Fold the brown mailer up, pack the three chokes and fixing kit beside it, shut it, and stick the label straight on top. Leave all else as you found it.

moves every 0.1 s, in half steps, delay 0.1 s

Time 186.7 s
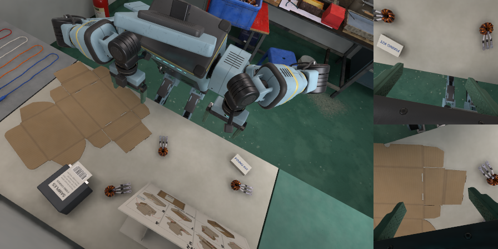C559 R472665375501600500587500451110e415638419 L556660343500600501413500550110e626615374

hold
R500496500 L500496500
R500484500e503500494 L500484500e502490498
R500470502e507494491 L502470502e502478498
R500460502e509482493 L500460502e502468500
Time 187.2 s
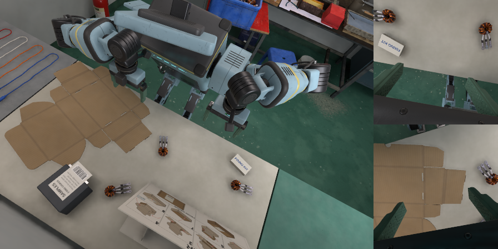C559 R472662375501600500587499451110e415638418 L556658344500600501413500549110e626614373

R502450500e511474495 L500450500e500462502
R500450500498500502500e510468497 L500450500498500500500e500458504
R500456500e506466501 L500456500e500458504
R500460500500500500500e506464503 L500460500e500460504
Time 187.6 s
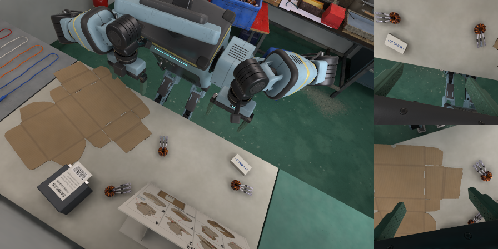C559 R472650376500600499587500451110e418630417 L556646344500600500413500549110e626603374

R500460500e504462504 L500460500e500460504
R500460500e504460504 L500460502e500460504
R500460500e503460506 L500460500e502460504
R500462500e503462506 L500462500e502458504
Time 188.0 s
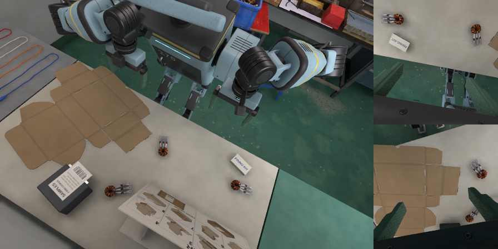C559 R472642375500600499587500451110e418624418 L556638344500600500413500550110e626596375

R500460500e505458507 L500460500e499456506
R500460500e505460507 L500462500e499456506
R502464500e505464507 L500464500e500458504
R500470500e505468507 L498468498e500458502
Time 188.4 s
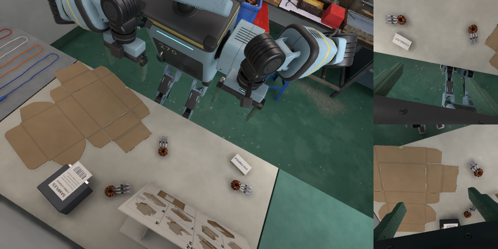C559 R473632376500600499587500451110e420612420 L556628344500600500413500549110e625584376

R498482498e501474508 L498480498502500500500e500460502
R498496498502500498500 L498496498e500478498
hold
R500502498500500500500 L500502498
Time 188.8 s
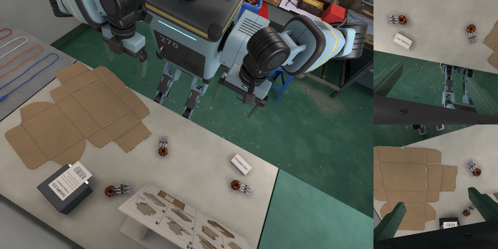C559 R472631375501600501587500451110e420609421 L556626344500600501413500549110e625579376

R500496500
hold
hold
B498498500
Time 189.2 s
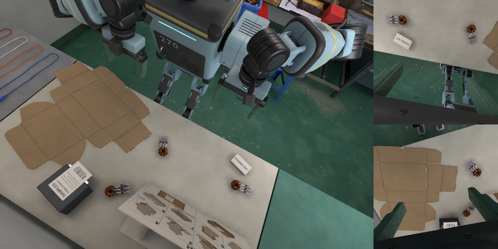C559 R472631375501600500587500451110e420609421 L556626343500600501413500549110e625579376

B494493501
B490488502
B486483502
B481478502
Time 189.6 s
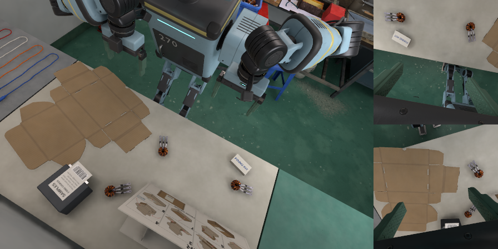C559 R471631381500600500587500452110e418609426 L554626349500600501413500549110e623579382

B478474503
B475471503
B473468503
B471466504
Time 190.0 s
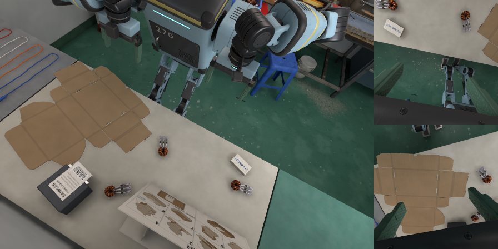C559 R466631393500600500588500452110e414609437 L550626363500600501412500548110e620579394

B470465504
B469464504
B469464504
B470465504
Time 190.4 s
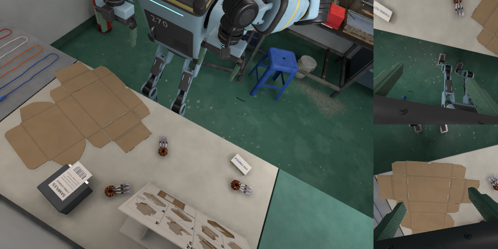C559 R460631412501600500588500453110e407609454 L544626382500600501412500547110e614579414

B472466504
B474468504
B476472503
B479476503
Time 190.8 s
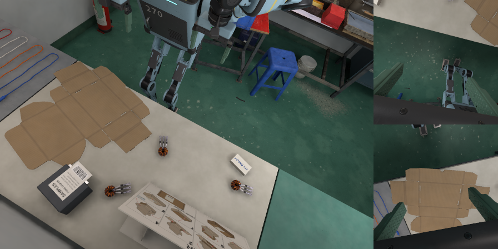C559 R454631430501600500589499454110e401609471 L538626401500600501411500546110e607579433

B482479502
B486484502
B490489501
B495494501
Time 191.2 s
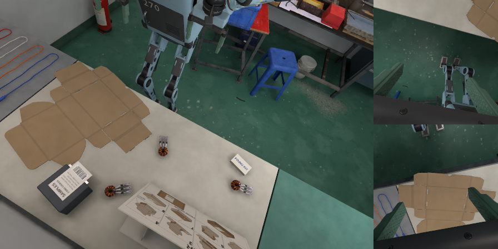C559 R450631440501600500589499455110e396609482 L535626412500600500411500546110e603579446

hold
hold
hold
hold
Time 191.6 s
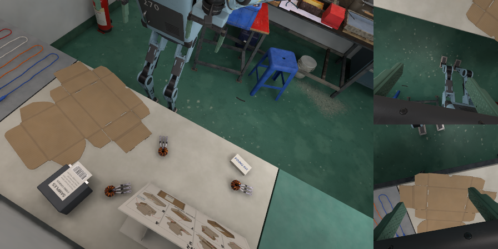C559 R450631440501600500589500455110e396609484 L535626412500600501411500546110e603579447

hold
hold
L498500500500498502500
L496502502501494506500
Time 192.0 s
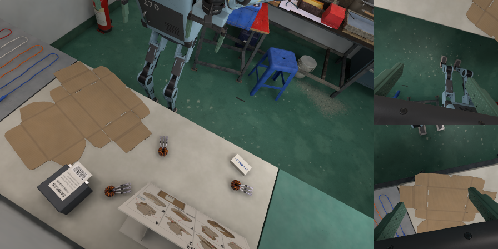C559 R450631440501600500589500455110e396609484 L535626412499600501411499545110e603579447

L494502503503492512500e510504505
L489500505504488516500
L485500507508482521500e517508510
L483500506510478525500e521512514
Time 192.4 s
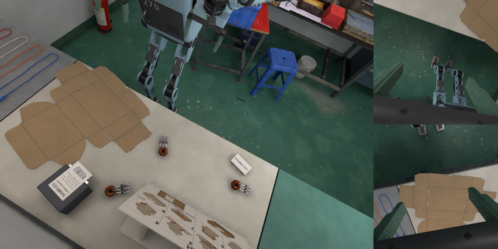C559 R450631440501600500589499455110e396609484 L533626413490599503408489538110e605580448

L479494508511476531500e525516514
L473490508515472536500e529520515
L469484505518466540500e531522515
L468480503522462544500e533528517
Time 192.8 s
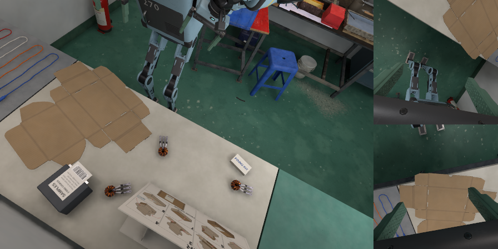C559 R450631440501600500589499455110e396609484 L527625415465593508408464516110e610584452

L466470499526460547500e535532517
L466462497531460551500e535536515
L467452491535458556500e535540515
L471446483541454556500e533546511
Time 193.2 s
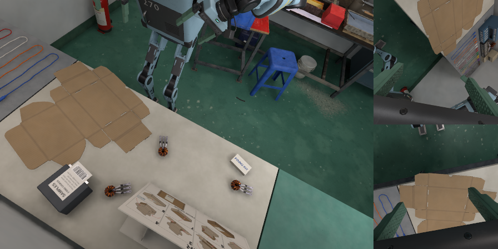C559 R450630440501600500589499455110e396609484 L520617414431571509429433479110e617590455

L476438476549454559500e531552509
L483432468554456563500e529554507
L492432459562458564500e526558502
L501432450568460565500e520558498
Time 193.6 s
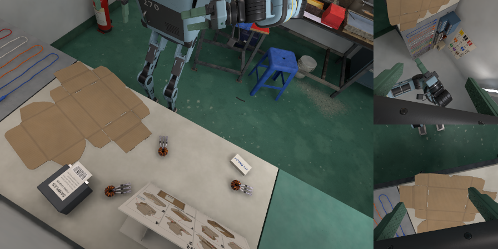C559 R450630440501600500589499455110e396609484 L515603408405530500478429433110e624601457

L507444442572464563500
L514452435577468561500
L519468427583472562500
L517486425587474560500
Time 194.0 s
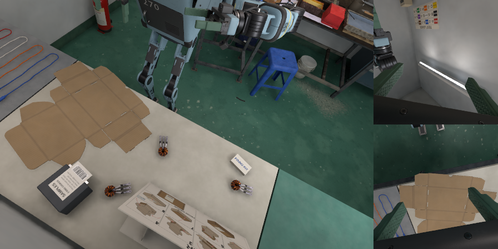C559 R450631440501600500589499455110e396609484 L517592395403489478524479405110e628614456

L511506427589478557500
L505524428591484553500
L494544435594488549500
L481564444594490543500e477546462
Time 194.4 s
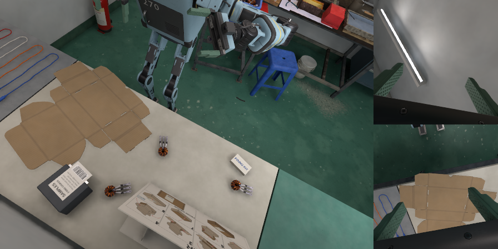C559 R450631440501600500589499455110e396609484 L519594379416476451530556422110e626626451

L470578459593490537500e476536462
L460586474590492529500e468528459
L457602486588492520500e471522463
L462610494585488514500e473512467
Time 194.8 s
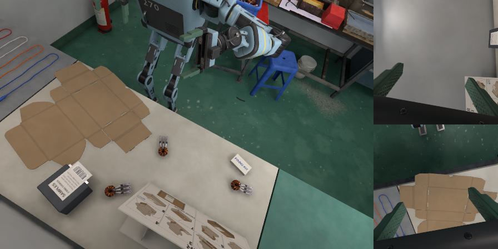C559 R450631440500600500589500455110e396610483 L511613371424497435512597481110e620635442

L472618501584484508500e471510469
L479618512580482502500e473508471
L486614523573480495500e474502473
L491608531567480490500e476500476
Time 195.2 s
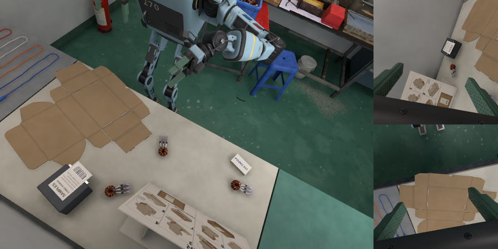C559 R450631440500600500589500455110e396610484 L505642374434540437506587549110e613637434

L496598540561480488500e472498475
L502590544556480485500e474498477
L508578547550480483500e478496480
L512564547544482482500e478494482
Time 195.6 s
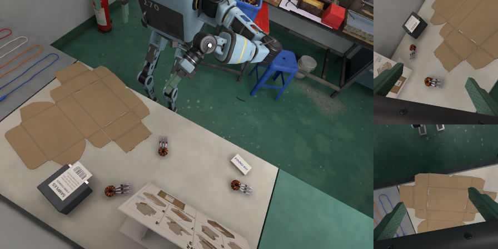C559 R450631440500600500589500455110e396610484 L505659382446568450504561579110e609637430

L514558545538484481500e481494484
L516548542532484481500e479494484
L519540538528486483500e483494488
L517530534522488484500e487494491
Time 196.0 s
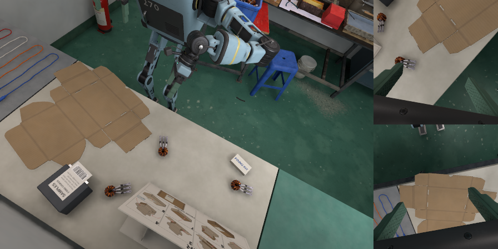C559 R450631440501600500589500455110e396609484 L509672393464587467499535594110e604635426

L515524528517490486500e487494491
L512518523513492487500e487496491
L511512515509494491500e494496495
L507506511507496495500
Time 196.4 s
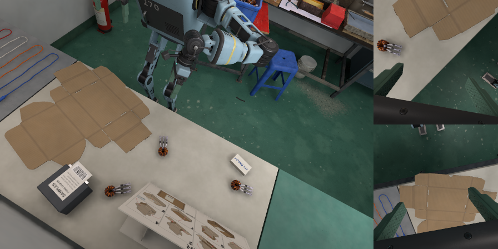C559 R450631440501600500589500455110e396609484 L512676398475593474495526597110e602634424

L504504504
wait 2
L500500500
hold
R497512492498512496500e491496507
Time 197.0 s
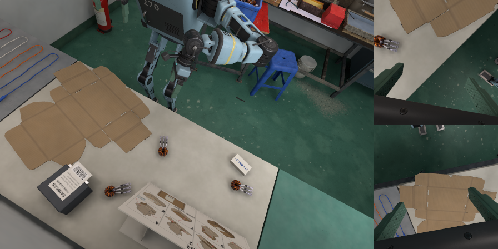C559 R450631440501600500589500455110e396609484 L512677398476594475495524597110e602634424

R494534477495534489500e476488522
R489548467491550485500e465480535
R485550464490554483500e467488531
R487550463492554483500e472514519
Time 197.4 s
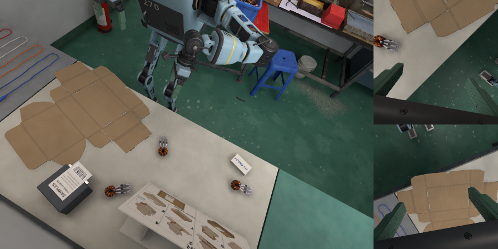C559 R449637436506600496577492436110e391607488 L513677398476594475495524597110e602634424

R487550463492554483500e477530510
R485550462490554483500e477534510
R485550462490554483500e479544506
R485550462492554483500
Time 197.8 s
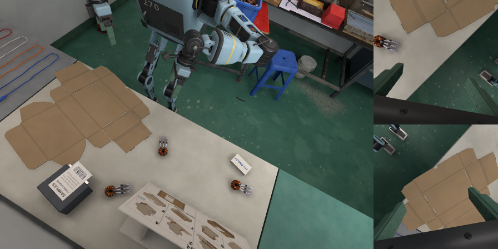C559 R446648428515598485543480412110e386612491 L513677398476594475495524597110e602634424

R485550462492552483500
R485548462489552485500
R485552462491554485500
R487538471493542487500
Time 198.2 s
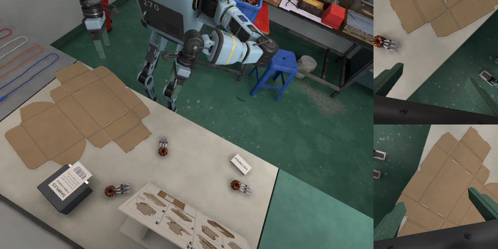C559 R443659420518594471502471404110e382620492 L512677398476594475495524597110e602634424

R493518487497520494500
hold
hold
hold
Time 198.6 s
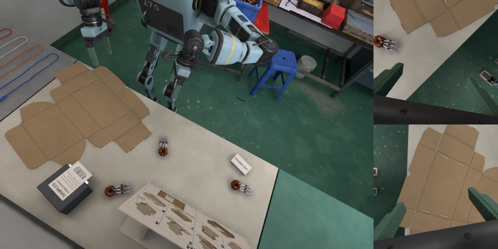C559 R441664416518592465481469407110e381624493 L512677398476594475495524597110e602634424

R481540468500522484460
R464582434499544466460
R455602421500554460460
R455598421498556462460
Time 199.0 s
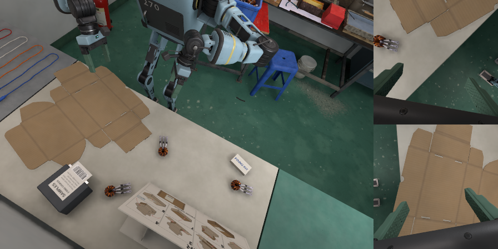C559 R437673409523590462463472411092e381631493 L513677398476594475495524597110e602634424

R457598424498554462460
R457596424498554462460
R458590430497550464460
R465582440497542470466
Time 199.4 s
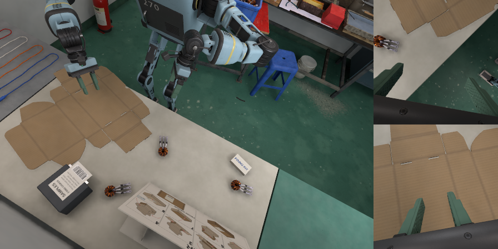C559 R428694392530582451425489435034e385647492 L513677398476594475495524597110e602634424

R477570464498526482500
R495556489
R520532520498494500500
R542514542500484502500
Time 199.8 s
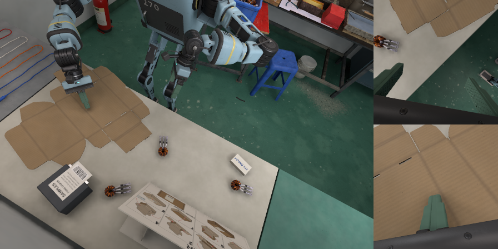C559 R423709384531577444413500452000e390657490 L512677398476594475495524597110e602634424

R553514553502480500500e478502522
R553516553502480500500e482502520
R535514537504488500500e491506513
R516516518
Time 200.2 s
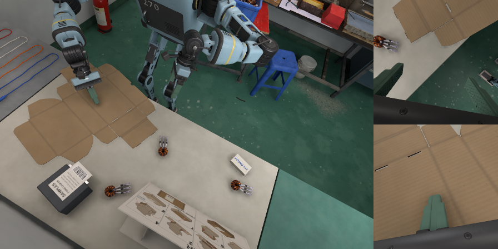C559 R433709394538576447420499440000e385657495 L512677398476594475495524597110e602634424

hold
hold
L456524520494528499460
L410550540488554501460
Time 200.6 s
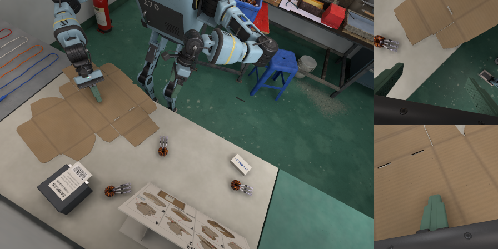C559 R434709395538576447420499440000e385658495 L512677398476594475495524597110e602634424

L393560548484562502460
L395558550484564502464
L397560553484564502500e426532473
L399564549482560504500
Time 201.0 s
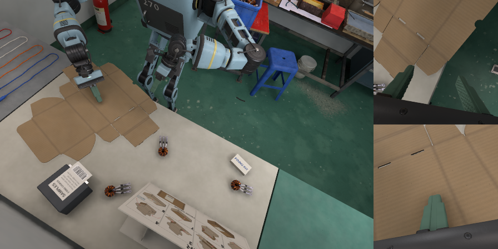C559 R434709395539576448420499440000e385658495 L489690410463591480541536584061e584643416

L420574539475546514500
L445584529468528523500
L461574506467514527500
L467548487474506524500
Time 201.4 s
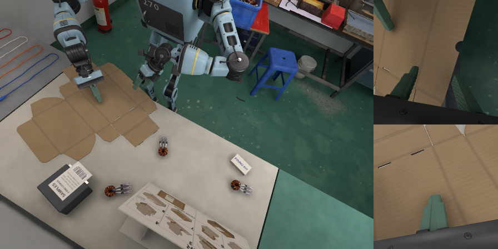C559 R434709395539576448420499440000e385658495 L474705417450583476558553562060e578653416

L480504482
L487462487502498500500
L486446483511498491500
L478450476517500486500
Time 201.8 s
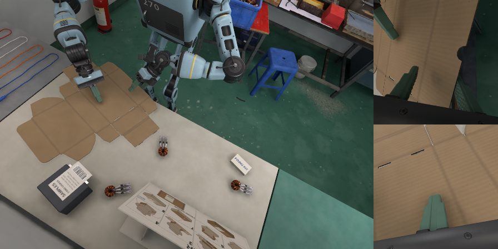C559 R434709395538576447420499440000e385658495 L469705415443577471555562556061e575655416

R506518505 L469458469522500480500
L463466464524498476500
L461478464529498475500
L461486464531498473500
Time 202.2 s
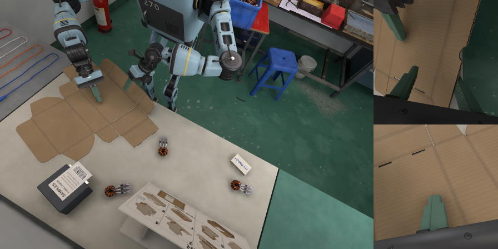C559 R434709395538576447420499440000e385658495 L464698409457589485564542564061e562646412

L461494462529500473500
L463502462529500473500e406480499
L465508465527498474500
L471512471522498480489
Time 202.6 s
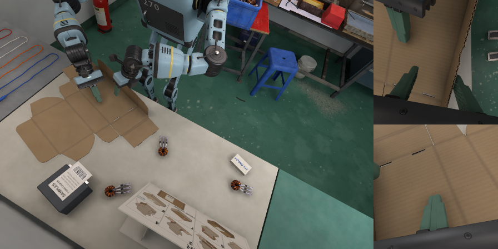C559 R434709395538576447420499440000e385658495 L457697403475597504570515570061e547643411

L490506495502500498500
L512502521482500516500
R506514505504498500500 L527504537474498524466
L530514543468496525500
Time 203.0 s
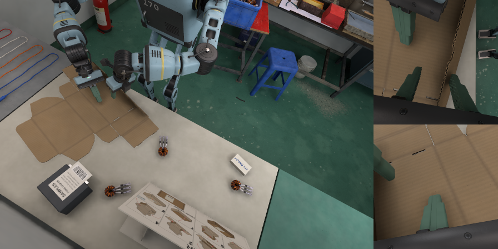C559 R434709395539576448420499440000e385658495 L455698402478597507570511570050e543643411

L526520545462496524500
L524526546460496522500
L520528540466496517484
L510514521481498510500e516510503
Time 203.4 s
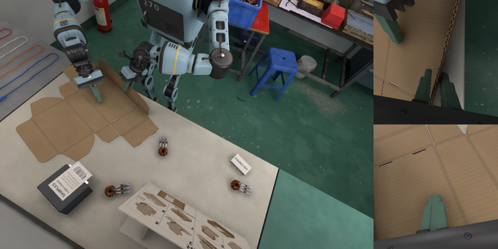C559 R434709395539576448420499440000e385658495 L461702412462590480564542565016e558647411

L502502504
hold
hold
hold
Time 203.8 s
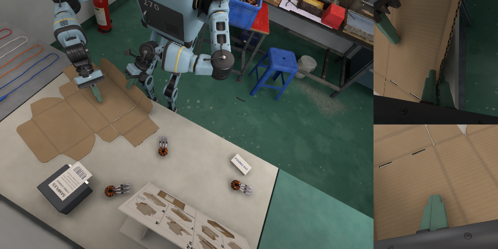C559 R434709395539576448420499439000e385658495 L463704415458586472561550561003e560648412

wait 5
L500502496
hold
hold
R487466513
R464422521500498502500 L500500500502498502500
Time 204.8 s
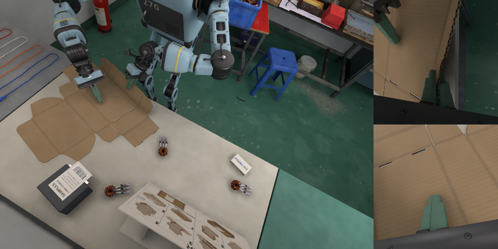C559 R433707397539577449421500439000e384657496 L463704414458586472561550561003e560648412

R430410516479488508500 L504490524504492504500
R406436513460478514500 L509480549505486507500
R394448512452474516500 L508474559507484509500
R392452512454474516500 L509474557509484509500
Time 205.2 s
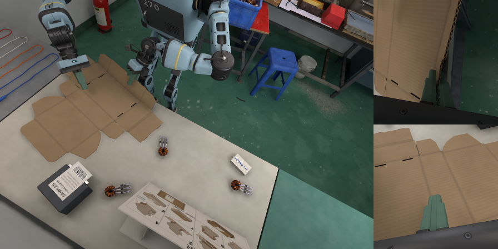C559 R417693399540568438428481433000e375653505 L464701421457585471554550567003e561649412

R392468518467480513500 L511476557507486511500
R391484524479488508500 L511476557507486511500
R393498530 L511474557509484509500
R398512533 L509476555507486509500
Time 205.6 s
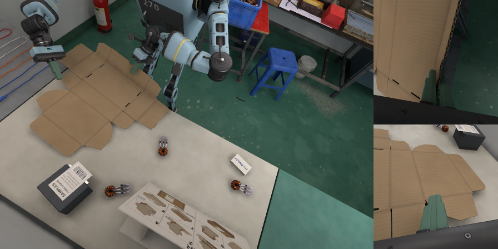C559 R393686404543557430439461431000e369655518 L466695434454584470542550576003e559651412

R422534523 L505488533503492506500e488500501
R447554513 L501496510e496496500
R472570501 L500500500502500500500
R487576493500500500500
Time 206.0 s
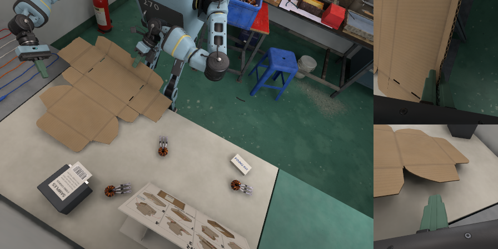C559 R377697408543557430439461431000e369660522 L467692440454583469536549579003e556651412

R508558481
R525536468
R536518459
R543510454
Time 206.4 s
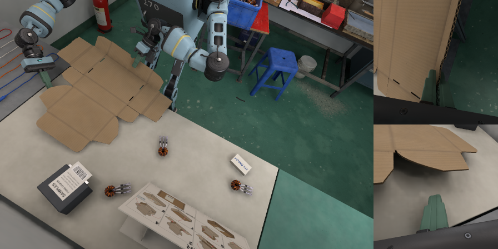C559 R380706403543557430439461431000e373664517 L467692440454583470536549579003e556651412

R545506454
R540504456 L500504500
R521502468 L494516495498500496500
R504502482 L491530489495500489500
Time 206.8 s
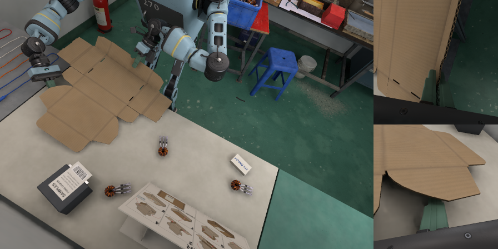C559 R389707393543557430439460431000e379664508 L467693439454583469536549579003e556651412

R493500489 L487536489493500487500
R491498489 L487536489491500487500
R493498487 L489536489491500485500
R495500487 L491532489493500487500
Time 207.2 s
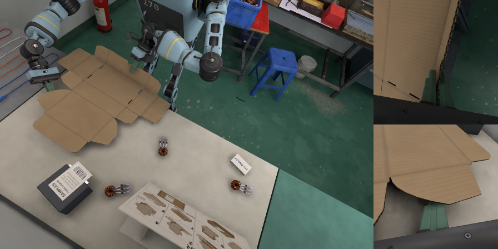C559 R388707390543557430439460431000e381664504 L464701437462585464541550576003e551654413

L495520493497502492500
L498508498498502496500
L500500502
R500500500
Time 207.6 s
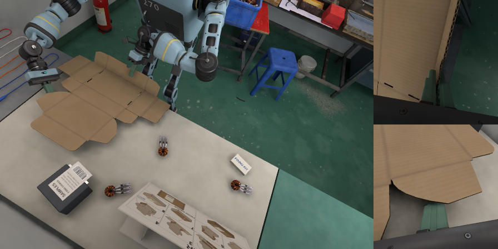C559 R387707389543557430439460431000e383663501 L463704435466586462543550575003e547655414

hold
hold
L500500502500504498500
R498500498 L500500504
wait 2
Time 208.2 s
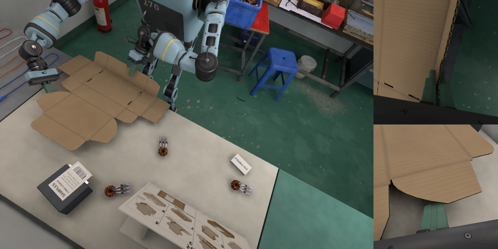C559 R387707389542557430439460431000e383663501 L463704436466586462543550575003e546655414

hold
L500500502500502500540
L500500502500502500540
L500500500500502500538
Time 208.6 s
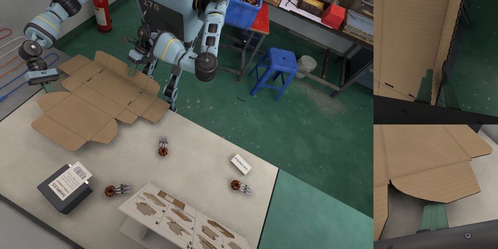C559 R387707389542557430439460431000e383663501 L463704436466586462543550575020e546655414

hold
hold
hold
L505488507
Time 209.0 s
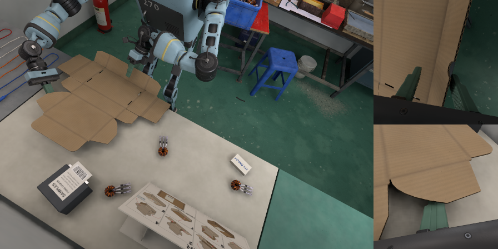C559 R387707389542557430439460431000e383663501 L463704436466586462544550575050e546655414

L514468523
L517454532502496498500
L515448530506492499500e482474494
L503446514514482499500
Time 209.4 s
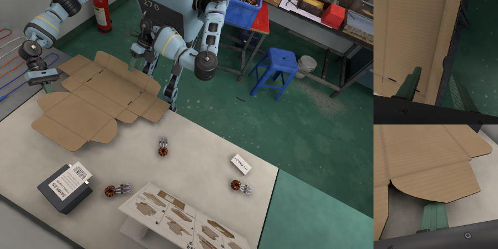C559 R387707389543557430439460431000e383663501 L466697441467587463543549576050e545653413

L489448491524468498500
L477462472528456503500
L470486459525450510500
L468504455521446516500
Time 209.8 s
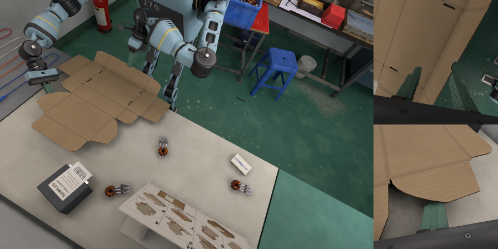C559 R387707389542557430439460431000e383663501 L463687438474592471519535592050e542649413

L468508453516446520500
L470508455514446519510
L472512459516446518500
L473518463515446515500
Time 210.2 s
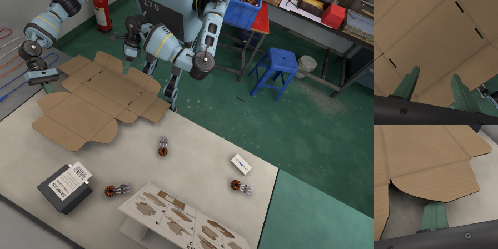C559 R387707389542557430439460431000e383663501 L455689427474592472470519593060e540656415

L477526466511444515500
L479532470507444515500e483524512
L483534472507444513500e483522514
L484536476509444513500
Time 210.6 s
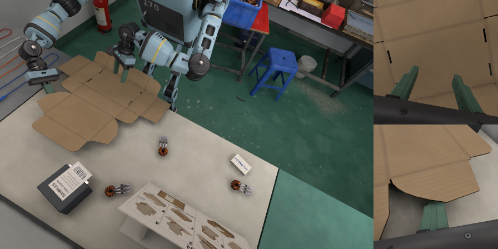C559 R387707389542557430439460431000e383663501 L451696420477592469432508573060e536661418

L484538476509446513500
L486544481505460509500
L491550487502480504500
L497550494
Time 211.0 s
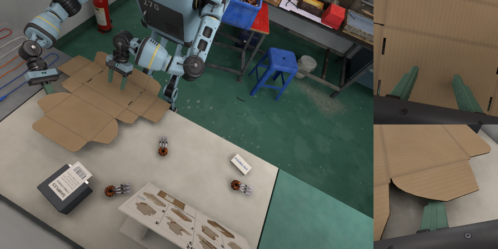C559 R387707389542557430439460431000e383663501 L448704416481592467414500550060e534666421

L500546496
L500534498
L502526500
hold
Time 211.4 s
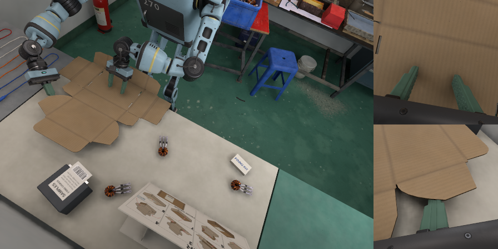C559 R387707389542557430439460431000e383663501 L447709415480592465413500550060e534670423

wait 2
L502522500
L502518500
L502516500
hold
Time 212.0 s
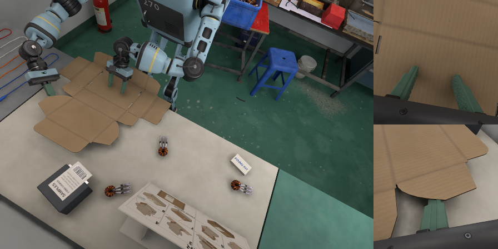C559 R387708389542557430439461431000e383663501 L447709415480592465413500550060e534670423

hold
R528496479495494491500
R558490463490490483500
R577478471485486472500
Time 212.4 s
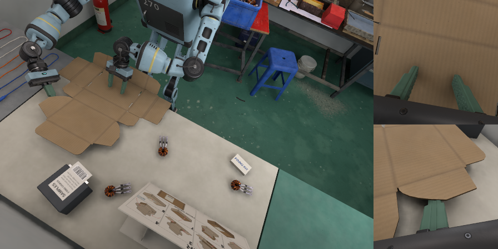C559 R393706385548552429439462431000e387664497 L447709415480592465413500549060e534670423

R569460494483486464500
R560438520490480457500
R550422541499474452500
R549420557506470456500
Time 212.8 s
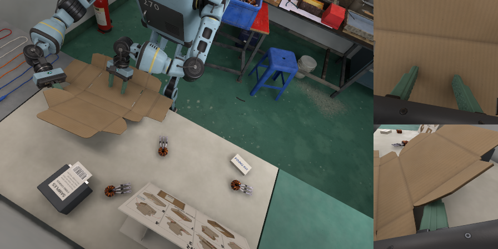C559 R404694389569529434438476425000e388667498 L448709415481592465413500549060e534670423

R552426571514470463500
R555438581517474471500e459504552
R556452586516476477500
R552472587513484485500
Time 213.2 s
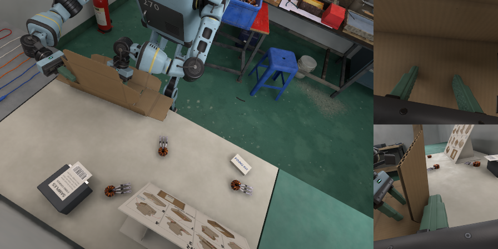C559 R413682403584519449449495414000e382668505 L448709415481592465413500549060e534670423

R539488572507492493500
R504500504498498500500
R462514430493506505500
R443534396487516515500
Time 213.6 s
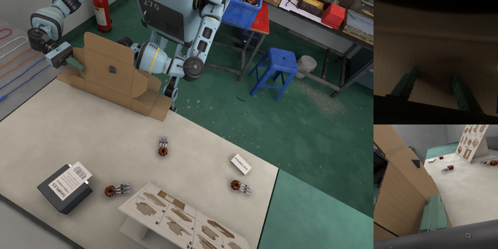C559 R417680410586518452452499412000e378670515 L448709415480592465413500549060e534670423

R439552404484522523500
R424550451485522527500 L500516504
R405542501491520529500
R391536532495520532500
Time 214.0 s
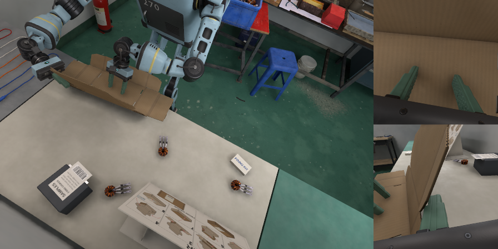C559 R403689395575525439442481421000e385667501 L448709415480592465413500549060e534670423

R396530540495520530500
R433520528496512520500
R475508510
hold
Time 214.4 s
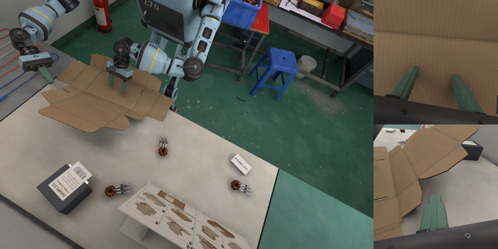C559 R385694402562535430438468428000e377667512 L448709415480592465413500549060e534670423

hold
R497508490496482518500
R496514482490466537500
R498512476488464545500
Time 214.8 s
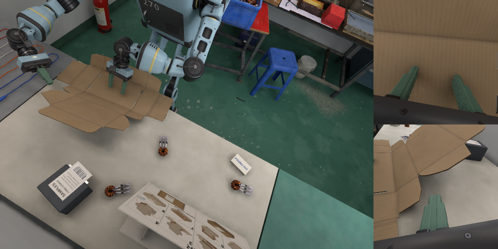C559 R384695400566542437453457423000e380663504 L448709415480592465413500549060e534670423

R496516478487470549500
R496518484487470551500
R497524490489466551500
R500528496487462549500
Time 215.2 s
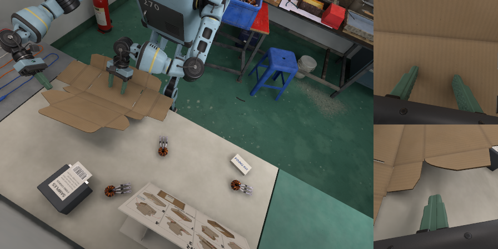C559 R384698397562558447487440421000e385656495 L448709415480592465413500549060e534670423

R506530505486460545500
R513534513486458541500
R523534516489458535500
R541520512496468518500
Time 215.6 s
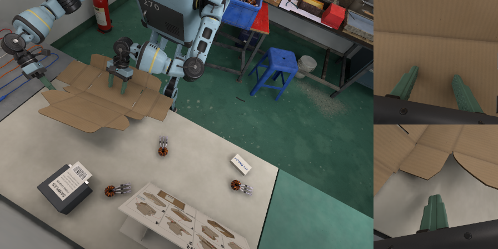C559 R386705399555572458532435431000e388653491 L448709415480592465413500549060e534670423

R554500507504482500500
R545482516507492495500
R529472533
R532472543
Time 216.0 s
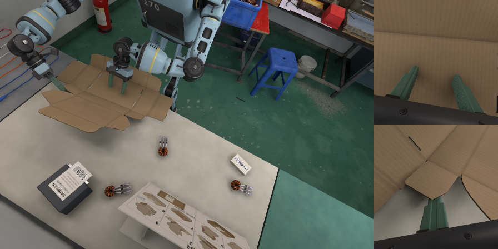C559 R396703404558574466542437435000e383656497 L448709415480592465413500549060e534670423

R540470546
R553470539
R562480528
R567492514e491500513
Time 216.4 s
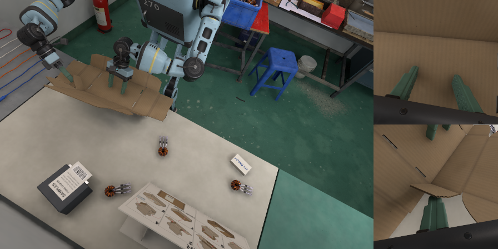C559 R406697412558574466542437434000e376657506 L448709415480592465413500549060e534670423

R566502500
R539502510
R481494548
R438490583498500500500
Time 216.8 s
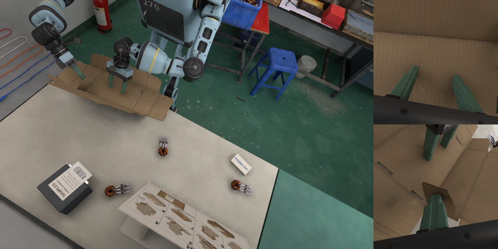C559 R414696417558574466542437434000e373657512 L448709415480592465413500549060e534670423

R435494596494500499500
R454504600490504501500
R476516604482508504500
R494526606477508506500
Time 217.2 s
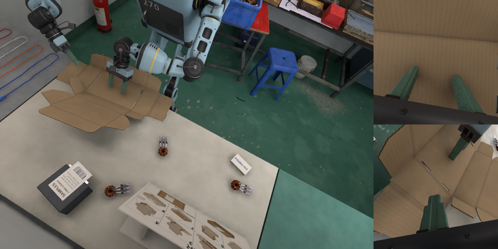C559 R405696436556572460541434438000e365657531 L448709415480592465413500549060e534670423

R504528603478508504500
R517532594484506502500
R533538579492502501500
R545536550
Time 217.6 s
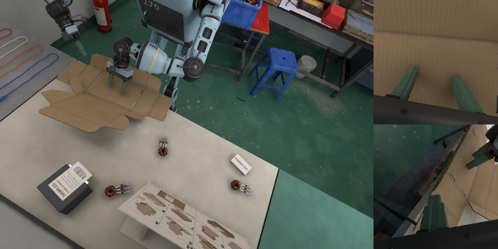C559 R407702459551567447540426446000e362653560 L448709415480592465413500549060e534670423

R551524509e501508492
R543506472 Le500498500
R519484448
R500474438
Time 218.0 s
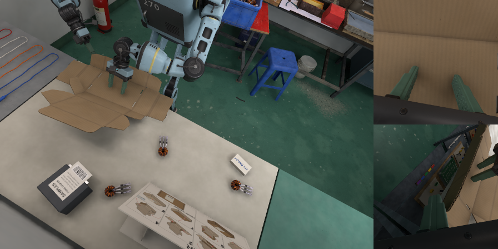C559 R417704457552567447540426446000e363655558 L448709415480592465413500549060e534669422

R494472433
R505474430
R521480432
R534490439
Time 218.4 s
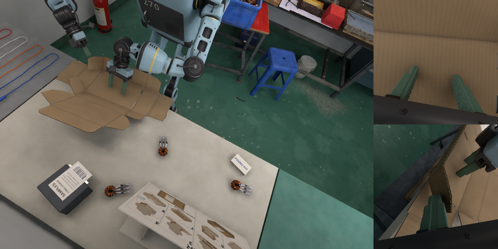C559 R418699444552567447540426446000e363658548 L448709415480592465413500549060e534669422

R545498450
R528500485
R479498536
R441498571496502502500
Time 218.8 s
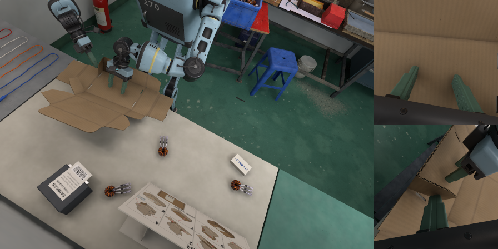C559 R422698440552567447540426446000e365660541 L448709415480592465413500549060e534669422

R439500575487502505500
R452512560477504512500
R468526543462508521500
R481530532458508522500
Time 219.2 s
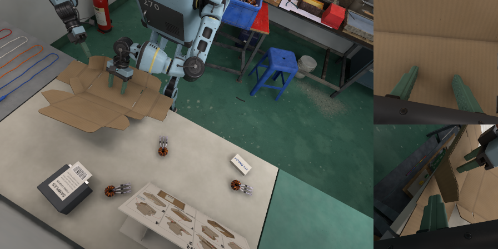C559 R412700453545563436544422455000e363655557 L448709415480592465413500549060e534669422

R490520523464506517500
R493516515471506513500
R493516515475504512500
R493512513479504510500
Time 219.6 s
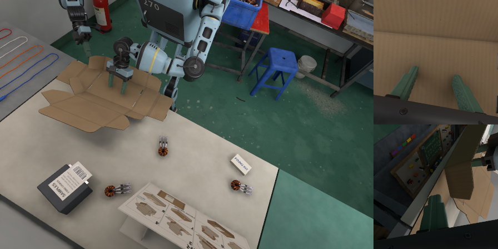C559 R410704458535548420553419474000e364654570 L448709415480592465413500549060e534669422

R493506505
hold
R498502498
hold
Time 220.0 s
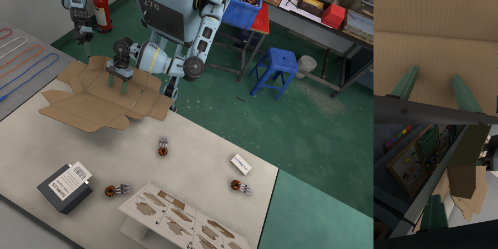C559 R410705460532544416555419479000e366656574 L448709415480592465413500549060e534669422

hold
L499516506502508498500
L499516506502514498500
L501516508502516498500
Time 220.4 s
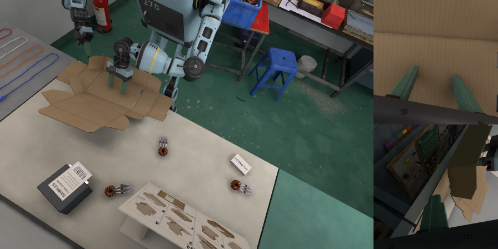C559 R410705460532544416555419479000e367656574 L448709415479592466414500552060e534669422

L501516508502516498500
L501516508502518498500
L503516506502516498500
hold
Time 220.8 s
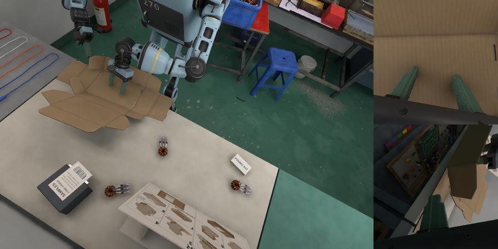C559 R410705460532544416555419479000e367656574 L447709416476591468420500560060e536669421

hold
L505518513
L508518519
L512518525504504496500
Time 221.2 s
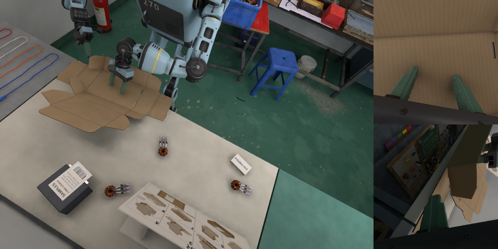C559 R410705460532544416555419479000e367656574 L448709417475591468421500562060e537669421

L510518525
L508518519
hold
hold
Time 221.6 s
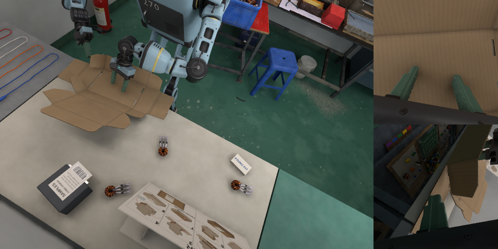C559 R410705460532544416555419479000e366656574 L449709420475591468422500563060e538670422

R504538500497498492500
R508574499494496483500
R508568479493496485500
R504538458
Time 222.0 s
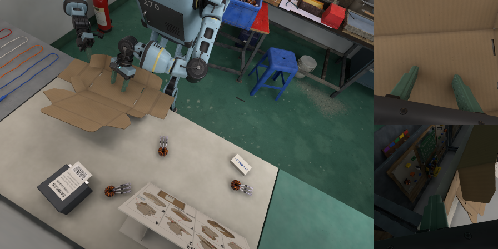C559 R411715459537539416549415482000e367660572 L449709420475591468422500563060e538670422

R500502458502500504500
R497472470507500513500
R500450480508500519500
R504436482506500521500
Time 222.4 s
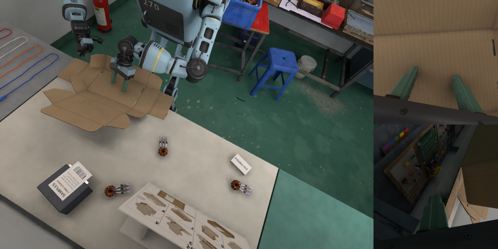C559 R411713452535544417555419480000e366663565 L449709420475591468422500563060e538670422

R512426477504500520500
R523430472502500520500
R538450476504500516500
R549460474505500515500
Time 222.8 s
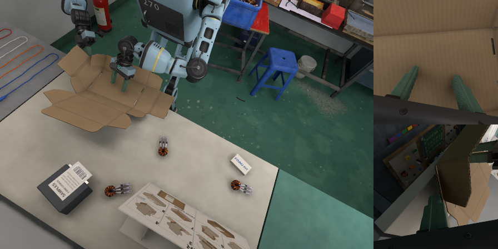C559 R416700448528553420566429476000e366663560 L449709420475592468422500563060e538670422

R559468473503500510500
R550480479
R504496502501502490500
R459508528502502478500
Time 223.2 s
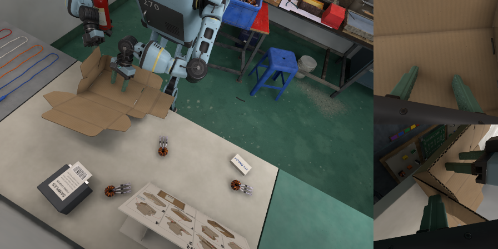C559 R424696444526555421568431474000e367667553 L449709420475592469422500563060e538670422

R453510546517504465500
R471502552532506459500e475424536
R481496548538506455500
R484494547538506455500
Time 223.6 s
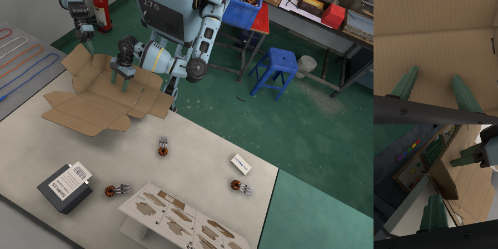C559 R416697455539561431544422456000e363653563 L449709420475592469422500563060e538670422

R488494537529504467500
R496498518514502483500
hold
hold
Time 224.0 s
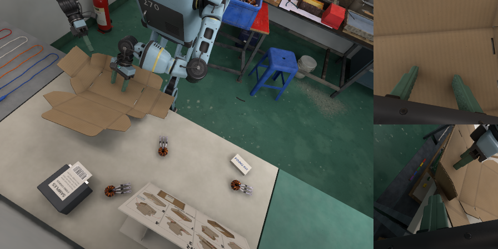C559 R414696460547563438531422445000e362649565 L449709420475592469422500563060e538670422

hold
R501468494525504492500 L512486497504498498460
R505436490550510483540 L521454488508494501460e518476484
R514430481556516483540 L529430471510492505460
R521448470553522489540 L539434468512490505460
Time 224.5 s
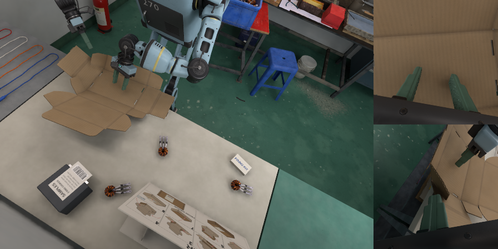C559 R415687458550572451522435427006e361649555 L452703418475592471420497560035e541666419

R531472453549532495531 L546446462515484507472
R540492439546540500500 L550458457519480510500
R544500434544542504500e527496366 L557472453523476512500
R546500434544542504500e537486367 L561482451525472514500
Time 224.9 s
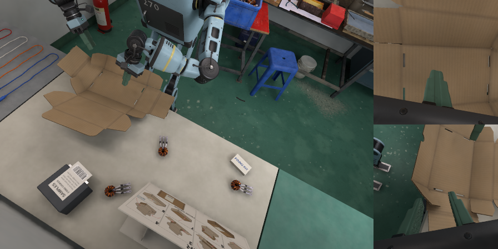C559 R422682448542585469499466406044e364650527 L462692409472594479414485549000e553663417

R548502434544542502500 L563486450525472514500
R549510432542540502500 L561486450525472514500
R547530430528528503500 L559486449527470515500
R545554432514514503500 L555490447527470515500
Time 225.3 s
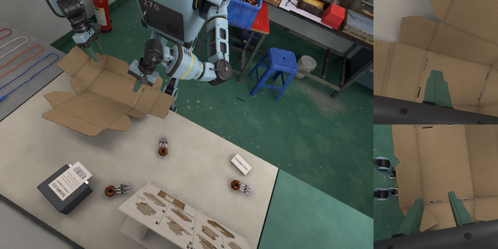C559 R431683434534593485473494404044e373648507 L474688399466593489409470528000e565664417

R542572434 L540500441525472514500
R540578437 L526512436525472514500e520498504
R528582458 L513522429525474514500
R514578481 L503526424523474512500
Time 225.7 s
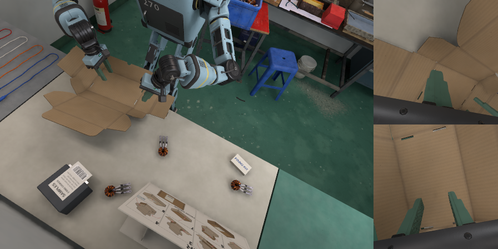C559 R441697420532594489467501406044e386653492 L483688387457590500410457500000e573664419

R503566494498500498500 L497532423523474512500
R500550500 L499528430521474512500
R500528500 L500518458513484507500
R500518502 L500506484
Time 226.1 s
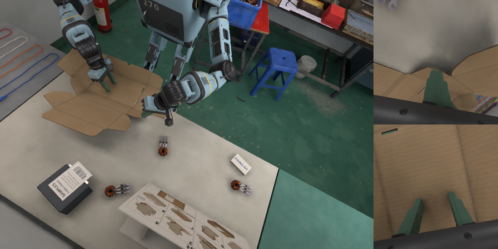C559 R443710417533594489467500406044e389659492 L484694370448585506417451474000e567665418

hold
L498502498498500500500
hold
L498506498
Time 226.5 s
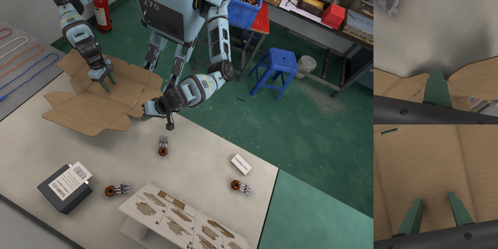C559 R443710417533594488467500406044e389659492 L484695368447584506418450471000e566665418

L489536493
L479568492
L477562512500502500500
L481534536500504500500
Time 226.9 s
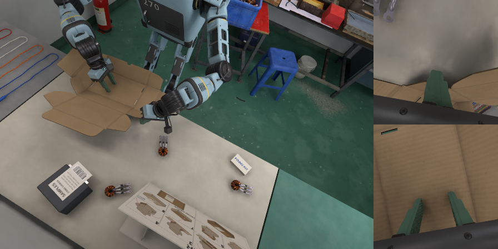C559 R443710417533594488467500406044e389659492 L482703367447584506418450471000e564667419

L495496550
L509466555
L504458565
L492460566
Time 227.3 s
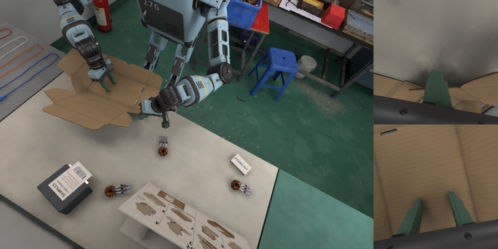C559 R443710418532594489467500406044e389659492 L480703377447584507418450473000e568671422

L476470562e510498501
L462480559
L451490550
L456500540
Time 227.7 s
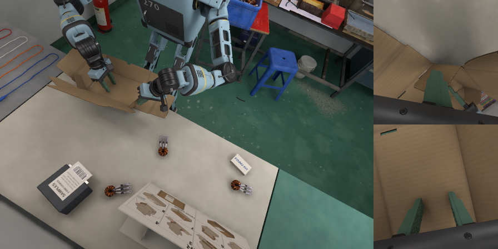C559 R443710418533594489467500406044e389659492 L476696391447584507418450473000e571671422

L513498531
L576492525500498502500
L604492524498498504500
L601498534495498508500
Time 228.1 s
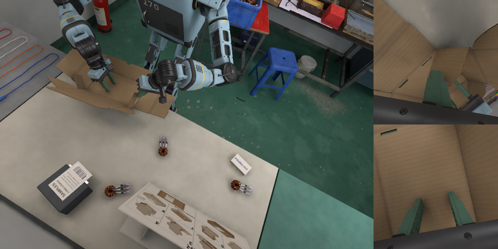C559 R443710418533594489467500406044e389659492 L482694400446584506418450472000e582672426

L586510550489500515500
L574518563482502522500
L562520566481504526500e625450578
L552518561484504525500
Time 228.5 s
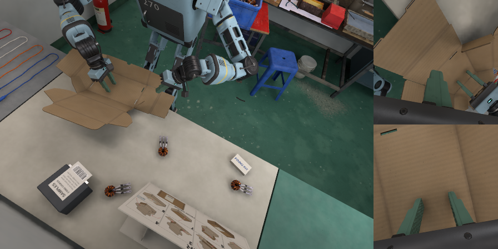C559 R443710418533594489467500406044e389659492 L498696410437578499424439477000e604669438

L542524562486502519500
L532538569493502511500
L514542570
L494540560502502502500
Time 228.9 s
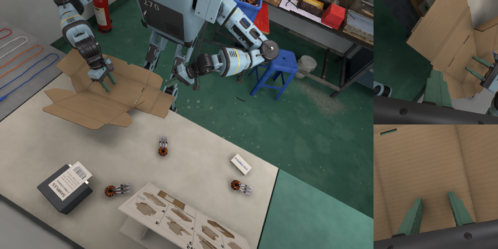C559 R443710418532594489467500406044e389659492 L508702425427568493434427485000e622654450

L474528538500504500500
L457508510
L451488483
L462470460
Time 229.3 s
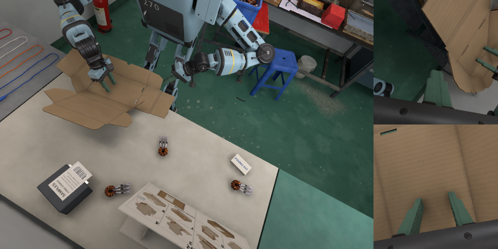C559 R443710418532594489467500406044e389659492 L502707434426567494434426486000e617667452

L466464453
L460466452
L449472461
L440478472
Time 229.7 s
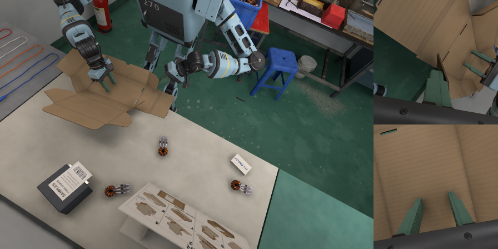C559 R443710418532594489467500406044e389659492 L495700425426568494434427486000e610672446

L435488486
L436498498
L481502506500498500500
L559500510500496500500
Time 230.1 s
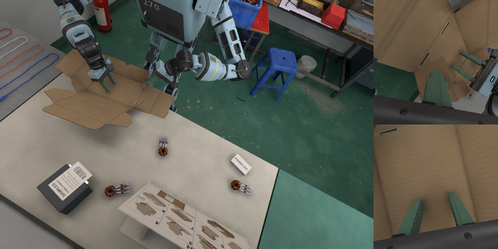C559 R443710418532594489467500406044e389659492 L481697422427568494433427486000e595681440

L613500511e629408540
L590500508500498502500e601412534
L536500503
hold
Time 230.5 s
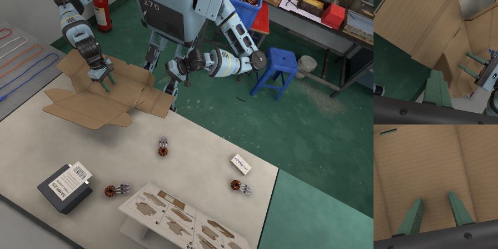C559 R443710418532594489467500406044e389659492 L498697425426567492434426485000e613667447

hold
hold
hold
hold
L498502496
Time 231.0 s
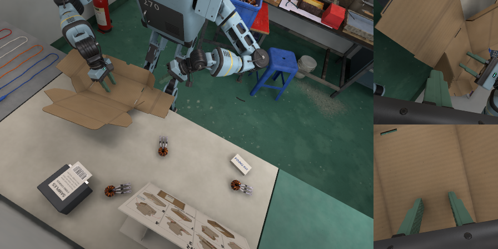C559 R443710418533594489467500406044e389659492 L499697425426567492434426485000e614666447

hold
hold
L502502504484500517540
L503500512469500533540
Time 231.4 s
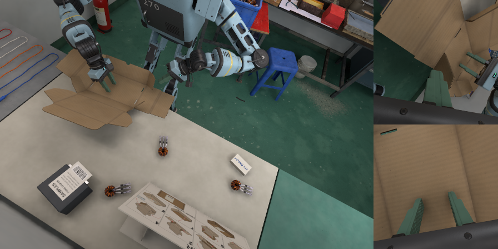C559 R443710418533594489467500406044e389659492 L498697425423563489438422488003e616666449

L506498521465496535540
L504498518465492533540
L503502514463490529540
L501512508466484523540
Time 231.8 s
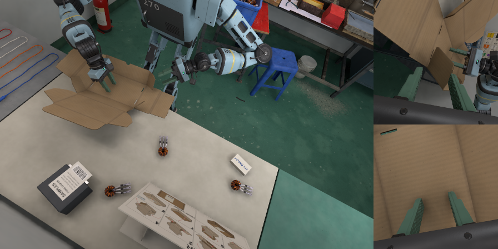C559 R443710418533594489467500406044e389659492 L500697429412540474457410506054e622667460

L496524498473482513539
L484532478486484501500
L471534463497488490500
L466514457498492484500
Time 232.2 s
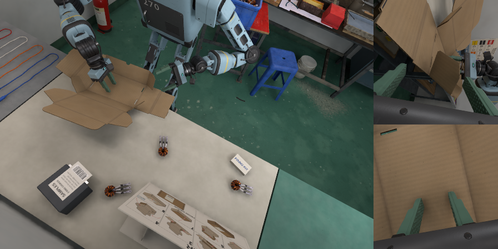C559 R443710418532594489467500406044e389659492 L496702425415529457460410517100e614687479

L467490463496498480500
L468468479490510477500
L469456493487516471485
L468464501488512459500
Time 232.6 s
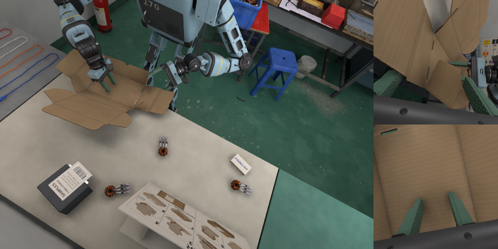C559 R443710417532594488467500406044e389659492 L490698421418539458448418523100e608689469

R502518502 L469476505491506449461
L471488507491498445500e394512406
L475496508487490445500e377498402
L477500508483484444500e364492411
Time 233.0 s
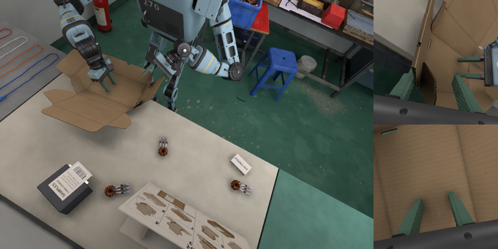C559 R443710417532594488467500406044e389659492 L484694422442566453419450530061e585690444

L477504508476490452500e379494440
L475510510472502461483e410498469
L477514510475506464500e425500483
L477518510483504464500e425498489
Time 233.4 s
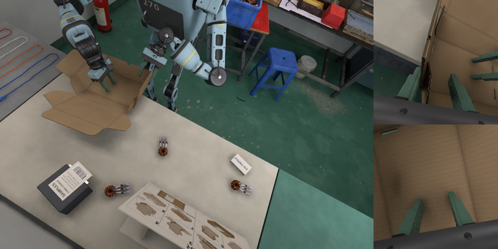C559 R443710417532594488467500406044e389659492 L479694424466570437407485534044e564689434

L477520508489500467470e430474471
L502514496494500479500e479464466
L532510485500500496500e540476482
L533508487504500504500e551492495
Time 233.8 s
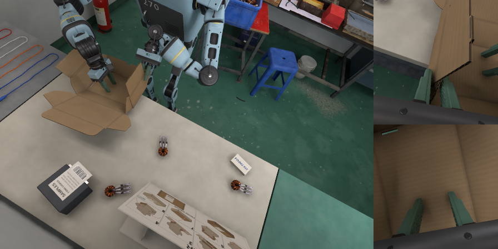C559 R443710417533594488467500406044e389659492 L479696424477570433406503535014e556684430

hold
hold
hold
hold
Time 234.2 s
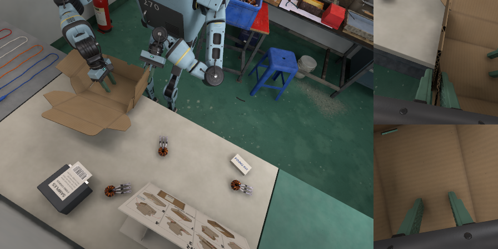C559 R443710417532594488467500406044e389659492 L482697423476571434406501535014e562683429

L498502498500500500495
hold
L498502498500500500496
L500502498500500500497
hold
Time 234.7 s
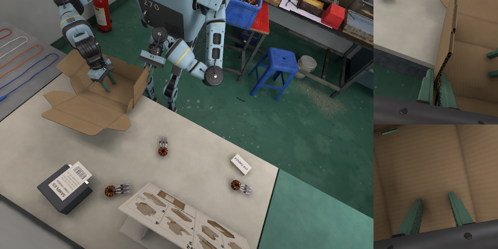C559 R443710417532594488467500406044e389659492 L482697423476571433406500535009e562683429

hold
hold
hold
L504502496500500498497
hold
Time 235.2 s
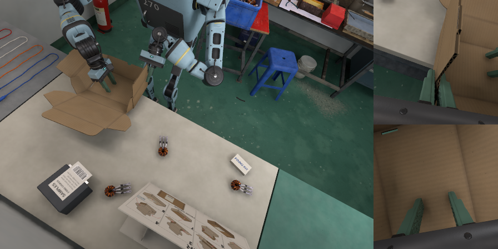C559 R443710417533594488467500406044e389659492 L482697423475571434406500535006e562683429

hold
R485472505498500502500 L504502496500500500504
R471424507494502499500
R459392506488502497500
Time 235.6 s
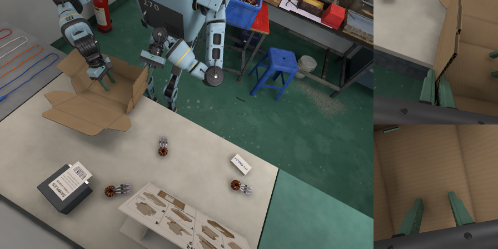C559 R441706418532594487467499406044e388658492 L482697423475570434406500535005e563683429

R449396509484502497506
R441408508484504495500
R433422508485504491500
R419446508488504483500
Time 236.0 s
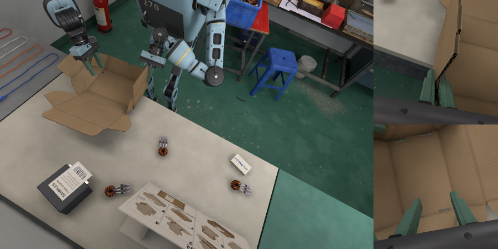C559 R429684420535590476464489407050e378649500 L482697423475570434406500535006e563683429

R405470507490504475500
R395484506491504471500
R391488508491504469500
R393490508491504471500
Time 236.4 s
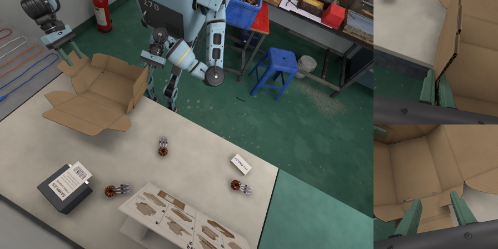C559 R408677421550580467458489410050e370650512 L482697423475570434406500535006e563683429

R395494506491502471500
R405514509495502465500
R419536510500502462500
R443546509501502466500
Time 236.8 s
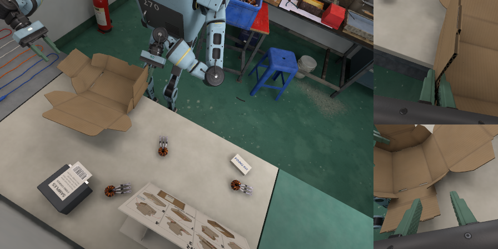C559 R383679423570561463454498411050e369654516 L482697423475570434406500535006e563683429

R461544504501500472500
R467546505502500474500
R473540506502500478500
R486522503501500488500
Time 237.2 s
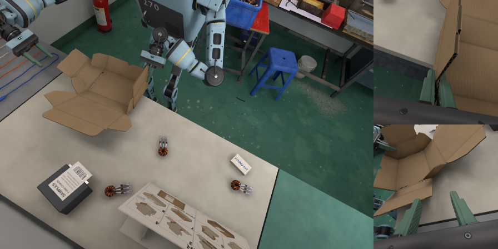C559 R375688425581546463455508411050e374656508 L482697423475570434406500535006e563683429

hold
hold
hold
hold
R511536491
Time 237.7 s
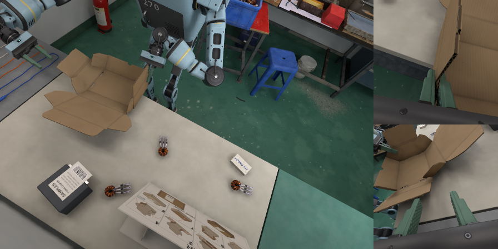C559 R375689425581545463455509411050e375656507 L482697423475570434406500535006e563683429

R524566482502502500520
R539552474506502501500
R543516470512504501540
R549492466518506500530
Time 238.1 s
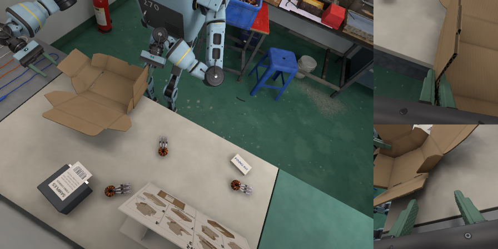C559 R380698421581546463454511412070e379659504 L482697423475570434406500535006e563683429

R554480463522506500526
R556480459530506497500
R556488457537506495500
R562496458527504494500
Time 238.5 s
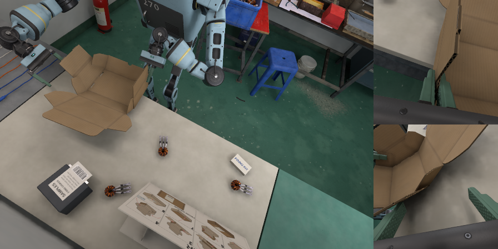C559 R393695412580552470450530419110e384656495 L482697423475570433406500535006e563683429

R568500464513500493500 L500502500
R569506470509500491500
R567506474507500487500
R548500478493498489500
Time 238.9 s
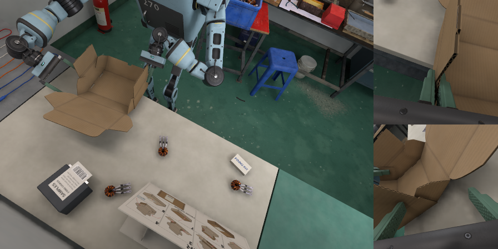C559 R406695406582551475452541423110e390656489 L482697423476570433406500534006e563683429

R526488484478496494472
R509476495474492496500
R502472504472486499460
R501470512471484505462
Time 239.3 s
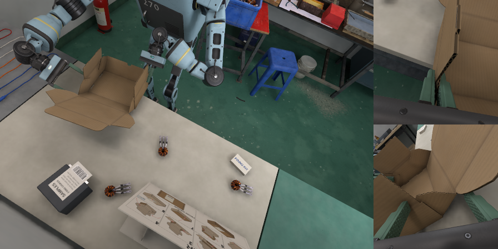C559 R413693403587543474457535417087e393658488 L482697423476570433406500534006e562683429

R500472520471484509460
R499480528469480509468 L498502502502502498500
R501486530469476509500
R504492526477476508500
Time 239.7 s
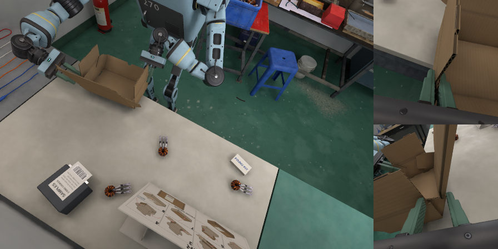C559 R413687407588542476468513406030e388659493 L482697423475570433406499535006e563683429

R506496525485484505485
R506500517494508501500
R505504509500528500500
R506504505502524498500 L498500498
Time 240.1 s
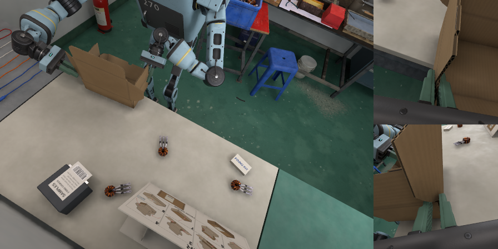C559 R413686412587543474472499404013e382664503 L482697423474570434407499536006e564683429

hold
hold
hold
R504500500500498498496
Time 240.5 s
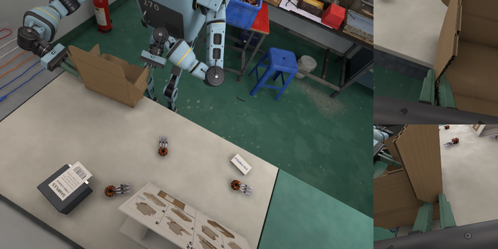C559 R413686412584543468465500406013e380665506 L482697423474571434407499536006e564683429

hold
R506500501500500500496
hold
R506502501502498500497
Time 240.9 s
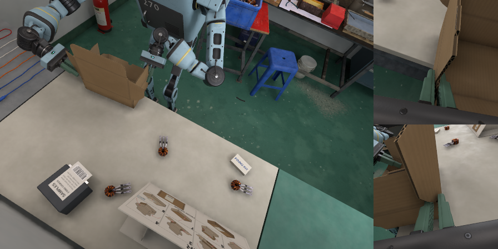C559 R413686412584542467464499407009e380665506 L482697423474571434407499536006e564683429

hold
hold
hold
R508502503502496498504
hold
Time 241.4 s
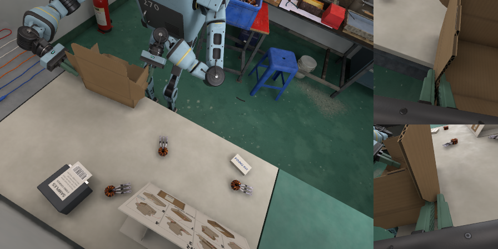C559 R413686412584543467464499407007e380665506 L482697423474571434407499535006e564683429

R508502501500498500497
hold
hold
R508502501502498498497
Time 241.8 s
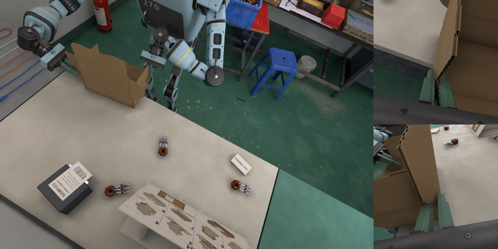C559 R413686412584542467464499407007e380665506 L482697423475571434406499535006e563683429

hold
L496500498
hold
R512504503502494500497
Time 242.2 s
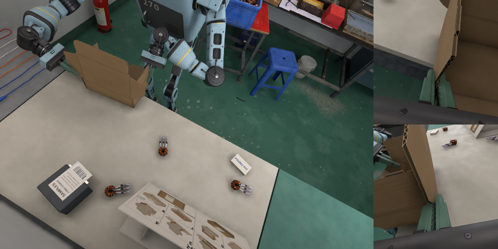C559 R412686412584542466463499407003e380666506 L483697423474571434407499535006e564683429

hold
hold
R512504501504496500504
hold
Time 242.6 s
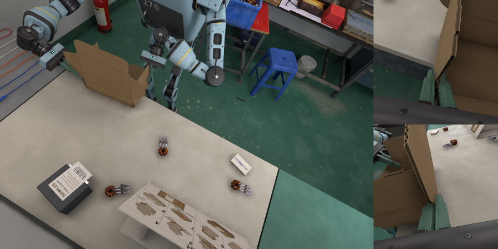C559 R412686412584542466463499407002e380665506 L483697423474571434407499535006e564683429

R508504497502502500500 L491500487
R499504490500512500500 L485500470500504498500
R492504483498520502500 L480500456500506498500
R490502479498522502500 L480500452498506498500
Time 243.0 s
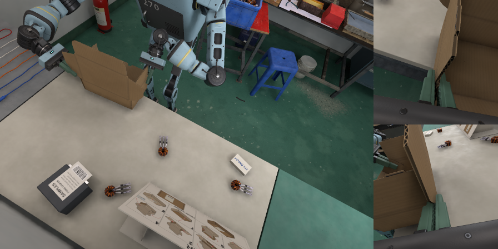C559 R411686410581542459456498410002e380666508 L481697420473571435407499538006e564682429

R488502479498522502500 L480500454498506498500
R486504479498524502500 L480502454500506498500e501480486
R484502478498524502500 L480502454500508498500
R482502478498524502500 L482502454498508496500
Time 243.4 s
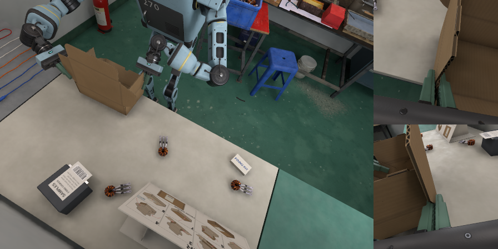C559 R407686406572541444440495420002e378668512 L477697410469571437410499543006e566679426

R486506483498520502500 L485502464
R491512491 L494502481
R496512496500504502500 L499502492498500498500
hold
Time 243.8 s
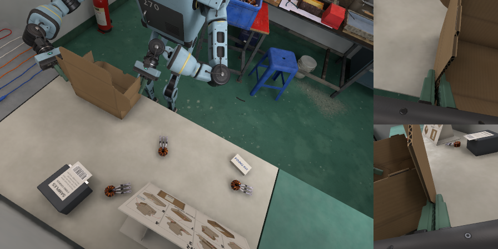C559 R405687403566540436432494427002e377669515 L475697405468571438411500546006e567677425

hold
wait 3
R500504500
hold
hold
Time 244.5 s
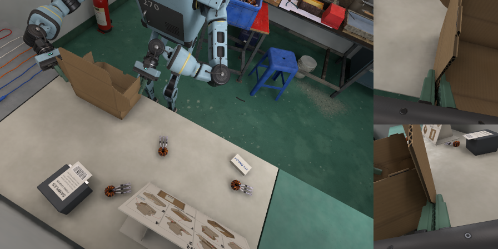C559 R404688403565540435432494427002e377670515 L475697404468571438411500546006e566677425

hold
R500508498
R500512498
R500512500
hold
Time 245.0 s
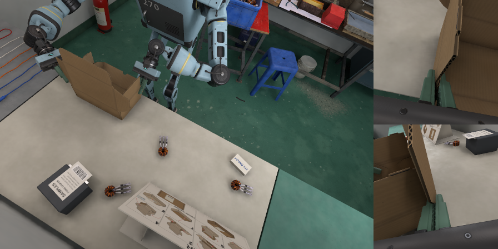C559 R404689403565540435431493428002e378670515 L475697404468571438411500546006e566677425

hold
hold
R500512500
R500514500
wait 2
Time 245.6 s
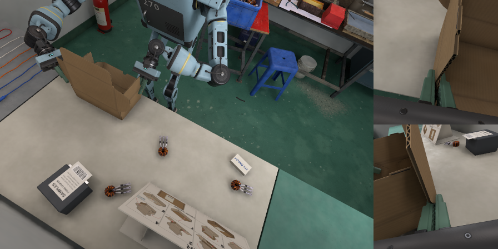C559 R404689403565539435431493428002e378670515 L475697404468571438411500546006e566677425

L500500498500500500500
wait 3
L500500498500500500518
hold
hold
L498500500
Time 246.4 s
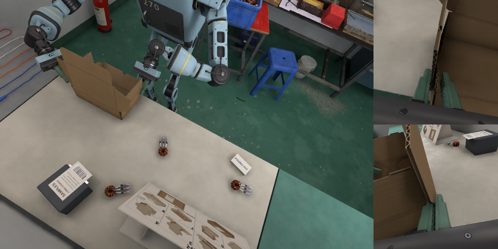C559 R404689403565539435431493428002e378671515 L475697404468571438411500546024e567676425

L494498501503500508540
L488488503513500527540
L490482501522500542540
R502514500 L503484494524500548533
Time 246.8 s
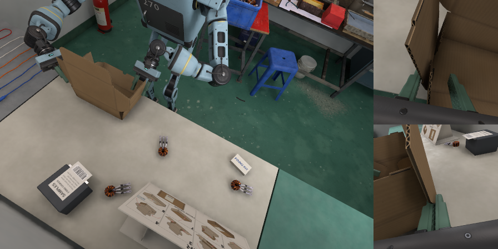C559 R404689403565539435431493428002e378671515 L474696405461571441412490546052e569677426

L517490490524500548533e588496528
L523494486524500548500
L527498487524500548500
L531506489526502549500
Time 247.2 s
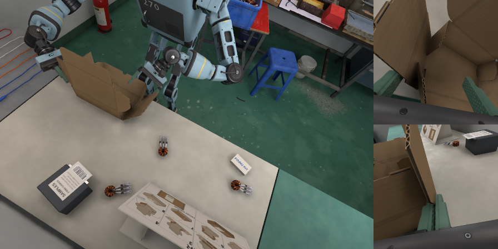C559 R404689403565540435431493428002e378670515 L477693403434560454425446538100e591677435

L529508491520502542500
L517504494510500523500
hold
hold
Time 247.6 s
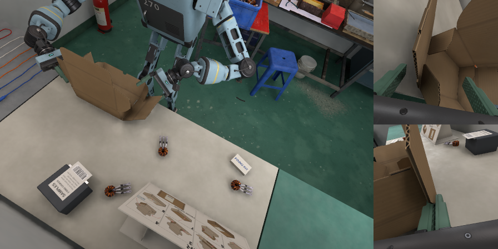C559 R404689403564540435431493428002e378670515 L482694401421547461441426530100e600675440

hold
hold
hold
L498500500
L498500502
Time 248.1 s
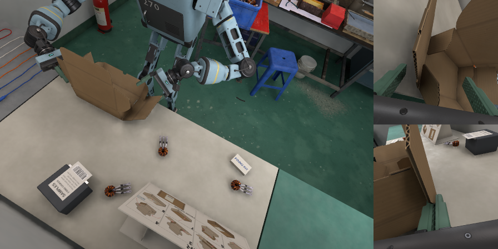C559 R404689403565540435431493428002e378670515 L482694401421547461440426531100e600675440

hold
hold
L505502509486520503504
L510504519473540508500
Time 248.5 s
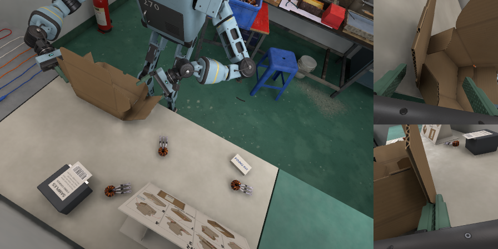C559 R404689403565539435431493428002e378670515 L482694402420547462441426533101e600676440

L514502521469544509500
L514502521469540509500
L510502517475532506500
L507502509484520502500
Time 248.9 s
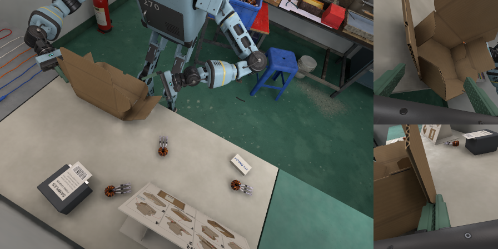C559 R404689403565540435431493428002e378670515 L485695407408534480461434565104e608663438

L503502506488514501500
L503504508490514499500
L501502506490514499500
L503504506488512499503
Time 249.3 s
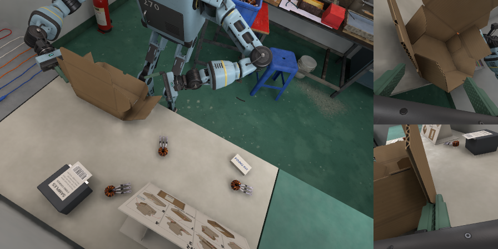C559 R404689403565539435431493428002e378670515 L486695409406532487470441575104e608652433

L503512508479514490500
L503518512468516475503
L501520514461518468500
L501522514457516466495
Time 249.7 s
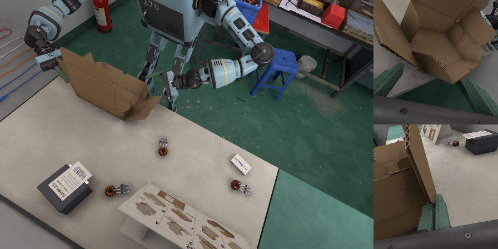C559 R404689403565540435431493428002e378670515 L487698411409541491473460588109e606645429

L493518509463506470500
L490516503470492477500
L488510495472484481500
L489498489461486486500
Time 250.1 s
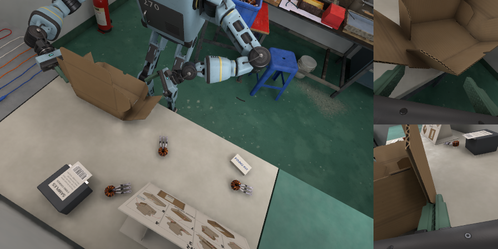C559 R404689403565540435431493428002e378670515 L485702413419555479469491595104e605651430

L491484487447492491503
L491476489445502485500
L489472493450510471500
L484474497458514460500
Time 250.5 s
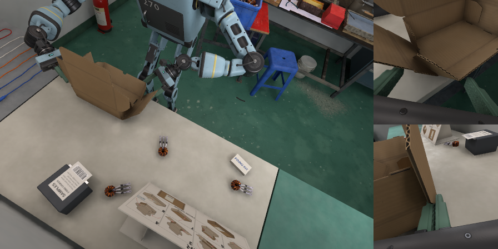C559 R404689403565539434431493428002e378671515 L483697410428552455471535589107e599658428

L480480502466516453496
L478486504473516447500e422470448
L476490504479516444475e413464448
L478488498490504459500
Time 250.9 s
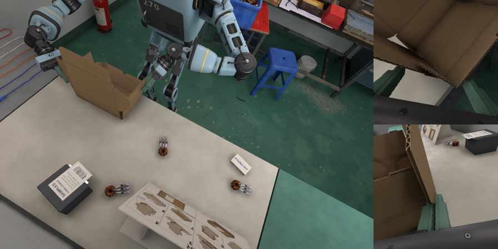C559 R404689403565539435431493428002e378671515 L479694411442564450496559581096e589654421

L483486490500490484473
L485488485496478504500
L484490480485474515500
L487494485485480515500
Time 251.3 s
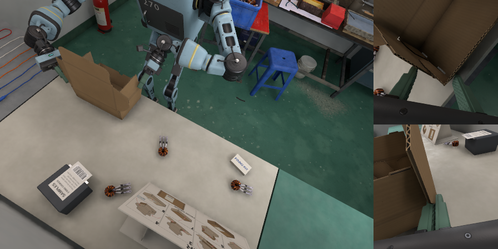C559 R404689403564539434431493428002e378671515 L476690408454565439492565575062e574653415

L493498493
hold
hold
R504512498504498500490 L499504494496502502491
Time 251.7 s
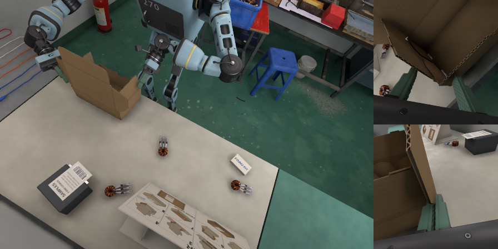C559 R404689403564539434431493428002e378671515 L475690407455562435488567573062e572655415

L501506490492506501486
L499506492484518495500
L490504497477528488493
L486504501480534482500
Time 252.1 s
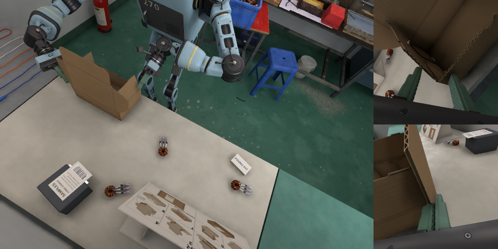C559 R404689403565540435431493428002e378670515 L475690406450556434499576565042e575654416

L484506504488536477496
L484506504499536472500e499456488
L485508505507534469496
L490512503515530465500
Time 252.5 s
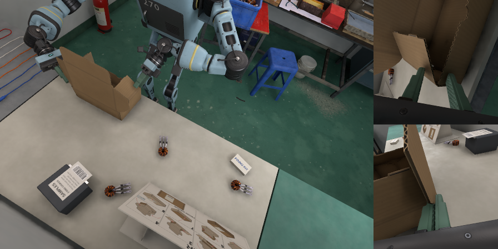C559 R404689403564540435431493428002e378670515 L473691407446564445530575559035e575646414

L490514503523524464495
L492514503526520462496
L494512503528518462497
R502514502500500500500 L496512504530514463500
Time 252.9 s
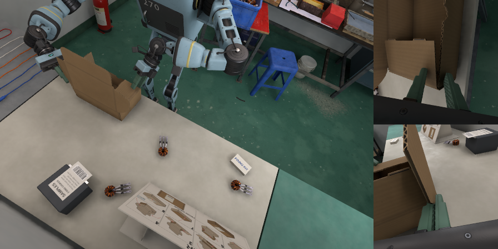C559 R404689403564541435431493428002e378670514 L472693408458583463555555562031e571638412

R500514502 L497512506530512461520
L505516511522520458500
L511516511514534457534
L514508501507544465500
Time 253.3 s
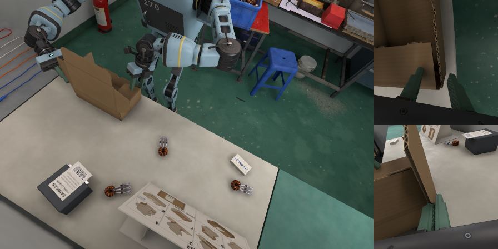C559 R404689403564540435431493428002e378670515 L473694409482597482576525560050e560632410

L517506494504548474513e484484500
L519508490500554484500e502488500
L515506485497558490495e508494501
L509508485497558490500e504498500
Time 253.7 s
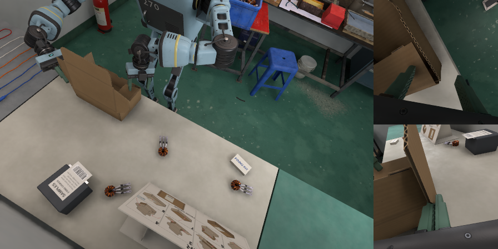C559 R404689403564540435431493428002e378670515 L476695408493599487596510525068e556629410

L502506482497558492492e500498500
L496506484497558492500e496500500
L494508483497558492482e492500499
L490510483499558492500e484500500
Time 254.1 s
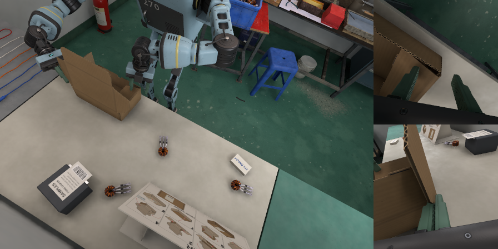C559 R404689403564540435431493428002e378670515 L476695404493599488597504475044e556628410

L492514483501552490500
L493528487511530487500
R500514500 L494544495521510486500
L494552497517500492500
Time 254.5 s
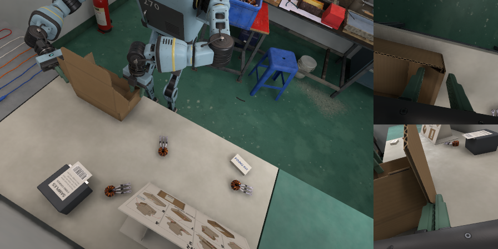C559 R404689403564540435431493428002e378670515 L474699402499600498587500451040e550630410

L498552496506498497460
L505534494
L507512495
L507502493
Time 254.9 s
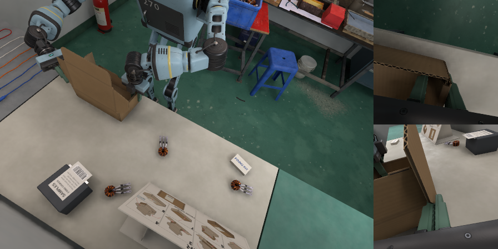C559 R404689403565539435431493428002e378670515 L474705402499600501587501451021e549634410

R498514498 L507502493
R495512487 L497504488498496498500
R492512475 L490504481
R491512469 L486504477500494500500
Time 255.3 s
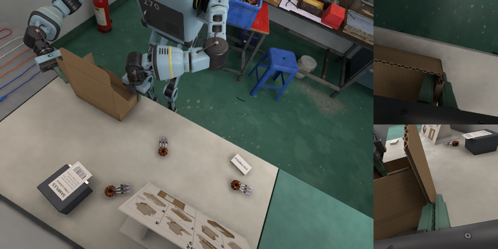C559 R403689401565540435431493428002e379669512 L474705400500600500588500452009e549634410

R491510471 L486504479
R496510482 L491504487
R499510492
hold
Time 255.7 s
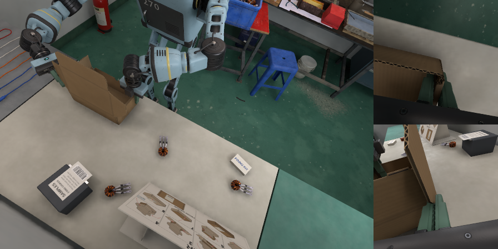C559 R402689397565540435431493427002e381668508 L473705397500600500588500453009e547634410

hold
R502510498502500500507 L496508496513498493507
L496512496525498486500
L498518500534496483500
R504510500 L496518498532496485507
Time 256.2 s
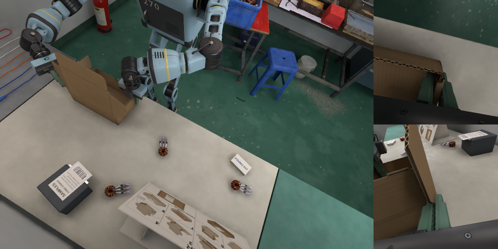C559 R402689397564540435431493428002e381668508 L473705397505600508588499453010e543635411

L496518496532498485500
R504510500 L498516496530498485500
L496512498519498492500
L496510500
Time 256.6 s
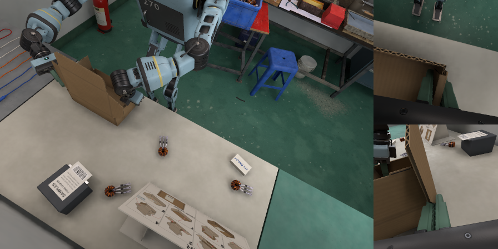C559 R402689397564540434431493428003e381668508 L473707396517594529588499453010e531640414

hold
hold
R506510501502498500517 L496508500504498500490
hold
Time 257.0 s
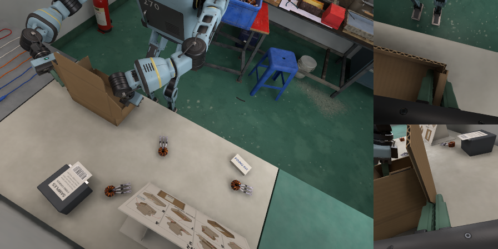C559 R402689397564540434431493428003e381668508 L473707396518593531588499453010e530640414

R504508498
hold
R489498505493494509500
R470496515484488525500 L500508500502496498500
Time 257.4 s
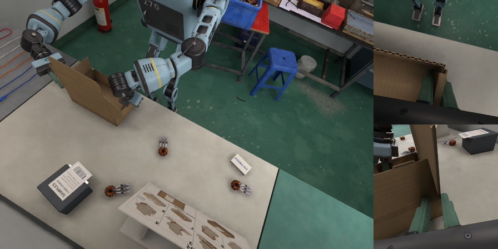C559 R402690397565541435432492427020e381668509 L472707396517593532588500452009e530641414

R465492527479482534500
R481490534482474537500
R499492534487468535490
R507496531489466535500
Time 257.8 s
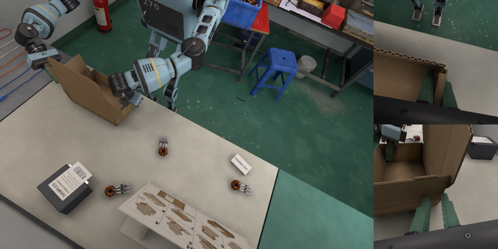C559 R397688403563547438446469422020e377666512 L472707396517593532588500453009e529641414

R509498529489464533500
R510496527485462531500
R510496523483462529500
R508496521481462528500
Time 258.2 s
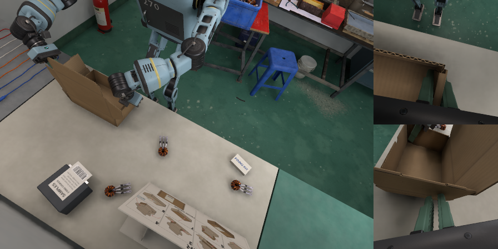C559 R399687409565557450479451415009e375663512 L472707396517593532588500453009e529641414

R506496519481462528500
R506496519481462528500
R509496515481462528511
R511496509483462529500
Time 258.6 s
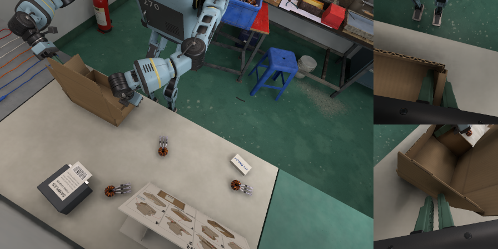C559 R400686414565565461515438423009e375660511 L472707396517593532588500453009e529641414

R520494500483462531500
R529492487485464533500
R536492477489466533520
R539494474491468535500
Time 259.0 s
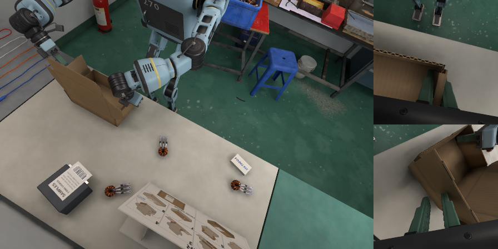C559 R405685414558575469550437441020e376656507 L472707396517593532588500453009e529641414

R534500475496474538521
R532510479506480541500
R528518481516486542512
R524530484522494542500
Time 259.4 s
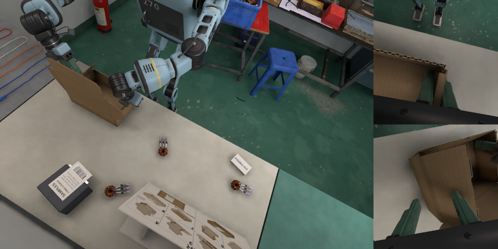C559 R412685409540589478577454455055e381650496 L472707396517593532588500453009e530641414

R519534490524500542500
R513538493522502540500
R506538497521502536496
R504536496515500530500
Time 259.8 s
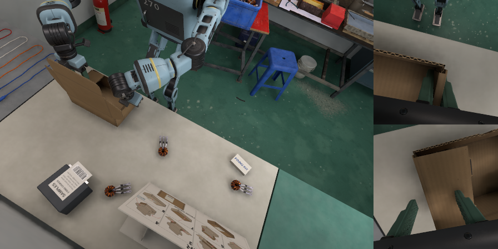C559 R416692407507600496588492453066e395643482 L472707396517593532589500453009e529641414

R502532498510500519490
R498532500505500509500
R494532503504500504492
R494532503
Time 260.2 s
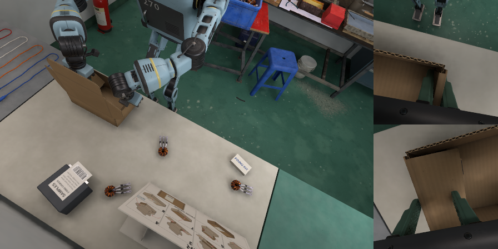C559 R417698407495600502588506453055e399644480 L472707396517593532589500453009e529641414

R494530503500502500494
R494530503498502498500
R494526501498500496460
R494518501499500494500
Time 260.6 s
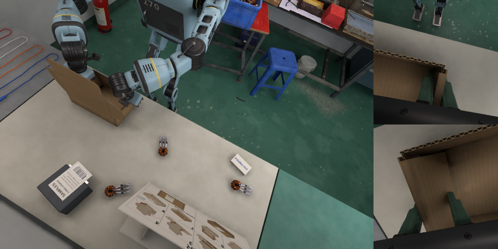C559 R416704407494600502588506452041e399646480 L472707396517593532589500453009e529641414

R498512500499500494500 L500508502
R498512502500500498500
R496512502502502500500
R496512502502502500500
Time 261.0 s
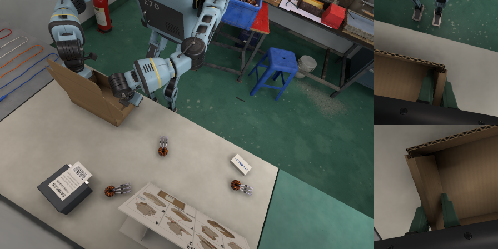C559 R414705408500600499588500453017e396648483 L472707396518593532589499454009e529641414

hold
hold
R502514496491502505497
R499518494479502512500
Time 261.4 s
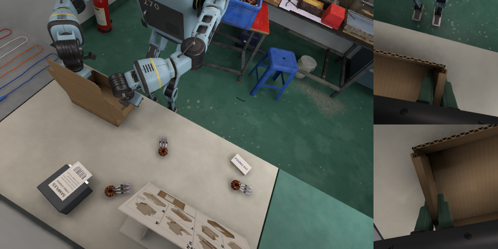C559 R414705408499600499588500453009e396648483 L472707396518593532589499454009e529641414

R497520492473504513500
R497522492473504513507
R497524492472504515507
R497526494470502515507
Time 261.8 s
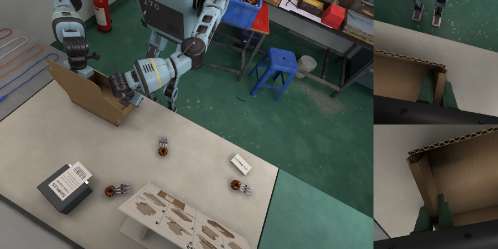C559 R413705407490598483588501453010e390649488 L472707396518593532589499454009e529641414

R497520494474502516500
R496520496477502514500
R498514498485502509500
R498510500
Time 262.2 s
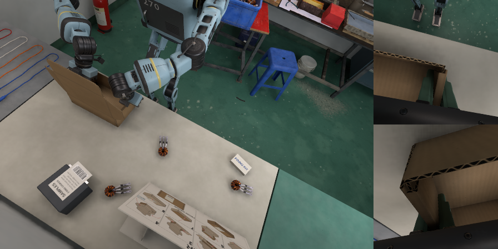C559 R412707406481591463588500453010e385652493 L472707396518593532589499454009e529641414

hold
hold
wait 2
R498516500 L498516502502498500507e496502500
R498524500 L498524502
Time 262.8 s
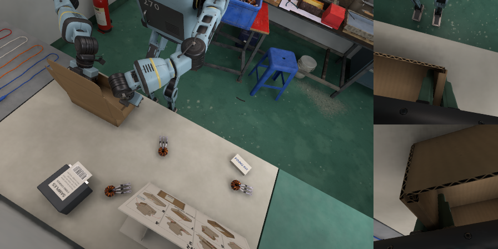C559 R412708406480590461588500453010e385652493 L472707396518593532589499454009e529641414

R498528500 L498532502
R498528500 L498532502
L500526502
hold
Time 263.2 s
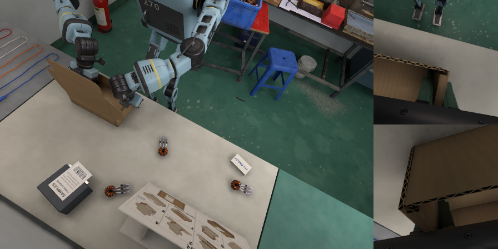C559 R412709406480590461588499453010e385653493 L472709396517593532589500454010e529641415

L500520502
hold
R498524498
hold
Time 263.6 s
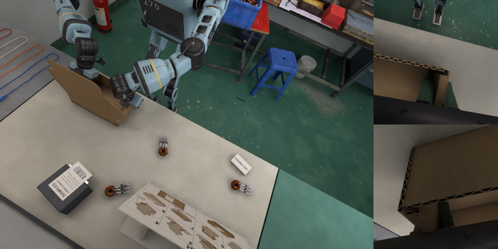C559 R412709406480590462588500453010e385653493 L472710396517593532589500454009e529641414

R498522498498502502530 L500518502504500498525
R498516498 L500512502
R500502500 L498500502502498500500
R505464509 L492474495491498505500
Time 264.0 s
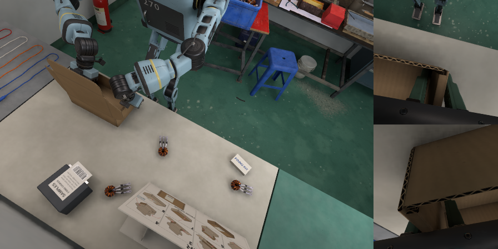C559 R412709406481591462588500453035e385653493 L473710396517593531589500454033e529641414

R510422519 L491442487481500510500
R512398525 L493420485475502514500e544440486
R511408529500500498530 L495420489470500515540e549438489
R498430538506498482500 L505422494470496515540e561444490
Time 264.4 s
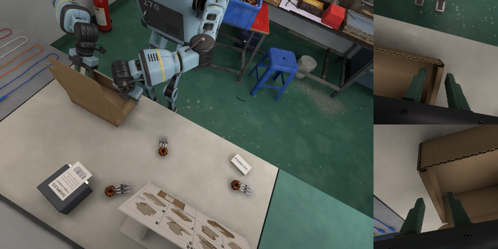C559 R415690411480590461588499453040e381645495 L471694393507599513589500454037e539630411

R487452551509494467500 L522428502473490513540e573450493
R478468562510490453500 L559454516483474508529e591466495
R474474568511488445500 L594480527494458503500
R471480572513488443500 L612498531502452500500
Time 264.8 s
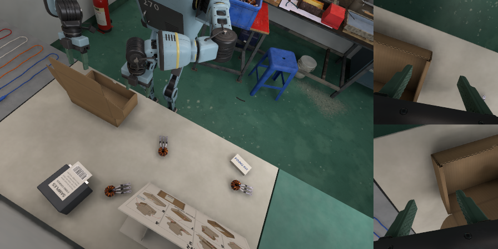C559 R411682422507594467587479456070e373643505 L480684395500600499594500467080e553622410

R471474570513490443500 L614496529502450498500
R467476571513490443500 L614500531502450498500
R467474571513488443500 L613500533502452498500e607500532
R467472571514488441500 L614498531502452498500e609498542
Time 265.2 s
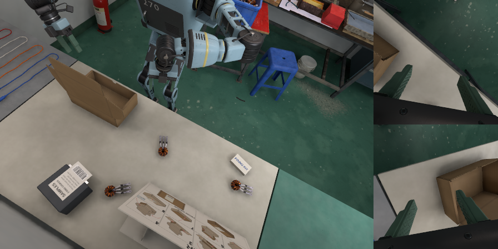C559 R404677437547586478575448459070e365646522 L504683402500600499600500504080e578622413

R470474565511490445500 L606498528502454498500
R480482538507494467500 L567500518502472498500
R493498513
hold
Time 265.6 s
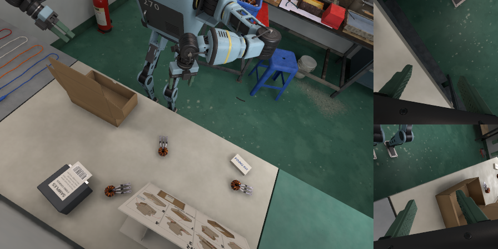C559 R399671448572568486559430459070e363649531 L522682408500600499596500529080e598623422

hold
hold
hold
L502502500
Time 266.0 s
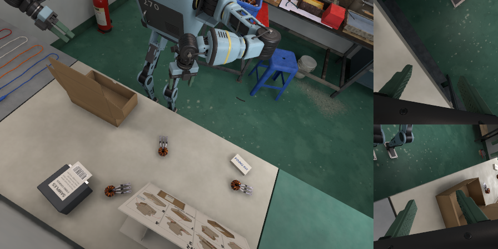C559 R399672448572568487559430459070e363649531 L522682407501600500596500529080e598623422

R500502502 L502502500
hold
hold
hold
B501501499
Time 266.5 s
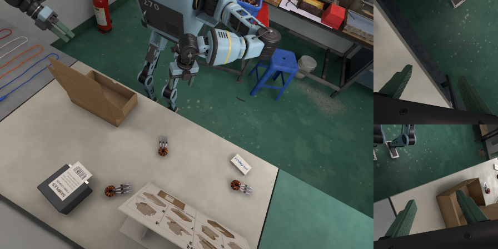C559 R399672449572568487559430459070e363649531 L522682407501600500596499529080e598623422

B502504496
B505509491
R502500498 B508514487
L502502498 B510518483
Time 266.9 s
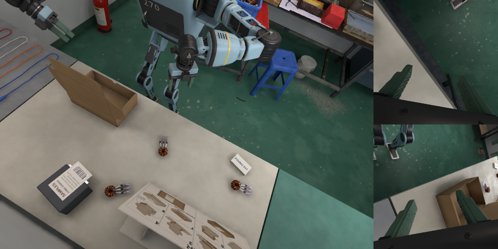C559 R399672449572568485558430458070e364649531 L521682405501600500596499527080e598623419

B513521479
B515525475
B517528472
B518531470
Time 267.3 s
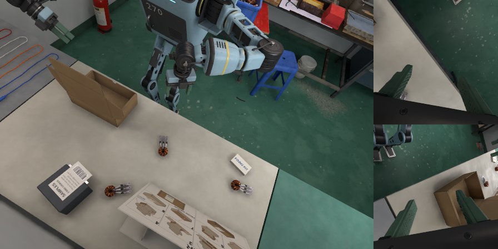C559 R400672445570568480554430453070e372649531 L518682392501600500598499519080e595623399

B520533468
B521534466
B522535464
B522536464
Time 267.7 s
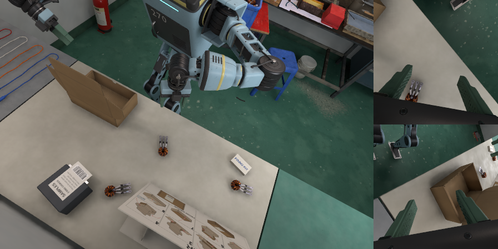C559 R400672441568568473549430448070e381649530 L512682376501600500600499509080e589623375

B522536464
B521536465
B521534466
B520532468
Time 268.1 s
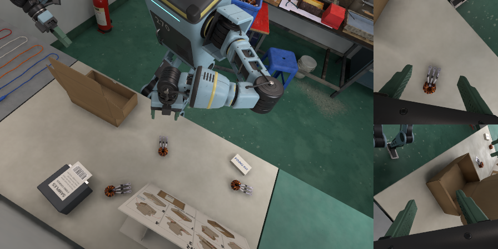C559 R400672438565568466544430443070e389649528 L506682362501600500600499500080e583623357

B518530470
B516527473
B514524476
B512521480
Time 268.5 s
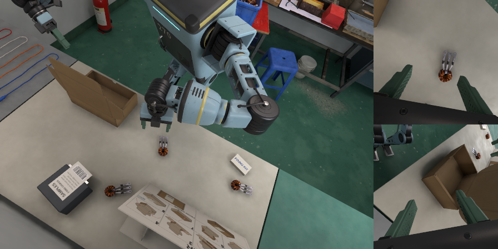C559 R400672434562568461539430440070e397649525 L498682350501600500600499491080e575623337

B510517484
B507512488
B504507492
hold
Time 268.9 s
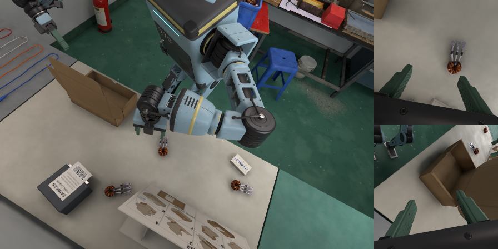C559 R400672433560568458536430438070e402649523 L494682343501600500599499486080e568623325

hold
hold
hold
hold
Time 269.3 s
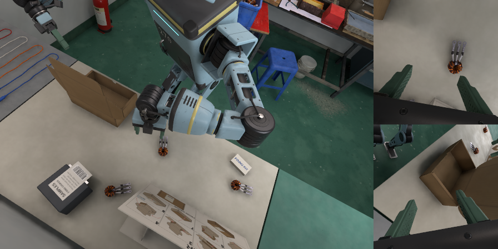C559 R400672433560568458536430438070e402649523 L494682344501600500599499486080e568623325

R502500496 L538512483
R504498496 L569526470500498502500
R507496495 L561542474
R507498493 L531548487
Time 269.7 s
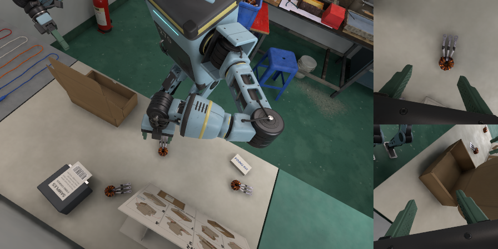C559 R400671432560568458536430438070e402649523 L504687339499600500599501487080e580626327

L511532495
R498502500 L502512498
hold
hold
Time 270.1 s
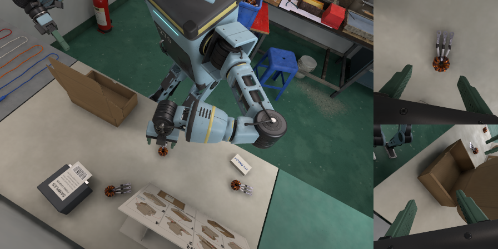C559 R400672432560568458536430438070e402649522 L505692339500600500599500487080e582628327

hold
L498500500
hold
R498498500
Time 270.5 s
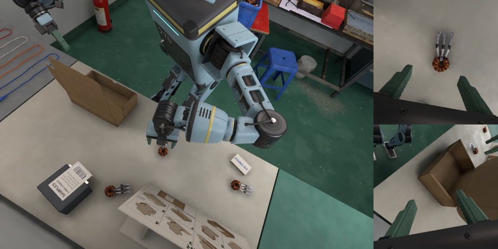C559 R401672432560568458536430438070e402649523 L505692339500600500599500487080e582628327

hold
hold
hold
L510544497500484500482
L519584494500472500500
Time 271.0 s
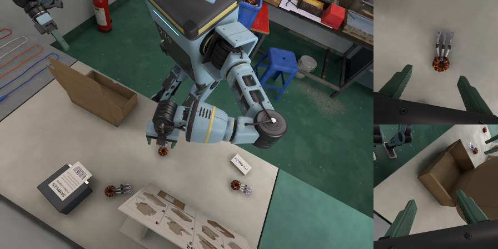C559 R400671432560568458536430438070e401649522 L505693338499600500599501488080e582629327

L517588494500480500500
L506568497500492500500e494510497
L500540500e490504497
hold
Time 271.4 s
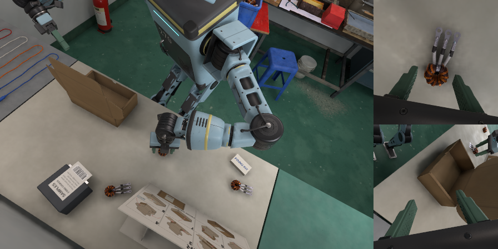C559 R400671432560568458536430438070e401649522 L508710338500600500600500501062e581632327

hold
hold
L500500500500500500460
L500500500500500500460
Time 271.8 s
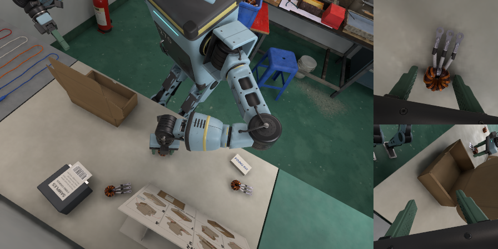C559 R400671432560568458536430438070e401649522 L508710338500600500600500501061e581633327

L500500500500500500460
L500500500500500500460
L500500500500500500490
L500500500500500500490
L500500500500500500490
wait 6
L498498502
hold
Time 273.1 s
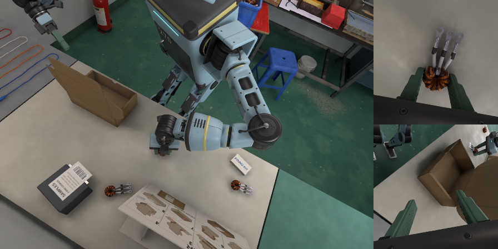C559 R400671432560568458536430438070e401649522 L508710338500600500600500501042e581633327

hold
hold
L500446500
L500394500
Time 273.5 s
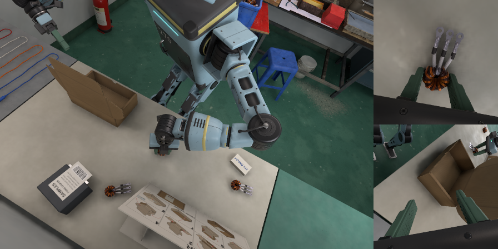C559 R400671432560568458536430438070e401649522 L508709338500600500600500501042e581633327

L497384508500498500500
L492400519502490500500
R500502500 L482434546502470500500e472474495
L469470571500450498500e449476487
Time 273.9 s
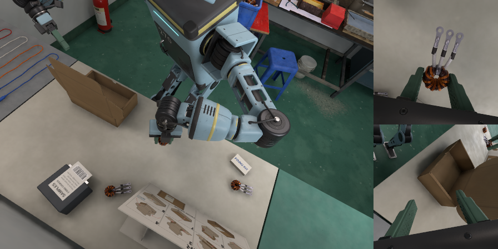C559 R400671432560568458536430438070e401649522 L506686341499600500600501508042e584627328

L460488583500440500500
L456494584502438500500
L452492582502436500500
L450496578502436500500
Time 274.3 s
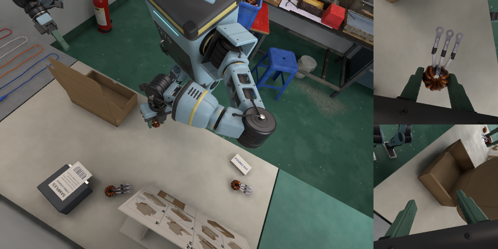C559 R400671432560568458536430438070e401649522 L498683359500600500587500550042e570623325

L445496573502438500500e403482503
L441496571502438500500e403480509
L439496567500438502500e402486517
L436496562500436502500e403488523
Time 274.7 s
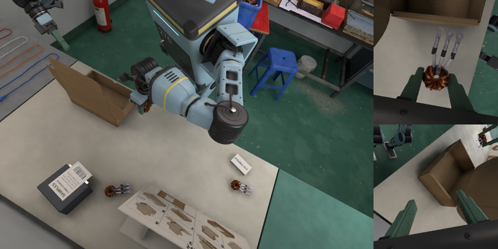C559 R400671432560568458536430438070e402649522 L484682376500600499549501587042e542619327

L434496560502436500500e407492527
L432494558502438500500e410494534
L431494554502438500500e418488538
L429496550502438502500
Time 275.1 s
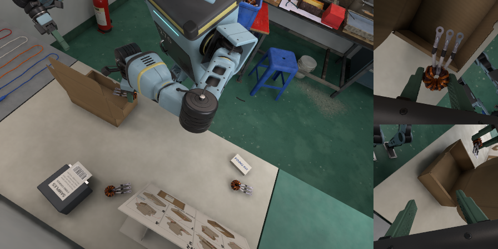C559 R400671432560568458536430438070e401649522 L471682388501600500509500600042e527618332

L427498547500438502500
L425500545500438500500
L424500541500438500500
L422502539502438502500
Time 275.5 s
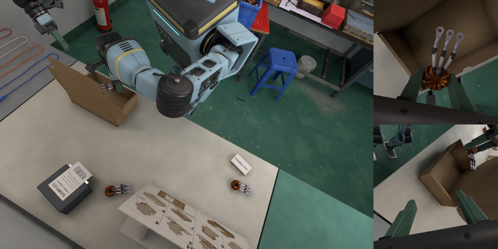C559 R400672432560568458536430438070e402649522 L454681398501600500462501592042e510617342

L422502535502438502500e445498553
L423504531500438502500
L427510523500438502500
L436520518500442500500
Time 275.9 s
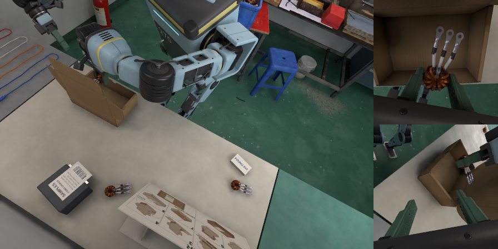C559 R400671432560568458536430438070e402649522 L437682406500600500424500565042e497617354

L457540510500464500500
L477560506
L492574501e491536507
L498578498e493536505
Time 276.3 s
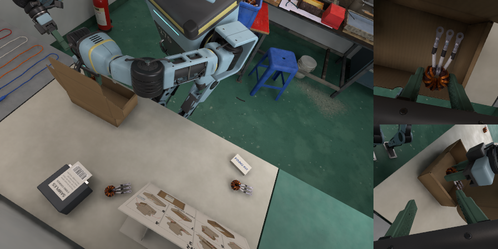C559 R400672432560568458536430438070e402649522 L429693408500600500411500546042e490623362

L500578498e496540504
L500570500e497538506
L500544500
L500512500
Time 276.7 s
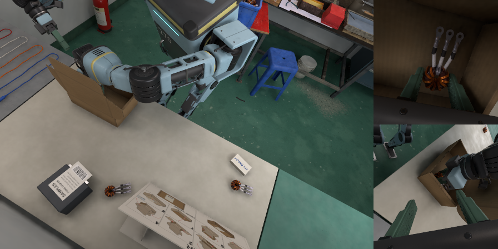C559 R400671432560568458536430438070e402649522 L429709408500600500411500546042e489632363

hold
hold
L500500498500500500514
hold
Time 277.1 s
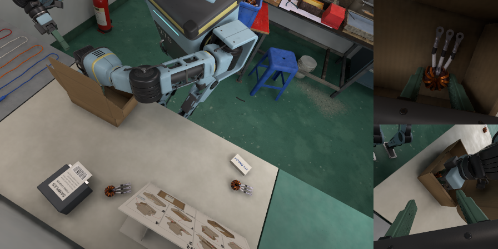C559 R400671432560568458536430438070e402649522 L429709408500600500412500547046e489633363

hold
hold
L500492500
L500446500
L502398500500500500524
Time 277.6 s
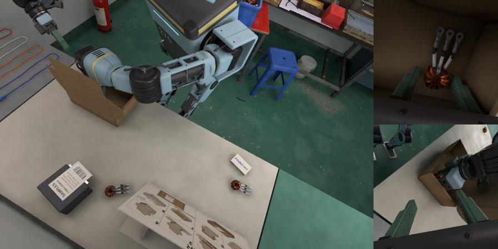C559 R400672432560568458536430438070e402649522 L429708408500600500412500547056e489630363

L508380499500498500500e513430485
L525392492500492500500e520432480
L563426476500470500500e547444450
L602460459500450500500
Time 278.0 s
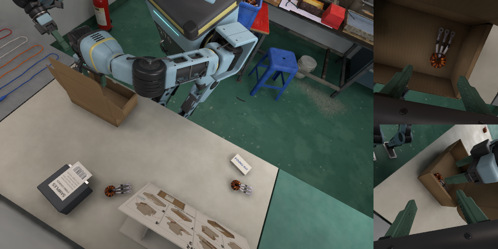C559 R400672432560568458536430438070e402649522 L431686407500600500410500544080e492619359

L623482447500442498500
L628486440500442498500
L623490431502442498500e616480421
L618492421502442498500e625482431
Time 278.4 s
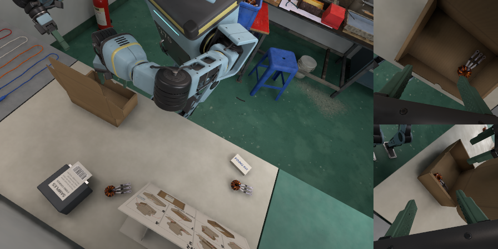C559 R400672432560568458536430438070e402649522 L456679396499600500400499505080e511612342

L607494408500442498500
L592496394500442498500
L569502382500442498500
L546502370500442498500e613516478
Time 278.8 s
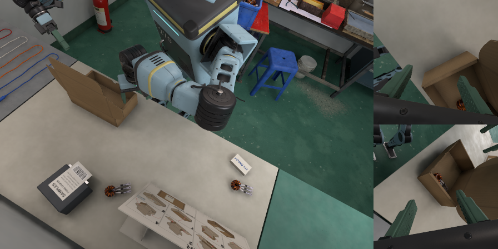C559 R400671432560568458536430438070e402649522 L479677376499600500407499462080e540611329

L519506363500444498500e581514490
L495508359500446498500e549516495
L477510359500448498500e512514497
L463514364498448500500e486510499
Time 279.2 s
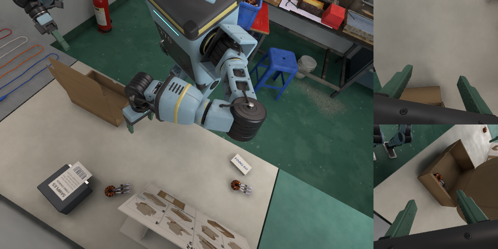C559 R400671432560568458536430438070e402649522 L484678343500600501435500424080e559615326

L450518367498448500500e458510500
L442518372498450500500e440512502
L441520384498454500500e427512507
L444520394498458500500
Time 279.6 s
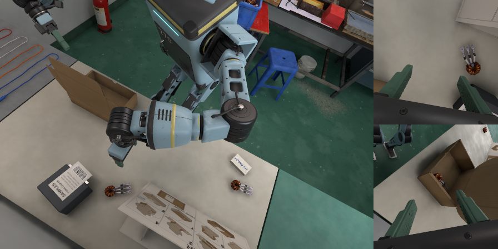C559 R400671432560568458536430438070e401649522 L474681318500600501464501407080e551617326

L448530411498464500500
R500504500500500498500 L460558432498472500500
L472552455498482502500
L488528479498492500500
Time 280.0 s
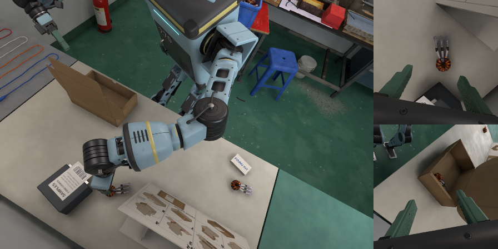C559 R400672432560568458535430438070e402649522 L464688299500600501491501400080e534622328

L496508496498498500500
R502500502
hold
hold
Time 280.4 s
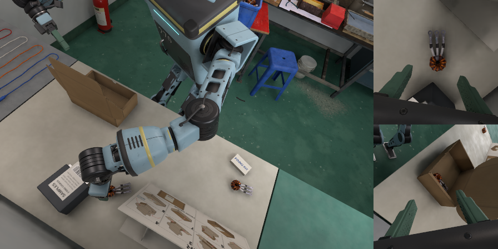C559 R400671432560568458535430438070e402649522 L462691297500600500495500400080e531625329

L496544496500498500482
L493586491500496500500
L495592493500496500500e477544508
L496568498
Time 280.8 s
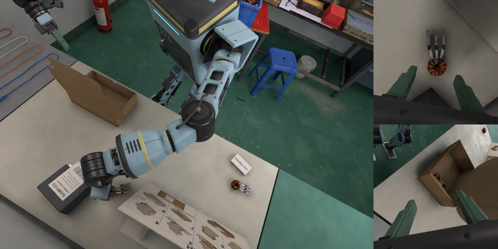C559 R401671432560568458535430438070e402649523 L461701296500600500496500400062e529630330

L500536500
L500512500
R500500500
hold
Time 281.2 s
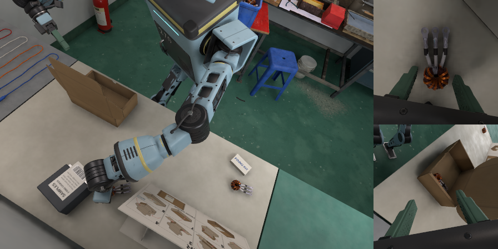C559 R400671432560568458535430438070e402649522 L461710295500600500497500400062e527635331

L500500500500500500460
L502498500500500500460
L500498500500500500460
L500500500500500500460
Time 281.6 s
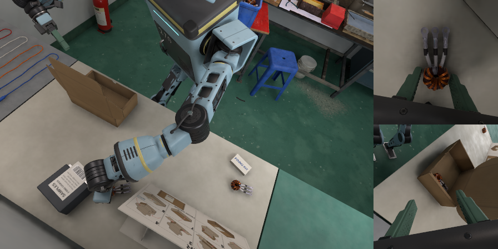C559 R400671432560568458535430438070e402649522 L461710295500600500497500400041e527635331

L500500500500500500490
L500500500500500500490
L500500500500500500490
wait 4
L500450500
L500400500
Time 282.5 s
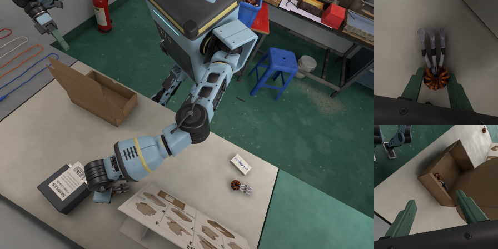C559 R400671432560568458535430438070e402649522 L461710295500600500497500400040e527635331

L501380506e519438492
L506396519500506500500e523444492
L516426544500526500500e545450490
L527456571500544500500
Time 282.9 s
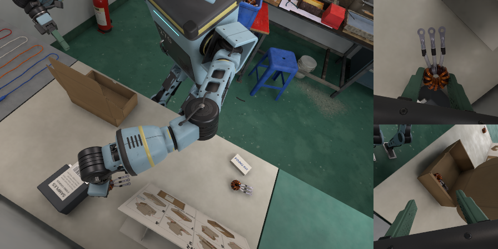C559 R400671432560568458535430438070e402649522 L462686298499600499493499400040e535620328

L538472592500554498500
L544478605500558498500
L546480611502560500500
L545482615502560500500e549484497
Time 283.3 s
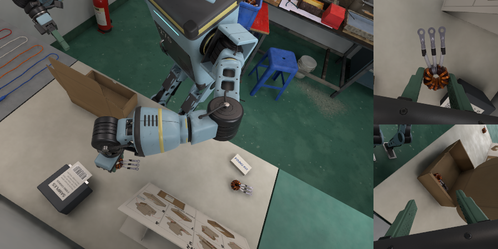C559 R400671432560568458535430438070e402649522 L471680319500600499453499412040e549616326

L543482621502560498500
L541484624500560498500
L532488628500560498500
L522486631502560500500
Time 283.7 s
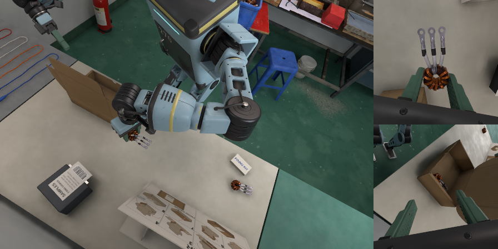C559 R400672432560568458535430438070e402649522 L480676345499600499419499441040e554613326

L506490631502560498500e451480507
L488494629500560498500e422476517
L464500621500560500500e399482525
L445504611502560500500e388490536
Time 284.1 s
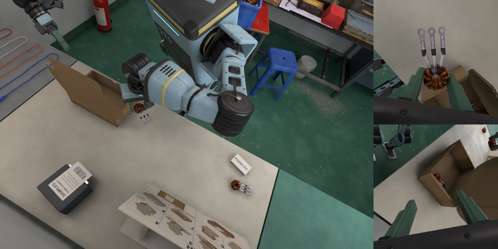C559 R401672432560568458535430438070e402649522 L481674370500600499403500477040e545610328

L431512596502560498500e383498543
L416516580502560500500
L405522565502560502500
L401526551500560502500
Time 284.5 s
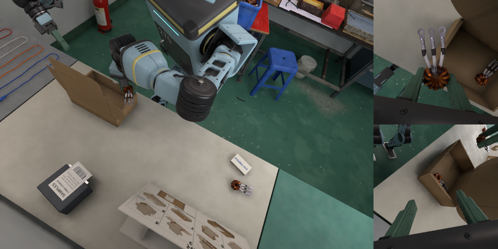C559 R400671432560568458535430438070e402649522 L466676391500600500403501523040e520610337

L406532537500558502500
L415538526500554502500
L440552514500534500500e454532536
L467566507500512500500e474534520
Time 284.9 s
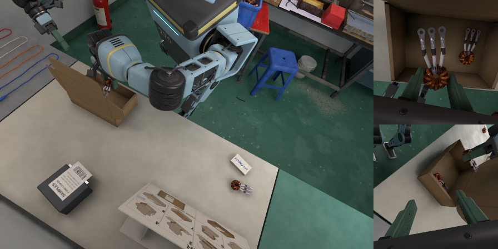C559 R400671432560568458535430438070e402649522 L445685400500600500424500565040e500618350

L486574501500502502500e487540507
L496576500e492542503
L498576498e494542503
L498574498e496540504
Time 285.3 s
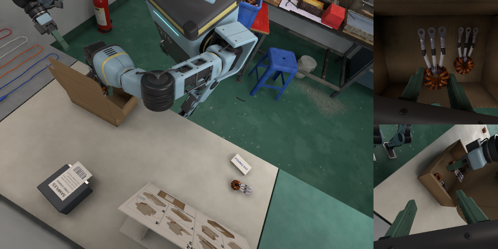C559 R400671432560568458535430438070e401649522 L442701401500600500425500567040e498627351

L500550500
hold
hold
hold
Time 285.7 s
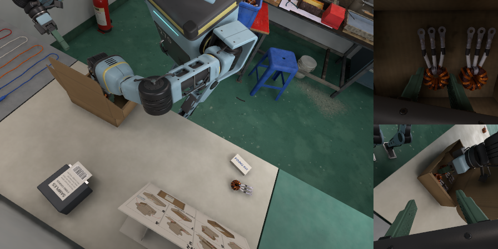C559 R400671432560568458535430438070e401649522 L442709401500600500425500567040e497631352

L500500500500500500516
hold
hold
hold
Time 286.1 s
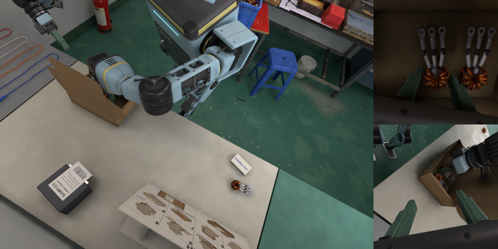C559 R400671432560568458535430438070e402649522 L442709401500600500425500567054e497631352

L500496500
L500458500
L500410500500500500524
L506386497e515434489
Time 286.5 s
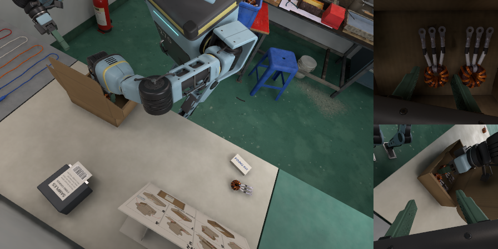C559 R400672432560568458535430438070e402649522 L442706401500600500425500567056e498629351

L515390493500498500500e521432488
L548422478500484500500
L588462458500468498500
L612488438502460498500
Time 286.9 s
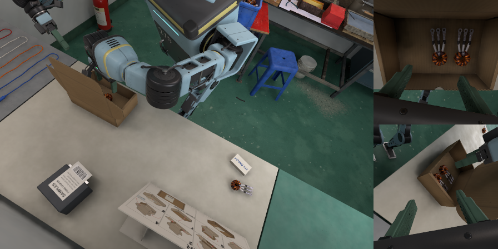C559 R400671432560568457535430438070e402649522 L447683399499600499422500563080e504616347

L615494428502458500500e613484432
L616498423500456498500
L612498420500456498500
L610502416500456498500
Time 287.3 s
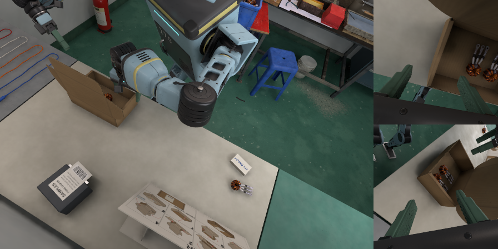C559 R400671432560568457535430438070e402649522 L475681382499600500405499532080e536613329

L609500412500456498500
L607500410500458498500e658516485
L607502410500458498500
L609504412500456498500
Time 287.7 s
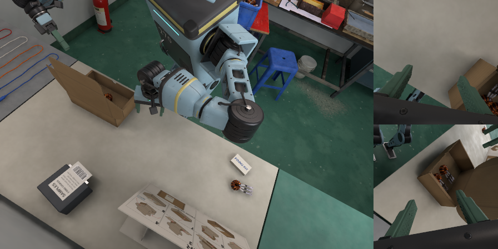C559 R400671432560568458535430438070e402649522 L495681365499600500400499504080e561616325

L611504412500456498500
L613506414498456498500
L612506416498454498500
L614506418500454498500
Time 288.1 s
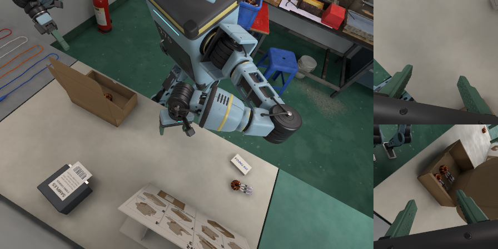C559 R400671432560568458535430438070e402649522 L519681346499600500404499471080e595626333

L618508421500454498500e601550578
L620510425500454498500e587552579
L619510427500454500500e571546577
L621508429498454498500e556532570
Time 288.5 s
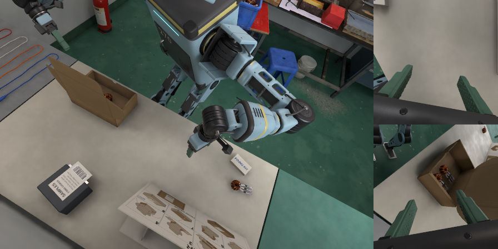C559 R400671432560568458535430438070e402649522 L547682327499600501422500437080e622639353

L623510429498454498500e544524562
L623512429500454498500e533518551
L621512431500454498500e526494539
L598528445500462498500e519488528
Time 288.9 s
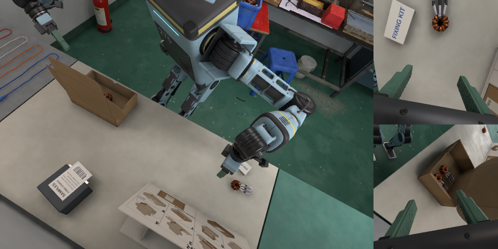C559 R400671432560568458535430438070e402649522 L573684312499600501449500414080e630642365

L570550462498474498500e510498519
L538542477498486498500
L515516491
hold
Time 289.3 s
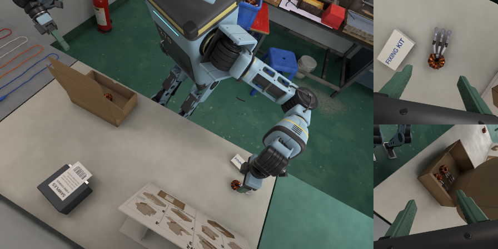C559 R400671432560568458535430438070e401649522 L585691305499600500463500407080e631642367

hold
L498544500500496500482
L496586502500494500500e496506498
L496588502e494512495
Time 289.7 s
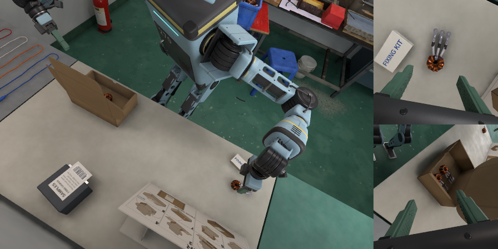C559 R400671432560568458535430438070e401649522 L585695305499600500465500406070e631641367

L498568500
L500538500
hold
L500500500
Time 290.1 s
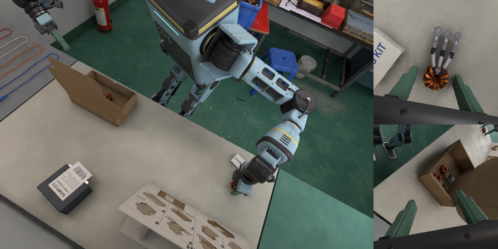C559 R400671432560568458535430438070e402649522 L585710305500600500466500406062e631643366

L500500500500500500460
L500500500500500500460
L500500500500500500460
L500500500500500500460
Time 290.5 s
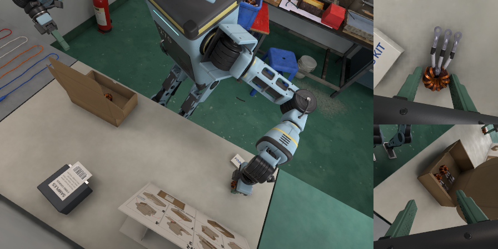C559 R400671432560568458535430438070e402649522 L585710305500600500466500406042e631643366

L500500500500500500490
L500500500500500500490
L500500500500500500490
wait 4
L500446500
L498394500e505494507
L491380507500502500500e500494498
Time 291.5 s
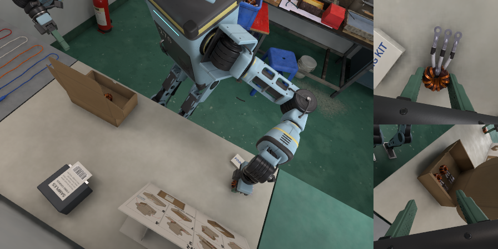C559 R400671432560568458535430438070e402649522 L585703305499600500466500406042e631642367

L474396518500506500500e497494492
L438432538500522498500e492494483
L404466559500538498500e485494472
L383484569502544500500e478486460
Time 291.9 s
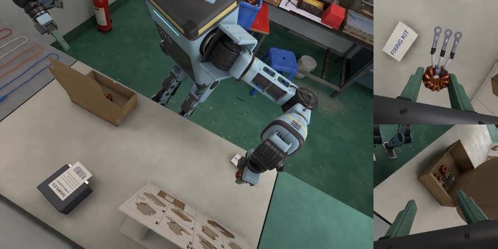C559 R400671432560568458535430438070e402649522 L578685310500600499459499409042e631641366

L377492571502544500500e463482444
L375494569500544500500e452476433
L375496569500544502500e437470426
L375496573502546502500e423466420
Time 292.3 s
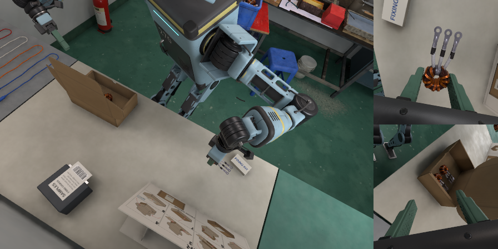C559 R400671432560568458535430438070e402649522 L552682325501600499431500427042e623637354

L376496577502546500500
L380496581500544500500
L383498585500544502500
L387498590502546502500e365458439
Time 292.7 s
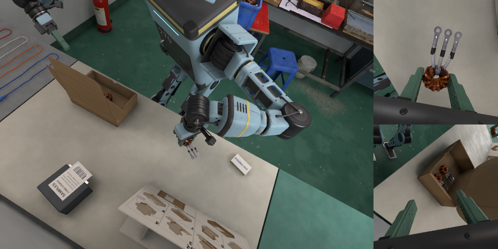C559 R400671432560568458535430438070e402649522 L526682341501600500411500454042e602629336

L391498594502546502500e350456454
L394498597500544502500e342460469
L396498601500544500500e333470484
L394500601502544500500e329476504
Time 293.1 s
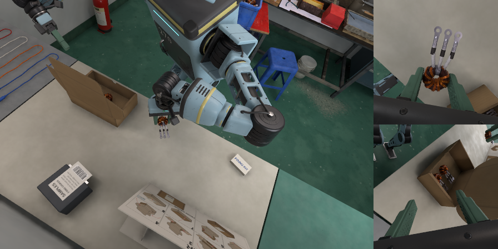C559 R400671432560568458535430438070e402649522 L502682361500600499401500487042e570620326

L392502598502544502500e337482521
L389500592502544502500e346490536
L386504582500544502500e357500547
L385510568500544502500e374504554
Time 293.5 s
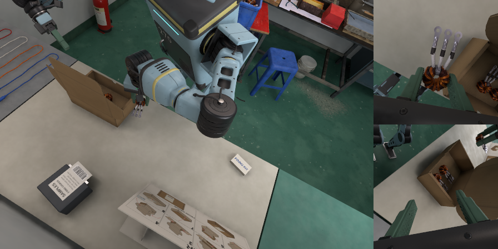C559 R400671432560568458535430438070e402649522 L476682384501600500403501524042e527616332

L393514552500540502500
L425536531502526502500
L458562514
L482574504500502502500
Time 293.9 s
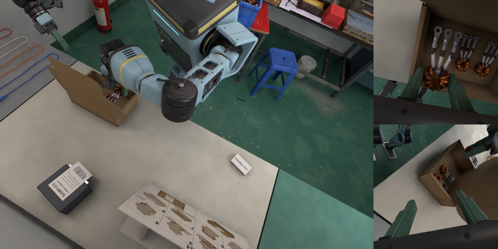C559 R400671432560568458535430438070e402649522 L458687393500600500411500546042e512619340

L494578501
L498580500e489540505
L500574500e491536505
L500544498
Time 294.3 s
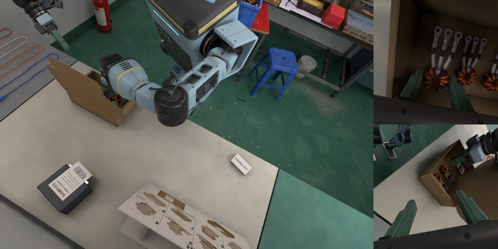C559 R400672432560568458535430438070e402649522 L455706394500600500411500546042e508631341

L498512498
hold
hold
L500500500500500500514
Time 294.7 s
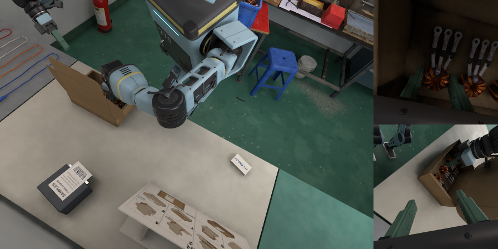C559 R400671432560568458535430438070e402649522 L455710394499600500411499546042e508632342

hold
hold
hold
L498472502
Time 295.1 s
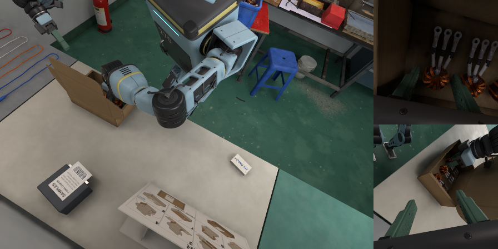C559 R400671432560568458535430438070e402649522 L455710394499600500411499546056e508632342

L494422503
L494388503500500500524e506436499
L500386500500502500500e510434499
L528414481500514498500
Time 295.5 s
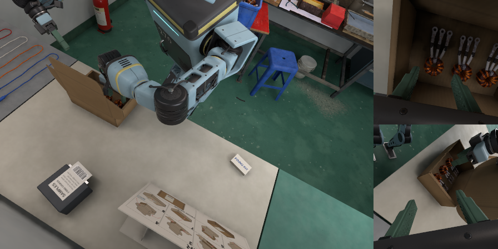C559 R400671432560568458535430438070e402649522 L454692394499600500411499546071e510620341

L567458448500532498500
L596488423500544500500
L607498414500548500500e628502442
L609502412498548500500e639502453
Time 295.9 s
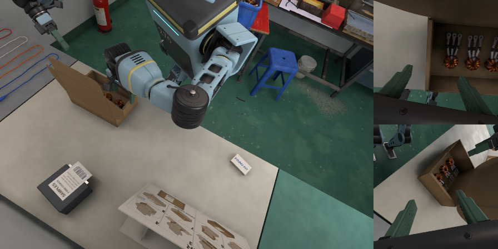C559 R400672432560568458535430438070e402649522 L467683384499600500423499564080e524618333

L609502412498548498500e648510464
L609502412498546498500e651514480
L611504414500546498500
L614502416498546498500
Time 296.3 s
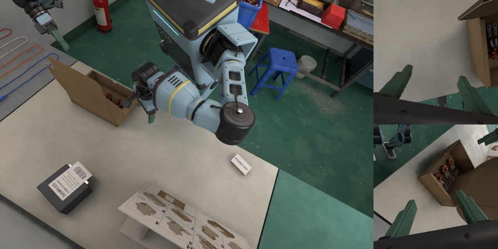C559 R400672432560568458535430438070e402649522 L491683365499600500451500587080e557620325

L618504421498546498500
L619502427498548498500
L623502431498548498500
L626502438498548498500
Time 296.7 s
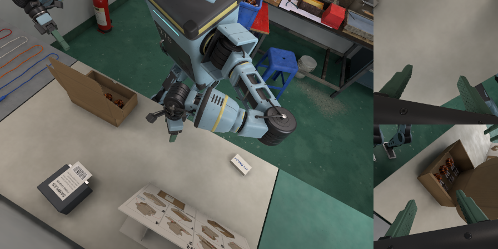C559 R400671432560568458535430438070e402649522 L519683346499600500489500599080e600628335

L630504444500548498500e628538594
L633504452500548498500e611542605
L636504459498548498500e598540610
L636504465498548498500e582532614
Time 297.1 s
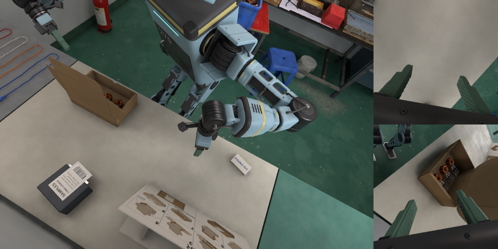C559 R400672432560568458535430438070e401650522 L544684336499600501521499598080e620635351

L639506471498548498500e566530613
L641506477500548498500e558504612
L641506479500550498500e545486603
L624518484498544498500
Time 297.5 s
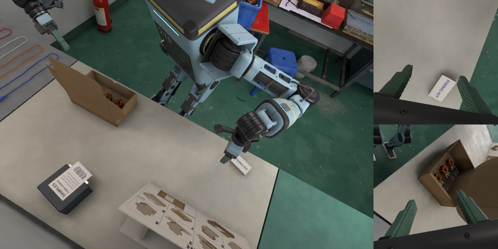C559 R400671432560568457535430438070e402649522 L578685329499600501559500581080e638639381

L589540488498532498500
L553542493498518498500
L522524496
hold
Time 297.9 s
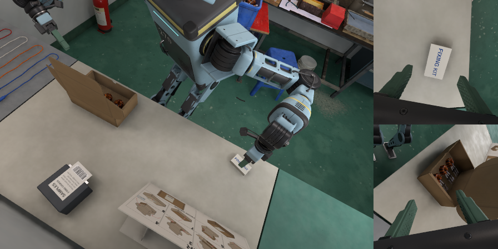C559 R400671432560568458535430438070e401650522 L594691327499600500574500567080e640639390

hold
L496542500500500500496e500512500
L494584499e498520498
L496588500e497514494
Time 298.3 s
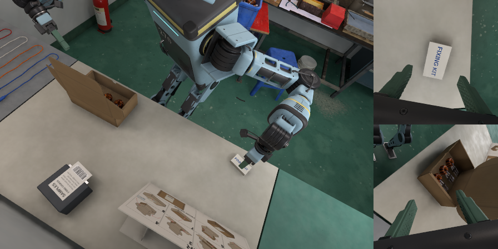C559 R400671432560568457535430438070e402649522 L594698327499600500574500567076e640641390

L498568502e497510494
L500536502e498506498
L500512500e500508502
Le500506502
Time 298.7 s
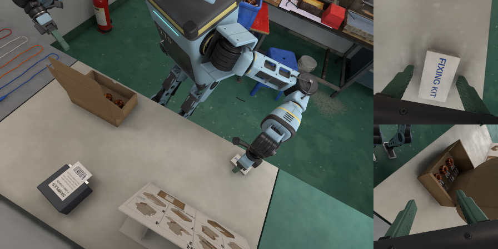C559 R400671432560568458535430438070e401649522 L594710328500600500574500567076e640642389

hold
hold
L500498500500500500460
L500498500500500500460
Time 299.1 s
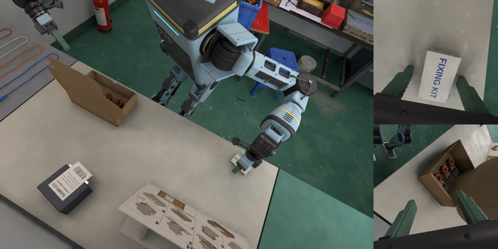C559 R400671432560568458535430438070e402649522 L594710327500600500574500567076e639643389

L500500500500500500460
L500500500500500500460
L500500500500500500490
L500500500500500500490
L500500500500500500490
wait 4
L500448500
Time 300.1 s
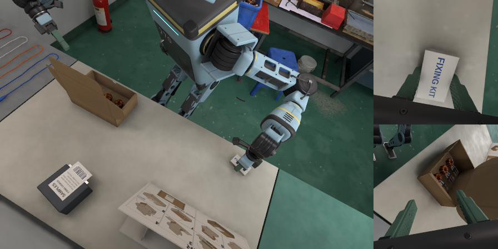C559 R400671432560568458535430438070e402649522 L594710327500600500574500567049e640643389

L498398500e504482504
L490384503e500486496
L472400503e496484478
L429436505e487488449
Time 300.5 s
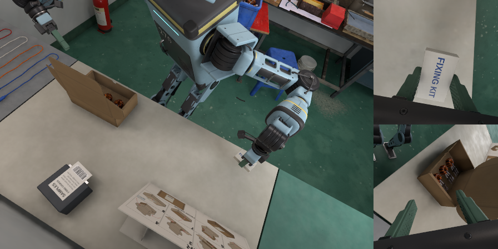C559 R400672432560568458535430438070e402649522 L592690328500600499574501567049e640639388

L391474510502498500500e473490419
L368492516502496500500e461490400
L364494519500496500500e452486393
L363496523500496502500e438482390
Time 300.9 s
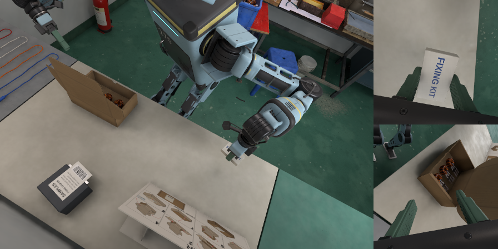C559 R400671432560568458535430438070e401649522 L572684330500600500573500568049e635637374

L365496529500496502500e422482388
L366496538500496502500
L369496544500496502500
L372494554502496502500
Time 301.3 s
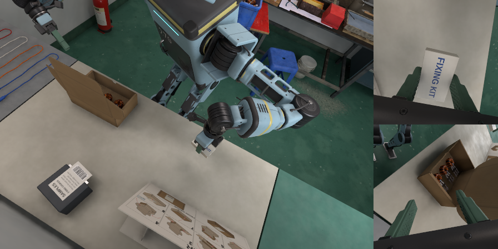C559 R400672432560568458535430438070e402649522 L542683336500600500571500570049e618633349

L376494563502494500500
L381496571500492502500
L386498580500492502500e352474446
L389498586502492502500e347472461
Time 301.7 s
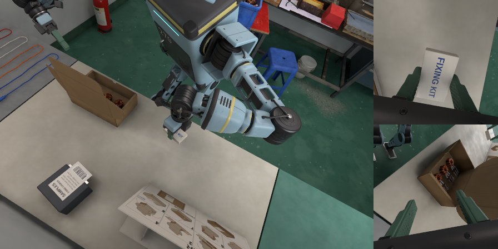C559 R400671432560568458535430438070e402649522 L515682350500600500568500574049e590628330

L393498586502492500500e343478477
L395500589502490500500e344484493
L393500590500488502500e342488511
L391500588500486502500e347490528
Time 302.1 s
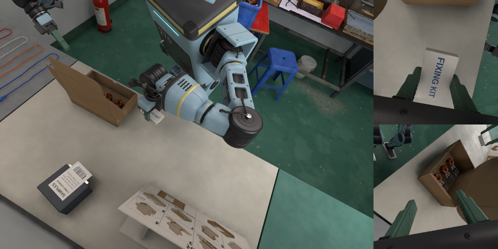C559 R400672432560568458535430438070e402649522 L492682369501600500563499578049e555622325

L392504584502486502500e358494541
L386504578502486502500e369500552
L383502567502486502500e382502559
L392510554500486502500e402506559
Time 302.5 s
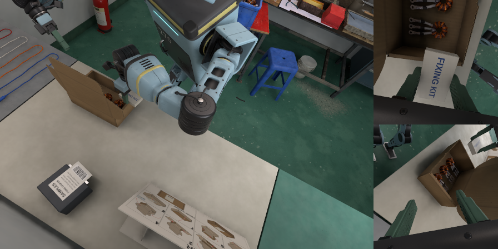C559 R400671432560568458535430438070e402649522 L468683387501600500554500584049e523621333

L412524538500488502500e425516551
L444546519500492502500e457528530
L476568504e481538512
L492576497e494540503
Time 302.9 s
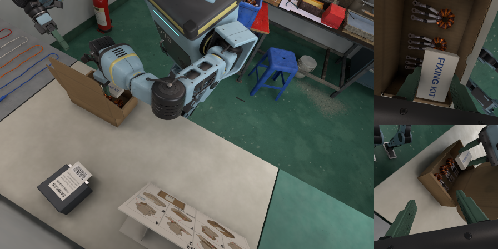C559 R400672432560568458535430438070e401649522 L449691397500600500546500589049e505627345

L498572498e498540502
L498544498e500524500
L498514498
hold
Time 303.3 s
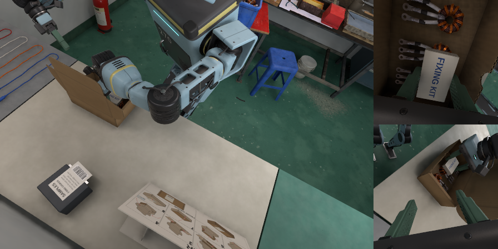C559 R400671432560568458535430438070e402649522 L448703397500600500546500589049e504632345

hold
R500502496500502502490 L502500500500500500513
R501502492502504502500 L502494500
R503502492502506502500 L502458500
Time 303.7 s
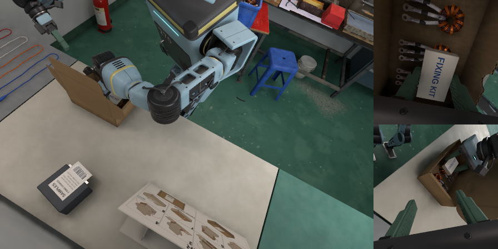C559 R400672431559568457535430438060e401649522 L448703397500600500547500589062e504632345

R503500492502506504500 L502422502
R501502494502506504500 L504414502
R501502492502506504500 L506424503504496498500e508458497
R501502492502506502500 L512436497515478493500
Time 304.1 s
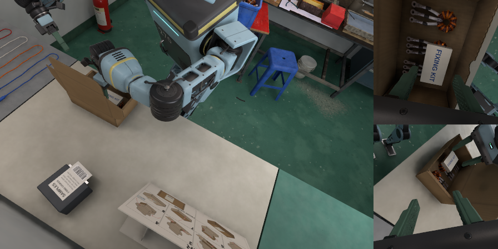C559 R401672430556570456534432435060e401649523 L449689397499600500546501589062e505625344

R503500492502506502500 L521448492525458488500
R503502492502504504500 L527460489530450485500
R501502492502504504500 L529464489530450485500
R501502492502506502500 L529466489530450485500
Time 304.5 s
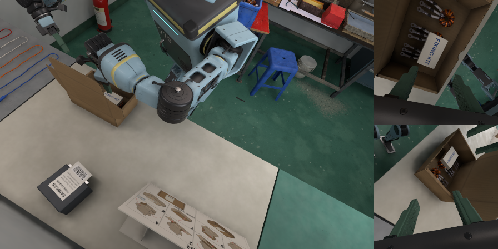C559 R401672428552572455533434433060e401649523 L453677396505599516521483596062e512623339

R501500492500506502500 L527468489530450485500e553504469
R501500492500506504500 L527468487532450485500e555504471
R503502492502506504500 L526464484532450485500
R503502492502506502500 L524464480530450485500
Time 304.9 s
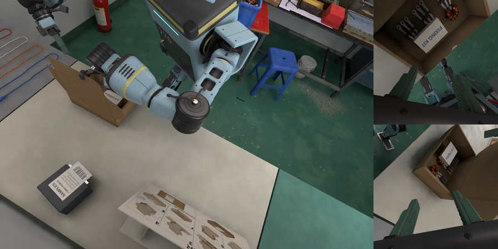C559 R401673426548574453532435431060e401648523 L459670393505591540481461590062e524624332

R501500492502506504500 L518464476529452487500
R501502492502506504500 L511468471529452487500
R501502492502506502500 L507470469530450485478
R501502492502506502500 L501474464530452481500e549504489
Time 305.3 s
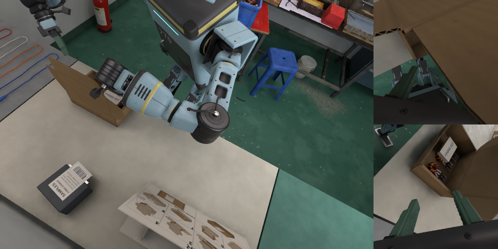C559 R402673425544575452530437429060e401648523 L463662388495580560445448565062e538627327

R503502492502506504500 L494476459530454479500
R503502494502504504500 L487476451530454477500
R501502494502504502500 L483476444532456477500
R501502492502506502500 L478476436532456477500
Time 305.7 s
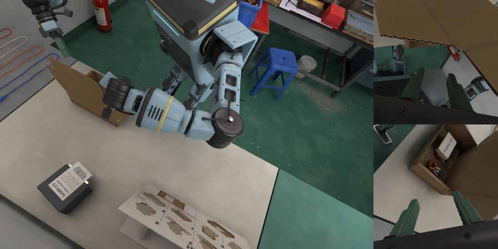C559 R402673423540577451529438427060e401648522 L462655377480565574417449523040e549629325

R501502492502506504500 L475478429531454475500
R501500492502506504500 L475476429530454477500
R501500492502506502500 L475476429530454477500e516496500
R501502492502506502500 L473476425530454477500
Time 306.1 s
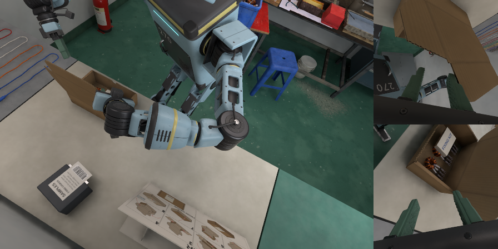C559 R402674421536579450527440425060e401648521 L457651364467553578408463486040e552630324

R501502494502506504500 L473476425530456477500e508508499
R503504494502506504500 L475480425530454477500e506520499
R501500494 L476480431528458479500e504516500
R500496496500502502500 L486484456517474488500e502504500
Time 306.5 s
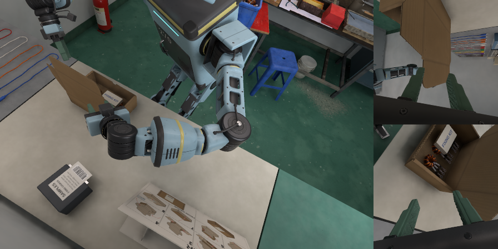C559 R403674420532580450525442423060e401648521 L451646347449543574415487449040e554631324

hold
R500500500 L498498500500498500500
hold
hold
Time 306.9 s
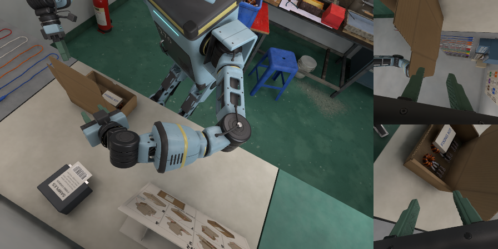C559 R403674419531581450525442423060e401647521 L449644342443540571421497438040e554632324

B499497503
B497492508
L500500502 B495487514
B493483519
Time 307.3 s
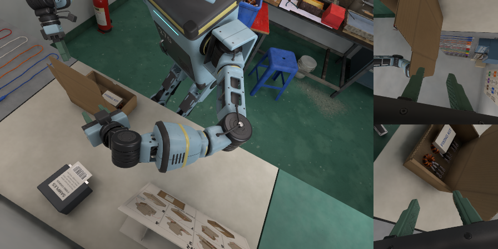C559 R403674419532581450526442423060e400647521 L450644342442540570422496437040e555632326

B491478523
B489474528
B488470532
B488468535
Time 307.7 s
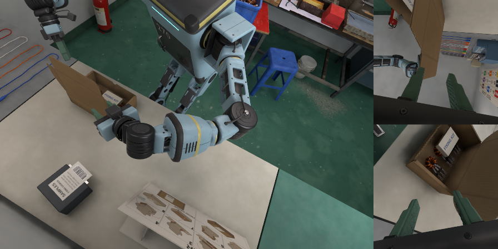C559 R404674420535581452531442425060e393647521 L456644346437540566427496432040e562632338

B487466537
B486464538
B486463539
B487464539
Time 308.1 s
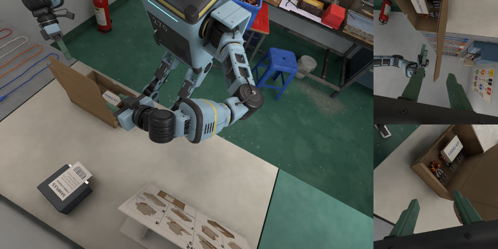C559 R405674422541581457540442429060e380647520 L466644355429540558436496423040e573632363

B487464538
B487466536
B488469534
B489472531
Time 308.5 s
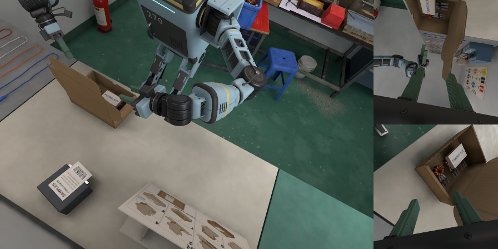C559 R405674423545581462547442434060e372647519 L473644363423540550444496417040e578632379

B490475527
B492479523
B494484518
B495489512
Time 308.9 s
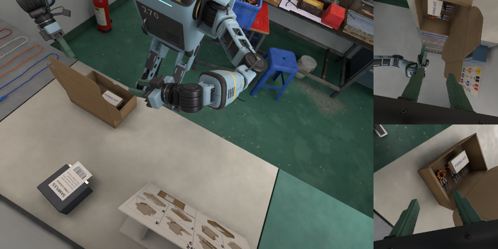C559 R405674424548581466553442439060e363647516 L478644371419541543452496412040e582632397

B497494506
hold
hold
hold
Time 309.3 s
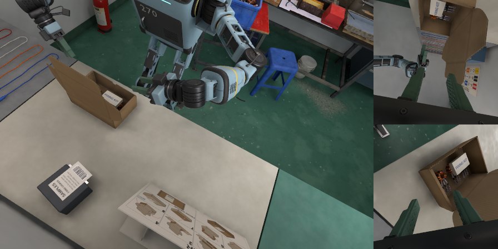C559 R405674424549581467554442439060e362647516 L479644372418540541453496412040e583632399

hold
hold
R513514493498496526476 L471500485502502498496
R526528482493492550500 L445502469506502497500e424510477
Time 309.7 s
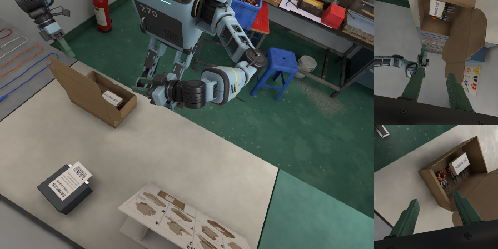C559 R405674424549581467554442439060e362647516 L479644372418540541453496412040e583632399

R532532477492492560500 L433504462506502497500
R530530479494492560500 L433504462506502497500
R530526481492492560500 L437500468506504497500e399502488
R528528481493492558500 L440500476506502497500e402502493
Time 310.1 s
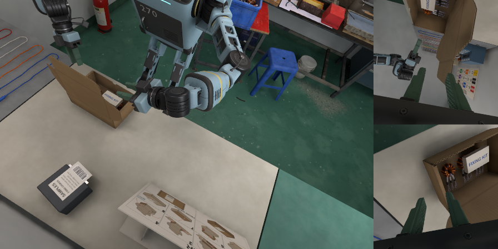C559 R412680420515592465577467446036e365645505 L466644364420540545452502412036e564633395

R520536478494494548500 L443504491
R512546475494496538500 L447500505500500498497
R500564476498500526500 L452502516500500500497
R490570477499502514500 L458498520500500500475
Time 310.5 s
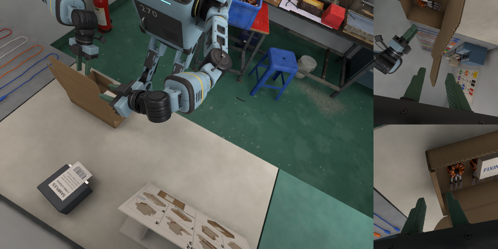C559 R416689415483590460587495451036e372645492 L454645362422541547450505413034e547633394

R491546485 L466500521498500500500
R499514494498500502464 L474498518
L487500515498498502500
L493500515493500505500
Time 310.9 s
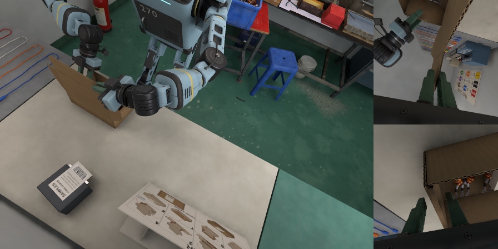C559 R415698412477588459587500450027e374649490 L446644366422541547450504413007e543633394

L500504516476504520500
L508508519461510534500
L514510519454512542500e558540503
L514508521452510544500
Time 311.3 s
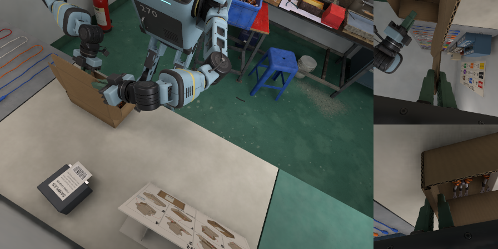C559 R415698412477588459587500451009e374649490 L446645370418537543448483416008e550638394

L514508521452510542500
L512512521452512542504
L510516517452516540500
R500500500502500500500 L509518515452520536500
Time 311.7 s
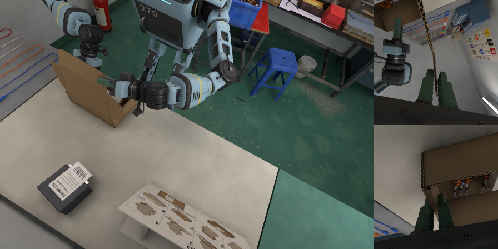C559 R415698412477588459587500451009e374649490 L449647376411522540457434439014e561651397

L507522511451524532495
L503526506449526529500e478520504
L502530504447526527500
L502528504445528525500
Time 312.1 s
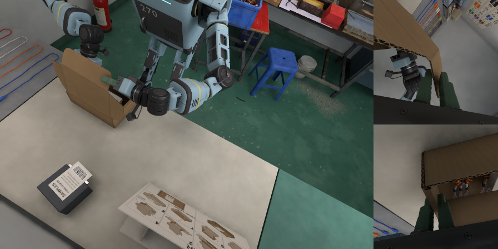C559 R415698412477588459587500450009e374649490 L450649378413516547467410470012e558655398

L502526502446528523500
L500524500444526521494
L498522498442524519494
L500518498438524518503
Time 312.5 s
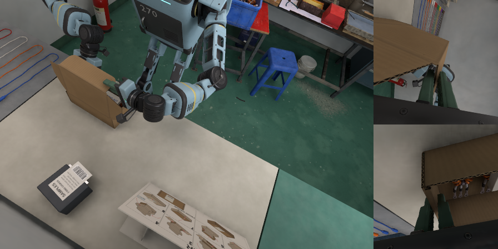C559 R415698412477588459587499450009e374649490 L450655379420521556484402514008e552657398

L500518498436522516500e488478495
L501516494445516511514
L505504494484502497500
L508496499526488480500
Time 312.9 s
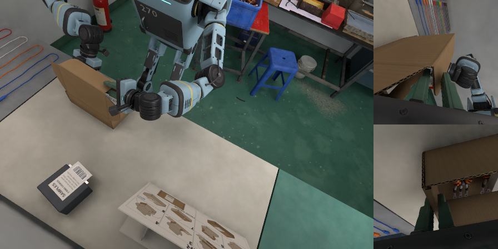C559 R415698412476588459586500449009e375649490 L450658378424535555502417555026e549654398

L512486497545480474500
L515482495551478473500
L517480494551478471500
L521480490549478470508e528484497
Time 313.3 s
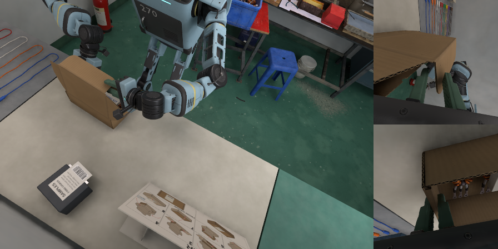C559 R415698412476588459586500450009e375649490 L452656377423532555482406530026e552653397

L538482479545476468500
L556484465540474462500
L566484456536474459500
L566484458534476463500
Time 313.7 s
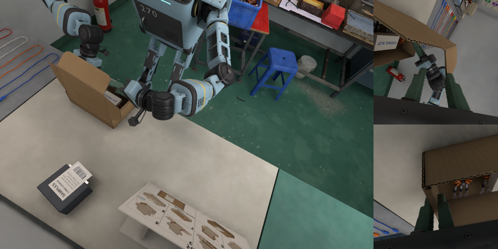C559 R415698412476588459587500450009e375649490 L462651371422536550452413488034e561646396

L541490474520486478500
L513496491507496493500
hold
hold
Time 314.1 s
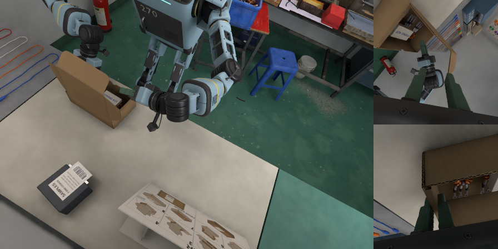C559 R415698412476588459587500450009e375649490 L470649366423541548442423473034e563644396

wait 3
R502500500
hold
hold
R502500500500498500525 L502502496484516504500
R502492502 L503502490467530509500
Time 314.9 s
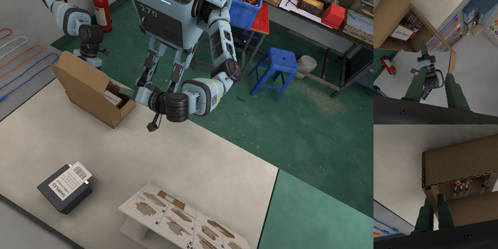C559 R415698412476588459587500450013e375649490 L470650366424542550442421479034e561643395

R503462514496500496500 L503502488463536511500
R502432526495506489500 L503504490463536511500
R494430526498518482500 L503502490463536513500
R482446518500528476500 L505504488463534513500
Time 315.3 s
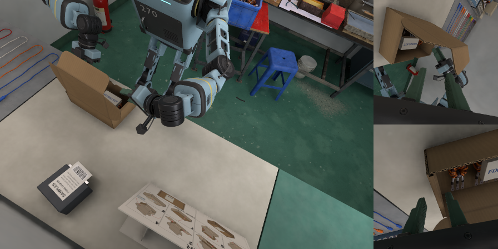C559 R416688416480588458585494447034e372646492 L471650364433550556448416513034e553640394

R471462511501540472500 L505506486463534511500
R465472507503546468500 L503504484461536510500
R463476507505548466500 L502504484461534510500
R463474505505548468500 L501506486461534510500
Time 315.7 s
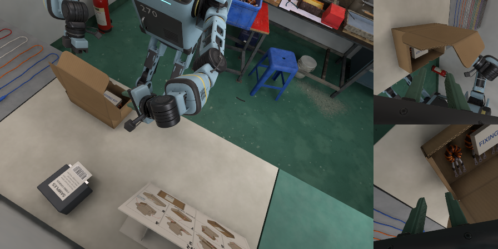C559 R408680418490593466557477421034e369644497 L472651360445562556467422553034e541632395

R465474505505548468500 L503508488459534512500
R465474505503548468500 L501508488459534512500
R467474505503548468500 L501510488461534510500e494482501
R468474503503548466500 L497508490463536511500
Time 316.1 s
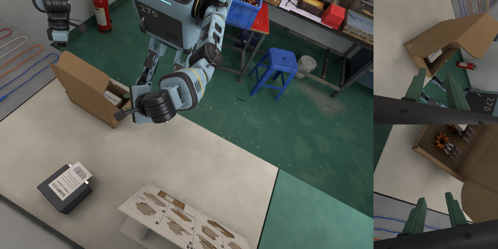C559 R401674419500595470523471407034e367643500 L472653358451572550488438578034e538629395

R470474497505548466500 L497508492463536511500
R475474492505548468500 L497512492465536509500
R479474484503548468500 L497512492465536511500
R484474476503548468500 L492512495463536511500
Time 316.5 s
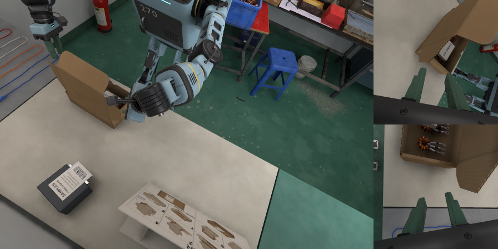C559 R395668417515594471475475407034e366643502 L471655356459582540519465592034e538627395

R489474471505548468500 L492514495461534510500
R491472467503548468500 L492514495463534513500
R491472465503548468500 L492514495463536513500
R496478461503544470497 L488514497465532511497e524508496
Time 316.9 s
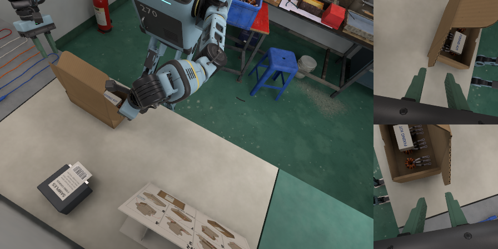C559 R392662410526590466438489423034e368642499 L470658355460588526546495588034e543630394

R516500455502528482497 L469522511479520506500e506510501
R535524453501510494488 L453530526494506503488e488516501
R531526465 L458528524
R518516480 L477516514
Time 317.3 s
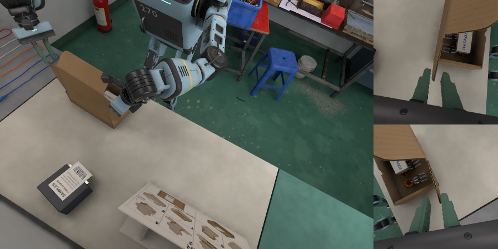C559 R397664401530588464428496431020e372643492 L462664358459589521554505584020e543632395

R509506493 L491506507500500500500
R504502500500500500480 L498500502500500500480
L500500500
hold
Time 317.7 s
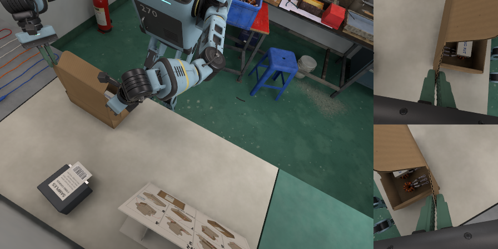C559 R398665400529588464428496431002e372644491 L460665359459589521554505584002e542633395

R500500500
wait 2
R504500500502516498500 L501500506502474498500
R508500503502532498500 L503500514504450498500
R512500503502536498500 L502500518504442498500
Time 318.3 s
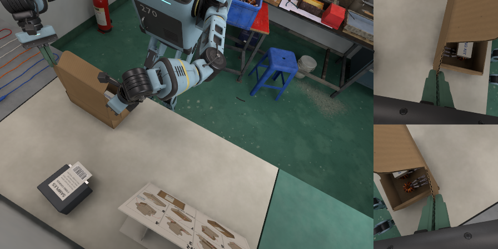C559 R398665400528588463425497435002e372644492 L461665360458589518547504588002e544634394

R512500503504538496500 L500500518504442498500
R512500503504540496500 L498500520504442498500e536496499
R514500501502546498500 L498500520504440498500
R518500502500552500500 L496500522502440500500
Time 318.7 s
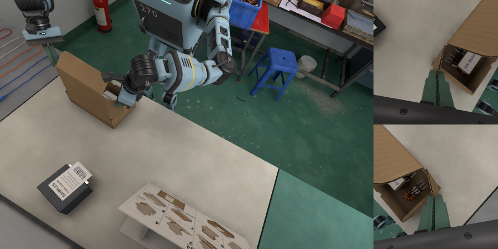C559 R401665401517589457407499463002e371645493 L461665364454589498498501600002e556635394

R522502502500556500500 L494500524500440502500
R522502502500558500500 L494500524500440502500
R522502502500558500500 L492500523502440502500
R522502500498558500500 L488500521502440502500
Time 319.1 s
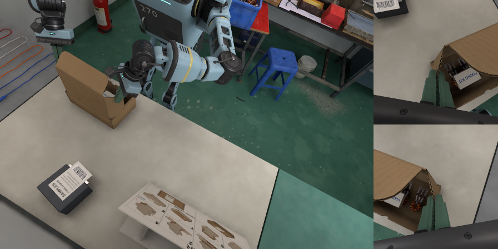C559 R405665402500588453400499499002e372645491 L460665368458588479458501591002e558634394

R522502498498558500500 L488500519500440502500e466488499
R522504500492556501500 L488504521495442506500e468490499
R524508504485552505500 L492506525491446511500
R523514512479538508500e509500491 L501514528485462515500
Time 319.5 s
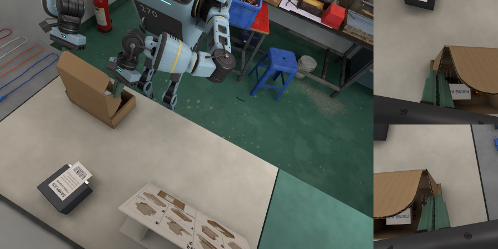C559 R411666402476586454411500546002e379646482 L458666374470585457419501559002e550633394

R520520520477520512500e493492507 L510520527480480516500
R518524526475508514500e484494519 L515524528478492518500
R515528528474502516500e484496519 L517528528478498516500
R514532525478500516500e487496515 L518534524479500514500
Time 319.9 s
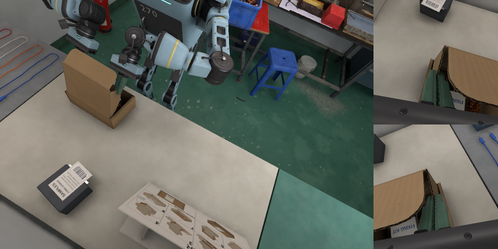C559 R415669406463574444418503558002e377645484 L459669379467574441412498547002e552637394

R510536521478500516500e491498509 L516538522477500514500
R508540519478498516500e495498506 L514542517477502512500
R508542517478498516500e500492498 L513544515479502512500
R511538513483498514500e506456480 L511540511483502510500
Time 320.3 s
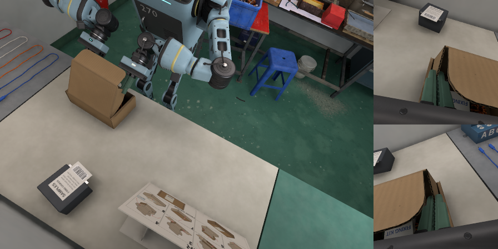C559 R418675411455555430417504556002e375644487 L463674384458555427413498548002e557644395

R513534509487498511500e522414458 L509536509485502509500
R509528507489498509500e539390447 L509532507487502507500
R502518504495498508500e534420463 L506522505494502503500
Re513466487
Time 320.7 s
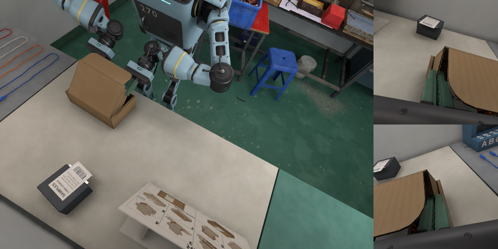C559 R420681415451539422416505555002e380629480 L465680387453538421414497550002e560652397

R498504500
hold
L500500500500500500500
hold
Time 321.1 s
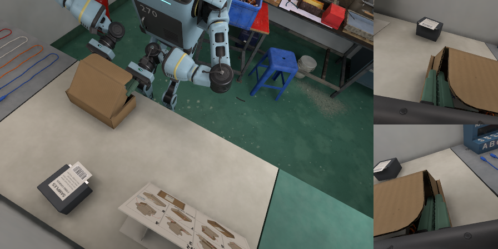C559 R420682415451537421416503554002e382625478 L465681387452536420414497550002e560652397

hold
hold
L500500498500500500514
hold
hold
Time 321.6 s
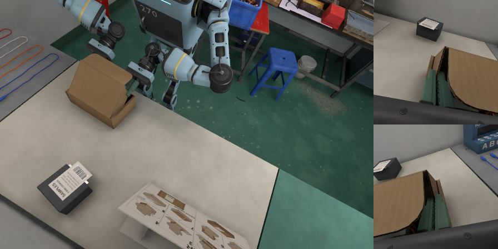C559 R420682415451538421416503554002e382624478 L465681387452537420414498550010e560652397

hold
hold
L513496511506498497500
L532490523509494493500
L554484505511478487500e502484496
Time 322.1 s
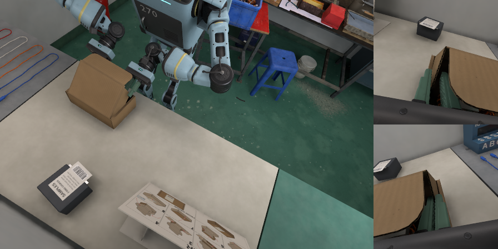C559 R420682415451538421416503554002e382624478 L467680389454540421413497549016e561652397

L569480474518462480500e497474494
L553472467521482474500
L522464476523522472500
L501458486525544474500
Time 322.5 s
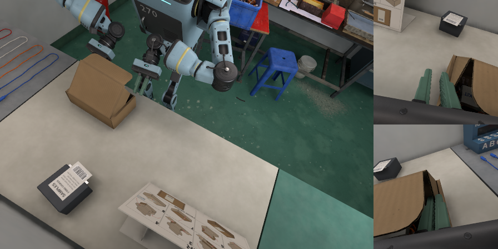C559 R420682415451538421416503554002e382624478 L478676386472553420407505536016e563647396

L491456493524550476500
L486456497524550476500
L488456497526552476540
L484460500526552476540
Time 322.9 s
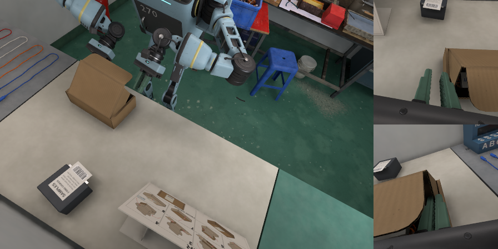C559 R420682415451538421416503554002e381624478 L477666384460572444427512568016e574635397

L477466506524552476540e480460496
L464478517523552474540
L453492526521552472527
L443504533521552472500
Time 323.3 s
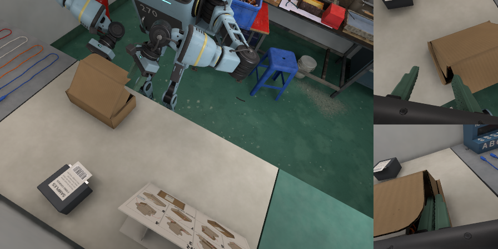C559 R420682415451538421416503554002e382624478 L472659385459588475461508592066e570626396

L436506536519550472500
L434506540519550472500
L434506540519552472500
L434506538517552471500
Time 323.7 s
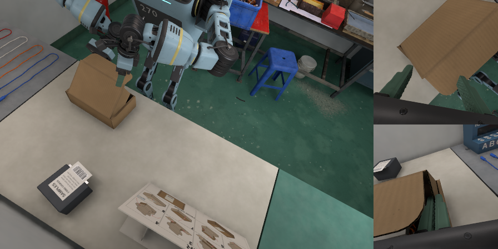C559 R420682415451538421416503554002e382624478 L459660393475597503500497600079e547624394

L435504534517550471500
L441504531517546473500
L449504527516542477500
L456510524512538481489
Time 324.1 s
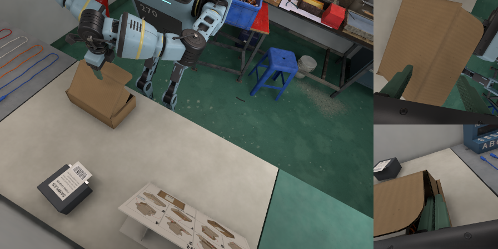C559 R420682415451538421416503554002e382624478 L443660402504597523538477589079e512622405

L460522522505524488500
L466536519498512496500
L472544515494504501500
L479542512494500503500
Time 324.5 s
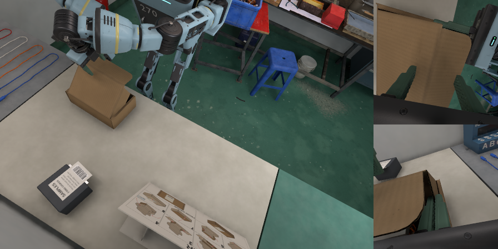C559 R420682415451538421416503554002e382624478 L436665406516596525550470581068e501623412

L487524505
L496508502
Le504494496
hold
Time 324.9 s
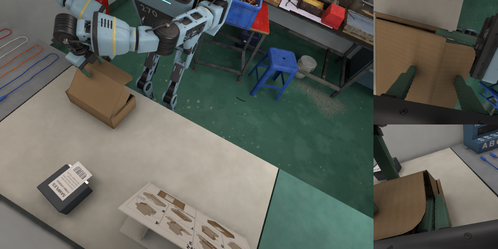C559 R420682415451538421416503554002e382624478 L433670408514596522551474582068e500626413

hold
hold
R498502498502500498512
hold
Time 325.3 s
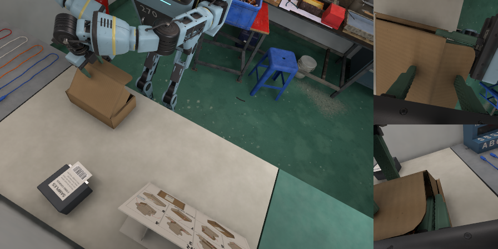C559 R420682415451538421416503554002e381625478 L433670408514596522551474582068e500625413

R500500498502502500500
hold
R503498506
R510490525502502500500e502488498
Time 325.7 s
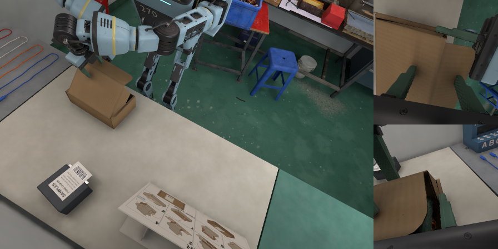C559 R420682415451539422416503554014e382625478 L433670408514596522551474582068e500625413

R508484539502510498500e511472491
R484484543507530495500e517466488
R458490542511544489500e506480499
R444494535517534486500
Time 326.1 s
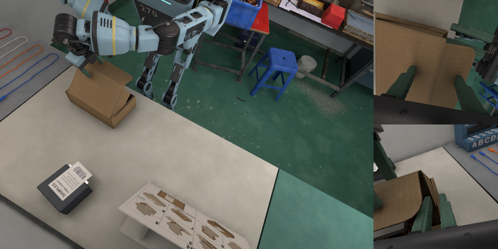C559 R419679422444542429422503563014e384620476 L433670408514596522551474582068e500624413

R437498526524512480500
R432498520529488475500
R439500508533470473486 L500502500498500502500
R459502484536460483500e458468588 L502508502491500505500
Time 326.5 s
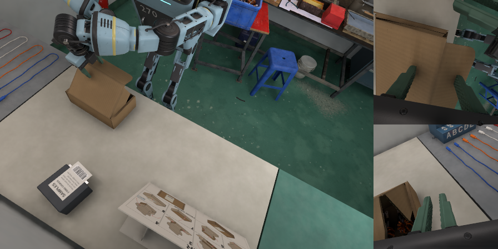C559 R404679428447564444428501569014e369615497 L433670408514596522551474582068e501625412

R477506462539456494500 L504512504487500507500
R484506452540456498500 L506514505487500509500
R484508456538456500500 L504516504489500509500
R482506458532454497500 L502508502493500505500
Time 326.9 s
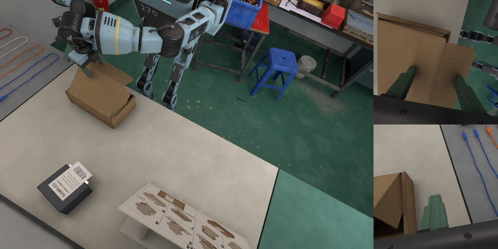C559 R399680420468582452409489541000e368610501 L434673409508599514552484584068e506625408

R482510458527452494500
R482512456515448491500
R484514456505444486500
R484514460503444486500
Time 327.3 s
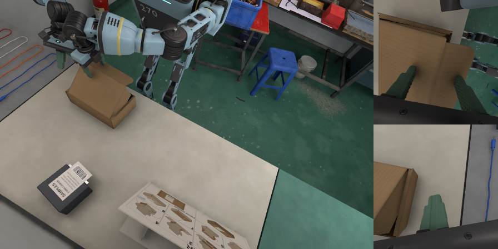C559 R396682412486590458401488508000e368611501 L434673409507599512552486584068e507625408

R483514462503444486500
R488514461503444486500
R489516463501446486500e507558471
R493518463495448487500
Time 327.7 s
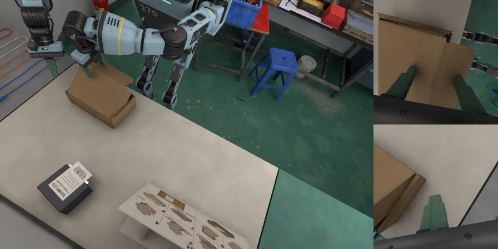C559 R392684403513591461406499467000e368619498 L434673409507599512552486584068e507625408

R497522464485450489500
R504520458471454489500
R510524459463458490500
R514524459459460492500
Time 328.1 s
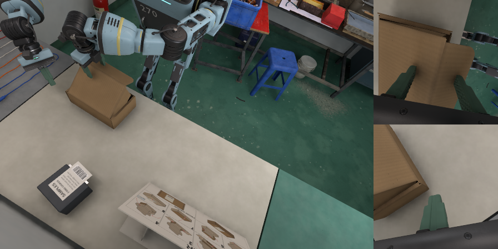C559 R391689394536584460425502434000e370632493 L434673409507599512552486584068e507625408

R516524463459462492500
R508516479474478496500
hold
R500498498
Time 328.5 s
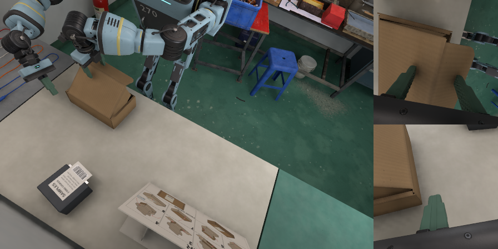C559 R394693387552570451443486419000e373644490 L434673409507599512552486584068e507625408

hold
hold
hold
R527516487500498500500
R553530473
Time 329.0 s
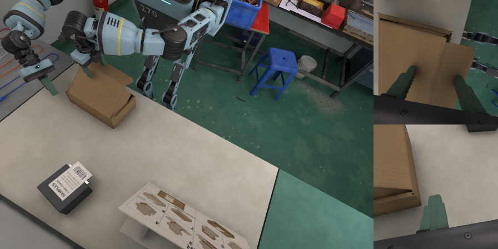C559 R394693387552570451443485419000e373644490 L434673409507599512552486584068e507625408

R558530479
R545518496 L500502498496500502491
R524510504 L496510498479498510500
R508504503 L494518495462498523489
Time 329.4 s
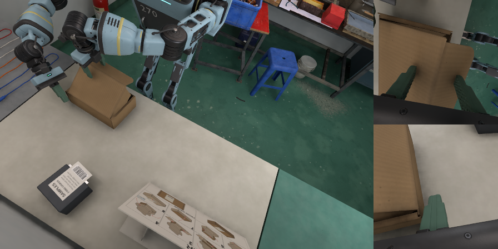C559 R406699384552570451443485419000e376647487 L434673409506599509552490585059e509625407

L493520493455500528500
L493516489455500528487
L489510485455500528500
L488506481460500524500
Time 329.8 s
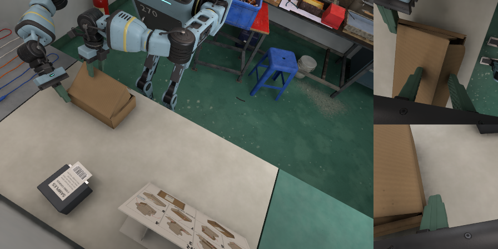C559 R406699384552570451443485419000e376647487 L433677408488597480551523583040e515624403

L491504485474500516500e508490497
hold
hold
hold
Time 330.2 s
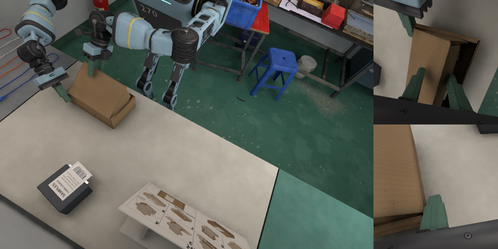C559 R406699384552570451443485419000e376647487 L431677407477590463547544576039e517622402

L500510500493498505503
L504520504487498509504
L505526507485500509500
L505526507485500507500
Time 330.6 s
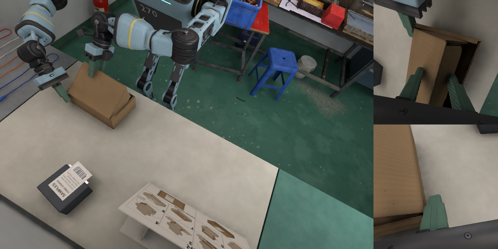C559 R406699384552570451443485419000e376647487 L432680408473586457545550574044e518624402

L505526507489500505500
R498498500 L507526509494500503514
R486484499 L509526513513500493500
R472466497 L512526517530500481508
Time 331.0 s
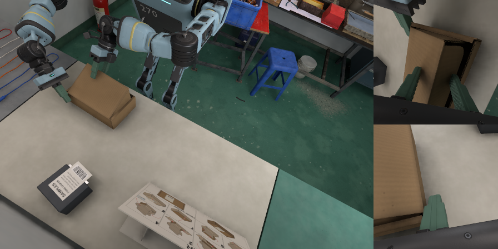C559 R406699384552570451444486419000e376647487 L433685410471583453544556571059e518626402

R468456503 L516530522538500476500
R471454511 L516534526540500476504
R475452514 L514532523536500477500
R477454514 L510530519530500481500
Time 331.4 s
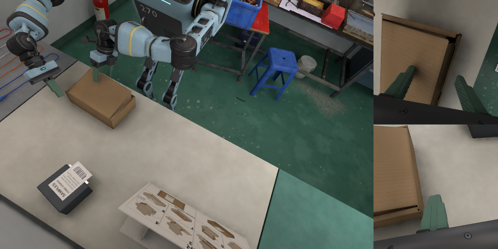C559 R400691385552570451443486419000e374643488 L436690414484595474550530581070e517630402

R489474509 L505518511517500490500
R496492502 L502508504506500497500
R500500500
hold
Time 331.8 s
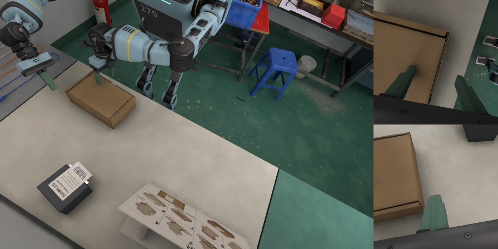C559 R397684387552570451443485419000e372640490 L437694416493599488552514584070e516633403

L500496500e500490500
R500500500 L500466500e502474498
L501432494500500500514e502462498
L500434474498500502500
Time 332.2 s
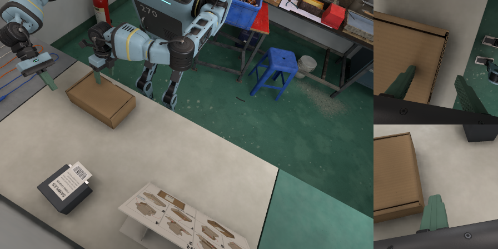C559 R397684387552570451443485419000e372640490 L437691416493599488552514584070e516631402

R502498502502502500540 L499452450493502505500
R517494514512520501540e486470517 L499476426489504507500
R534486527524540500540 L497490405487504509500
R541480536528548501540 L497496399487504509500
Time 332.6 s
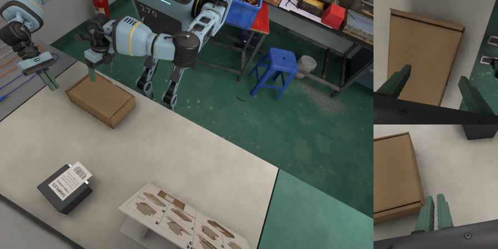C559 R398684388549572451438488422015e371638492 L437680406489598484552519583084e519625401

R543482538530548501533 L499498400487504509500
R543482536530550499500 L498496397487504509500
R543482536530550499500 L498496397487504509500e517500494
R543482538530548499500e515438487 L497496399487506511500e513500495
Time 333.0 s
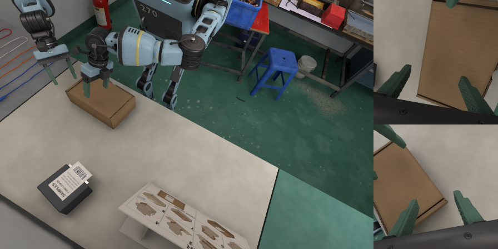C559 R408679396531583453414503448062e369623495 L437679384482595475553530579084e524626399

R542482540530548499500 L497496399485506511500e506504497
R542478540530550501500 L498494397485504509500
R544484542532550501500 L499500400487504509500
R544478540530548499500 L497494399487504511500
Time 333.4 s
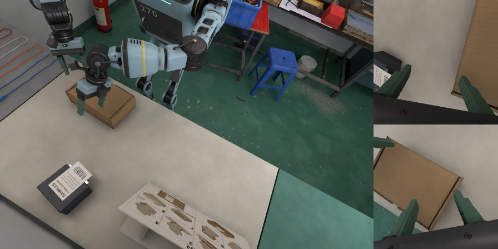C559 R417676405515592464402510485062e373611492 L436678361475591467554541573084e525627399

R544480540530548499500 L497496399487504511500
R544480540528548499500 L495496403487504509500
R543482538526544500500e536464475 L495498409487504509500
R528488525518528500500 L495498443
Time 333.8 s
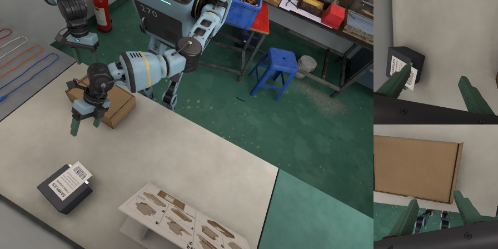C559 R428670415505599484404509528062e382600485 L436677336467585459553553566084e517631402

L498500480496500502500
R500500502
L498498502
R500500500500500500500
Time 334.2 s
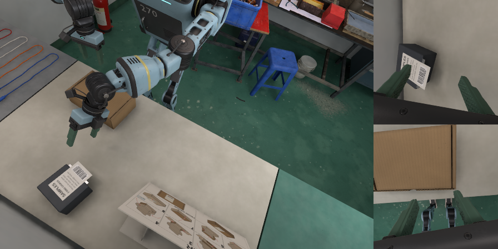C559 R430669417504599489407508536062e383599484 L435677331465583457553555565084e515631403

hold
hold
B508504500
B521511500
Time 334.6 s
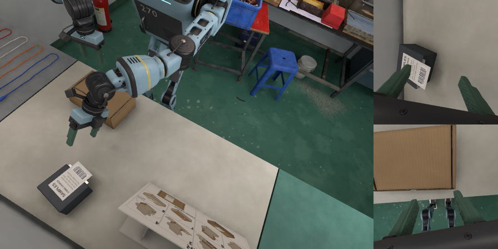C559 R430669417504599489407507536062e383599484 L435677331465583457552556565084e516631403

B534517499
B540520499
B538519499
B528514499
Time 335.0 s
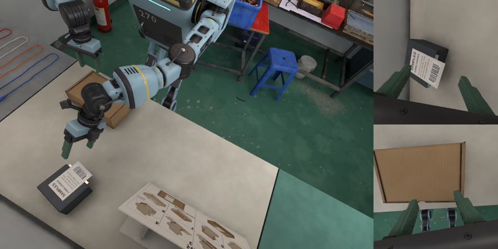C559 R430669403504599489407508537062e383599470 L435677317465583457552556564084e515631388

B513506500
R501496510
hold
hold
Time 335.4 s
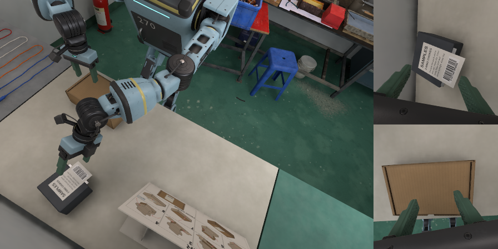C559 R429669395504599489407507537062e383599462 L434677309465583457553556564084e515631380

hold
hold
hold
hold
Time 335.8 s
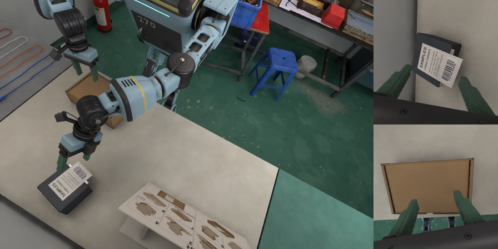C559 R429669395504599489407507537062e383599462 L434677309465583457553556564084e515631380

hold
hold
L506506501491500507460
L510510505481498514460
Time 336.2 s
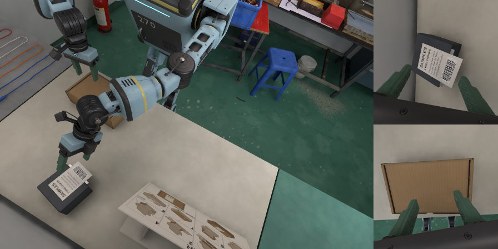C559 R429669395504599489407508537062e383599462 L434677309465583457553556564084e515631380

L515514509478498516460
L513512511478500518473
L513516509476498520500
L517520512472498523500e563522488
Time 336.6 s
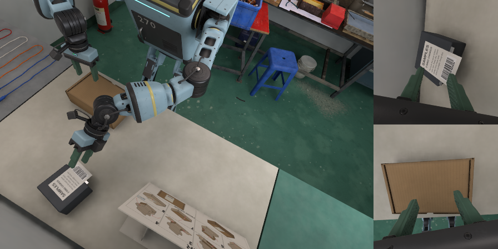C559 R430669395504599489407508537062e383599462 L437679311456571444544571555036e531634374

L519520514468500525490e561534492
L517522512467500527500
L511526507467498527500
L506526501467498527500
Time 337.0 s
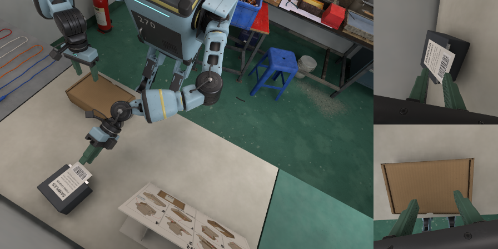C559 R429669395504599489407508537062e383600462 L441684314446547430529588537026e544643373

L497530492468498525500
L490528481472498519500
L479522470485500511500
L475512466
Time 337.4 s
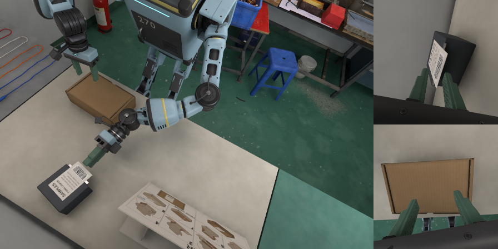C559 R429669395504599489407508537062e383599462 L440691312440519422511598515026e543662378

L484504480
L496502496500500500474
hold
hold
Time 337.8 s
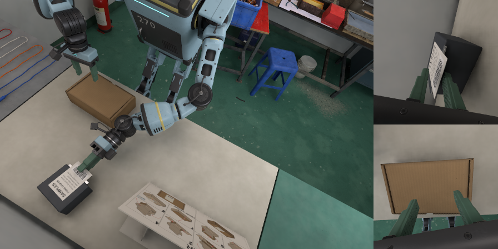C559 R429669395504599489407508537062e383599462 L437692308440518422511598514012e540662379

hold
hold
hold
L500480498
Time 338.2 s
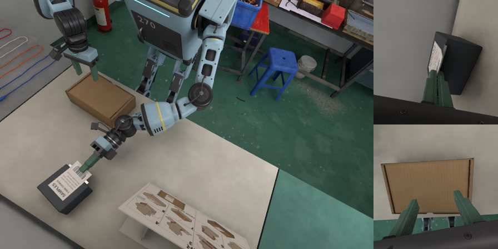C559 R429669395504599489407508537062e383599462 L437692308440518422511598514000e540662379

L500460498
L500448498e507464487
L500448500e507464487
L498436502e509462487
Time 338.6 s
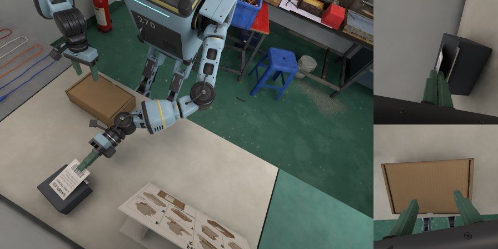C559 R429669395504599489407508537062e383599462 L437685308440518422511598514000e541658377

L501434506e513462487
L513444529500498500500e527470489
L527468559500496500500e541486492
L538488584500494500500e551502497
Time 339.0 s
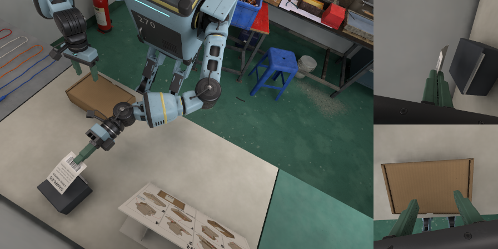C559 R429669395504599489407508537062e383599462 L438671311440518422511598514000e545650374

L545498601500494502500e550512503
L548508611500494502500e544518506
L548506611498492500500e533520507
L550508611498492500500e526524506
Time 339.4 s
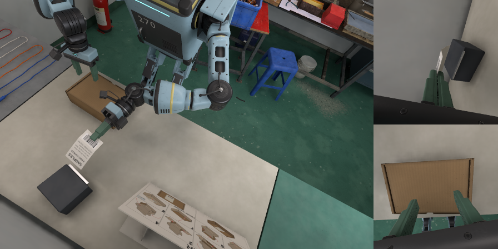C559 R429669395504599489407508537062e383599462 L448670332443517419510598515000e556651374

L550508611500492500500e517524508
L548508611500492500500e507528511
L548506613500492500500e497530512
L546508611500492500500e485536511
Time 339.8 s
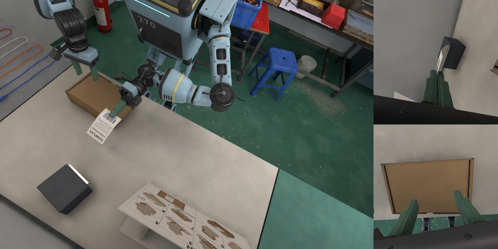C559 R429669395504599489407508537062e383599462 L459672357448518416509598515000e560657376

L540508606500492502500e473540513
L523510599500494502500e452544516
L498510588500496500500e435556526
L465516575500496500500e425580547
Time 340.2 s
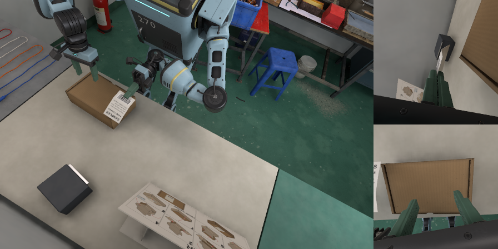C559 R429669395504599489407508537062e383599462 L467673380452518414508598515000e554665379

L437516566e422590565
L422520559e422586577
L419520553e428578584
L419518551e435570590
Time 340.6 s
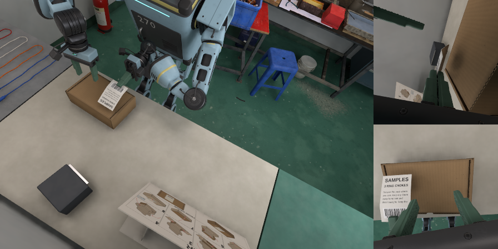C559 R429669395504599489407507537062e383599462 L455677395453518413508598516000e537683392

L423520547e447560593
L449528531e475546574
L478536516e505536551
L493540505e519530538
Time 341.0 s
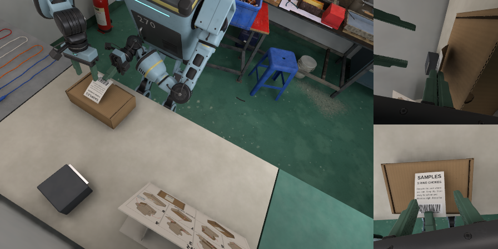C559 R429669395504599489407508537062e383599462 L440681404454518413508598516000e526696411

L498538500e520520522
L500526498
hold
hold
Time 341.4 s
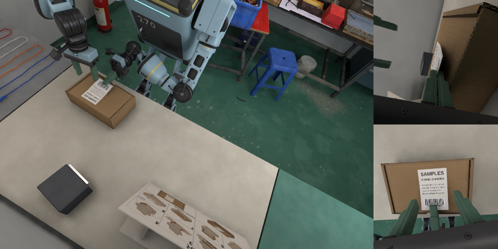C559 R429669395504599489407508537062e383599462 L439689405453517413508598516000e530700416

hold
R500532484495510506468
R497562470491518513500
R497574466491522515500 L500500500500500498500
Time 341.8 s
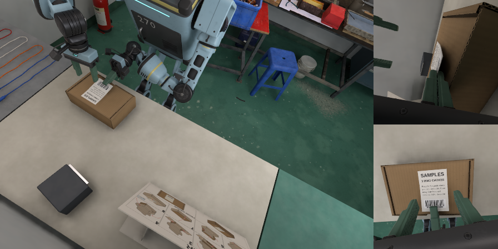C559 R429674393500599487409506541052e385601459 L439689405453517413508599515000e530700416

R497566468491520515500
R498558478493514509500
R499548490
R498542498498502502500
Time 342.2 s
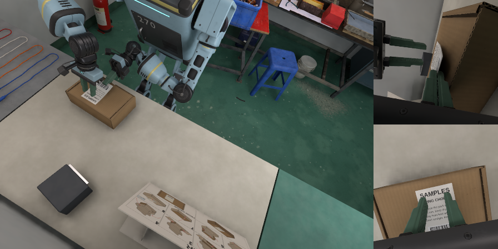C559 R429688387490598482415500552030e389606452 L439689405453518413508598516000e530700416

R500534500
R502520500
hold
hold
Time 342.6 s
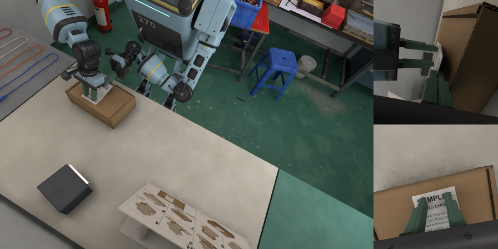C559 R429692387489598481415500552030e390608452 L439689405454518413508598515000e530700416

hold
L500496502500500502512
L500492502
hold
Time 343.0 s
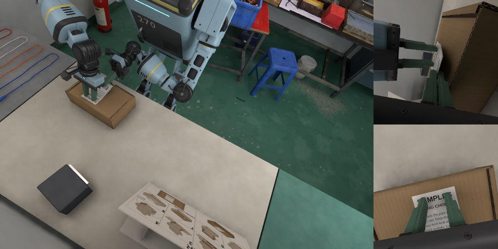C559 R429692387489598481415500552030e390608452 L439688405454517413508599515012e529700416

L503498506
L515494528e506512519
L532490545e518526544
L552486525e544534546
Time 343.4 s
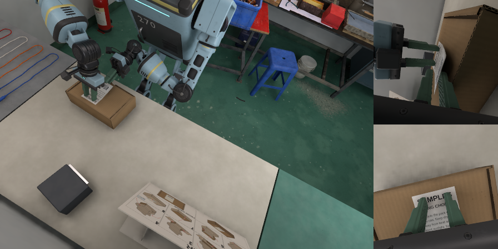C559 R429692387489598481415500552030e390608452 L441687407453517413508599515012e530701417

L569482492e563524518
L582478464
L587476446500500500540
L583478431500500500540
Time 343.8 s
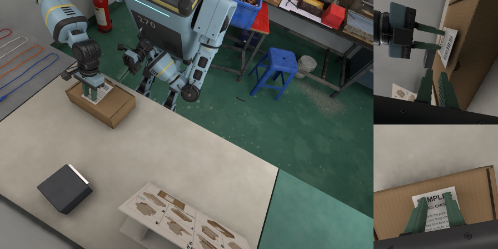C559 R429692387489598481415500552030e390608452 L455683408453517413508598516012e543706421

L576480421498498500540e589470446
L567480412494492501526e583462448
L556482413490488503500e568466460
L533490445492492503500
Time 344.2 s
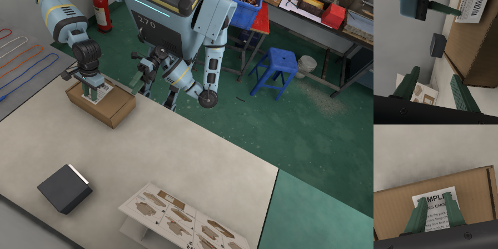C559 R429692387489598481415500552030e390608452 L472679391455516412507599514060e562700411

L512498481
hold
L498500500500498500500
hold
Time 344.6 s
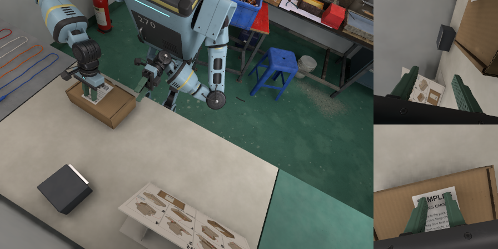C559 R429692387489598481415500552030e390608452 L477677384458512410505599510059e568697408

hold
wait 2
L500502498
L498504496
hold
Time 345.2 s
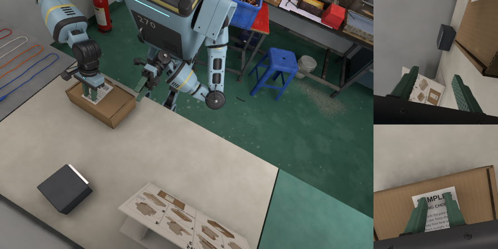C559 R429692387489598481415500552030e390608452 L476677384458512410505599510059e567697408

hold
L500500498
hold
R502504500e504494498
R504486502
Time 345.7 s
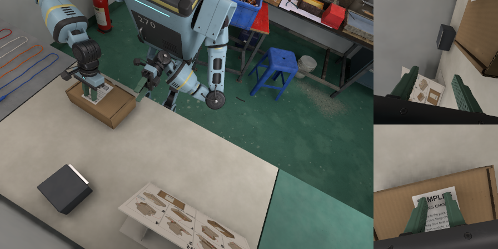C559 R429692387489598482415500552030e390607452 L476678384458512410505599510059e567698408

R511478515
R519482534
R521508536
R510528517
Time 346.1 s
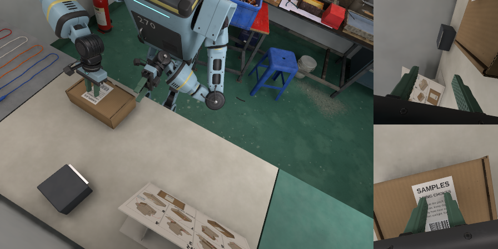C559 R432690393489598482415500552030e389604453 L476677384458512410505599510059e567698408

R502532502
R500518500
R502504502
R502486504
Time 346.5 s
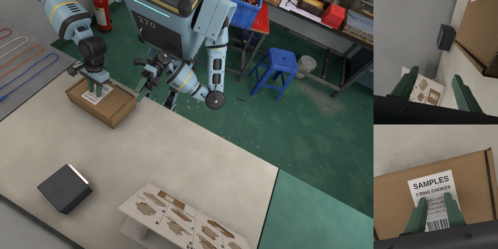C559 R432692393489598481415500552030e389605453 L476677384458512410505599510059e567698408

R509478515
R521484532
R523508534
R510528517e505502494
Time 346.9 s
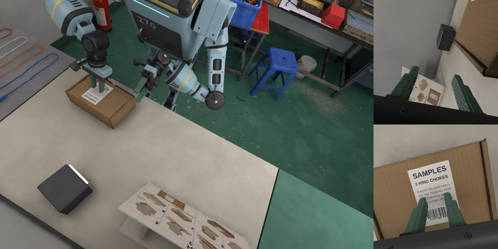C559 R436690398489598482415500552030e389603454 L476677384458512410505599510059e567698408

R502532504e505510490
hold
R500504502
R502486502
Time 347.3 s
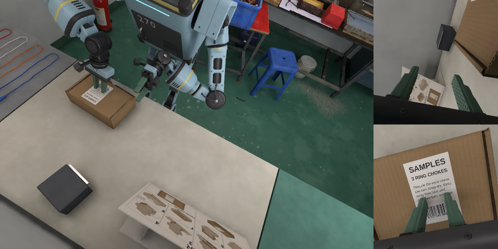C559 R436692399489598481415500552030e390603453 L476678384458512410505599510059e568697408

R509478515
R519484534
R521508536
R510530517
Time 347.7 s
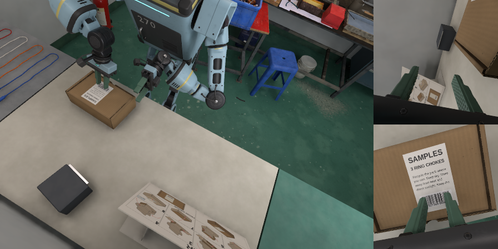C559 R439690405489598482415500552030e389601455 L476677384458512410505599510059e568697408

R502532502
R500516498
R493480491502496498540
R480420478507490495540e483466533
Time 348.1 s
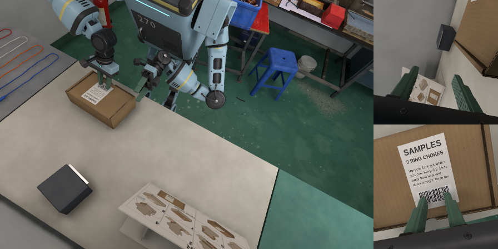C559 R440693405490598482414500552030e389603454 L476678384458512410505599510059e568697408

R465368463507482489540e475456548
R454358452512474481538
R458394460512476483500
R478452478507486491500
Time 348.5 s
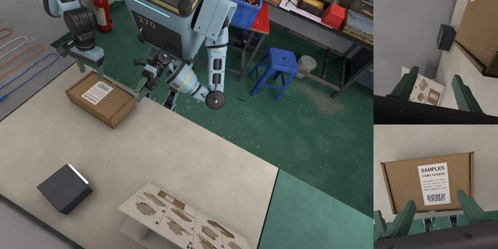C559 R431666396501599488408506539080e385597462 L476677384458512410505599510059e567698408

R497492494
hold
hold
hold
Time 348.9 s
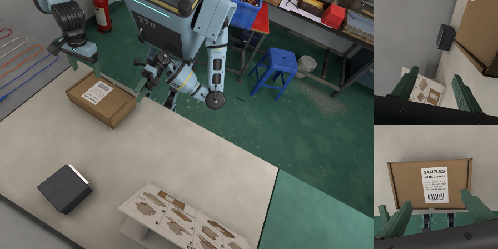C559 R430663395504599490407507536085e384597463 L476678384458512410505599510059e567698408

hold
R500500500
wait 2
L527484464492492503531
L553466429484486504500
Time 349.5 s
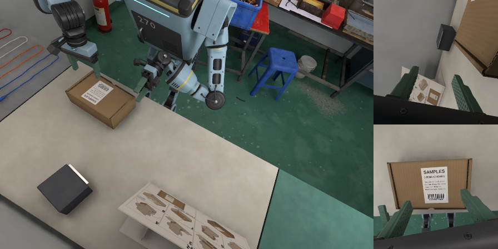C559 R430663395504599490407507536085e384597463 L477677383459511409505599510059e567698408

L562460415487492505500e570446464
L558462421e576436465
L537476453e550456481
L511492487498500500500
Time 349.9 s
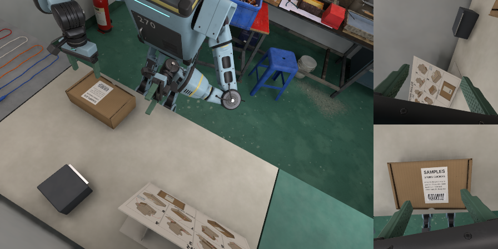C559 R430663395504599490407507536085e384597463 L490669366464503407502600502090e581687402

hold
hold
hold
hold
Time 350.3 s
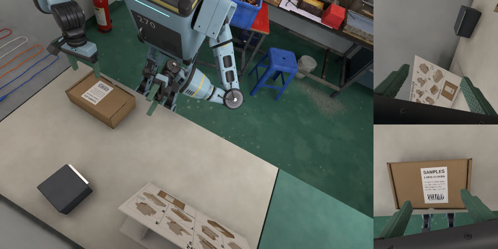C559 R430663395504599490407507536085e384597463 L490669366464502407502600502090e583685401

L502500500
hold
hold
hold
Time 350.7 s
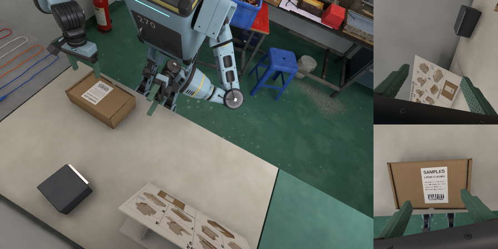C559 R430663395504599490407507536085e384597463 L490669366464502407502600502090e584685401

hold
hold
hold
hold
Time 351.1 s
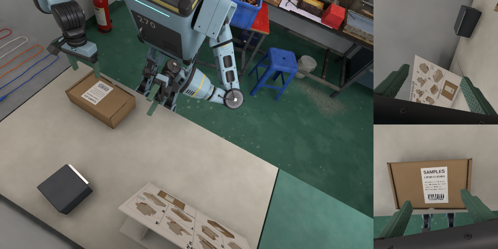C559 R430663395504599490407507536085e384597463 L490669366464502407502600502090e584685401

done
